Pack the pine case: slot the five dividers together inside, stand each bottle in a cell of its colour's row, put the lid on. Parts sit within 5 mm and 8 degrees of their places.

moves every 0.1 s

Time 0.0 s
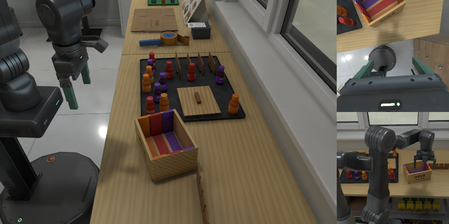C539 R435608404500600500494500400110e369515459

R499499501
B505500503
B518501509
B534502518
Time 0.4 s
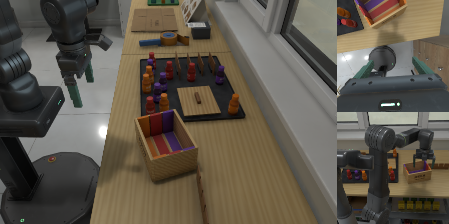C539 R440608406500600500496500400110e372515460

B546503524
R504502501 B549504526
B545504523
B533502518
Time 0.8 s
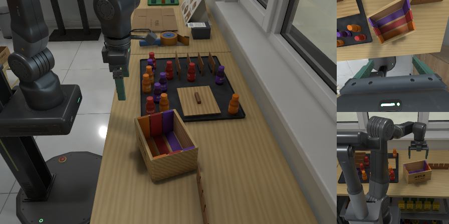C539 R467609415500600500504500400110e393515463

B517501509
hold
hold
hold
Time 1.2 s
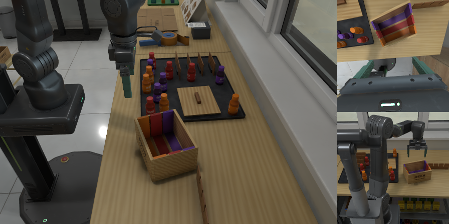C539 R468608417500600500504500400110e397515465

hold
hold
hold
hold
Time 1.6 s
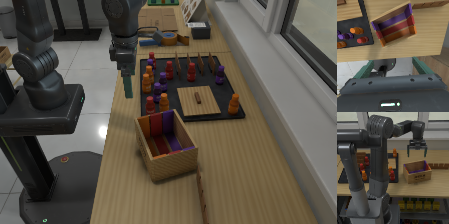C539 R469609417500600500504500400110e398515464

R505504495500495500460
R511510488500490500460
R516516482500486500460
R519518480500483500500
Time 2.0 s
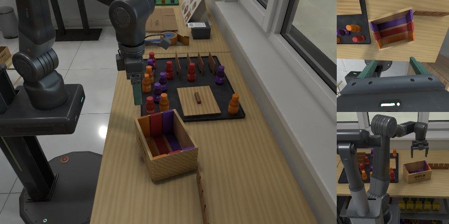C539 R474614411499600500521501402085e404517461

R521519478500481500460
R521519478499481499460
R520519478499481499460
R520518478500482500460
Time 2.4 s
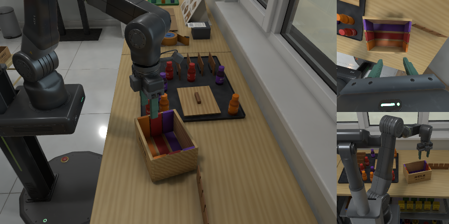C539 R484622401500600500548500412047e416523453

R521518478500482500468
R521518479500481499500
R520518479499481499500
R520519478499482499500
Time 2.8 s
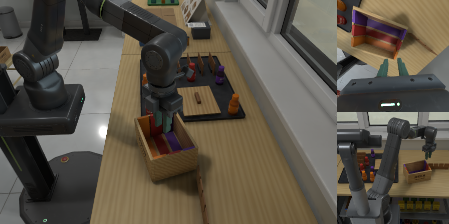C539 R494631391500600500571500429026e428531446

R520519479500482500500
R520518479500481500500
R520518478499481499500
R520518478499482499500
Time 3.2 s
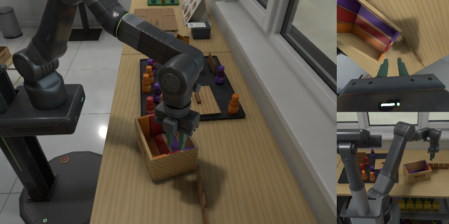C539 R503639381500600500588500452026e438542438

R520518479500482500500
R520519479500481500500
R520519479500481499500
R520518478500481499500
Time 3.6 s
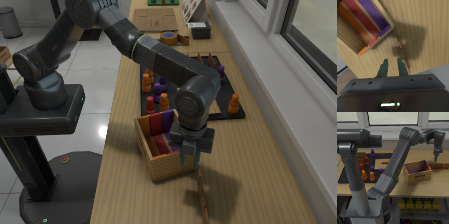C539 R512648372500600501598500478026e447554431

R520517478499482499500
R519517480499483500500
R515513485500486500500
R510509490500491499500
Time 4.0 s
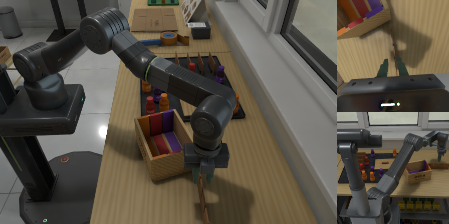C539 R520655364499600501600500502026e454569424

R504504495500495499500
hold
hold
hold
hold
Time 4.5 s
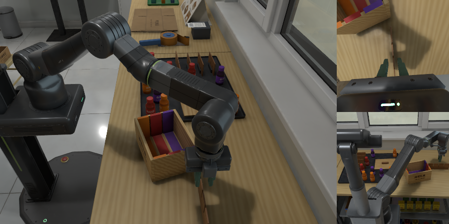C539 R521656363500600501600500504026e455572423

R499498501
R499497502
hold
hold
hold
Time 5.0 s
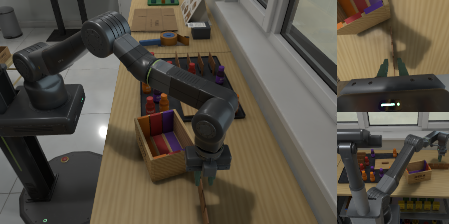C539 R521655363500600501600500504026e455571424

R499509500499500500500
R499520499
R500525500
R499524500
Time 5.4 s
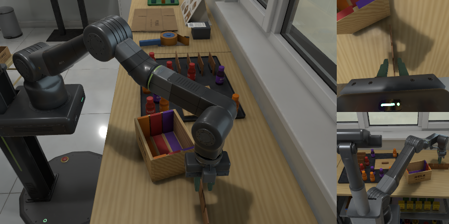C539 R521662363500600500600500504026e456575423

R499520501
R499515501
R499508501
hold
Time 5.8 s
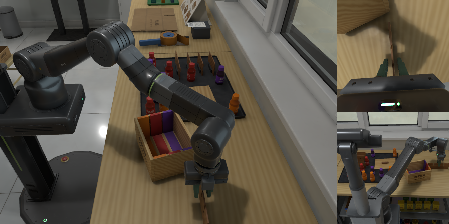C539 R521670363500600500600500504026e457578422

hold
R499498501500500500474
hold
hold
R499499501
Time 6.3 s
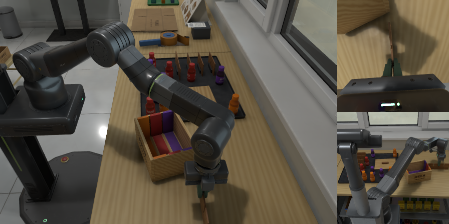C539 R521670363500600500600500504003e457578422

hold
hold
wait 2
R499486501
R499472501
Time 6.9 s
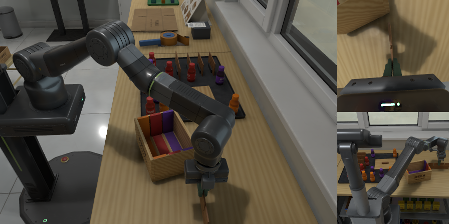C539 R521666363500600500600500504003e457577422

R499458501
R499452501
R499448501
R496450505
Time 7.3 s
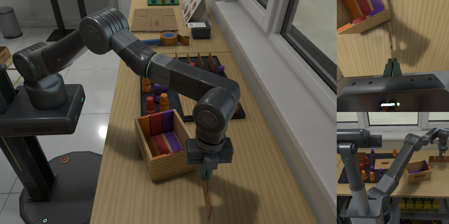C539 R521646363500600500600500504003e454569424

R488460517501498500500
R479472531501495500500
R474484540501493500500
R471493543501492500500
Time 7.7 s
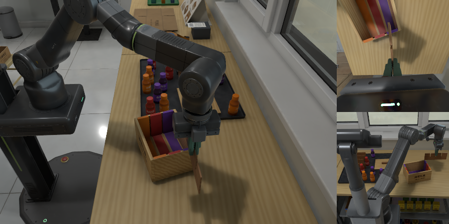C539 R512635376500600501599500512003e446552432

R470498543501493501500
R470499543501493501500
R470499543502493500500
R471499544502492500500
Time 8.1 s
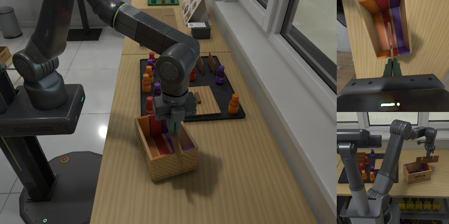C539 R499635395500600503597500523003e435537443

R471499542501492501500
R473499540501493501500
R478499532501495500500
R485499522501497500500
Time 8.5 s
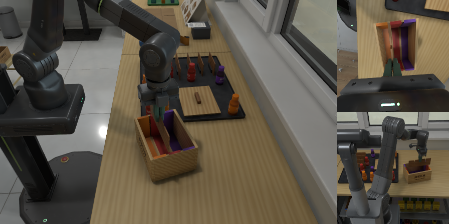C539 R489635410499600504595500532003e425528452

R492499511
hold
R499499501
hold
R499500501500499500500
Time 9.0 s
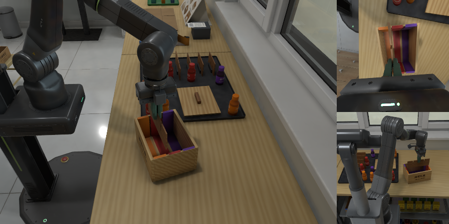C539 R488636411498600504595500532003e424527453

R499504501
R500509501
R500512501
R499512501
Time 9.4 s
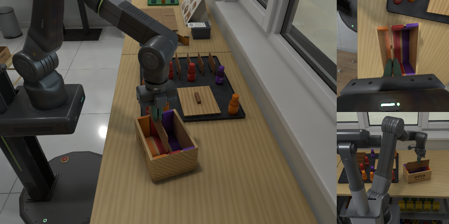C539 R488639411498600504594500533003e426528453

R499508499
R500503497
R500503498
R499506500
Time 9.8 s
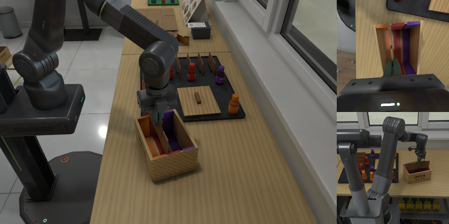C539 R488642411498600505594500533003e428530452

R498511502498500499500
R498515503496500498500
R498522503496500499500
R499530502
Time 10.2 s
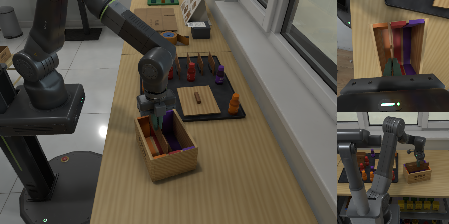C539 R488649411500600500594500533003e430531452

R499537501
R499537500
R499530501
R499521501
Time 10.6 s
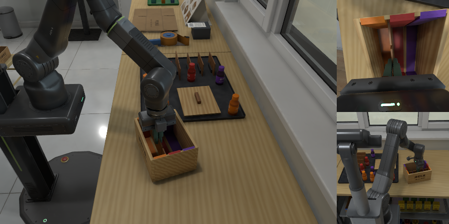C539 R488665411499600500594501533003e438538449

R499510501
hold
hold
R499500501500500500511
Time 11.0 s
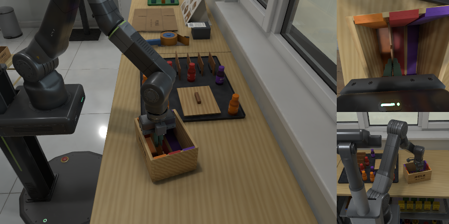C539 R488667411500600500594500533003e439539448

hold
hold
hold
R499491500
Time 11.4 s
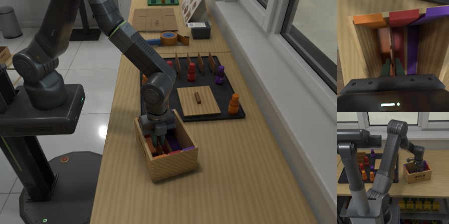C539 R488667411499600500594500533014e439539448

R499477500
R499464503
R500454506
R502460519500501500500
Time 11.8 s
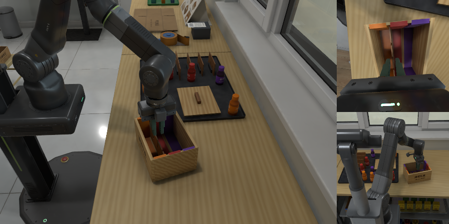C539 R488651413500600500594500533014e432532452

R505476537500502500500
R507491551500502500512
R508498555500503500500
R508500555500503500500
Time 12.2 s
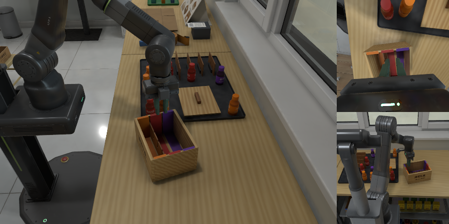C539 R491648434500600500596500529026e428528462

R508500554500503500500
R507500554
R508500554501502500500
R508499553501503500500
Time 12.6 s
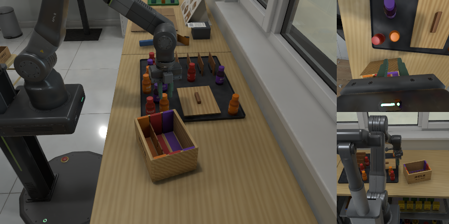C539 R495648458499600500597501526026e428527473

R508500553500503500500
R508500554500503499500
R508500554501503499500
R508500553501502500500
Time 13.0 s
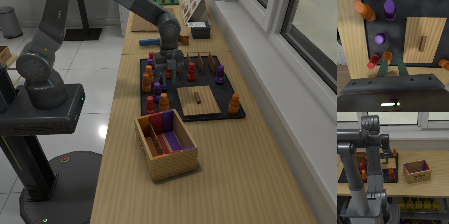C539 R498648481500600500598500521026e429528484

R508500553501502500500
R508500553500503500500
R507500553500503500500
R508500553501503500500
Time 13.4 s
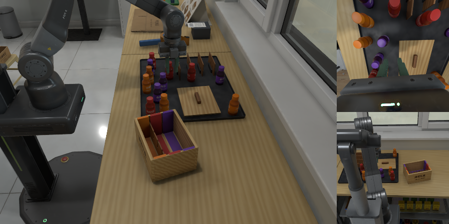C539 R502648505500600499598500517026e430531495

R508500553
R508499553501502500500
R508500553500503500500
R508501553500503499500
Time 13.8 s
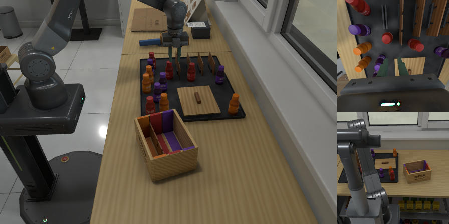C539 R505649528499600499599501514026e433535506

R508503553501503499500
R508505551501503500500
R508509550
R506510543501502500500
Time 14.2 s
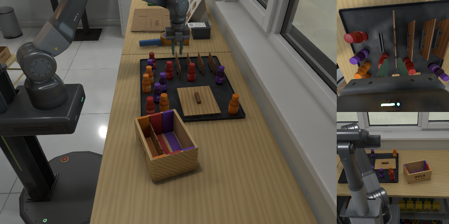C539 R509652551500600499599501510026e436544518

R504508532
R502504518
R500501507
hold
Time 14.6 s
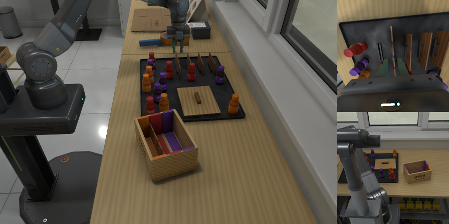C539 R510654558500600500600500509026e438548524

hold
hold
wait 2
R500500497
hold
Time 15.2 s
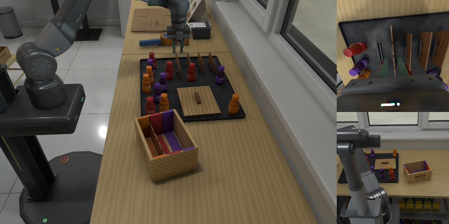C539 R510654558500600500600500509026e438548524

R499499498
hold
hold
R500509499500501500500
R500520500
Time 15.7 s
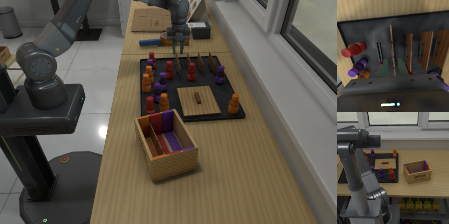C539 R510657558500600500600500508026e438549524

R500526500
R500524500
R499520499
R499515499
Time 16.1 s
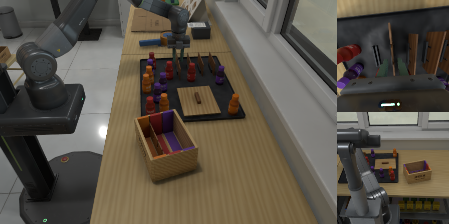C539 R510667558499600500600501508026e441554526

R499508499
R499502499
hold
R499499499500500500474
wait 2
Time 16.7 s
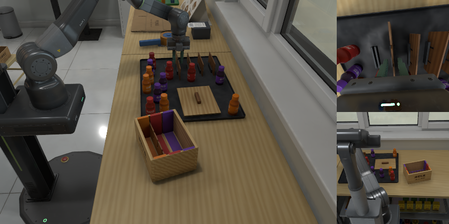C539 R510669558500600500600500508026e442555527

hold
hold
hold
hold
hold
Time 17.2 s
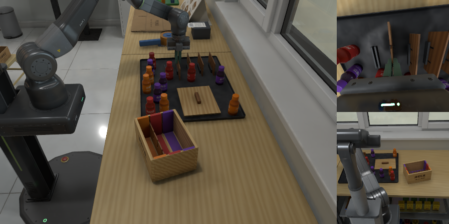C539 R510669558500600500600500508003e442555527

R499485499
R499469498
R499455496
R499450492
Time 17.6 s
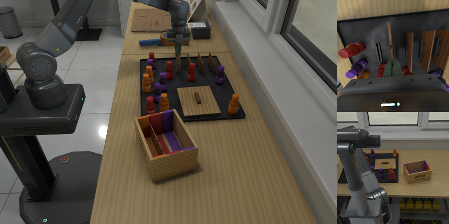C539 R510655557500600500600500508003e439549524

R498452481500499500500
R496459468500498500500
R495468457500498500500
R495477451500497500500
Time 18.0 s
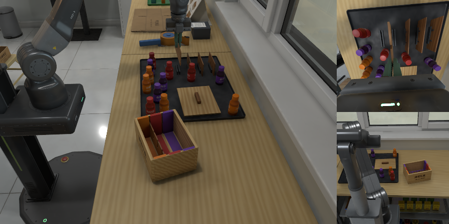C539 R509639542500600501599500511003e433539514

R495486447500497500500
R494491446501497500500
R494495446501497500500
R494498445500497500500
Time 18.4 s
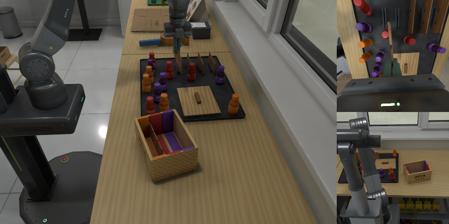C539 R507636519500600502599500516003e429531501

R494499445500498500500
R494499445500498500500
R494499446500497500500
R495499446500497500500
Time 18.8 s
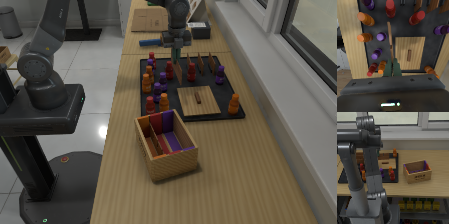C539 R505636495500600503598500519003e427528491

R495499446500497500500
R494499446500497500500
R494500446500498500500
R494499446500498500500
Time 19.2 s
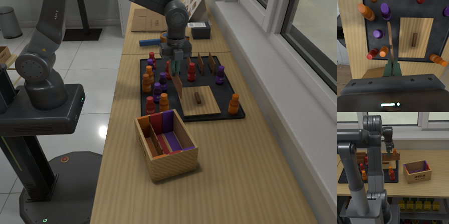C539 R504636472499600504597500523003e427526481

R494499446500497500500
R494499446500497500500
R494499446500497500500
R495499446500497500500
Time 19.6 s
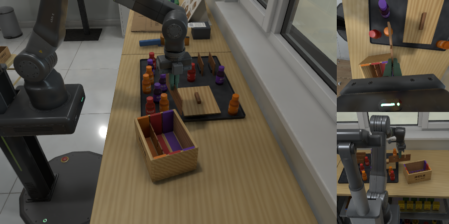C539 R502635448499600504596500528003e427527471

R494500446500497500500
R494500446500498500500
R494499447500498500500
R494499451500497500500
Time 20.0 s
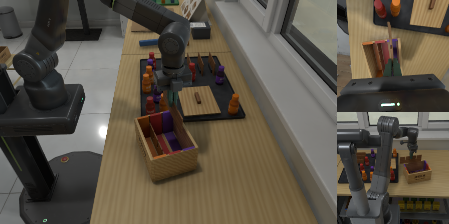C539 R500636424499600505595500531003e430529460

R495499461
R497499473500499500500
R498499487
hold
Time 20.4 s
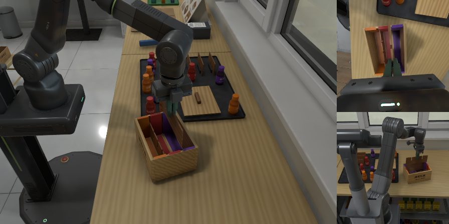C539 R499636414498600506594500533003e431531454

R499499501499500500500
R499499501
R499500501
R499504502
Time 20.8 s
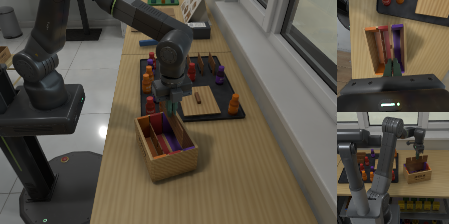C539 R499636414498600505594500533003e431531454

R499509502
R499512502
R499512501500499500500
R499508499
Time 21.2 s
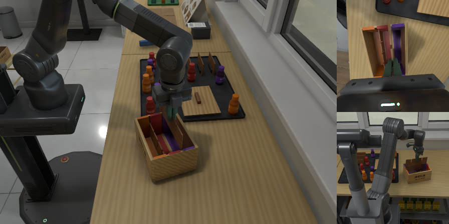C539 R499641415498600505594500534003e433533453

R500503497
R500503498
R500506499499500499500
R499511501497500499500
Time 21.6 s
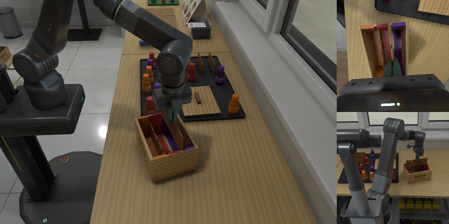C539 R499644414499600505594500534003e434534453

R499515502496500499500
R498523502496500499500
R498531501
R498536501
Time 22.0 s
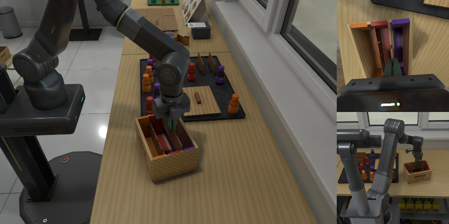C539 R499655415500600501594500533003e438536453

R499537501
R499531501
R499522501
R498510501
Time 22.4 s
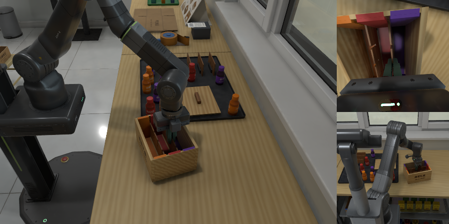C539 R499667415500600501594500533003e444543450

hold
hold
R499499500500500500511
hold
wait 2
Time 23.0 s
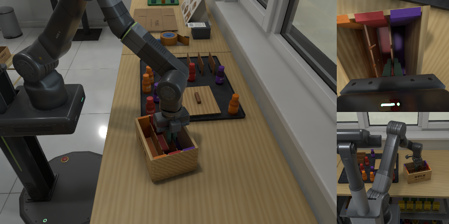C539 R499668415500600500594500533014e445543450

hold
R499499501
R499497501
R499485501
R499471501
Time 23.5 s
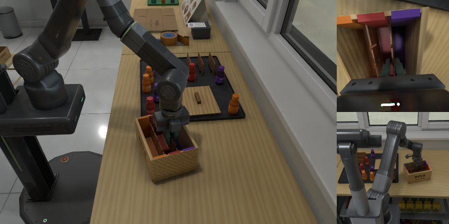C539 R499665415499600501594500533014e443542451

R500459504
R501455510
R504466526500501500500
R507483543500502500512
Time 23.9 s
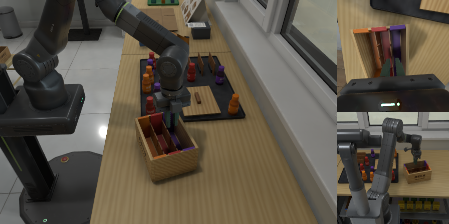C539 R500649420500600500595500533014e436534456

R510495553500503500500
R510499554500503500500
R509500554500503500500
R509500553500503500500
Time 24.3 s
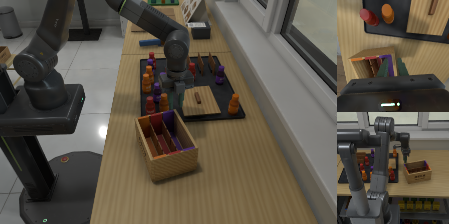C539 R504648443500600500596500528026e435532468

R509500553
R509500553500502500500
R509500553500503500500
R509500553501503500500
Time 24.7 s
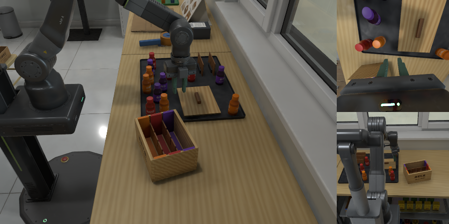C539 R508648466499600499597501525026e436532479

R510500553501503499500
R510500553501503499500
R509500553500503500500
R509500552500502500500
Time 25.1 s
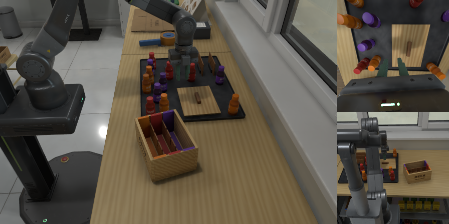C539 R512648489500600500598500520026e438535489

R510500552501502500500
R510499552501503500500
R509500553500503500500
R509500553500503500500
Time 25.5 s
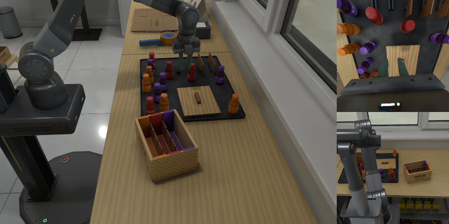C539 R517648512500600499599500516026e440539501

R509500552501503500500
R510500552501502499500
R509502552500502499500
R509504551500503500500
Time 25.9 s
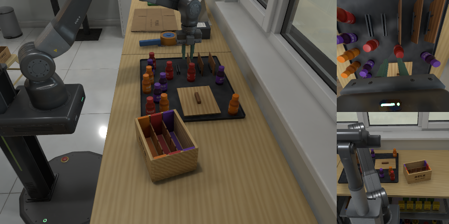C539 R521649536500600499599500513026e443546512

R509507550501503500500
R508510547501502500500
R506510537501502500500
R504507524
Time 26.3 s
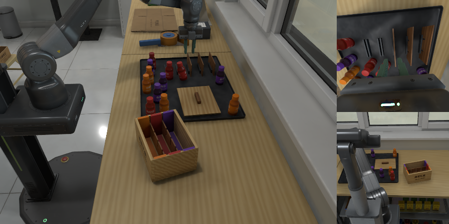C539 R524653556499600500600501509026e446557523

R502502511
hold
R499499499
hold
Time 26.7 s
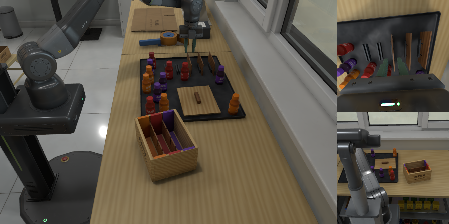C539 R525654559500600500600500508026e447559525

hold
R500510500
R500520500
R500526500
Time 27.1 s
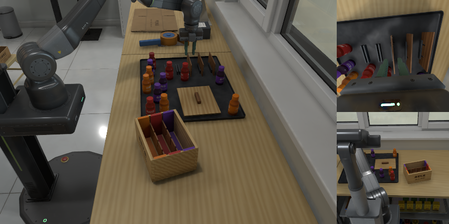C539 R525659559499600500600501508026e448561526

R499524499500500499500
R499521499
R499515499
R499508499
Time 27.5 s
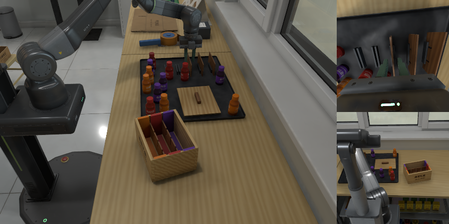C539 R525668559500600500600500508026e450565527

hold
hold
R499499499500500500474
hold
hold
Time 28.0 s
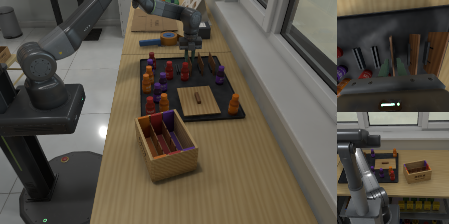C539 R525669559500600500600500508010e450565528

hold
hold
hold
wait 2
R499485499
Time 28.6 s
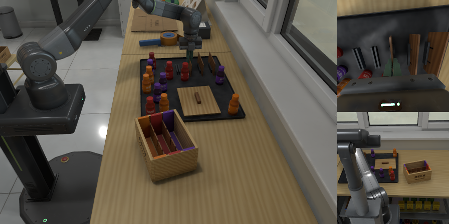C539 R525669559500600500600500508003e450565528

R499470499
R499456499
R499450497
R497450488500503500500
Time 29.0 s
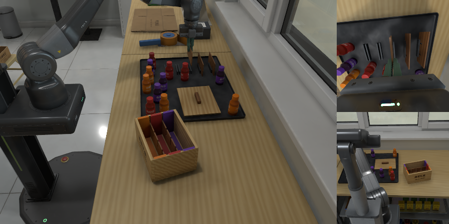C539 R525649559500600500600500508003e446558525

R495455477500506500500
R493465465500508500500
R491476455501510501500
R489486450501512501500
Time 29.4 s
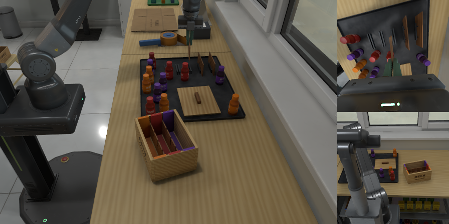C539 R522636542500600501600500494003e441546515

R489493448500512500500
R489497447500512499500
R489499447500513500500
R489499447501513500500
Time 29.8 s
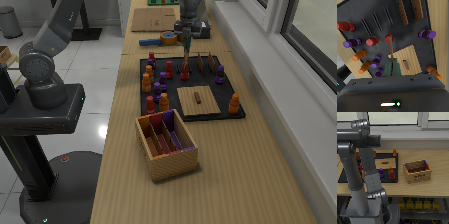C539 R518636520500600502597500475003e436537503

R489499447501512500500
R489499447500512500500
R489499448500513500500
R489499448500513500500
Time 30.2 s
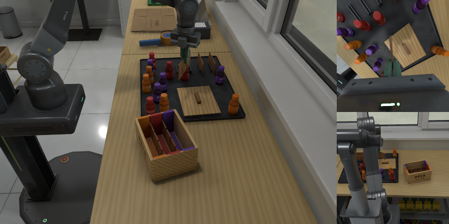C539 R514635497501600503590500457003e433532492

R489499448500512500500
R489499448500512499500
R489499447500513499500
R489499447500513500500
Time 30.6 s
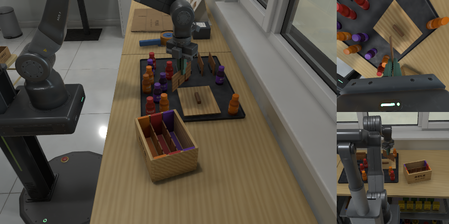C539 R510635474503600503581500441003e430528482

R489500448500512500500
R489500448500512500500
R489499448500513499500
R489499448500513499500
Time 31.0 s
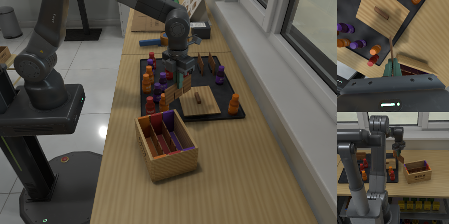C539 R506636451504600504568500427003e428527472

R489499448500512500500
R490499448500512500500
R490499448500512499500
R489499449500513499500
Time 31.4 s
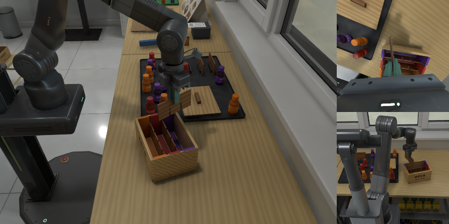C539 R502635428505600504553500415003e428528462

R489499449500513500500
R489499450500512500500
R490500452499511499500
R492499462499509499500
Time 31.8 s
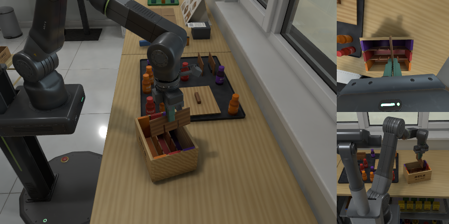C539 R498636406506600503537500407003e428530452

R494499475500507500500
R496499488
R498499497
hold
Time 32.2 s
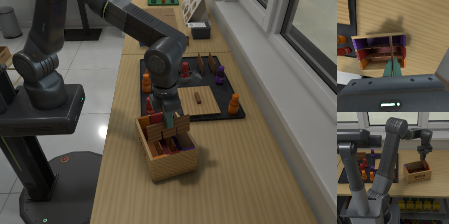C539 R497636401506600503533500406003e429531448

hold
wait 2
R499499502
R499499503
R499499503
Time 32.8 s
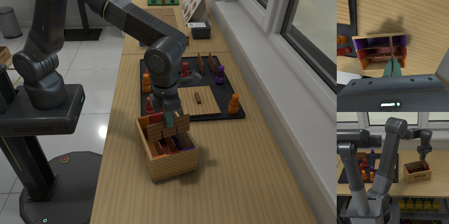C539 R497636402506600503533500406003e429531449

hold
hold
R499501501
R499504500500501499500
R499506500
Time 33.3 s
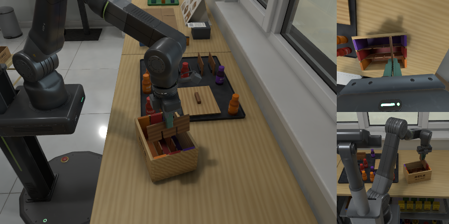C539 R497637402507600503533500406003e429531449

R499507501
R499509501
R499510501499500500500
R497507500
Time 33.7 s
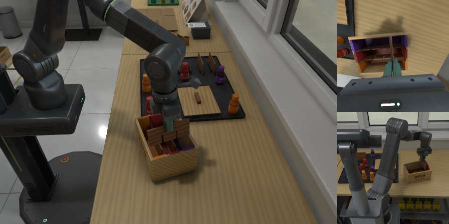C539 R497641402507600502533500405003e430532448

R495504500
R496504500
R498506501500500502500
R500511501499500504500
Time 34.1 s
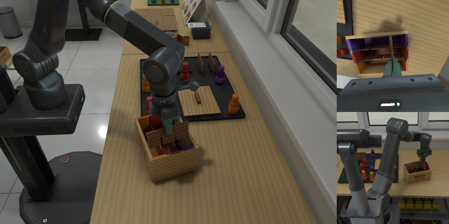C539 R496643402507600502533500405003e431533448

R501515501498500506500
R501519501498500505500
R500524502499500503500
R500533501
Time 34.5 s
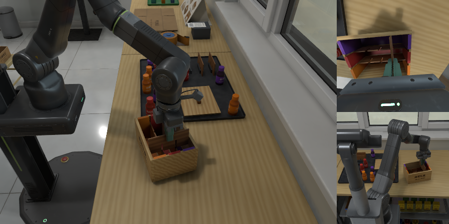C539 R497652402500600500533500405003e437538446

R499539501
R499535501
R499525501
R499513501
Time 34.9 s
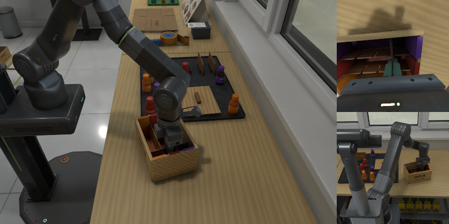C539 R497667402499600500533500405003e444545444

hold
hold
R499499501500500500511
hold
hold
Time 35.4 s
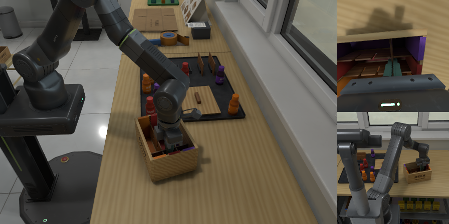C539 R497668402500600500533500405006e444545443

hold
hold
hold
R499497501
R499485501
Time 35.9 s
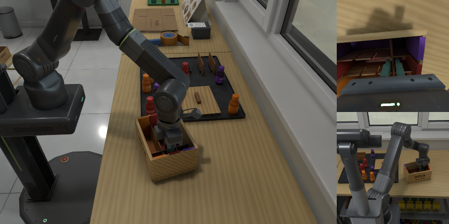C539 R497667402499600500533500405014e444545443

R499471501
R500458503500499499500
R502455508500497500500
R509466525500492500500
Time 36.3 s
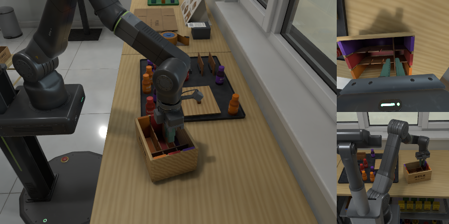C539 R498650404500600500536500407014e437538447

R515483542500487500512
R518494550500484500500
R518498550500483500500
R518499551500483500500
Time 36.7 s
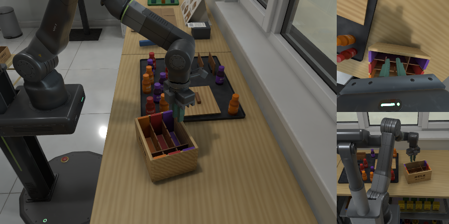C539 R506647426500600500557500418026e438535458

R519499551500484500500
R519499551500484500500
R518499550500483500500
R518499550501483499500
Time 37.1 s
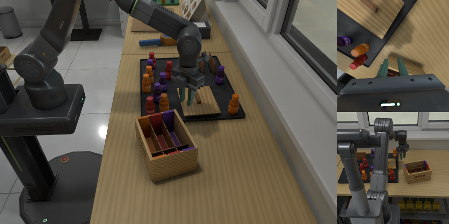C539 R514647448500600499576500435026e441536469

R518499550501483499500
R518499550500484500500
R518500551500484500500
R519499551501483500500
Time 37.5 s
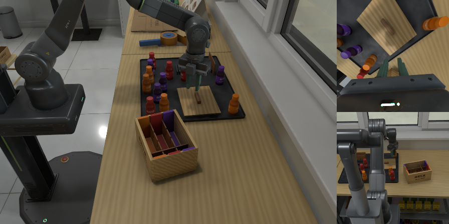C539 R522647470500600499590500456026e444539479

R518499550501483500500
R518499549500484499500
R518499550500484499500
R519499550501483500500
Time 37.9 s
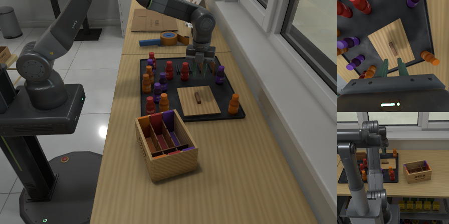C539 R530647492500600499598500480026e448543490

R518500549501483500500
R518500548500484500500
R517499546500485500500
R513499537501488499500
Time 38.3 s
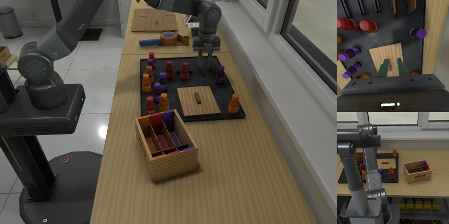C539 R538647513500600499600500503026e453552501

R509499525501492499500
R504499512500496500500
hold
hold
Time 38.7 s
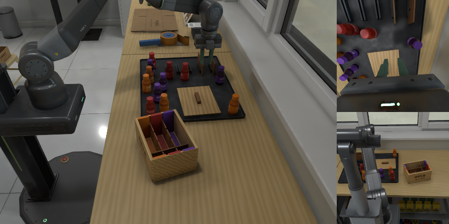C539 R540647518500600499600500509026e454555504

hold
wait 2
R499499498
R499499497
hold
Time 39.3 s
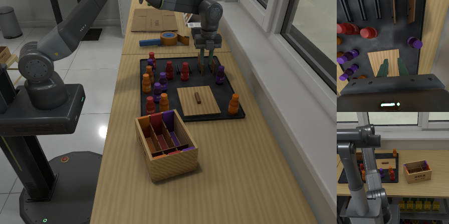C539 R540647517500600500600500509026e454555504

hold
hold
B500503500
B500513500
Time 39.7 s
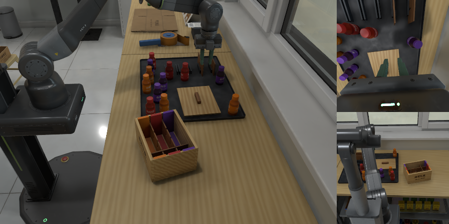C539 R540647517500600500600500509026e454555504

B500528499
B501542499
R499499503 B502552499
B502557499
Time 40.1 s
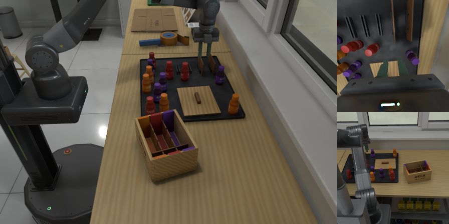C539 R540647536500600500600500508026e454555520

B502557499
B501553499
B501544500
B501532500
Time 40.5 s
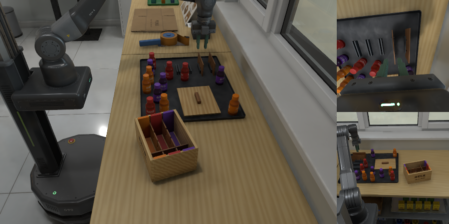C539 R539647558500600499600500508026e454555543

B501517500
hold
hold
hold
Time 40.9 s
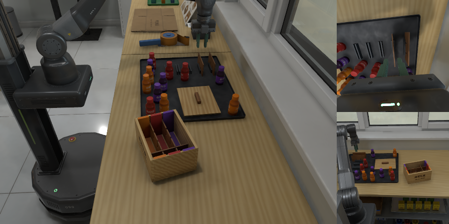C539 R540647559500600500600500508026e454555547

hold
hold
hold
hold
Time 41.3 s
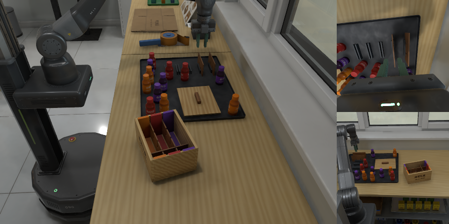C539 R540647560500600500600500508026e454555547

R500510500
R501522501
R501529501
R500529501
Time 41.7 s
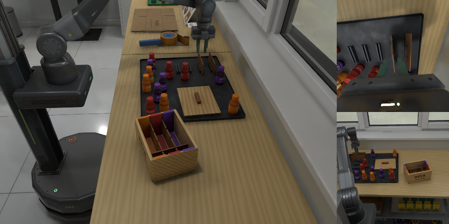C539 R540657561500600500600500508026e456558548

R500527500
R499525500
R499521499
R499516499
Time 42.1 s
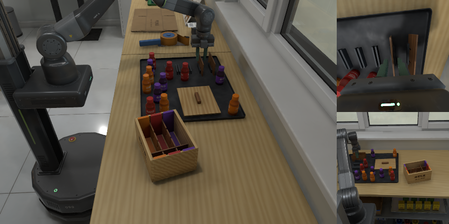C539 R540667561500600500600500508026e459564550

R499508499
hold
hold
R499499500501500500474
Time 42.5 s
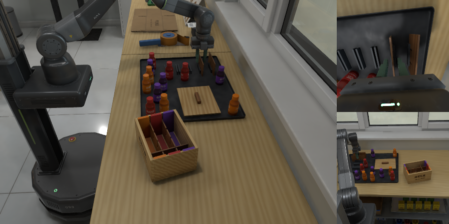C539 R540669561500600500600500508026e460565550

hold
R500499499
hold
R499499499
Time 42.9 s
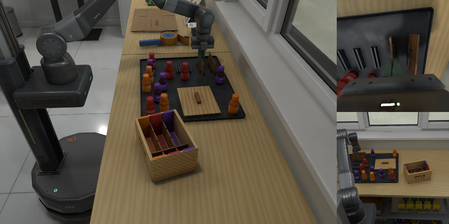C539 R540669561500600500600500508003e460565549

hold
hold
hold
R499485499
R499470499
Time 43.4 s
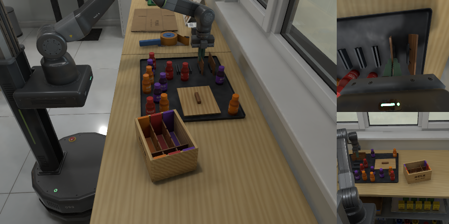C539 R540665561500600500600500508003e459564549

R498456497
R497450493500502500500
R493451482500505500500
R489458470500507500500
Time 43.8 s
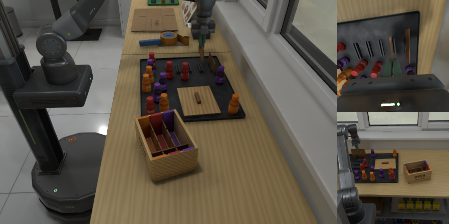C539 R538645555500600500600500503003e453554546

R486468460500510500500
R484477454501512500500
R483486450501513500500
R482491449501513500500
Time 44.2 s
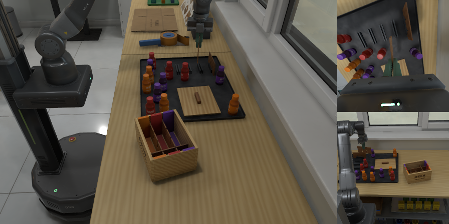C539 R532636535501600502599500485003e447543535

R482495449500513500500
R482497449500513500500
R482499448500513500500
R482499448501513500500
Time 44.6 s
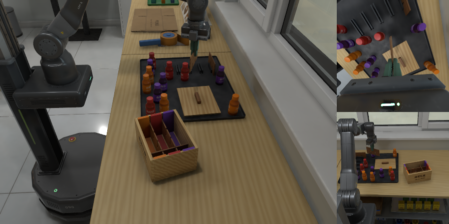C539 R525636512501600503594500466003e442537524

R482499449501513500500
R482499449500513500500
R482499449500513500500
R482499449500513500500
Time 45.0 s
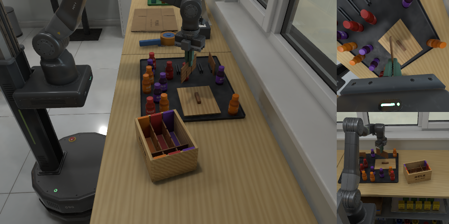C539 R518635490502600504585500448003e438534513

R482500449500514500500
R482500449500514499500
R482499449500513499500
R482499449500513499500
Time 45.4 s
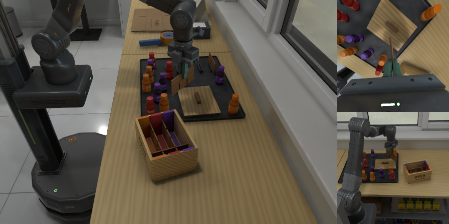C539 R511636467504600504573500432003e435533503

R482499449500513500500
R482499449500513500500
R482499450500513499500
R482499450500513499500
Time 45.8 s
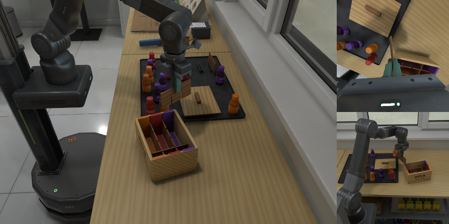C539 R503636445505600504558500419003e433535492

R482499449500513499500
R483499449500513499500
R483499451500513500500
R483499454500513500500
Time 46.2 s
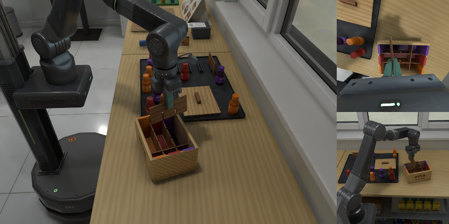C539 R496636422507600503541500409003e432538481

R486499463500510499500
R490499475500507499500
R495498488
R498499497
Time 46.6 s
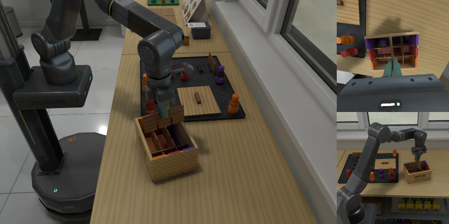C539 R493636413508600503533500405003e431541475

hold
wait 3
R499499502
R499499503
hold
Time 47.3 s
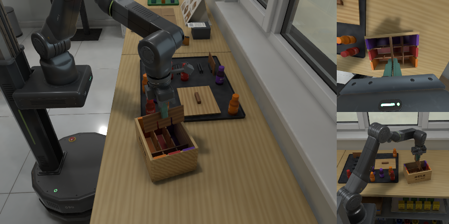C539 R493636413508600503533500406003e431541475

hold
hold
R499504501
R499510500
R499512500
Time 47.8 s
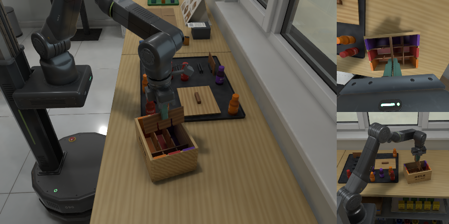C539 R493638413508600503533500406003e432541474

R499511501
R497507501
R495503500
R496503500499501501500
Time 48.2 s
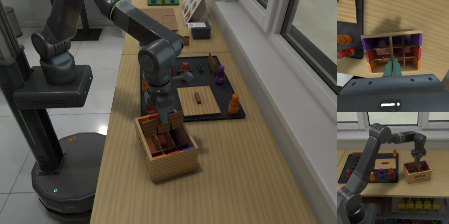C539 R493642413508600503533500406003e432542474

R499506501
R500511501499500504500
R501515501498500506500
R501520502498500505500
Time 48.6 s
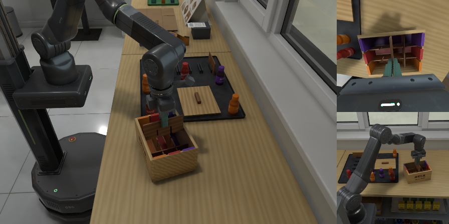C539 R493646413503600501532500405003e435545473

R500524502499500503500
R500533501
R500539501
R499535501
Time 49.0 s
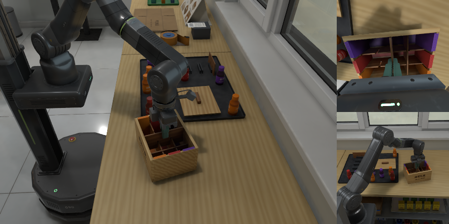C539 R494660413500600500532500405003e441551470

R499525501
R499512501
hold
R499499501
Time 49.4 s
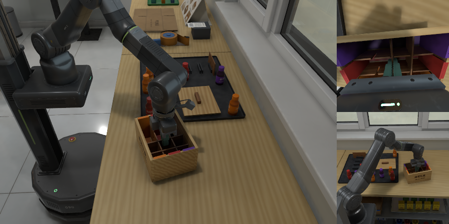C539 R494668413500600500532500405003e443555469

hold
R499499501500500500511
hold
hold
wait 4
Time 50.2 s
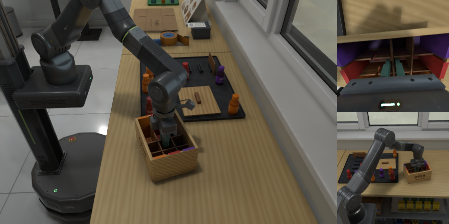C539 R493668413500600500532500405014e443555469

hold
R500497501
R500485501
R499470501
R500457504500499500500
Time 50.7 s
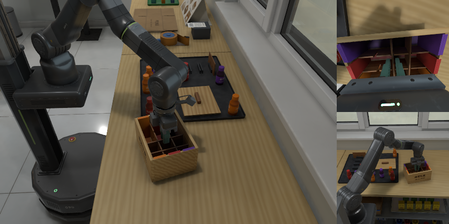C539 R494661413500600500532500405014e441552470

R503454509500497500500
R510467526500494500500
R516484542500490500512
R520495551500487500500
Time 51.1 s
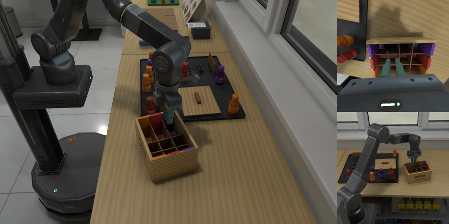C539 R498648424500600500541500409014e438544479

R521499551500487500500
R521500551500487500500
R520500551500487500500
R520499551500487500500
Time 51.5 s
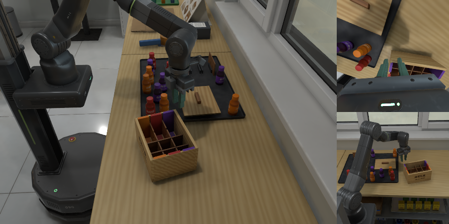C539 R507648446500600500558500419026e441541491

R520500551500487500500
R521500550501487499500
R521500550501487499500
R520499551500487500500
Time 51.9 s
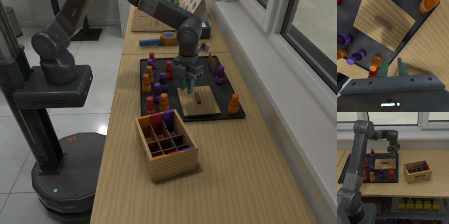C539 R516648467500600500573500432026e444541501

R520499551500487500500
R521500551500487500500
R520500550500488500500
R520500551500488500500
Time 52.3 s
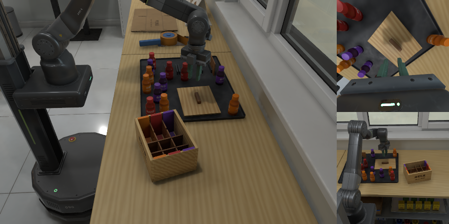C539 R525648490500600499585500447026e448543513

R520500550501487500500
R521500550501487500500
R521499550500487499500
R520500551500487499500
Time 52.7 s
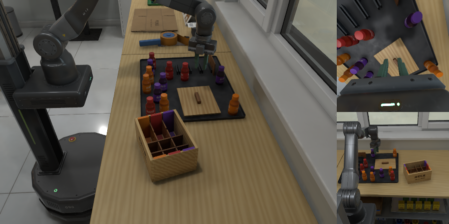C539 R534648512500600500594500465026e452547524

R520500550500487500500
R521500550501487500500
R521500550501487500500
R520501549500487499500
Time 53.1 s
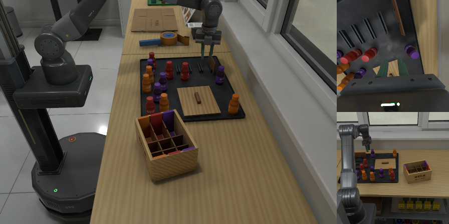C539 R543649534499600500599500484026e457555535

R520504549500487499500
R520508548500488500500
R519511545500489500500
R514510535501491500500
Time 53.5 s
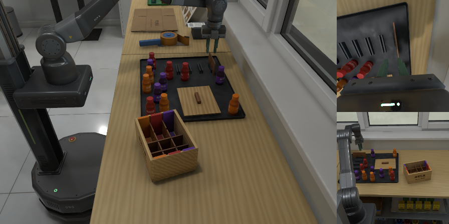C539 R552652555500600499600500502026e463568546

R509506524501494499500
R504503511501497499500
hold
R499499499500500500500
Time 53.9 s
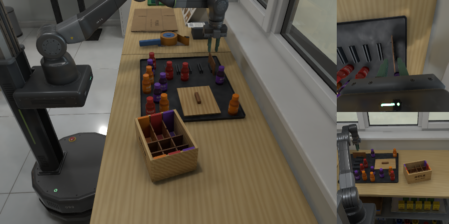C539 R555654562500600500600500508026e465573549

hold
hold
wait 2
R499499498
hold
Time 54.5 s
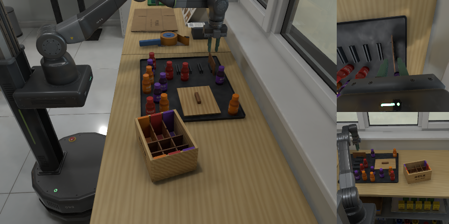C539 R555654562500600500600500508026e465574549

R499499498
hold
hold
hold
R500509500
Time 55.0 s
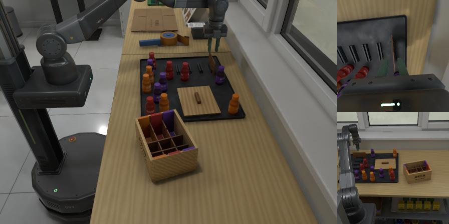C539 R555654561500600500600500508026e465573549

R501520501
R501525501
R500524500
R498521499
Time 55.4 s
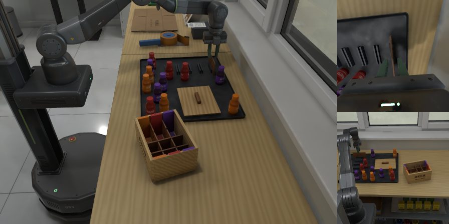C539 R555664562500600500600500508026e467578550

R498516499
R499508499
hold
hold
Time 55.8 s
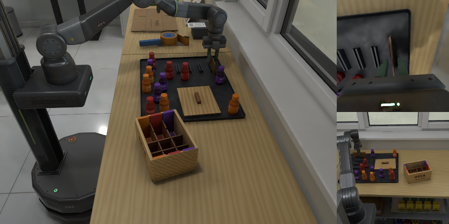C539 R555669562500600500600500508026e468580550

R499499499500500500474
hold
hold
hold
hold
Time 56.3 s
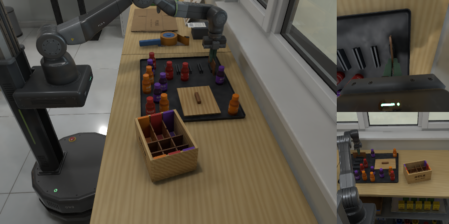C539 R555669562500600500600500508003e468580550

hold
hold
hold
R499485500
R498470499
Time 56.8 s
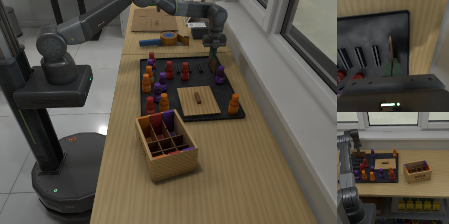C539 R555665562500600500600500508003e468579550

R497456497
R496451493501501500500
R491452483501505500500
R486458473500508500500
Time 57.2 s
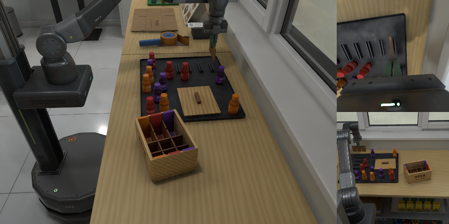C539 R553645557500600500600500503003e463568547

R481467463500510500500
R478477457501511500500
R476485453501512500500
R476490452500513500500
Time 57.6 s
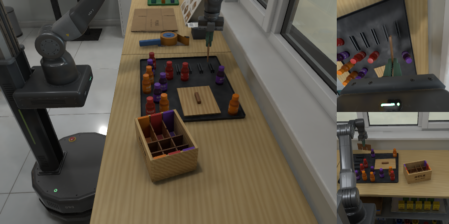C539 R544636538501600502599499486003e455553537

R476495452500514500500
R475498452501513500500
R475498452501513501500
R475498452500513501500
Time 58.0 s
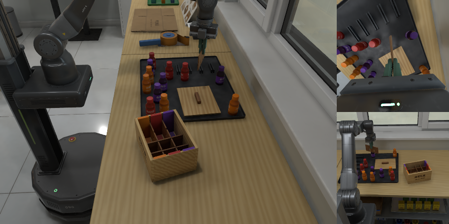C539 R534635517501600503594500466003e448543526

R476499452500513500500
R475499452500514499500
R475499452500514500500
R475499453500513500500
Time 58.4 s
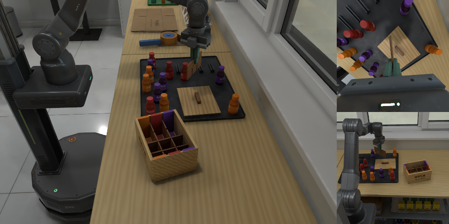C539 R524635496502600503585500448003e442537516

R476500453500513500500
R475499453501513500500
R475499452501513500500
R476499452500513499500
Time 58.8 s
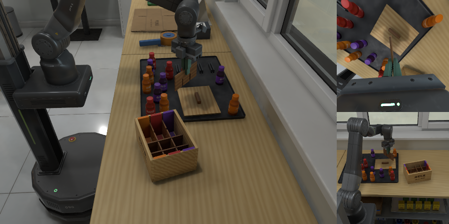C539 R513635475503600504573501432003e437534506

R476500453500513499500
R476499453500513500500
R475499452500513500500
R475499452500514500500
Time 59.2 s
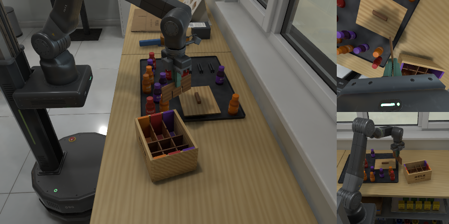C539 R503636453504600504558501419003e433533497

R475499453500514499500
R476499453499513499500
R476499454499513500500
R477499457500512500500
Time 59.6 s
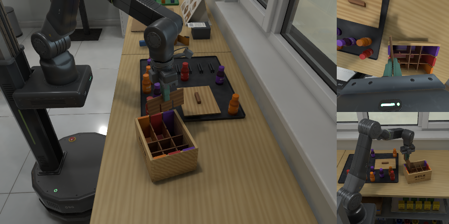C539 R493636433506600503540500409003e429534487

R481499466500509500500
R487499477500507500500
R494499489
hold
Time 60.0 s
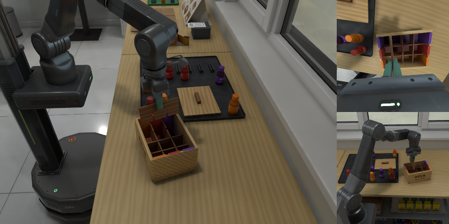C539 R489636423506600503533501406003e428535481

R499498501
hold
R499499501
hold
R499499502
R499499503
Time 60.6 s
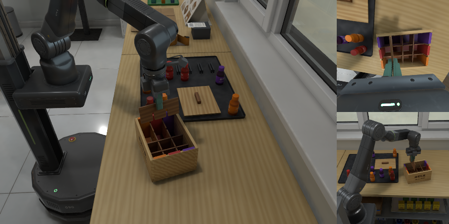C539 R489636424506600503533501406003e427535481

hold
hold
hold
R500505501
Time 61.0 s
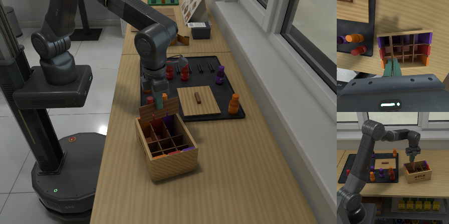C539 R489636424506600503533500406003e427535482

R500511501499500499500
R499513501
R498511501
R497507500
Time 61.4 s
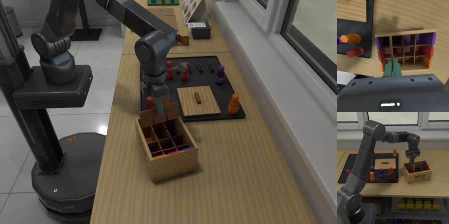C539 R489641424507600502533500406003e429536481

R496504500
R496504500
R498506501500501501500
R500510501499501504500
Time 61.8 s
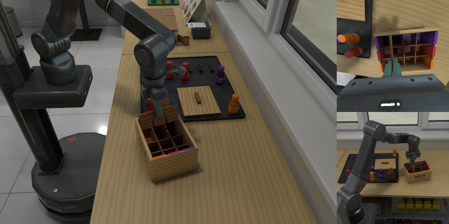C539 R489644424506600502532500405003e429537480

R501515502498500506500
R501519502498499505500
R501524501
R500532501
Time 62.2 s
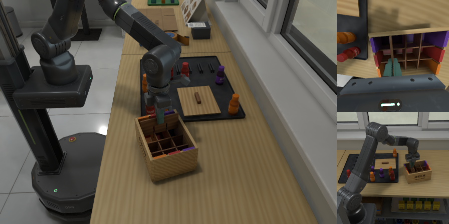C539 R490654424500600500533500406003e435541479

R499539501500500500500
R499535501
R499525501
R499512501
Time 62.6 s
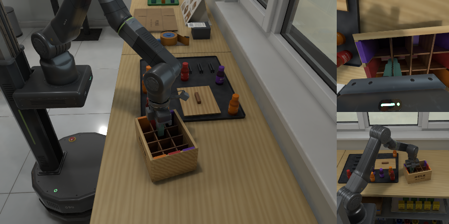C539 R489667424500600500533500406003e440548475

R499503501
hold
hold
R499500501500500500511
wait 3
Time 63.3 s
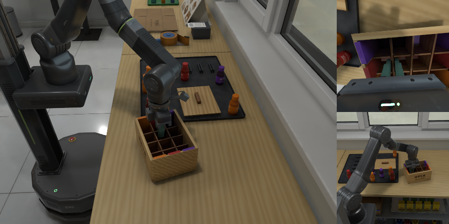C539 R489668424500600500533500406014e441548475

hold
hold
R499491501
R499477501
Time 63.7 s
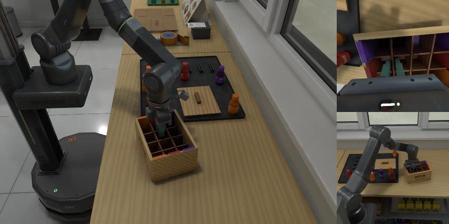C539 R489665424500600500533500406014e440548475

R499463503500501500500
R498454506
R495460519500504500500
R490478538500508500500
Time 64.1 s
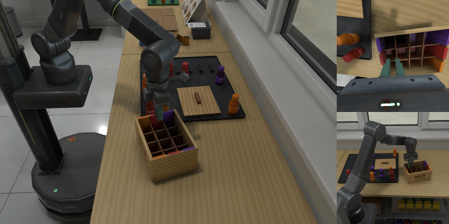C539 R488649430500600500528500404014e433539481

R487495551500510500532
R486502554500511500500
R486503554500512500500
R486503553500511500500
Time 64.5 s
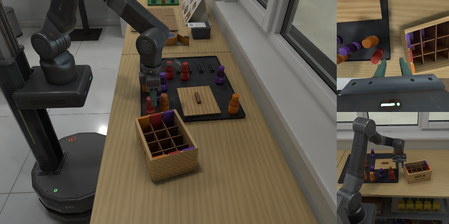C539 R482650453500600499512499401045e427530494

R487503546500509500500
R490502534501507500500
R494501521501505500500
R497500509
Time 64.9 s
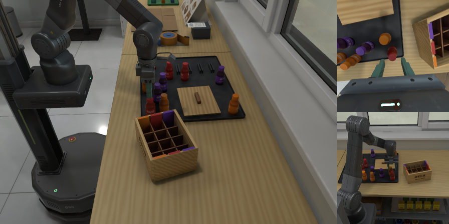C539 R478651466500600500502500400046e424527501

hold
hold
hold
R499510501
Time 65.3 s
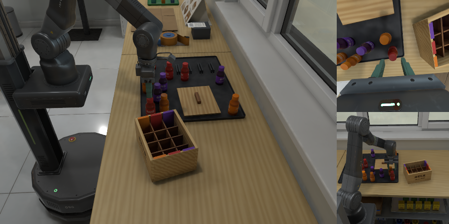C539 R478651466500600500502500400046e424527501

R500521501
R500523500
R499517500
R499509501
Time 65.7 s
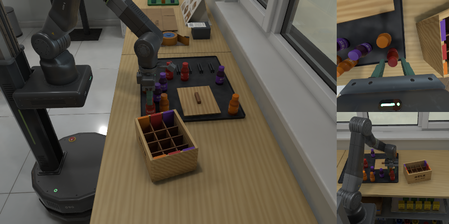C539 R479660466500600500502500400046e429530500

hold
hold
R499499500500500499471
hold
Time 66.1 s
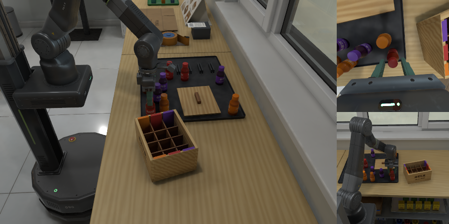C539 R479661466500600500502500400046e430531499

hold
hold
hold
hold
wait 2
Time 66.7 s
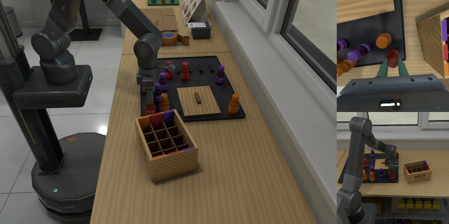C539 R479661466500600500502500400026e430530499

R499485501
R499470500
R499456498
R501450493
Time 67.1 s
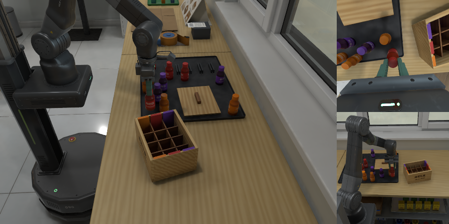C539 R479647465500600500502500400026e423526501

R504451482500502500500
R507458471500503500500
R511470460500504500500
R513482453500505500500
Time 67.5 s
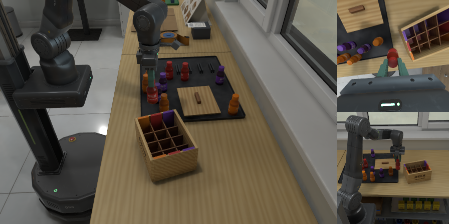C539 R483631451500600500497500400026e418524499

R514491450500506500500
R514496449499506500500
R513499449499505500500
R513499449499505499500
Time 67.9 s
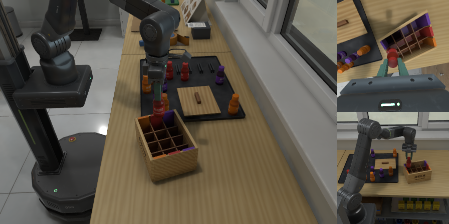C539 R490630428500600500489500401026e426532487

R513499450499506499500
R513499453499505500500
R510499463500504500500
R506498474500503499500
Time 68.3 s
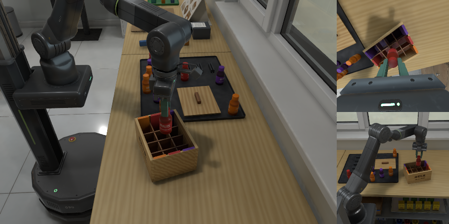C539 R495630409500600500482500402026e434543475

R502498488
R500498497
hold
hold
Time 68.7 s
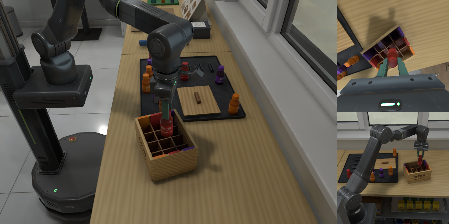C539 R496630407501600500481500402026e435544473

R499506501499500501500
R499515501
R500523502
R499526501
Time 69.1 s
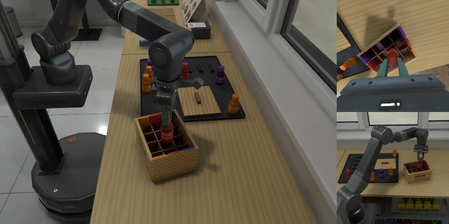C539 R496638407500600499481499402026e436546472

R499526501
R498525501
R499530501
R499534501
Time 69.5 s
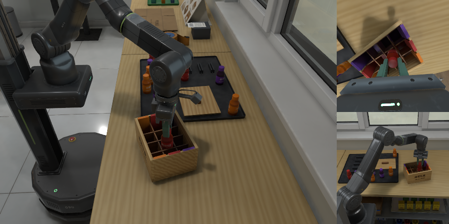C539 R496651407500600499481499402026e439550470

R499531501
R499523501
R499511501
R499502501
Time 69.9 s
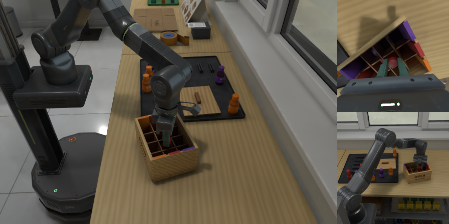C539 R496659407500600499481499402026e442555468

hold
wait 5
R499498501499500500510
R499498501499500500505
hold
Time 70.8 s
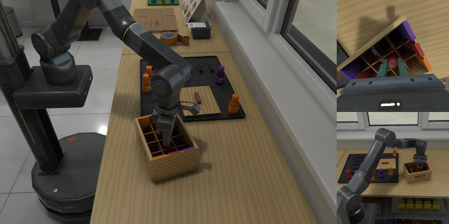C539 R496659407500600498481498402029e442554468

hold
hold
hold
R499491501
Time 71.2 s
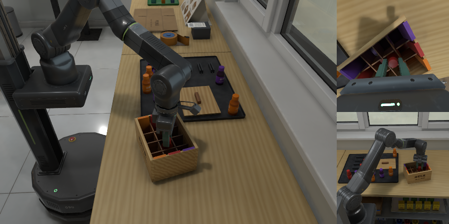C539 R496659407500600499481498402031e442554468

R499477501
R498471512
R498475531501501500500
R499484546501502500515
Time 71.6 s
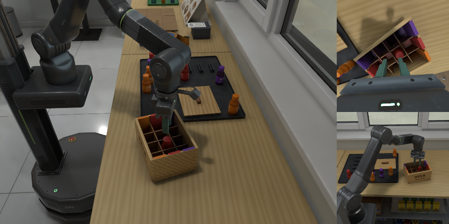C539 R496648416500600499480499402031e438547473

R498494553
R497501556500501500500
R498503556500501500500
R498503556501502500500
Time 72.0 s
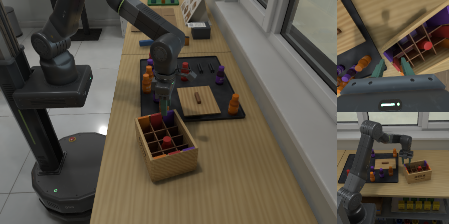C539 R495649439500600499478499402046e435538486

R498502556
R498502556500501500500
R498502556500501500500
R498502548501501500500
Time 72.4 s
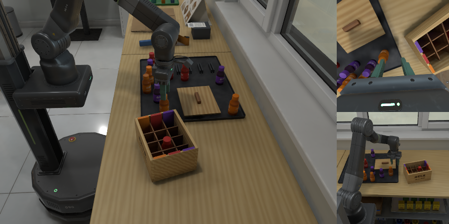C539 R494650463500600499476499403046e433533499

R498501536501501500500
R498501522
hold
hold
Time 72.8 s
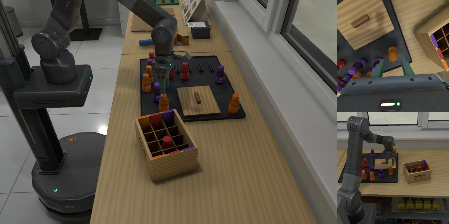C539 R493651471500600500476500403046e432531504

R499499500
hold
R499505501
R499516500
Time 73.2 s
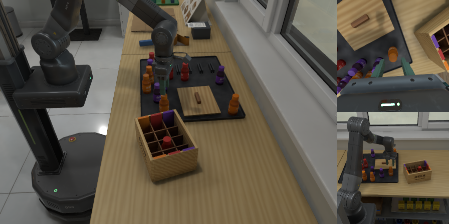C539 R493653471500600500476500403046e432531504

R499521500
R499520500
R499513501
hold
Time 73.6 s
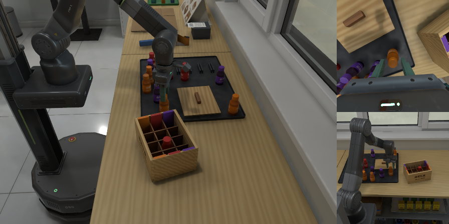C539 R493660471500600500476500403046e437535502

R499500500
R499499500500500499471
hold
hold
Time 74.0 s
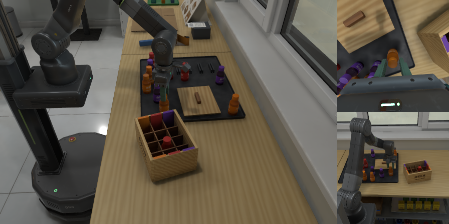C539 R493660471500600500476500403027e437535502

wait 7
R499500500
hold
hold
R499487500
R499473500
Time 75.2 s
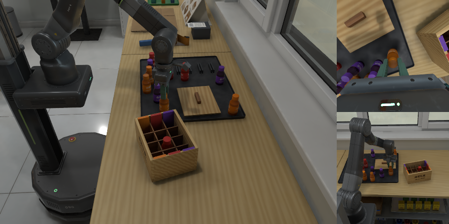C539 R493657471500600500476500403026e436534502

R499458499
R499451495
R497451485
R496457474
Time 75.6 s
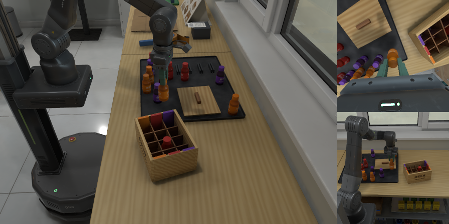C539 R493637466500600500476500403026e426527504

R494468463500499500500
R493478455
R492488451500499500500
R492495449
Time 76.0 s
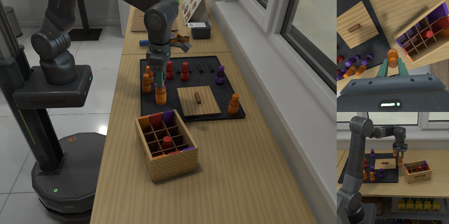C539 R490629446500600501477501403026e423527496

R492498449499498500500
R492498449
R491498450499499500500
R491499450500499500500
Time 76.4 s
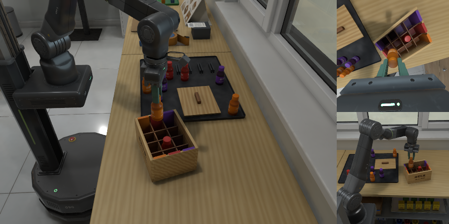C539 R487629423500600500479500402026e426533485

R492499451500499500500
R493499453499499500500
R494499464499499499500
R495499476
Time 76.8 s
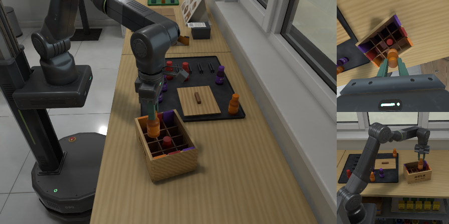C539 R485629405501600500481500402026e428539473

R497498488
hold
hold
hold
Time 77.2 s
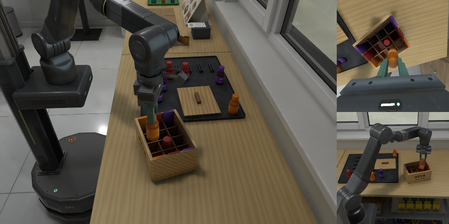C539 R485629403501600500481500402026e429541471

R499507502
R499515502500500501500
R499523502
R499526501
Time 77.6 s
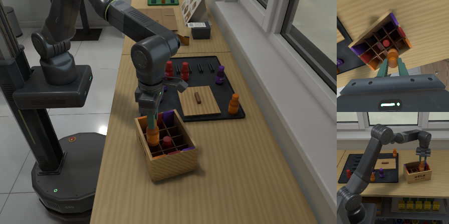C539 R485637403500600500481500402026e430543470

R498526501
R498525501
R499530501
R499534501
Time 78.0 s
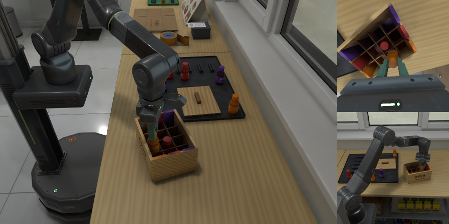C539 R485650403500600500481500402026e433547468

R499532501
R499523501
R499511501
hold
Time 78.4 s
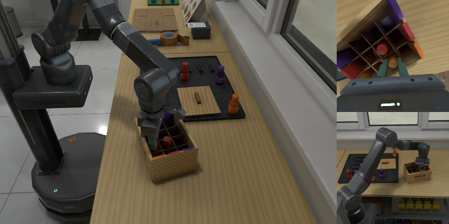C539 R485659403500600500481500402026e436551465

hold
R499500501500500500510
R499500501500500500505
hold
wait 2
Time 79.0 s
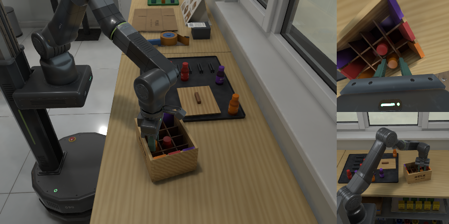C539 R485659403500600500481500402035e436551465

hold
R499491501
R499477501
R499471512
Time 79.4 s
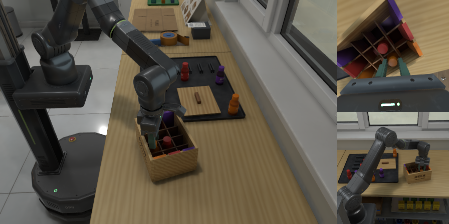C539 R485655403500600500481500402031e435549466

R499475531
R500484547500501500515
R500493554500502500500
R499500556
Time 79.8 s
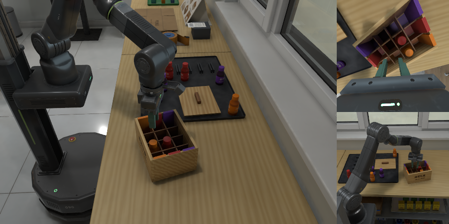C539 R485648421500600500479500402031e431539478

R499502556500501500500
R499501556500502500500
R499501556
R499501556501501500500
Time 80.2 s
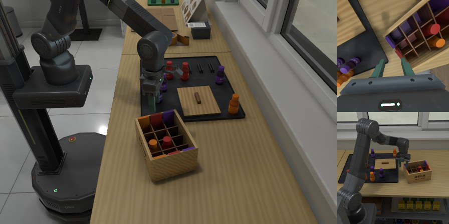C539 R484649445500600499477499403046e429532491

R499501556501501500500
R499501556500502500500
R499502556
R499501555501501500500
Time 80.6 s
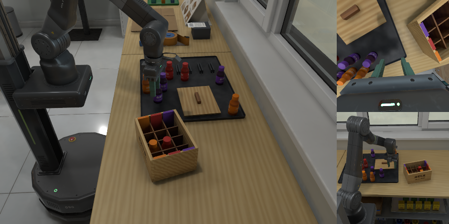C539 R484650469500600499475499403046e426527503

R499501554501501500500
R499501548
R499501536501501500500
R499500521
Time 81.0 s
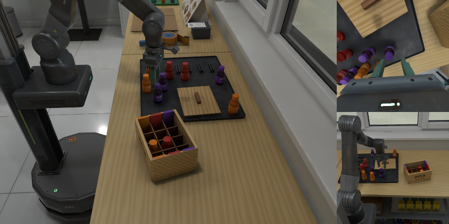C539 R484651489500600500474500404046e424525513

R499500509
hold
hold
R499510500
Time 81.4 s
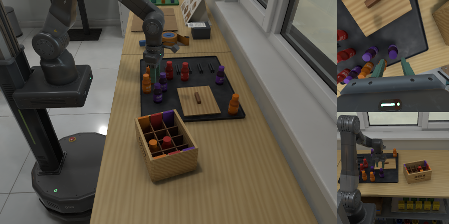C539 R484651492500600500473500404046e424525514

R500521500
R500522500
R499517500
R499509500
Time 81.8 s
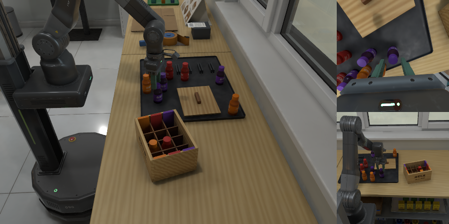C539 R484660492499600500473500404046e430529513

R499503500
hold
R499499500499500499471
hold
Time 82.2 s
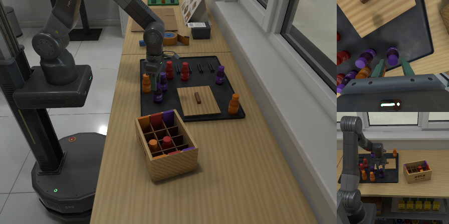C539 R484660491500600500473500404046e431529513

R499499501500500500500
hold
hold
hold
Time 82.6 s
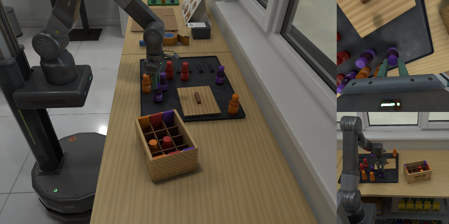C539 R484660492500600500473500404026e431529513

hold
hold
R499486500
R499471499
R499458497
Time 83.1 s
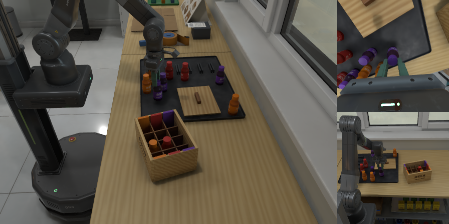C539 R484655491500600500473500404026e426527513

R501452492500501500500
R505454480
R508462468500502500500
R510472459500503500500
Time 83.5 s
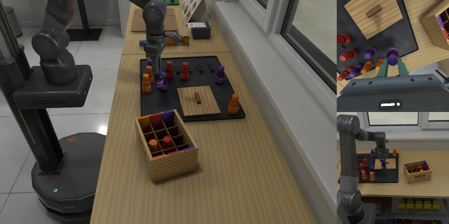C539 R486636483500600500471500404026e417522511

R512480454500503500500
R513487451500503500500
R512491450499503500500
R512495450499502499500
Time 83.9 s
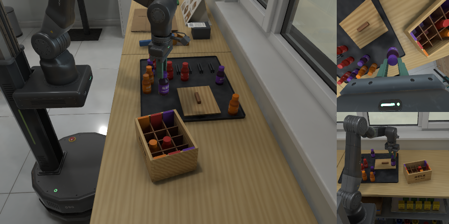C539 R492630462499600500467500406026e422525502

R512498450499503499500
R512499450500503500500
R513499450500503500500
R513499450499503500500
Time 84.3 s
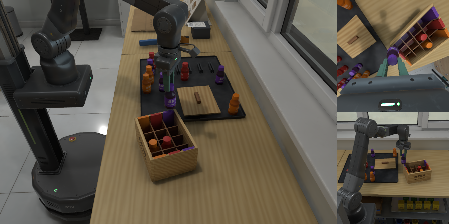C539 R498629440500600501463501407026e430533491

R512499450499503500500
R512499451500503499500
R512499451500503499500
R512498451499503500500
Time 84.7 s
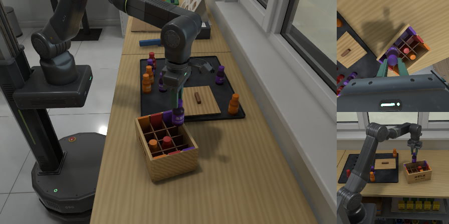C539 R504629418500600501459501409026e438545478

R512498454499503500500
R509499464
R505499476499501499500
R502498488
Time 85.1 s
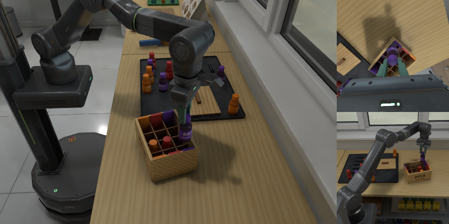C539 R509630401500600500456500410026e444558467

hold
hold
hold
hold
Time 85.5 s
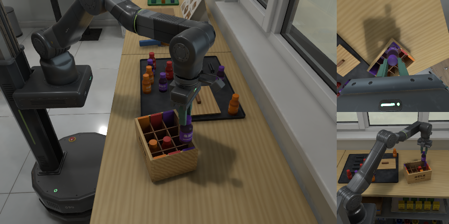C539 R509629400500600500456500410026e445559467

R499506502501500500500
R499515502
R499523501
R499525501
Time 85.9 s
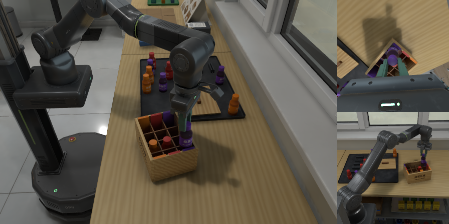C539 R509637401500600501456501410026e446560466

R499525501
R499525501
R499530501
R499534501
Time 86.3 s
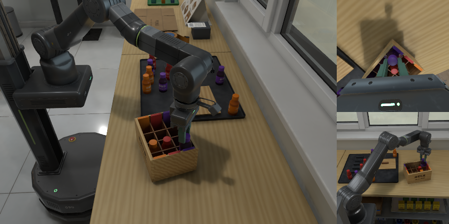C539 R509650401500600501456501410026e447564465

R499531501
R499523501
R499511501
R499503501
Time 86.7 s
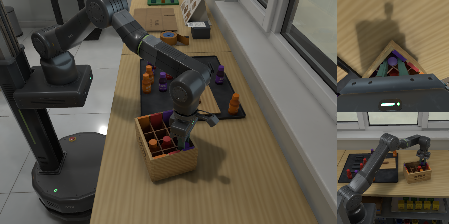C539 R509659401500600501456501410026e449568463

hold
hold
R499499501500500500510
R499499501500500500505
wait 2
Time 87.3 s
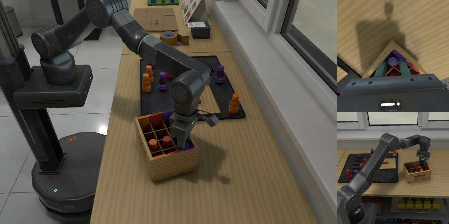C539 R509659401500600501456501410034e449568463

R499492501
R499478501
R506470509500499499500
R518473524499496498500
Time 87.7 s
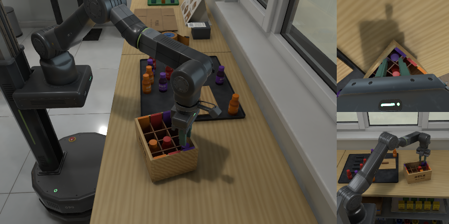C539 R511651403501600501457501410031e448565465

R529484536498493497515
R533494541498492496500
R534499542498492495500
R535501543498491495500
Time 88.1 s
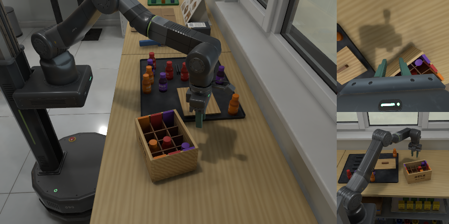C539 R526648421507600498469500405044e452561476

R535501544499491495500
R535501544499492495500
R535500543499492495500
R536500543499492495500
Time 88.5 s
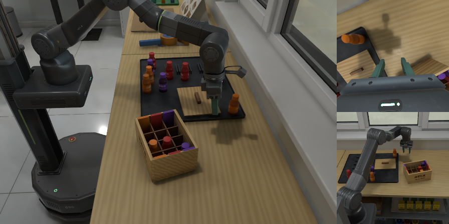C539 R542649440514599498481500402046e457561486

R535501544499492495500
R535502544499491495500
R535500543499491495500
R534500542500492495500
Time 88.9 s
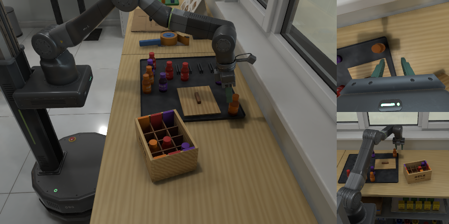C539 R557650459521598499494500400046e463565495

R529501537500493495500
R522500528500495496500
R513499518500497498500
R505499507
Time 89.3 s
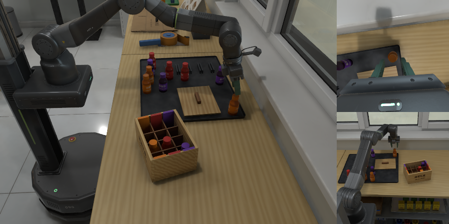C539 R566650469525597500500500400046e466570501

R500499502
hold
hold
R499510500
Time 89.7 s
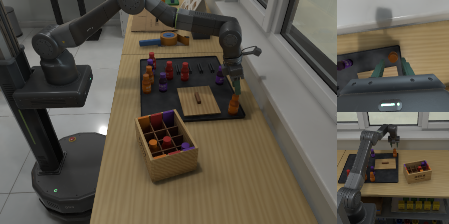C539 R566651469525597500500500400046e467570501

R500520500500500499500
R500523501
R499517501
R498509501
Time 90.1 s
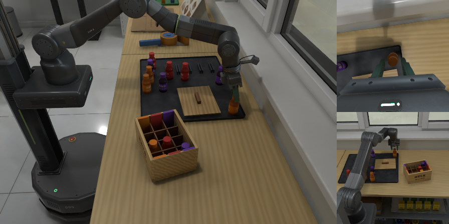C539 R566660469526597500500500400046e468573501

hold
hold
R499498501500500500471
hold
hold
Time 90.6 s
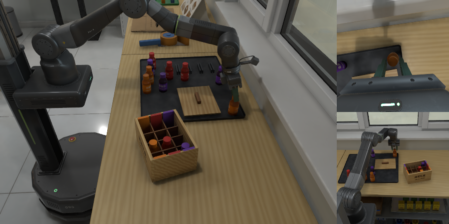C539 R566660469526597500500500400026e468573501

hold
hold
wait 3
R499487500
R499472500
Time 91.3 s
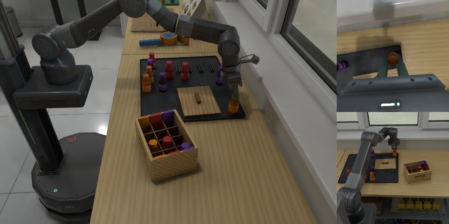C539 R566657469526597501500500400026e468572501

R497458499
R492452497500499500500
R483454490500498500500
R473460484500497500500
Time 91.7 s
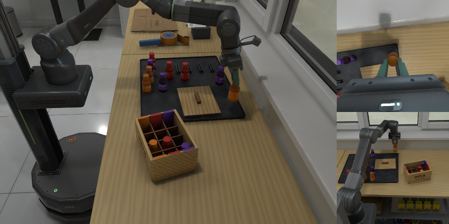C539 R561638466526597501502500400026e463563500

R465470479500496500500
R460478477500496500500
R458485475499496500500
R457490475499495500500
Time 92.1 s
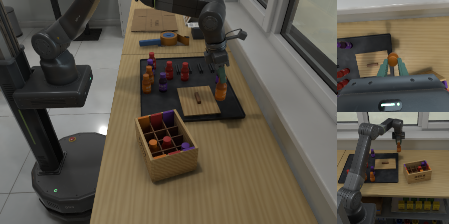C539 R544630455526596502509500400026e451549496

R456495475500495500500
R455497474500496500500
R455498473500496500500
R455498474500495501500
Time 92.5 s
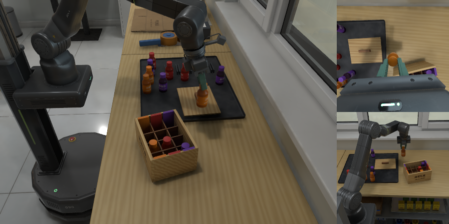C539 R525629443526596504516500401026e439540491

R456498474500495501500
R456498474500495500500
R456499474500496500500
R456499474500496500500
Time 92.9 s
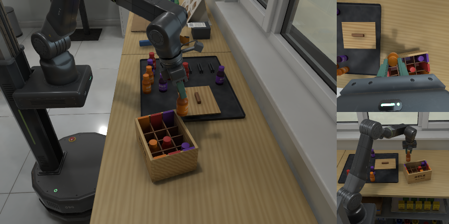C539 R506629431526596506523500403026e429534485

R456498474499495500500
R455498475499495500500
R456498475500496501500
R459499476500496501500
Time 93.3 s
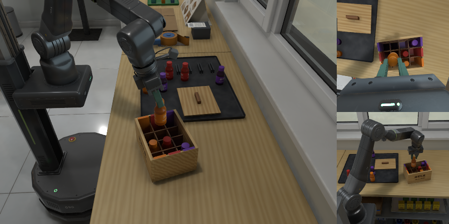C539 R488629419525597508529500404026e421531480

R469499481500496500500
R478499489
R488499495
hold
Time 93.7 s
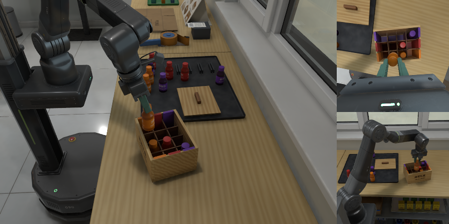C539 R480629415525596509532500405026e417530477

hold
hold
R500506501500499500500
R500515501
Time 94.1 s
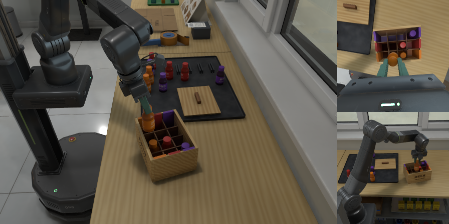C539 R480631415524597509533500406026e417531477

R500523501
R499526501
R498526501
R499525501
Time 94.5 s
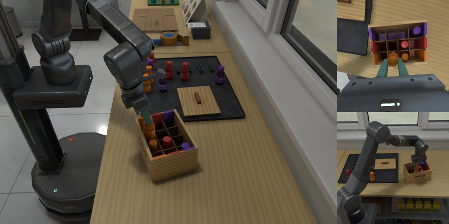C539 R480643414525597509533500406026e420534474

R499530501
R499535501
R499531501
R499523501
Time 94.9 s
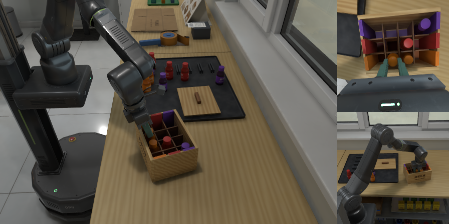C539 R480657415524597509533501406026e425540469

R498512501
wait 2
R499499501
R499500501500500500510
R499500501500500500505
hold
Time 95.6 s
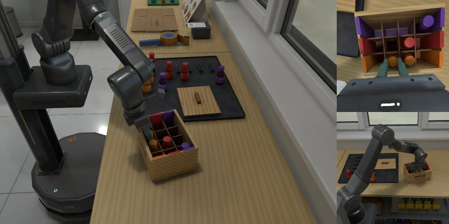C539 R480659415525596509533500406026e426541468

hold
hold
hold
R499496501
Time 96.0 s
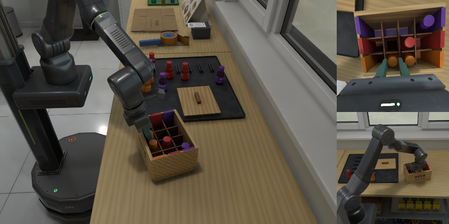C539 R480659415525596509533500406031e426541468

R499485501
R499473504
R498471519500502501500
R498478536499505503515
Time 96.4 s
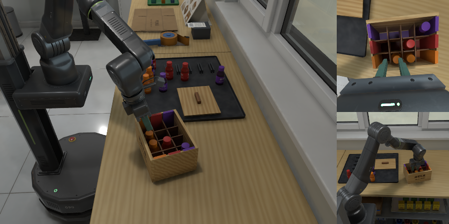C539 R480649420524597508531501405031e423536473

R498488547499506504500
R496497552499507504500
R496501553499507504500
R496502553499507504500
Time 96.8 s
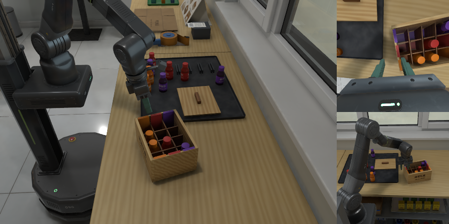C539 R478648442518598504521500402046e420528487

R496502553499507504500
R496502554500507504500
R496501554500506504500
R496501554500506504500
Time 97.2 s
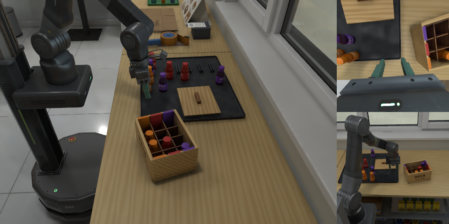C539 R477649465513599501511500401046e418524500

R496501554500507504500
R496502553500507505500
R497502553500507504500
R496502554500507504500
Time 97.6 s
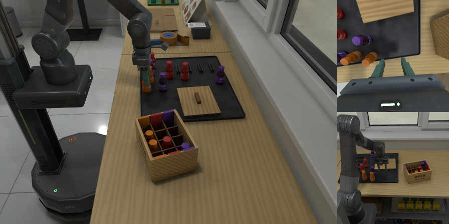C539 R475650488506600499500499400046e416521511

R496502553501507504500
R497501550501507504500
R497501539501505503500
R497501527501503502500
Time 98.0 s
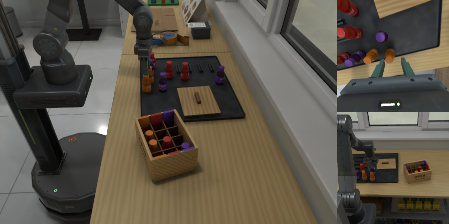C539 R474651507501600499491499400046e416521520

R498500513501502501500
hold
R500499500
hold
hold
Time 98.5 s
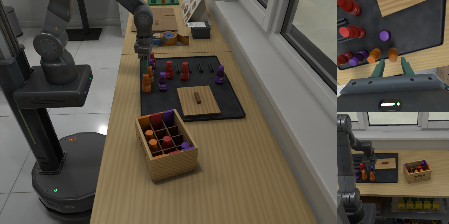C539 R474651509500600500490500400046e416521522

R499500500
hold
R499500500
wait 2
R499511499
R499521499
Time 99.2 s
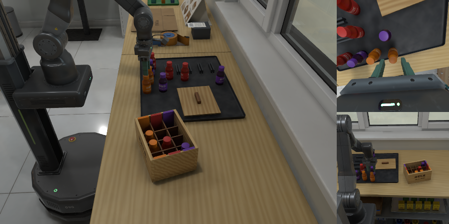C539 R473654509500600500490500400046e417522522

R500522500
R500517500
R499510500
hold
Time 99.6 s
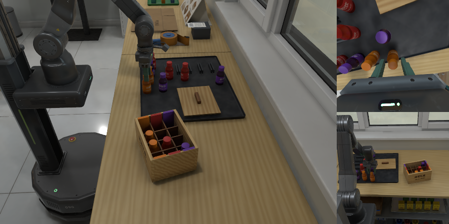C539 R474661509500600500490500400046e424525522

hold
R499499500500500500471
hold
hold
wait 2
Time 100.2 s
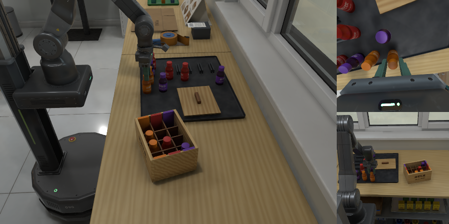C539 R474660509500600500490500400026e424525522

hold
hold
hold
R499486500
R499471500
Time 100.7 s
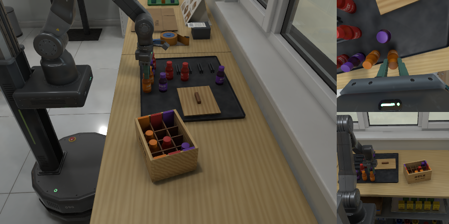C539 R474657509500600500490500400026e422524522

R499458496
R500452490500501500500
R500454478500503500500
R500461466500505500500
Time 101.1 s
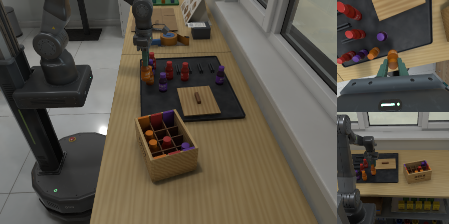C539 R474638502500600500487500401026e408518519

R501472456500505500500
R502481451500506500500
R502488448499506500500
R502493447499506500500
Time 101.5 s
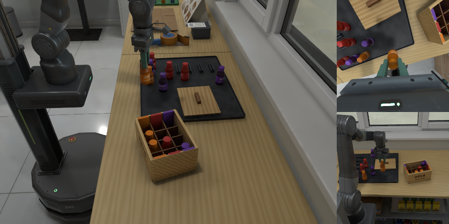C539 R475630481500600500479500402026e406517513

R501496447500507500500
R501498447500507500500
R501500447499506500500
R502500448499506500500
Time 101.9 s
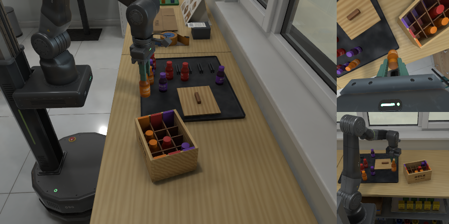C539 R476630458500600501469501405026e411520503

R502499448499506500500
R501499448499506500500
R501499449500507500500
R501499452500506500500
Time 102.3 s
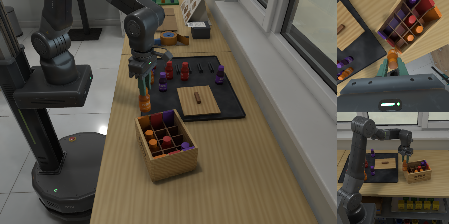C539 R478630435500600501460501408026e418526492

R501499462499505500500
R500499474499503500500
R499498488
hold
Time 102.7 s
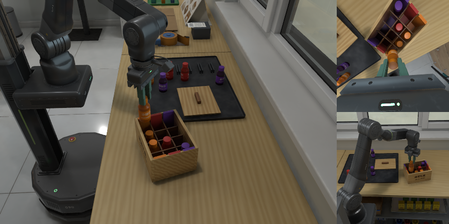C539 R478630425500600500457500410026e421529485

hold
hold
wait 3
R499498502
hold
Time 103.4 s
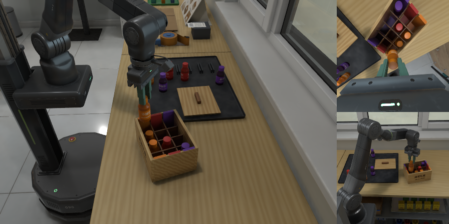C539 R478630425500600500457500410026e421529485

hold
hold
R499506501500501500500
R499515501
R499523502
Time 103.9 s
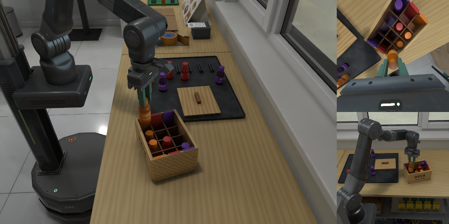C539 R478633425500600500456500410026e422530484

R499526502
R499526501
R499525501499500500500
R498530501
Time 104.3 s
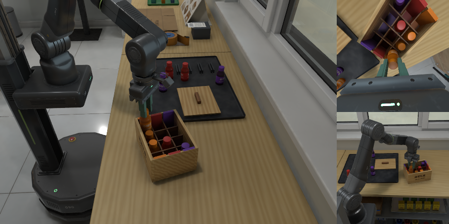C539 R478645425500600500456500410026e426534482

R499534501
R499531501
R499523501
R498511501
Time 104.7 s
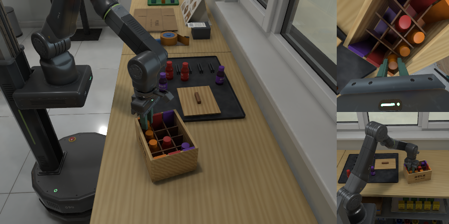C539 R478658425500600499456499410026e431539478

hold
hold
hold
R500499501500500500510
R500499501500500500505
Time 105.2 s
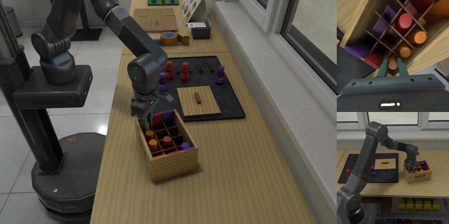C539 R478659425500600499456499410026e432539478

R499499501
hold
hold
hold
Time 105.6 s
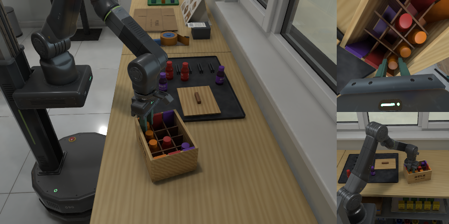C539 R478659425500600499456499410031e432539478

R499497501
R499485501
R500472504
R502471520500499500500
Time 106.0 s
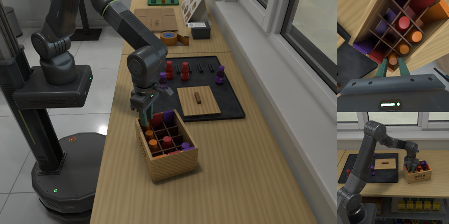C539 R478652427500600499456499410031e429537480

R505478539500497500515
R508489551500497500500
R508497554500497500500
R508502555501496500500
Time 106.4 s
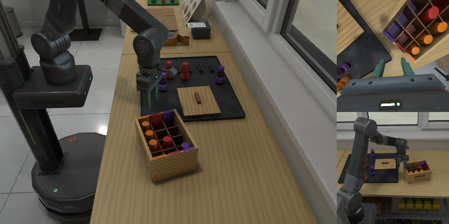C539 R481648448500600499461499408046e426530492

R508502555501496500500
R508501556500497500500
R508501556500497499500
R508502556501496499500
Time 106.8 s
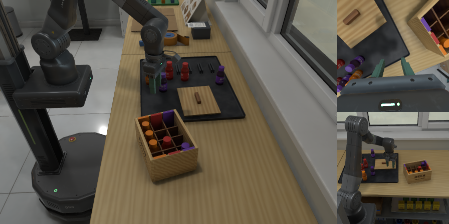C539 R485649472500600499465499406046e426527504

R508502555501496500500
R508501555501497500500
R508501555500497500500
R508502554500497500500
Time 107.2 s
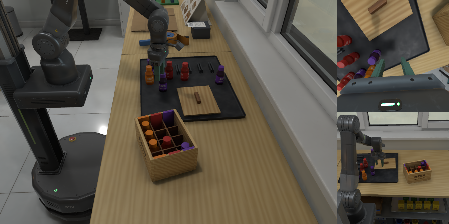C539 R489650496500600499470499405046e426526515

R507502551501497500500
R505501541501497499500
R503500529
R501500514501499500500
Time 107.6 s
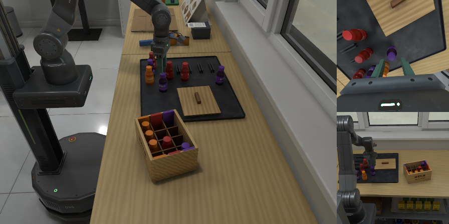C539 R491651512500600500474500404046e426526523

R500500504
hold
hold
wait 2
R499499499
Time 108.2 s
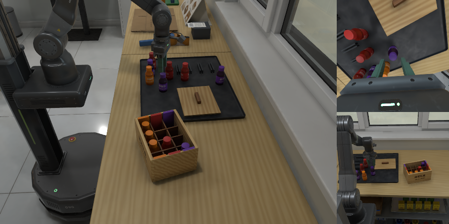C539 R491651513500600500474500403046e426527523

hold
R499499499
hold
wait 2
R500511500
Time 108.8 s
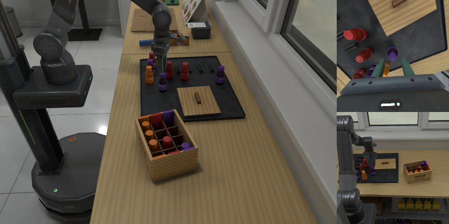C539 R491651512500600500474500403046e426526523

R500521500
R500523500
R499517500
R498509500
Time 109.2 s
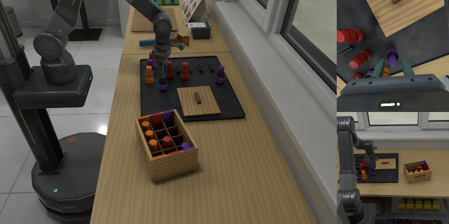C539 R491660512500600500474500403046e432530524

hold
hold
R499499500500500500471
hold
hold
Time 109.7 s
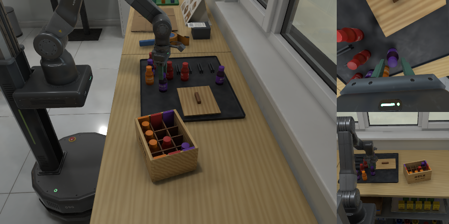C539 R491660512500600500474500403046e433531524

hold
hold
hold
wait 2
R500487500
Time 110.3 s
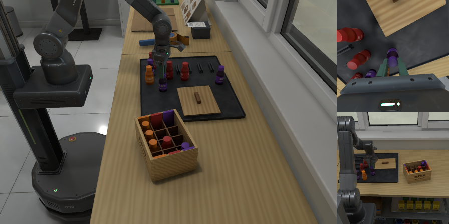C539 R491660512500600500474500403026e433531524

R500473500
R499459497
R500453492
R502454481500498500500
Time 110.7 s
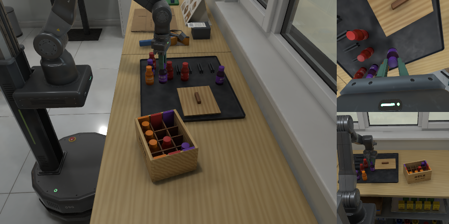C539 R491645511500600500474500403026e423525522

R504461470500497500500
R505470461500496500500
R505478455499496500500
R506486451499496500500
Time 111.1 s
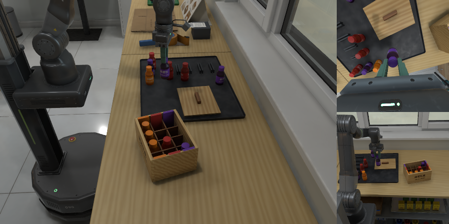C539 R494631495500600500479500402026e419523516

R506491450500495500500
R506495450500495500500
R506497450499495499500
R506498450499495499500
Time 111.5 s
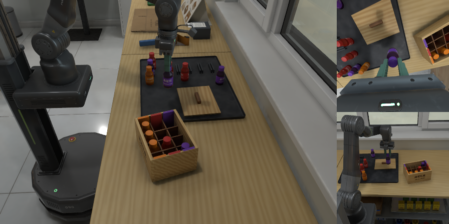C539 R497629473500600500487500401026e424526507

R506499449500495500500
R506499449500495500500
R506499450499495500500
R506499451499496500500
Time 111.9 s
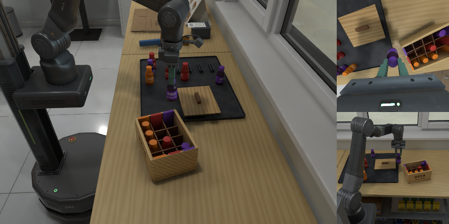C539 R501629450500600500494500400026e430531496

R506499450499496500500
R506499450500495500500
R506499451500495500500
R506499452499495500500
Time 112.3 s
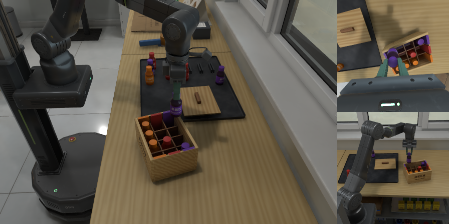C539 R504629428499600501501501400026e437540484

R505498455499496499500
R504498464500497499500
R502499476500498500500
R501499489
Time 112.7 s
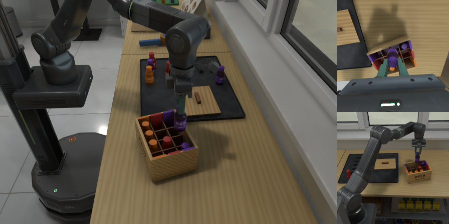C539 R506629412499600501506501400026e441549474

hold
hold
R499498501
R499500501
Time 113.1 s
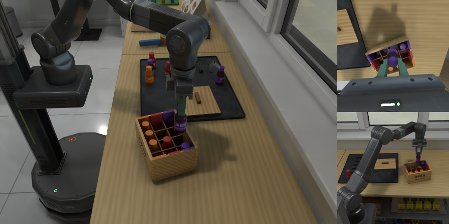C539 R507629411499600500506500400026e441550474

R499506501500499499500
R499513501
R499521501500500499500
R499527501
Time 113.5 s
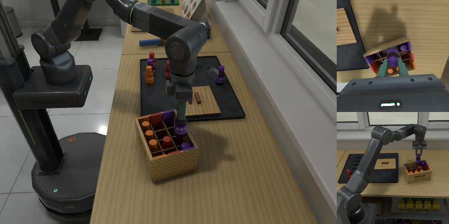C539 R507635411500600500507500400026e442551473

R498527501
R498525501
R499529501
R499535501
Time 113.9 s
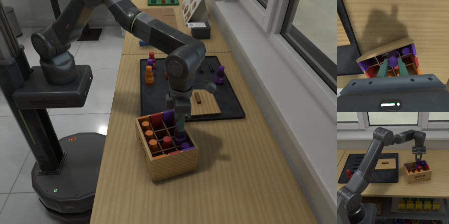C539 R506648411501600500507500400026e444555471

R499532501
R499523501
R499511501
hold
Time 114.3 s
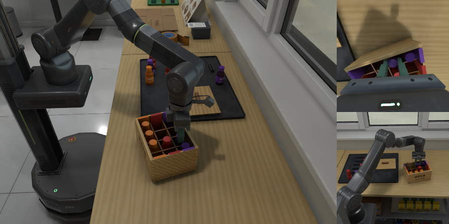C539 R506659411501600500507500400026e447559470

hold
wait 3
R499499502
hold
hold
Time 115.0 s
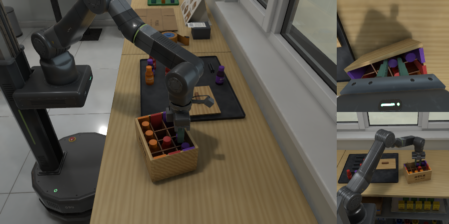C539 R506659411501600500507500400026e447559470

hold
R499499501500500500510
R499499501500500500505
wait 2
R499496501
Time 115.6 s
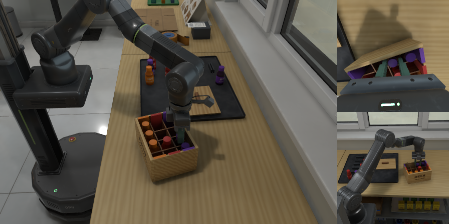C539 R506659411501600500507500400031e447559470

R499485501
R499473504500501500500
R494471520500505500500
R490477537500509500515
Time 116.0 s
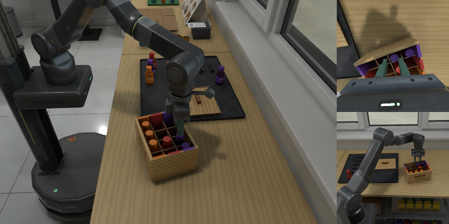C539 R506651415500600500504500400031e444553473

R487488549500511500500
R485497553500513500500
R485500554500514500500
R485500553500513500500
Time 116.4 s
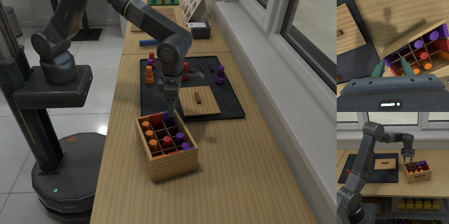C539 R500648436501600500485500401046e438540486

R485501553501513500500
R485501554501513500500
R485501554500513500500
R485500554500513500500
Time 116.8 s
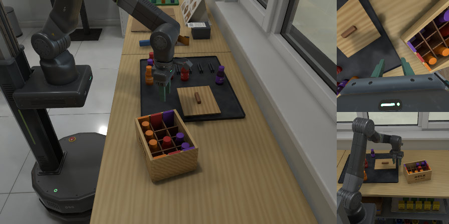C539 R493649459501600500466500406046e432532498

R485500553500513500500
R485501553501514500500
R485501553501514500500
R485501553500513500500
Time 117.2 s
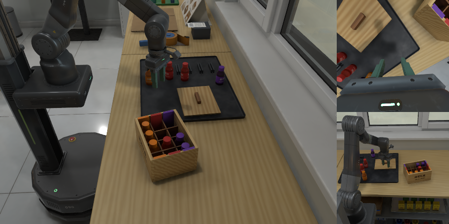C539 R487649482501600500447500415046e425526510

R485501554500513500500
R485500554501513500500
R485500553501513501500
R485501552501513500500
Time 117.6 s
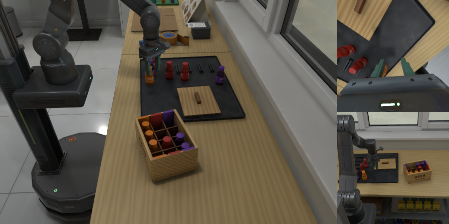C539 R480650506500600499432499427046e419523520

R486501552501513500500
R486501549501513500500
R489501539500510500500
R492500527500507500500
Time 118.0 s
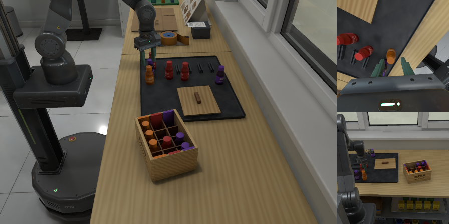C539 R474651526500600499420500440046e415521529

R496500514
R498500504501501500500
hold
R500499499
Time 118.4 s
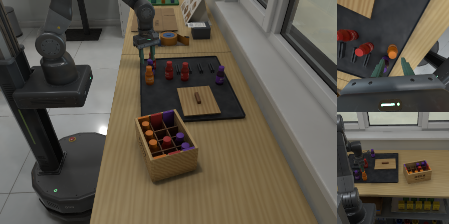C539 R473651530500600500418500443046e414521530

R500501500
R500510499
R499520499
R500522499
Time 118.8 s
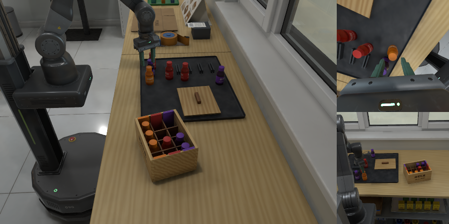C539 R473655529500600500418500443046e418523531

R500518499
R499510499
hold
hold
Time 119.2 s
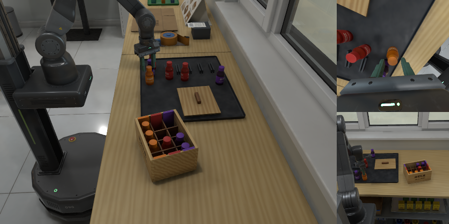C539 R474660529500600500418500443046e422525532

R499499500500500500471
hold
hold
hold
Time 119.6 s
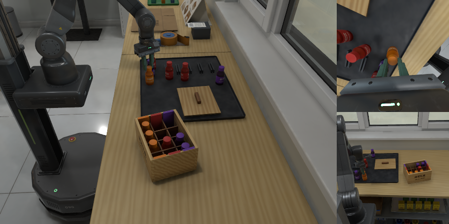C539 R474660529500600500418500443026e422525532

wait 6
R499500499
hold
hold
R499486499
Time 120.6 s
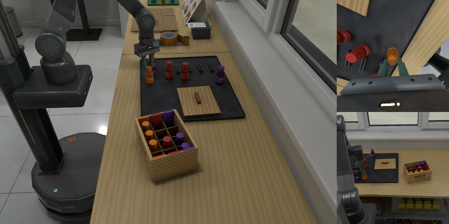C539 R473660529500600500418500443026e422525532

R499470499
R500456495500501500500
R501450489500503500500
R502453476500506500500
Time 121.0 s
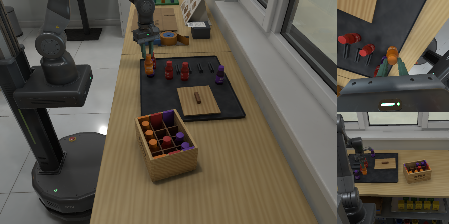C539 R474641526500600500416500446026e409519528

R503461464500508500500
R504472454500510500500
R505481449500511500500
R505488446500512500500
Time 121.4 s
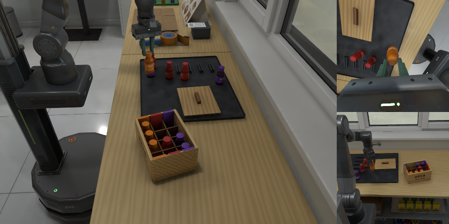C539 R476630505500600501409500459026e403516520

R505493445499512500500
R505497445499512500500
R505499445499512500500
R505500445499513500500
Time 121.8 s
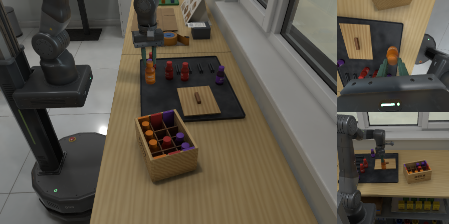C539 R479629481499600500403499477026e408518513

R505500445499513499500
R505500445500512499500
R505500446500512500500
R505500446499512500500
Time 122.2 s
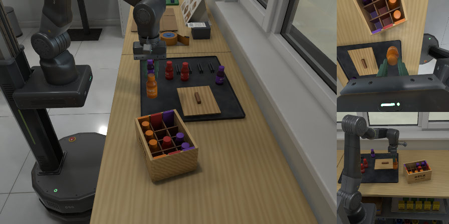C539 R482629458500600501400500495026e415522503

R504499446499512500500
R504499446499512500500
R505499446499513500500
R505499446499513500500
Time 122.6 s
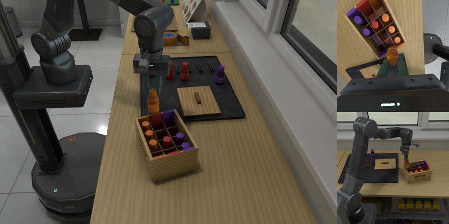C539 R484629433499600500401499514026e422528491

R504499446500512500500
R504499446500512499500
R504499446499512499500
R504498448499512500500
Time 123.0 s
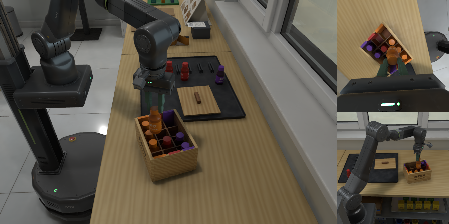C539 R487629409500600500405500532026e428538477

R504498451499511500500
R503499460499509500500
R502499473500507500500
R500498487
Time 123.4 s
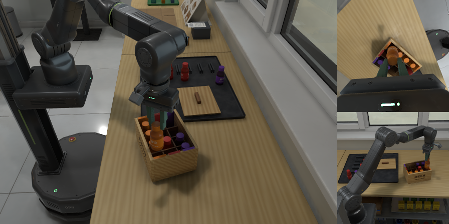C539 R489629394499600501410499544026e433548465

hold
hold
hold
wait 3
R499498502
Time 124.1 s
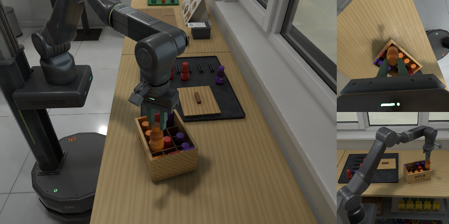C539 R489629393500600500410499544026e433549465

hold
hold
hold
R500507502
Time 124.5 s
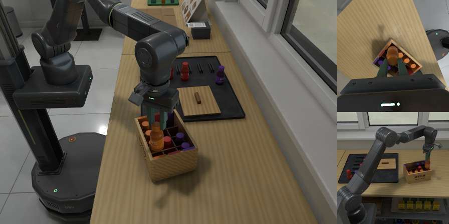C539 R489629394500600500410500544026e433549465

R500516502
R500523501
R499525501
R498526501
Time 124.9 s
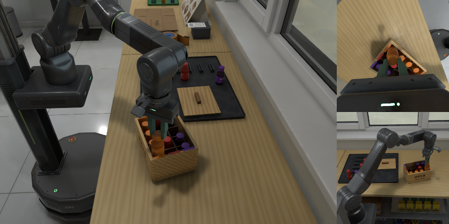C539 R489640394500600500410499544026e435551464

R499525501
R499530501
R499534501
R499531501
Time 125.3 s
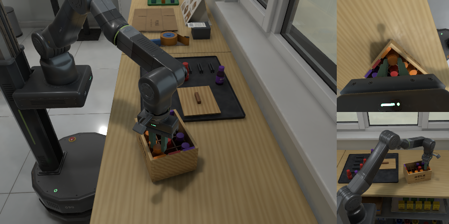C539 R489654394499600501410499544026e438556461

R499523501
R499512501
hold
R499499501
hold
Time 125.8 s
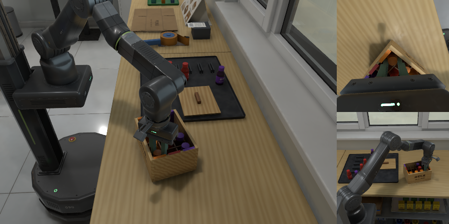C539 R489659394500600500410499544026e439558460

R499499501499500500510
R499499501500500500505
R499499501500500500500
hold
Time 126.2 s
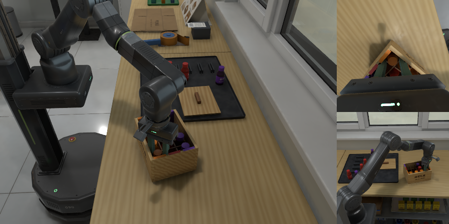C539 R489659394499600500410499544036e439558460

hold
hold
R499497501
R499485501
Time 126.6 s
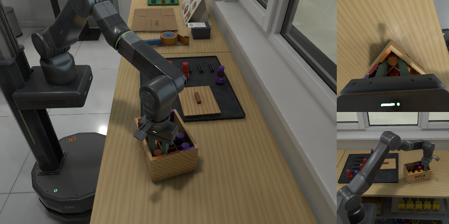C539 R489658394499600500410499544031e439558460

R500473504
R503471519500498500500
R507478537500496500515
R510488549500495500500
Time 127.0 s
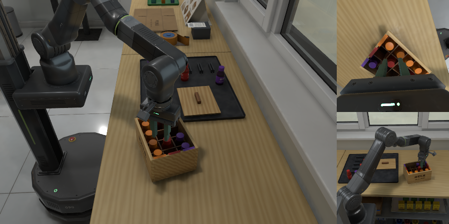C539 R491648405500600500408500540031e437551467

R511496553500495500500
R511500553500495500500
R510500553500494500500
R510500554500494500500
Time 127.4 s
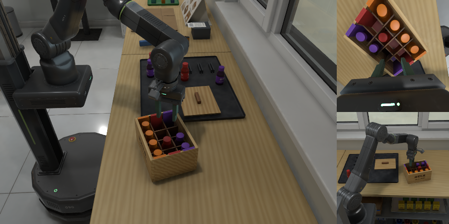C539 R496648428499600499405500532046e437543480

R511501554500495500500
R511501554501495500500
R511500554501494500500
R511500554500494499500
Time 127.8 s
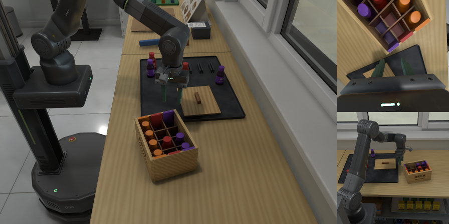C539 R501649451499600500403500524046e437538492

R511501554500495499500
R511500553501495500500
R511500553501494500500
R511500554500494500500
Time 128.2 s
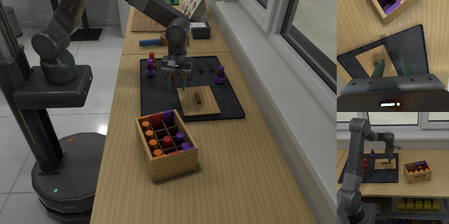C539 R506649474500600500401500516046e438535504

R510501554500495500500
R511501553500495500500
R511500553501494499500
R511500553501494499500
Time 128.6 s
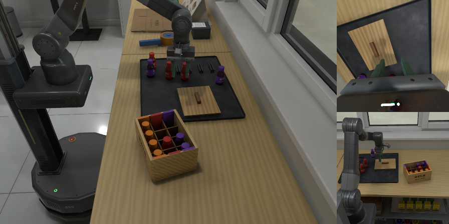C539 R511650498500600500400500508046e439535515

R511500553500495500500
R511501553500495500500
R511501553501495500500
R510501552501495500500
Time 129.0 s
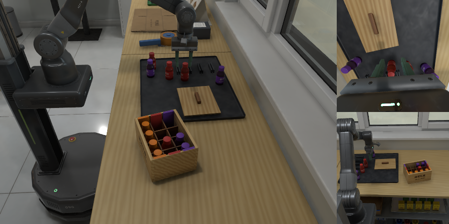C539 R515651521500600500400500500046e441537526

R510501549500495500500
R508500539500495500500
R505500527
R502500513501499499500
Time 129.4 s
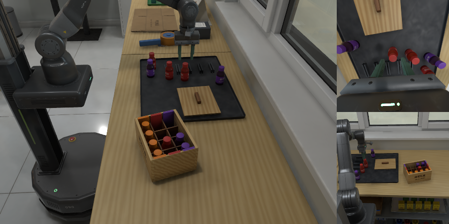C539 R518651536500600499400500495046e442539535

R500499504
hold
hold
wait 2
R499499498
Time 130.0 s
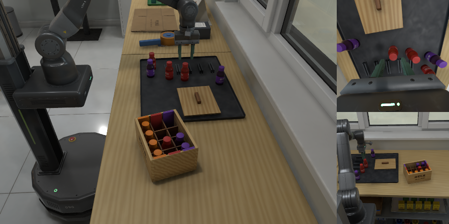C539 R519651536500600500400500495046e442539535

hold
hold
R499500499
hold
hold
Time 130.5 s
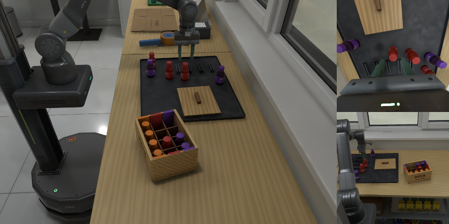C539 R519651536500600500400500495046e442539535

R499510500
R499520500
R499522500
R499517500
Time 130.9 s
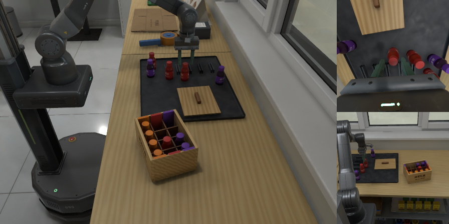C539 R519659536500600500400500495046e445542536

R499509499
R499503499
hold
R499499500500500501471
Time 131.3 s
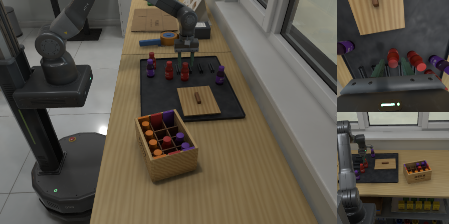C539 R519661536500600500400500495046e446543536

R499499500
hold
hold
hold
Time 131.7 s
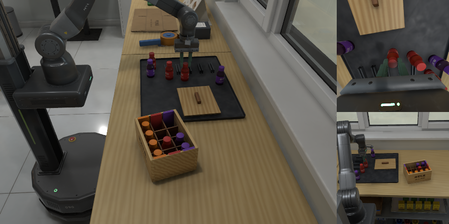C539 R519661536499600500400499495026e447543536

hold
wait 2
R499486500
R499471499
R498457496500499499500
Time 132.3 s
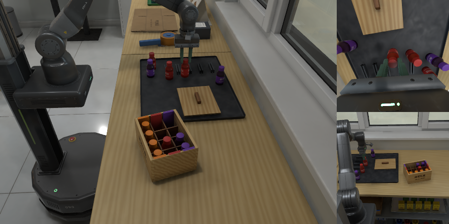C539 R518653535500600500400500494026e444541535

R498451490
R497453479500499500500
R495461467500498501500
R493471457500498500500
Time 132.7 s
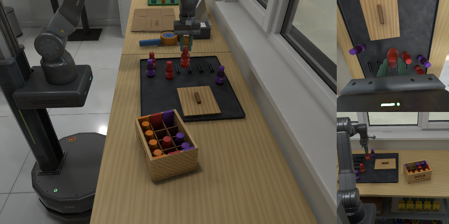C539 R517634525500600500400500492026e436533530

R492479452500498500500
R491487449500497500500
R492492448500497500500
R491496448499497500500
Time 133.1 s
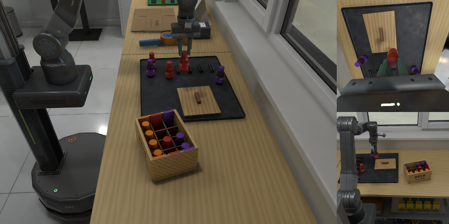C539 R514630502500600501401500488026e433530520

R491498448499497500500
R491498448500497500500
R491499448500497500500
R491499448499497500500
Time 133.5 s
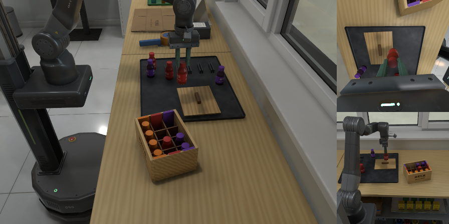C539 R511629480500600500401500483026e432531510

R491499448499497500500
R491499448500497500500
R492499449500497500500
R491499449500497500500
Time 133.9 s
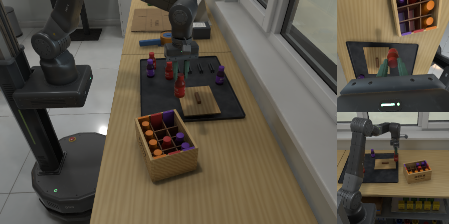C539 R508630457499600501402500479026e434533500

R491498449499497500500
R491498448499497499500
R492499449
R491499449500497500500
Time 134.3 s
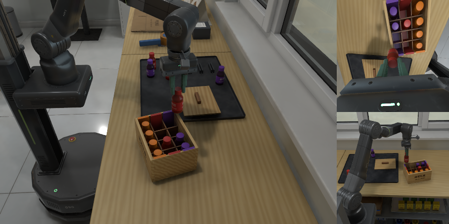C539 R505630434500600500403500475026e435538488

R491499449
R491499449499497500500
R491498449499497500500
R492498450500497500500
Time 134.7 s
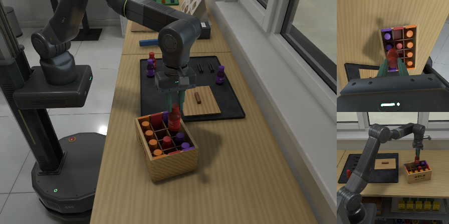C539 R501629411500600500405500470026e438545476

R492499453500497500500
R493499463
R495498475499499499500
R497498488
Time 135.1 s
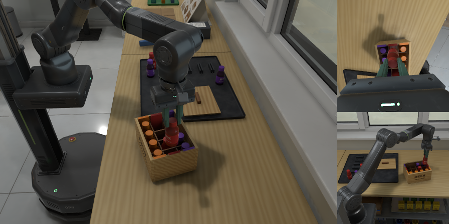C539 R499630396500600500405500468026e439554466

hold
R499498501
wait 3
R499498502
R499498503
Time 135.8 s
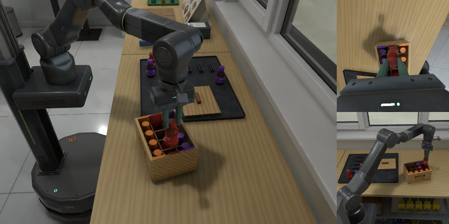C539 R499630396500600500405500468026e439554465

hold
hold
hold
R499507501
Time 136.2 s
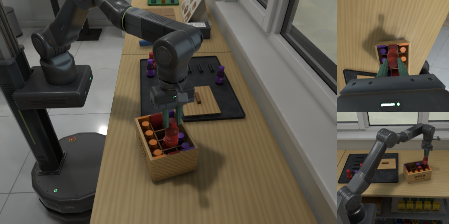C539 R499630396500600500405500468026e439554465

R499515501501500501500
R499523501
R499526500500500500500
R499526501
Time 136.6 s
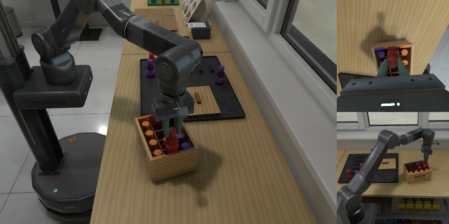C539 R499641396499600501405500468026e441557464

R499525501
R499530502
R499534501
R499531501
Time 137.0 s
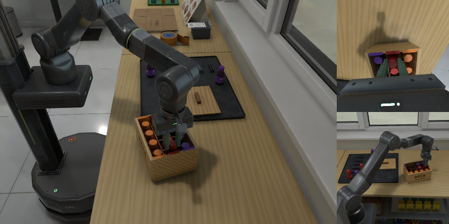C539 R500655396499600501405500468026e443561462

R499523501
R498512501
hold
hold
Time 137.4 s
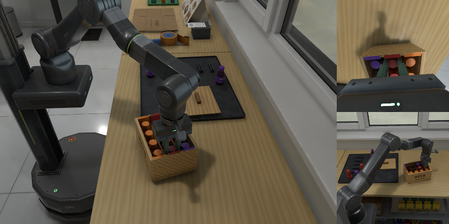C539 R499659396500600501405500468026e444564461

R499499501500500500510
R499499501500500500505
hold
hold
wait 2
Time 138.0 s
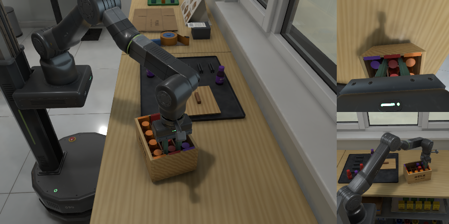C539 R499659396500600501405500468031e444564461

R500491501
R499478501
R499471511
R499473528
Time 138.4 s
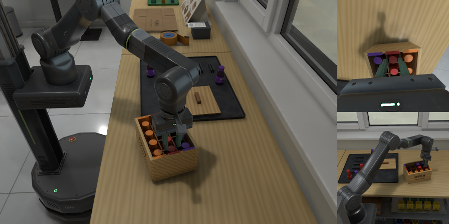C539 R499652398500600501405500468031e443560463

R500482543500500500515
R500491551
R499498554
R499500554
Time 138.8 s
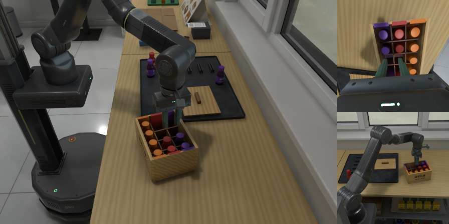C539 R499648418500600500405500468034e440547476

R499501554500501500500
R500501555
R500500555
R500500554
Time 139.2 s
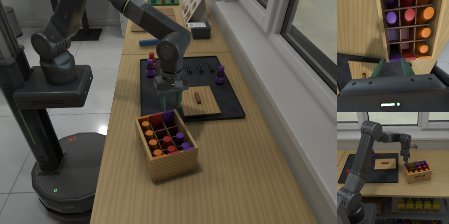C539 R499649442500600500405500469046e437539489

R499500554
R499500555500501500500
R500500555
R500501554
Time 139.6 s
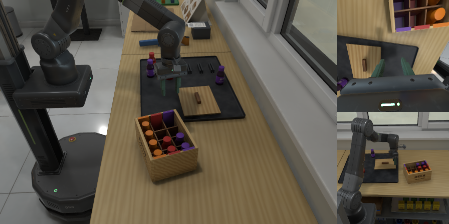C539 R499649465500600500405500469046e435534501

R499501554
R499500554
R500500554
R500501554
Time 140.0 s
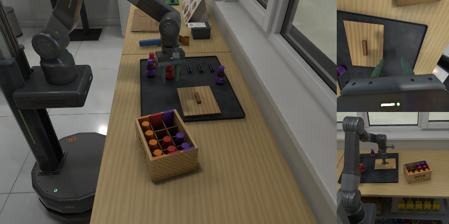C539 R499650489500600500405500469046e433531512

R500501554500501500500
R499501554
R499500554
R499500554
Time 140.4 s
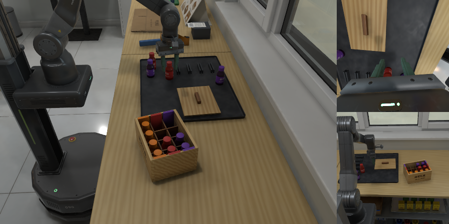C539 R499650512500600499405499470046e431529524

R500501553
R500501552501501500500
R500500545
R499500533
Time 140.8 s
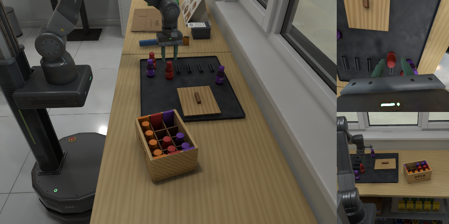C539 R499651534499600499404499471046e430530534

R499500520
hold
hold
hold
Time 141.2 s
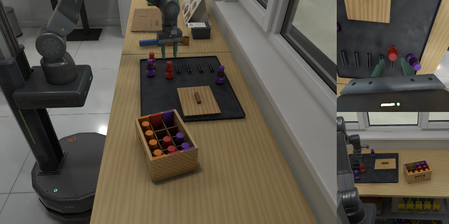C539 R499651539499600500404499471046e430530536

hold
hold
R499500499
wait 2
R499499499
hold
R499501499
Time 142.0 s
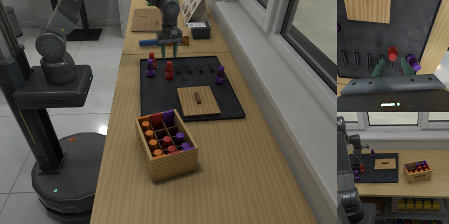C539 R499651539499600500404499471046e430530536

R499510500
R500520500
R500522500500500499500
R499518500
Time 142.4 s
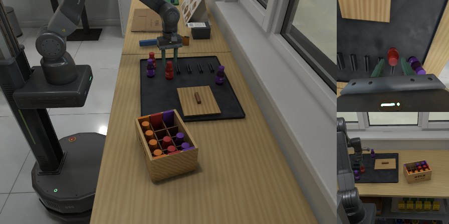C539 R499659539500600500404500471046e434533537

R498509500
hold
hold
R499499499500500500471
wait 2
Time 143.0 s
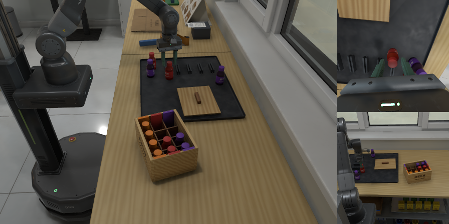C539 R499660539500600500404500471046e435534537

hold
hold
hold
hold
hold
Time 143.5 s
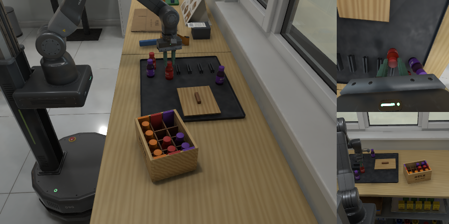C539 R499660539500600500404500471026e435534537

R500486500
R500470499
R499456496
R498451490
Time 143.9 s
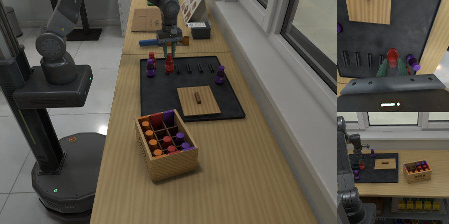C539 R499647538500600500404500471026e429530535

R497454477
R497461465
R496471455
R496480450500499500500
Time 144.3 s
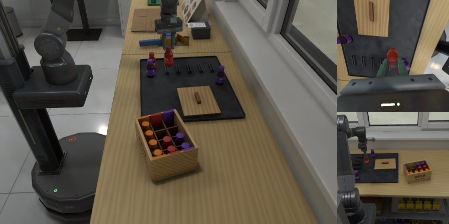C539 R498632522500600500404500471026e420524527

R496488448
R495493447
R495496446
R495497446
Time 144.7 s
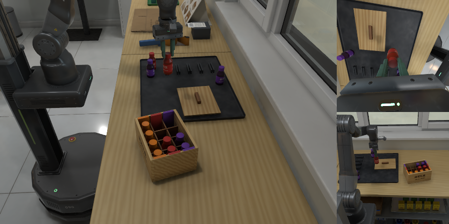C539 R497629499500600501405500470026e419523518

R494499446499499500500
R494499447
R495499447
R495499447
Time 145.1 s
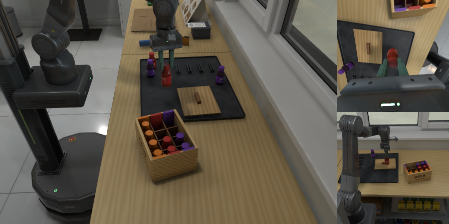C539 R495629475500600500405500469026e421524509

R495499446
R495499447499499500500
R495499447
R495499447
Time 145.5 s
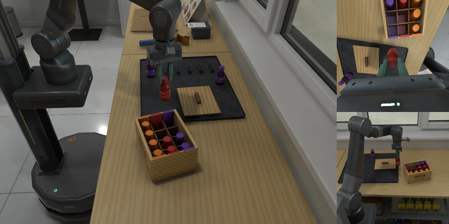C539 R494629451500600500405500468026e425527499

R495499447
R495498447500499500500
R495498448
R495499451
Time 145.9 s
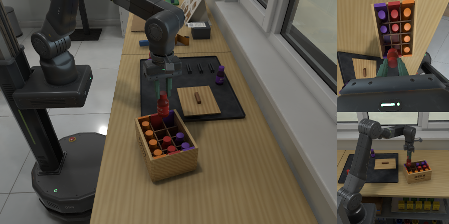C539 R492629428500600500405500468026e428533487

R496499462
R497499474
R498498488
R499498497
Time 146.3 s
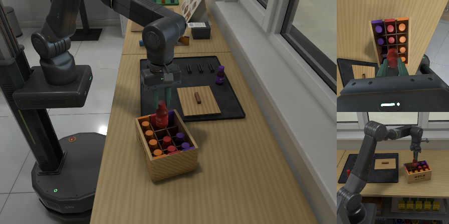C539 R491629418500600500405500468026e430537480

hold
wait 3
R499499502
R499499503
hold
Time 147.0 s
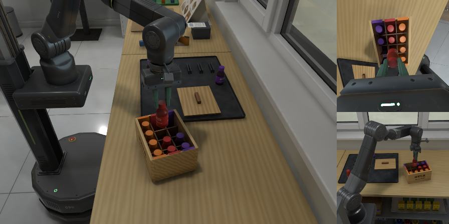C539 R492630418500600500405500468026e430537480

hold
R499498501
hold
R499502501
R499510501
R499518501500500501500
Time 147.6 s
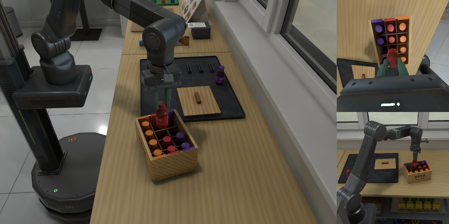C539 R492632419500600500405500468026e431538479

R499524501
R499527501
R499525501
R499527501
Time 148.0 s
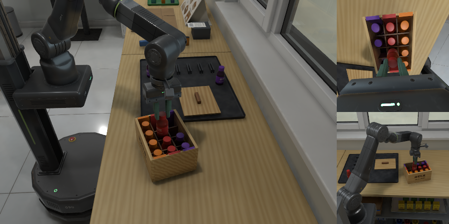C539 R492643419499600500405499468026e434542477

R499534501
R499534501
R499528501
R499517501
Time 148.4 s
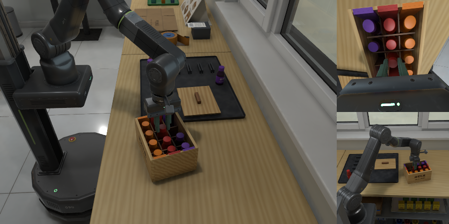C539 R492657419499600500405499468026e439547474

R499506501
hold
hold
R499499501500500500510
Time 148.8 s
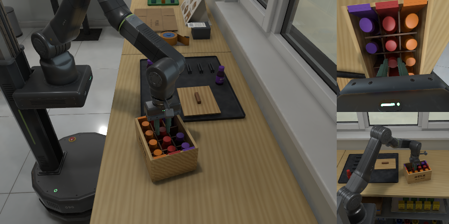C539 R492659419499600500405499468026e439548474

R499499500500500500505
hold
R499499501
hold
hold
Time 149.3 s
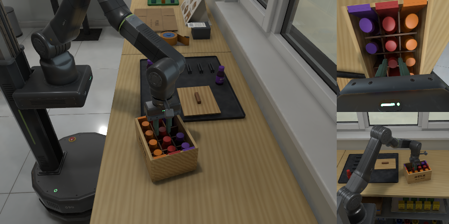C539 R492659418499600500405499468031e439548474

R499492501
R499479501
R504472508499498499500
R513473522499495499500
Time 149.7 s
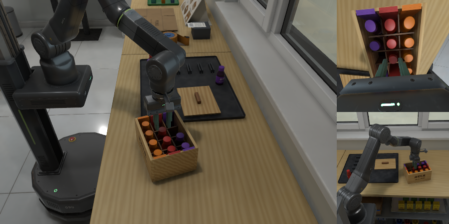C539 R492652420499600500406499467031e437545476

R521482535499492499515
R526492542498491499500
R527498544498490499500
R528500544498490499500
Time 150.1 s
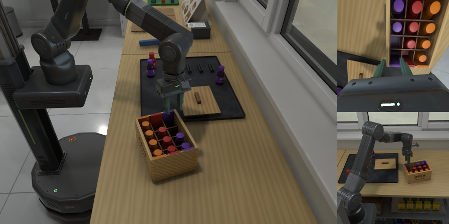C539 R503648436501600497411499455046e439541487

R528500544498490499500
R528501545499490499500
R528501545499490499500
R528500545499490498500
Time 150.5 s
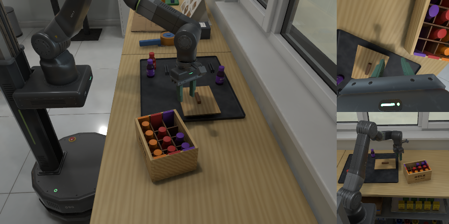C539 R515649456503600495419499442046e444542497

R527500545498490498500
R527500544498490498500
R528501544499490498500
R528501544499490498500
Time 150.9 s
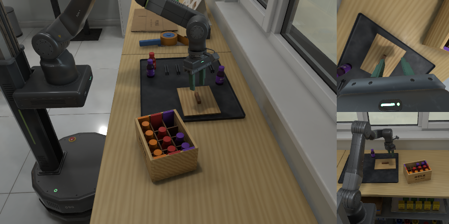C539 R528649475506600493429500430046e449544507

R528501545499490498500
R528500545499490498500
R528500544499490498500
R528500544499490498500
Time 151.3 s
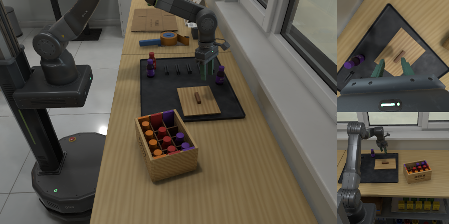C539 R540649495510599492440500420046e454549517

R528501545499490498500
R528501545499490498500
R528500544499490498500
R527500542500490498500
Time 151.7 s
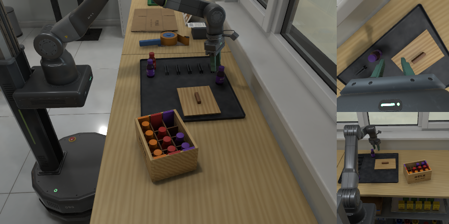C539 R553650514513599492453499412046e460557527

R523500537500492498500
R517500527500494498500
R510500517500496498500
hold
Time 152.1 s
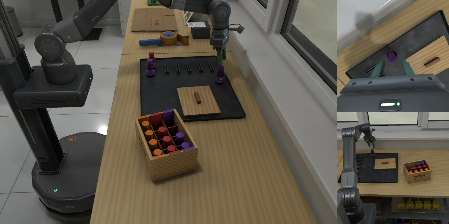C539 R560651527516598493462500408046e463563533

hold
hold
hold
hold
R499499499
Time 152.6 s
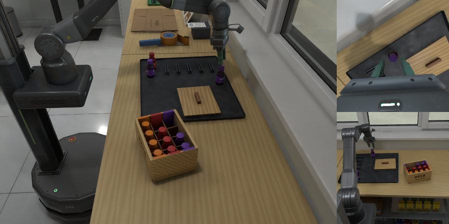C539 R561651527516598493462500408046e463563533

R500499498
hold
hold
hold
R499510500
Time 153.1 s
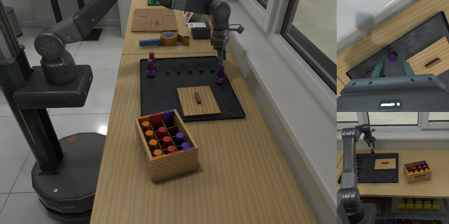C539 R561651527516598493462500408046e463563533

R500520501
R500522501
R499517500
R499509499500500500500
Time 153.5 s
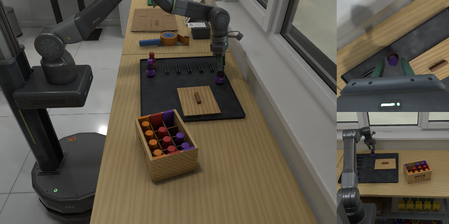C539 R561659527516598493462500408046e465567533

hold
R499500500
R499499500500500500471
hold
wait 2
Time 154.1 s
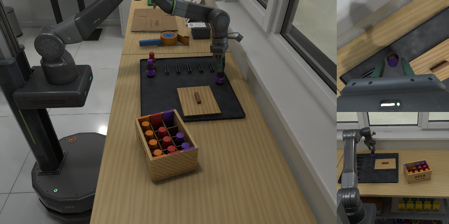C539 R561660527516598493462500408046e466567533

hold
hold
hold
hold
R499486500
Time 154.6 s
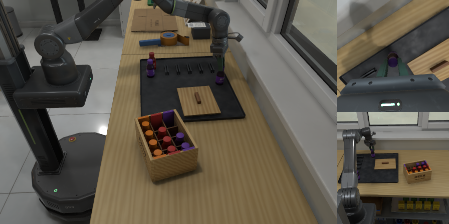C539 R561660527516599493462500408026e466567534

R498471499
R497456496
R494450491500499500500
R488452481500497500500
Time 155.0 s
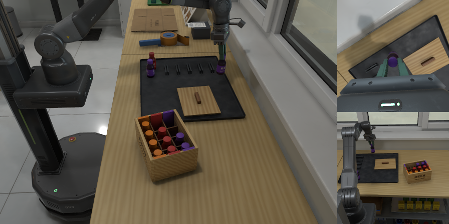C539 R560641524516598494463500407026e462560532

R482460471500496500500
R478471462500496500500
R475480457500495500500
R473487455500494500500
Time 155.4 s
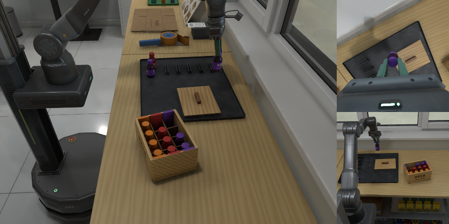C539 R550630507517598495470500405026e453548524

R473491454500494500500
R473495454500494500500
R472497454500494500500
R472499454500494500500
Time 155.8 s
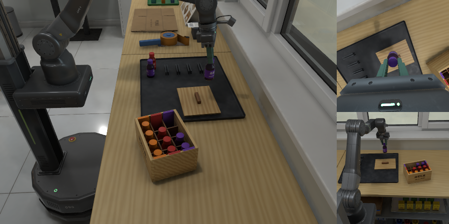C539 R539629487517598497479501402026e445540514

R472499454499494500500
R473499454499495500500
R472498455500495501500
R472498454500494501500
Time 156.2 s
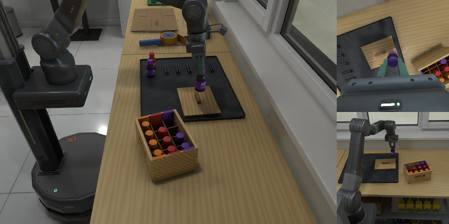C539 R527629466517599498487500401026e439536504

R472499454500494500500
R473499455500494500500
R473498455499494500500
R472498455499494500500
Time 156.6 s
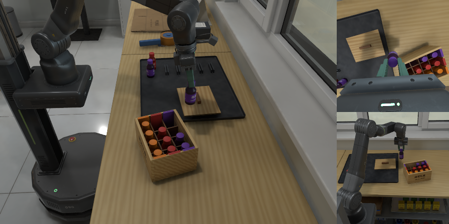C539 R516629446517598500497500400026e435535495

R472499455500494500500
R473499455500495500500
R475499458499495500500
R479498467499496500500
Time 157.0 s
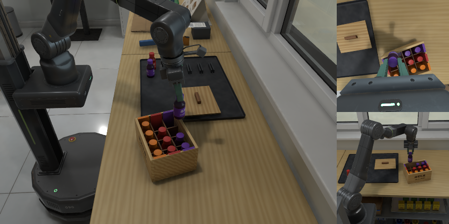C539 R505629427517598501505500400026e431536485

R485498478500497500500
R492499489
hold
hold
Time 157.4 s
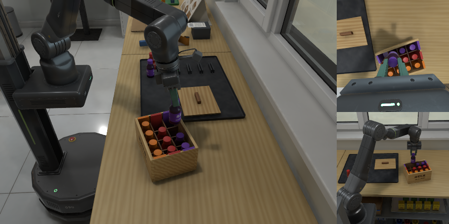C539 R503629422517599502507500400026e430537481

hold
R499498501
hold
R499498502
hold
R499498502
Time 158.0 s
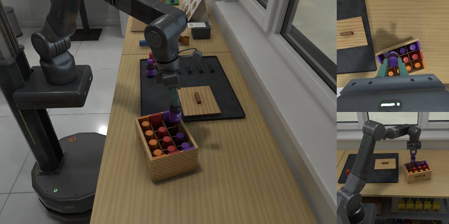C539 R503629423517598502507500400026e430536481

hold
hold
R499507501
R500515501
R500523501
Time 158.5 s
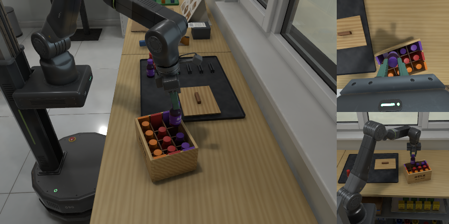C539 R503633423517598502507500400026e431538481

R499526501
R498526501
R499525501
R499529501
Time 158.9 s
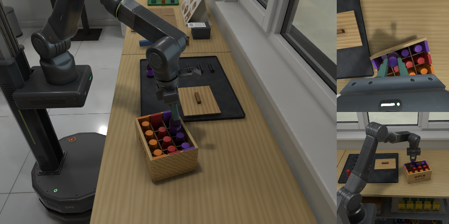C539 R503646423517598502507500400026e435541479

R499535501
R499531501
R498523501
R498511501
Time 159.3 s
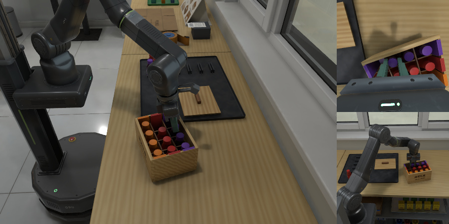C539 R503658423517599502507500400026e439546476

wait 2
R499499501500500500510
R500499501500500499505
hold
R499499501
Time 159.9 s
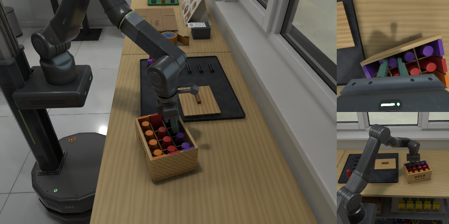C539 R503659423518598502507500400026e439547476

hold
hold
hold
hold
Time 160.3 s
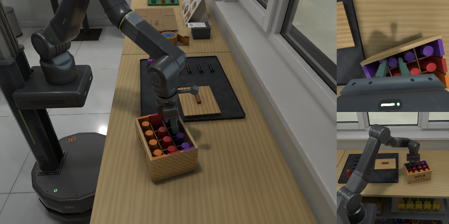C539 R503659423518598502507500400031e439547476

R499496501
R499484501
R498472504
R495472520500504501500
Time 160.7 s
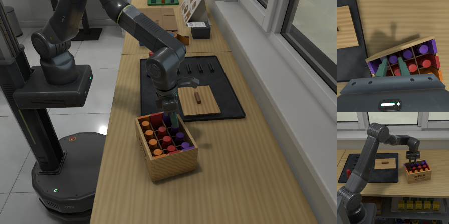C539 R503651424518598501506500400031e437544477

R492479538500509502515
R489489550500512502500
R488497553500514502500
R488501554501514503500
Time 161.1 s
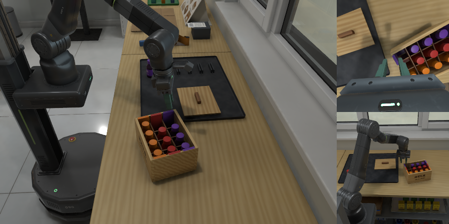C539 R498648445515599498487500401031e431534490

R488501555501513503500
R487501555500513502500
R487501555500514502500
R487501554501514502500
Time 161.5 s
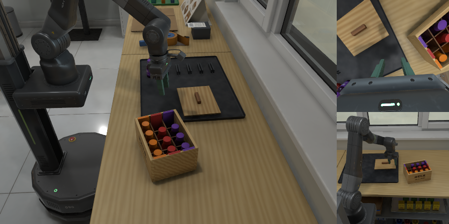C539 R493648469511599496467500406046e427528503

R488501554502513502500
R488500554502513502500
R487501555502514502500
R487501555501514502500
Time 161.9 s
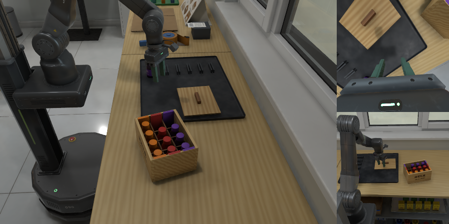C539 R487649492507600496449500414046e423524514

R487501554501514502500
R488501554502514502500
R488502554503513502500
R488501555503513502500
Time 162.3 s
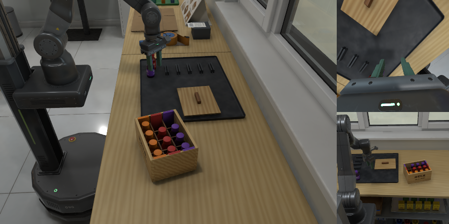C539 R482650516503600497432500426046e419523524

R488501555502514502500
R488501554502514502500
R489501550502513501500
R491501540502510501500
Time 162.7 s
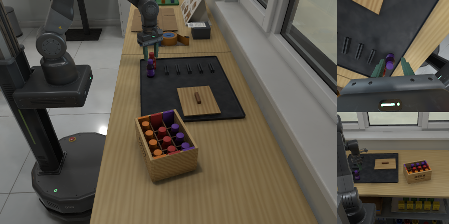C539 R477650538501600498419499441046e416522534

R493500528502507501500
R497500514
R499499504501501500500
hold
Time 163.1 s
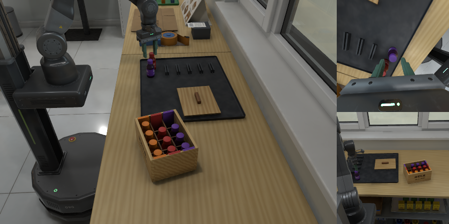C539 R476651544500600500417499445046e415522537

hold
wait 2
R500500499
R500501498
hold
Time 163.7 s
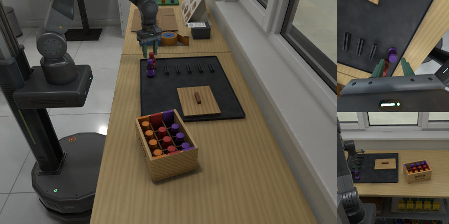C539 R476651543500600500417500445046e416522536

hold
hold
R499510500
R499520500
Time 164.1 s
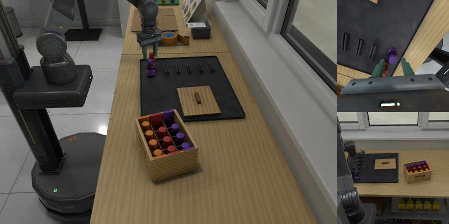C539 R476654543500600500417500445046e417523537

R499522500
R499518500
R499510499
hold
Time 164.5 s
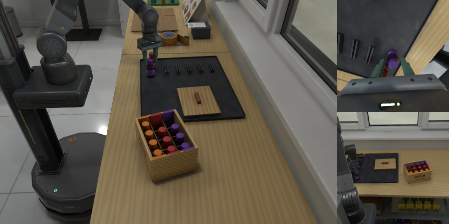C539 R476660543500600500417500445046e422526539

hold
R499499500500500499471
hold
hold
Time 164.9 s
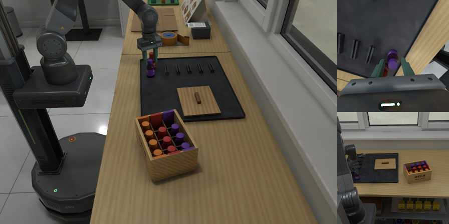C539 R476660543500600500417500445036e422526539

hold
hold
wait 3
R499485499
R499469499
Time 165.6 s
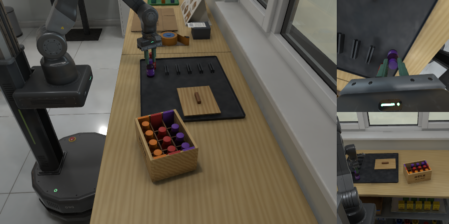C539 R476658543500600500417500445026e420525538

R500456495500502500500
R501450488500503500500
R504453475500506500500
R506462463500510500500
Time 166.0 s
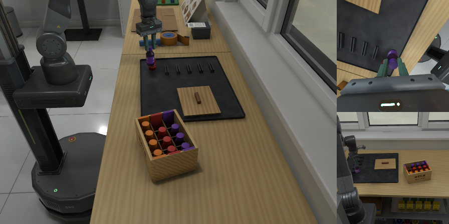C539 R477639538500600500414500449026e408519531

R508473454500512500500
R509481449500513500500
R509488447500514500500
R510494446500515500500
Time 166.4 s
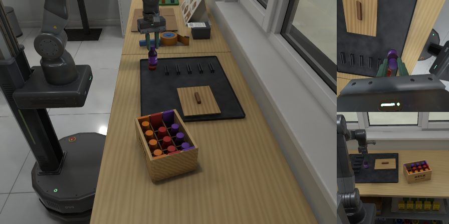C539 R481630517500600501406500467026e406517523

R510498445499515500500
R510499445499515500500
R510499445499514500500
R510500445499514500500
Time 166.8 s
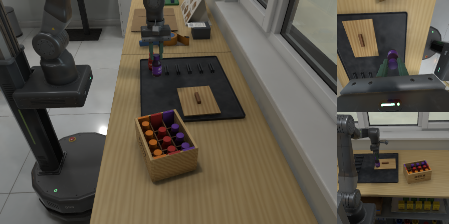C539 R486629493500600500401500489026e412519515

R509500446500515500500
R509500446500515500500
R509499446499514500500
R509499446499514500500
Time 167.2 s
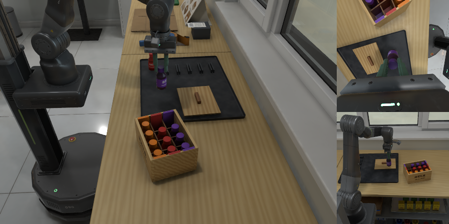C539 R491629469499600500401499511026e420524506

R510499446499515499500
R509499446499515499500
R509499447500514500500
R508499450500513500500
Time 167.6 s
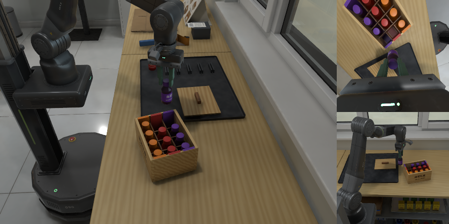C539 R496629445500600500405500532026e428530494

R507499461499511500500
R504498473499508500500
R502498487
hold
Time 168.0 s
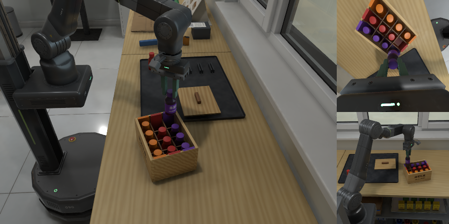C539 R498629432499600500410500544026e432536487

hold
hold
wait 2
R499498502
R499498503
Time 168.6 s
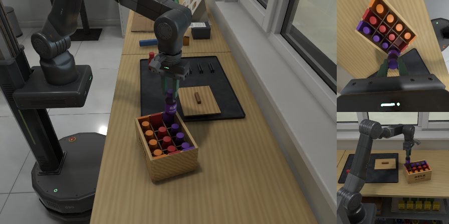C539 R498629432500600500410500543026e432535487

hold
hold
hold
R499507501500501500500
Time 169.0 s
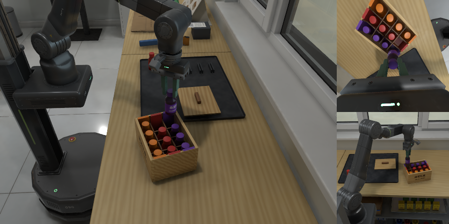C539 R498629433500600500410500543026e432535487

R499516501
R499523501
R499526501
R499526501
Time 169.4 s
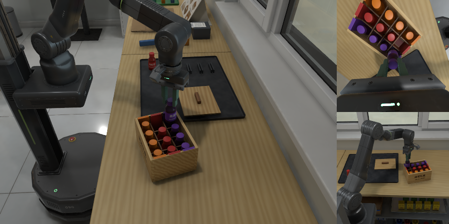C539 R498640433499600500410500544026e435538486

R499525501
R499529501
R499534501
R499532501
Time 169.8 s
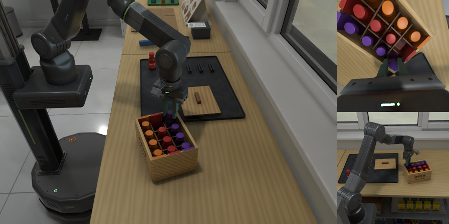C539 R498654433499600500410499544026e439543483

R499523501
R498511501
hold
hold
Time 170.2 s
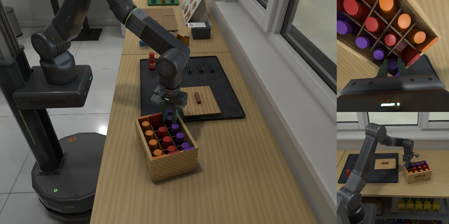C539 R498659433499600500410500544026e442546482

hold
R500499501500500500510
R499499501500500500505
R499499501
hold
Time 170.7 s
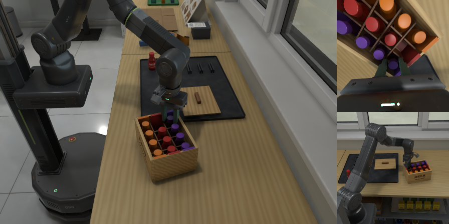C539 R498659433500600500410500544034e442546482

hold
hold
R499497501
R499485501
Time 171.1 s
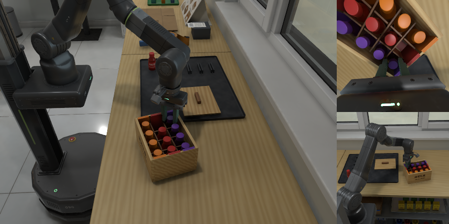C539 R498658433499600500410499544031e442546482

R499473504500499500500
R496471519500497500500
R493478537500494500516
R492487549500491500500
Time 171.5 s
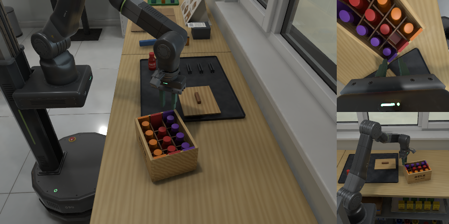C539 R496648443499600500408500538031e436538488

R491496553500490500500
R491501554500490500500
R491501554501491500500
R491500554501491500500
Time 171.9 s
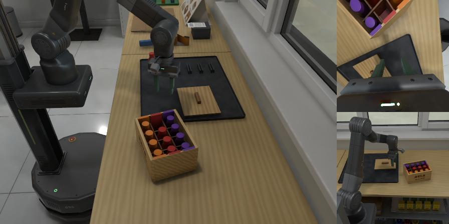C539 R493648466499600500403499524046e431531500

R490501554500490500500
R490501554500490500500
R491500553501490500500
R491501553501490500500
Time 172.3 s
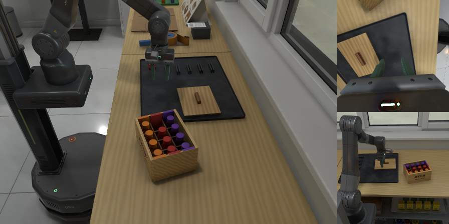C539 R489649489500600500400500509046e426527512

R491501554500491500500
R491501554500491500500
R490500553501490500500
R490501553501490500500
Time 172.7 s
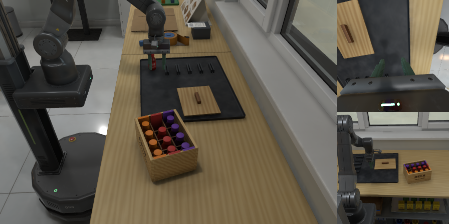C539 R485649513500600499400500494046e422524522

R491501553501490499500
R491501554501490500500
R491500553501490500500
R491501553500491500500
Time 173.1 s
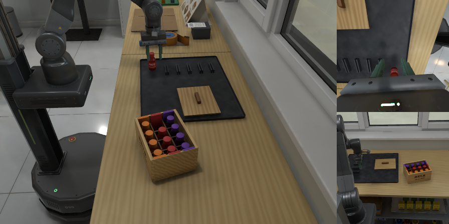C539 R481650536500600500402500480046e418523532

R491501553500491500500
R491501552501490500500
R491501549501491500500
R493501539501493500500
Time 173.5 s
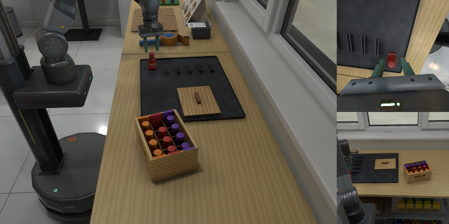C539 R477651558500600499406500466046e416524542

R495500527501495500500
R498499513
hold
hold
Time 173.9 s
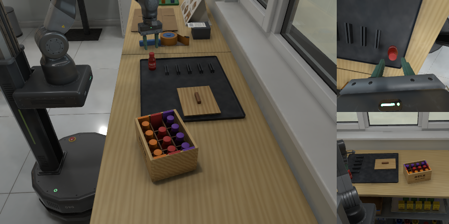C539 R476651564500600500407500464046e415524545

hold
hold
hold
R499500498
R499500497
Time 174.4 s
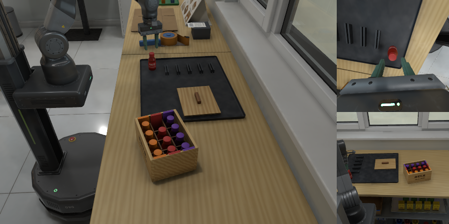C539 R476651563500600500407500464046e416524545

hold
hold
hold
R500511499500499500500
R501522498
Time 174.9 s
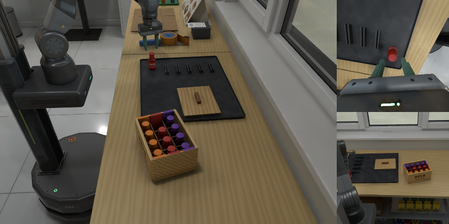C539 R476653563500600500407500463046e417525546

R501525499
R500520500
R499511500
hold
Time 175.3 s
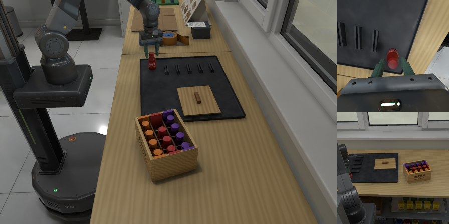C539 R477662563500600500407500463046e422529549

R499499499
R499499499500500500471
R499499499
hold
hold
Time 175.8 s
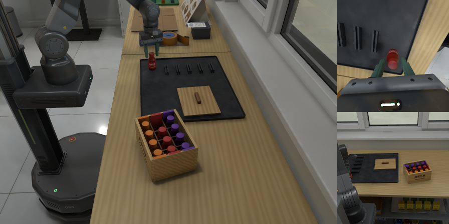C539 R477661563500600500407500463043e422529549

hold
hold
hold
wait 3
R499485499
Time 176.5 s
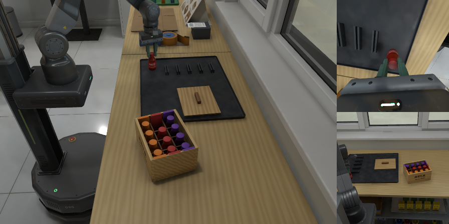C539 R476661562499600500407499463026e422529549

R499470499
R499456496
R500450491
R501452478500499500500
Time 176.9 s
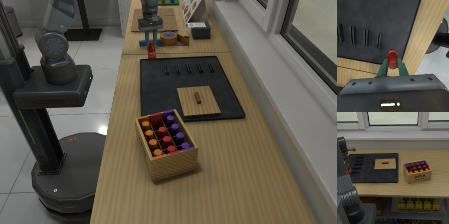C539 R477642560500600500407500463026e412522542

R502460466
R502470456500498500500
R503479450500497500500
R503487447
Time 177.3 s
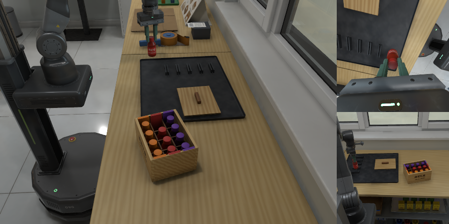C539 R478630540500600501409500460026e404518531

R503493446499498500500
R503496445499497500500
R503499445500497500500
R503500445500497500500
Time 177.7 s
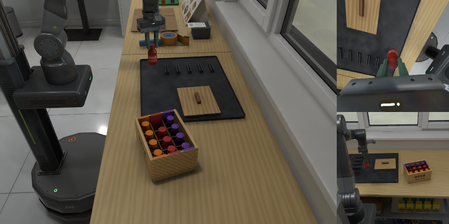C539 R480629517500600501410500456026e405517524

R504500445
R504500445499498499500
R503500445499497499500
R503500445499497500500
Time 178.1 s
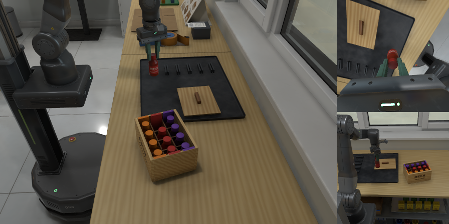C539 R482629493500600501412501453026e408518517

R504500445499498500500
R504500445499498500500
R503500446500497500500
R503499446500497500500
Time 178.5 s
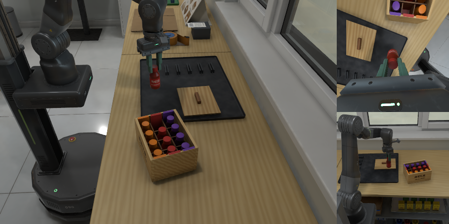C539 R484629469500600501414500449026e414521507

R503499446499497500500
R503499446499498500500
R503500447499498500500
R503499447500497500500
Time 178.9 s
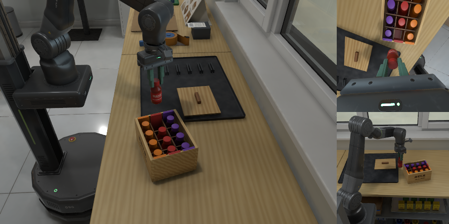C539 R486629445500600500416500446026e421526496

R502499450
R501499461499498500500
R501499474
R500498488
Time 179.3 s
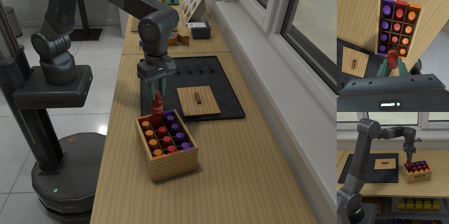C539 R488629430499600500417500444026e425531487

R500498497500500499500
hold
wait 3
R499499502
R499499503
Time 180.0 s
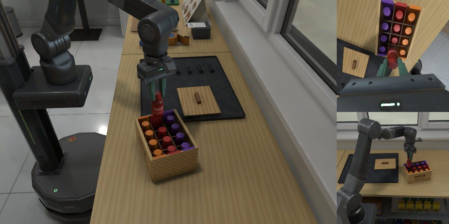C539 R488629430500600500417500444026e426532486

hold
hold
hold
R498506501499500500500
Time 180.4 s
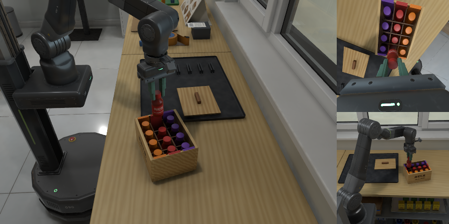C539 R488630430500600500417500444026e425531487

R498514501
R499522502
R499526501
R499527502
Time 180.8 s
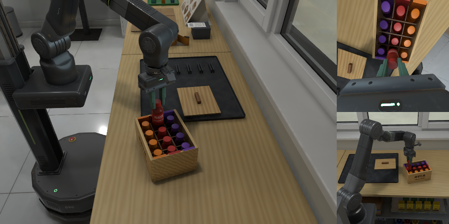C539 R488640430500600499417500444026e428534485

R499525501499500500500
R498530501
R499534501
R499532501
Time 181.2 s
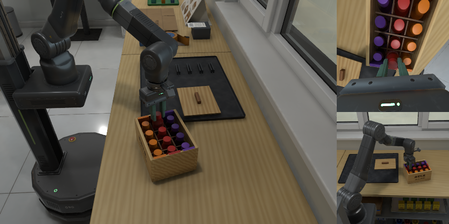C539 R488654430500600499417499444026e433539482

R499523502
R498512501
hold
hold
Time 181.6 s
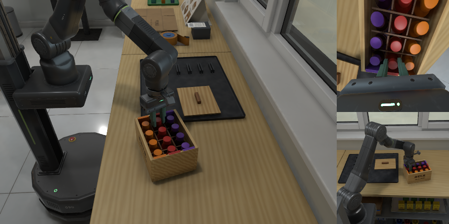C539 R488659430500600498417499444026e436541481

hold
R499499502
R499501502
hold
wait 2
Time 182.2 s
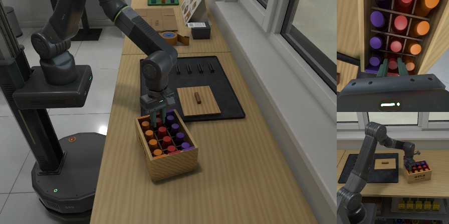C539 R488660430500600498417499444026e436542481

R499499501501500500510
R499499501501500500505
hold
hold
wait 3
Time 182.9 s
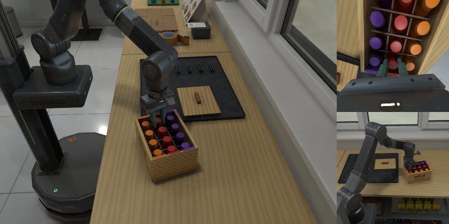C539 R488660430500600499417499444026e436542480

hold
hold
hold
R499493501
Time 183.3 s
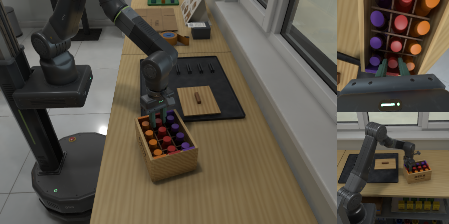C539 R488660430500600499417500444031e436542480

R499481501
R503472507500501500500
R511471518500504500500
R520478529500506500511
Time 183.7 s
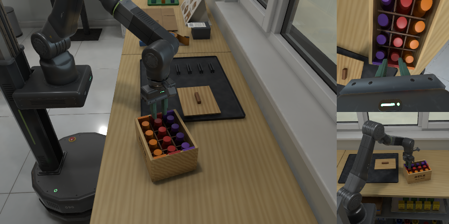C539 R490650433500600499416500446031e433538484

R526489536500508500500
R528497540500509500500
R528501542500510500500
R528501542500510500500
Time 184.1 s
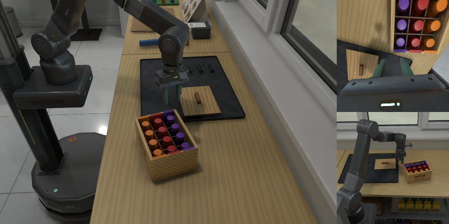C539 R502648450499600499409499458042e438538493

R529500541500509500500
R529501541501509499500
R528502541501509499500
R528506541500509500500
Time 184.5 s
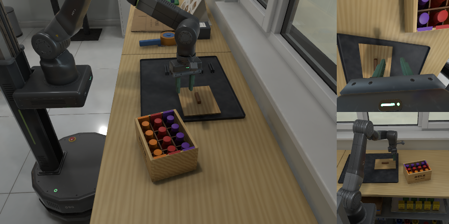C539 R514649468500600500404499471042e444540502

R528512540500509500500
R526519537501508499500
R523523533501507499500
R518522527500506499500
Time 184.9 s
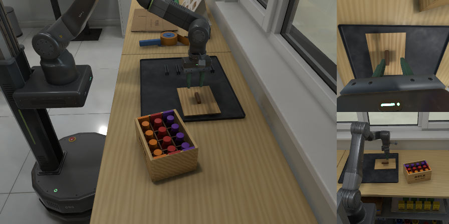C539 R526656484499600500401499483042e452548509

R513518520500505499500
R507510512
R503503505
R500500501
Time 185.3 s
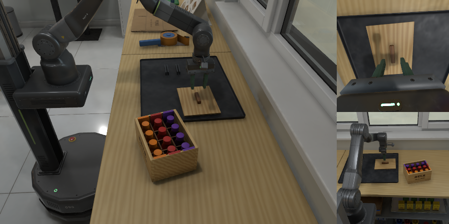C539 R530662490500600500401500488042e456551512

hold
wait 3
R499498499
hold
hold
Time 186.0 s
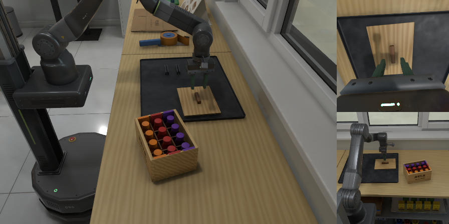C539 R530662490500600500401500488042e456551512

hold
R500510500
R500521500
R500527500500501501500
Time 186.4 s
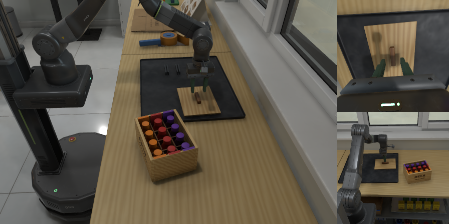C539 R530668489500600500401500488042e458554512

R499526501
R499521501500500500500
R499516500
R499509500
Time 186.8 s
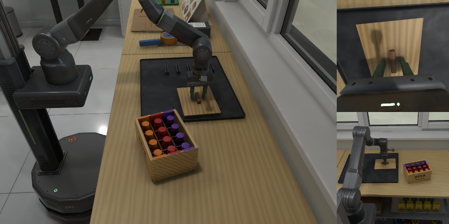C539 R530677490499600500401499488042e461559512

hold
hold
R499499500500500499466
R499499500
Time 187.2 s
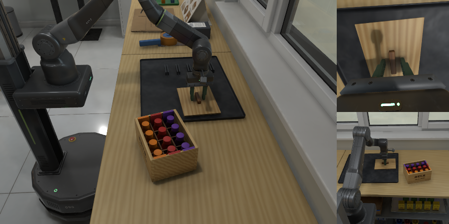C539 R530677489500600500401500488042e462559511

R499499500500500500500
hold
hold
hold
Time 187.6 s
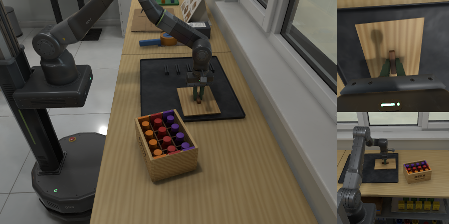C539 R530677489500600500401500488015e462559511

hold
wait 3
R499485501
R499469500
R498455497
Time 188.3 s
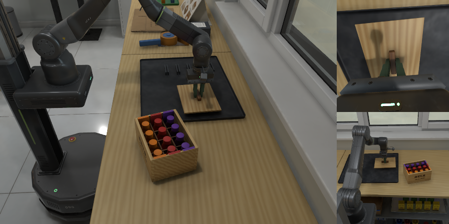C539 R530671490500600500401500488015e459556512

R496449493
R491451483500498500500
R485458472500497500500
R480469461500497499500
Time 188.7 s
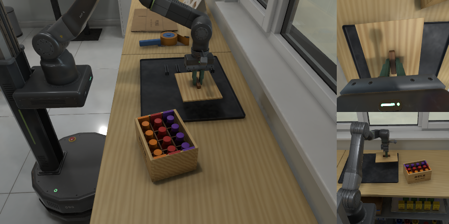C539 R527651482500600500401500486015e451546508

R478477456499497499500
R476486453499497499500
R476491452499496499500
R476495452499496499500
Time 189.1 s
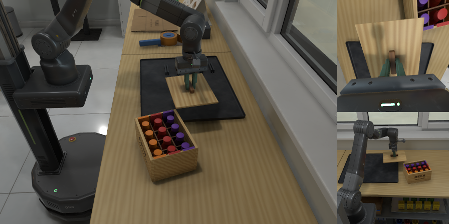C539 R517644462502600499402502480015e443541499

R475498452499496500500
R475499452500496500500
R475498452500497499500
R475498452499497499500
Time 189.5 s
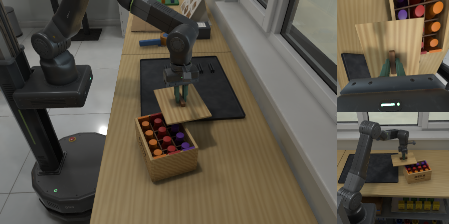C539 R507644440503600500403503475015e439541488

R475499452499496499500
R476499453499496499500
R477498455499497499500
R482498465499497499500
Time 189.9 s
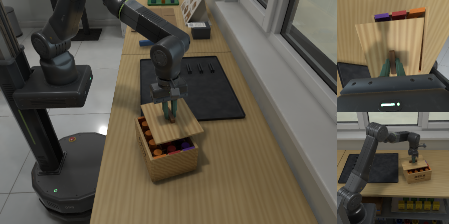C539 R497644419504600499405504470015e436542478

R487498476
R493498489
hold
hold
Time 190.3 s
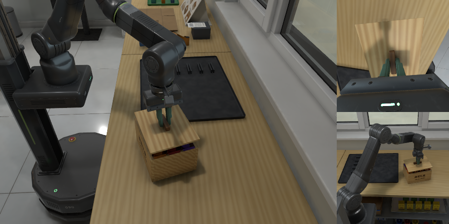C539 R494644412505600499405504468015e434544474

hold
hold
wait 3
R499505502
R499511502500499500500
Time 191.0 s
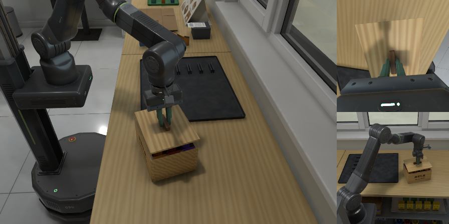C539 R494645413505600499405504468015e435544474

R499511501
R499507501
R496503502
R495500503
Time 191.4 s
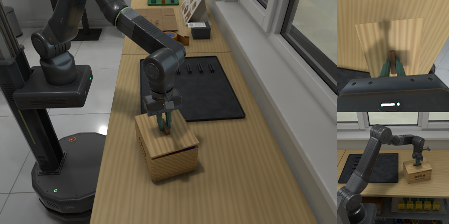C539 R494649413505600499406504467015e436545473

R496500502500500501500
R498503502501500503500
R499504501502500504500
R500504501501500503500
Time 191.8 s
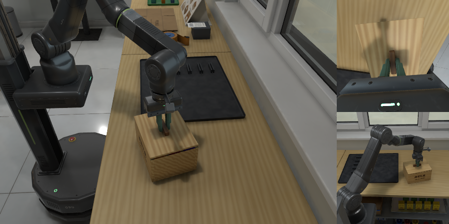C539 R493650413501600500405501467015e437547473

hold
R499499501500500501500
hold
hold
R499499501500500500513
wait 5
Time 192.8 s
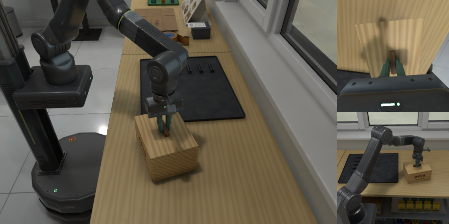C539 R493651413500600500405500467015e438547472

hold
hold
hold
hold
R499497501
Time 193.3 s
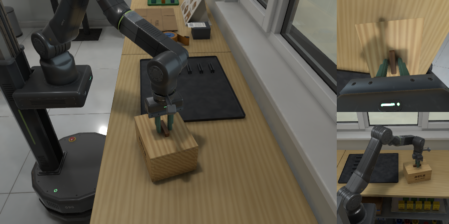C539 R493651413500600500405500467028e438547472

R499486501
R499472501
R495460501
R490453501
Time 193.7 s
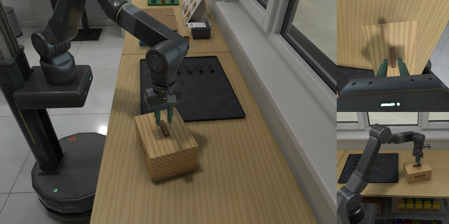C539 R493641413500600500405500467028e435543474

R483452500
R478456500
R480467501
R486477501
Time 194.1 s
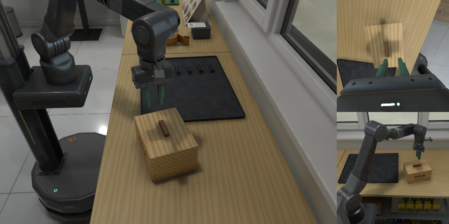C539 R485623413500600500405500467028e426535478

R493488501
hold
hold
hold
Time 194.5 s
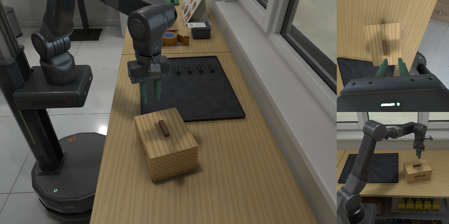C539 R483620413500600500405500467028e424534479

hold
hold
hold
hold
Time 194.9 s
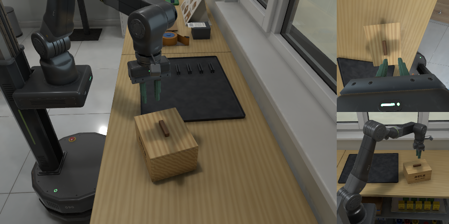C539 R483620413500600500405500467028e424534479

hold
hold
hold
hold
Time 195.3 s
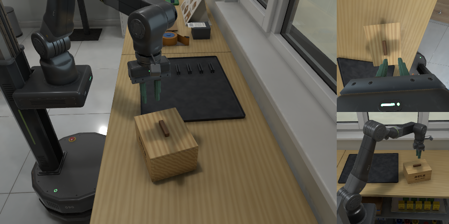C539 R483620413500600500405500467028e424534479

done
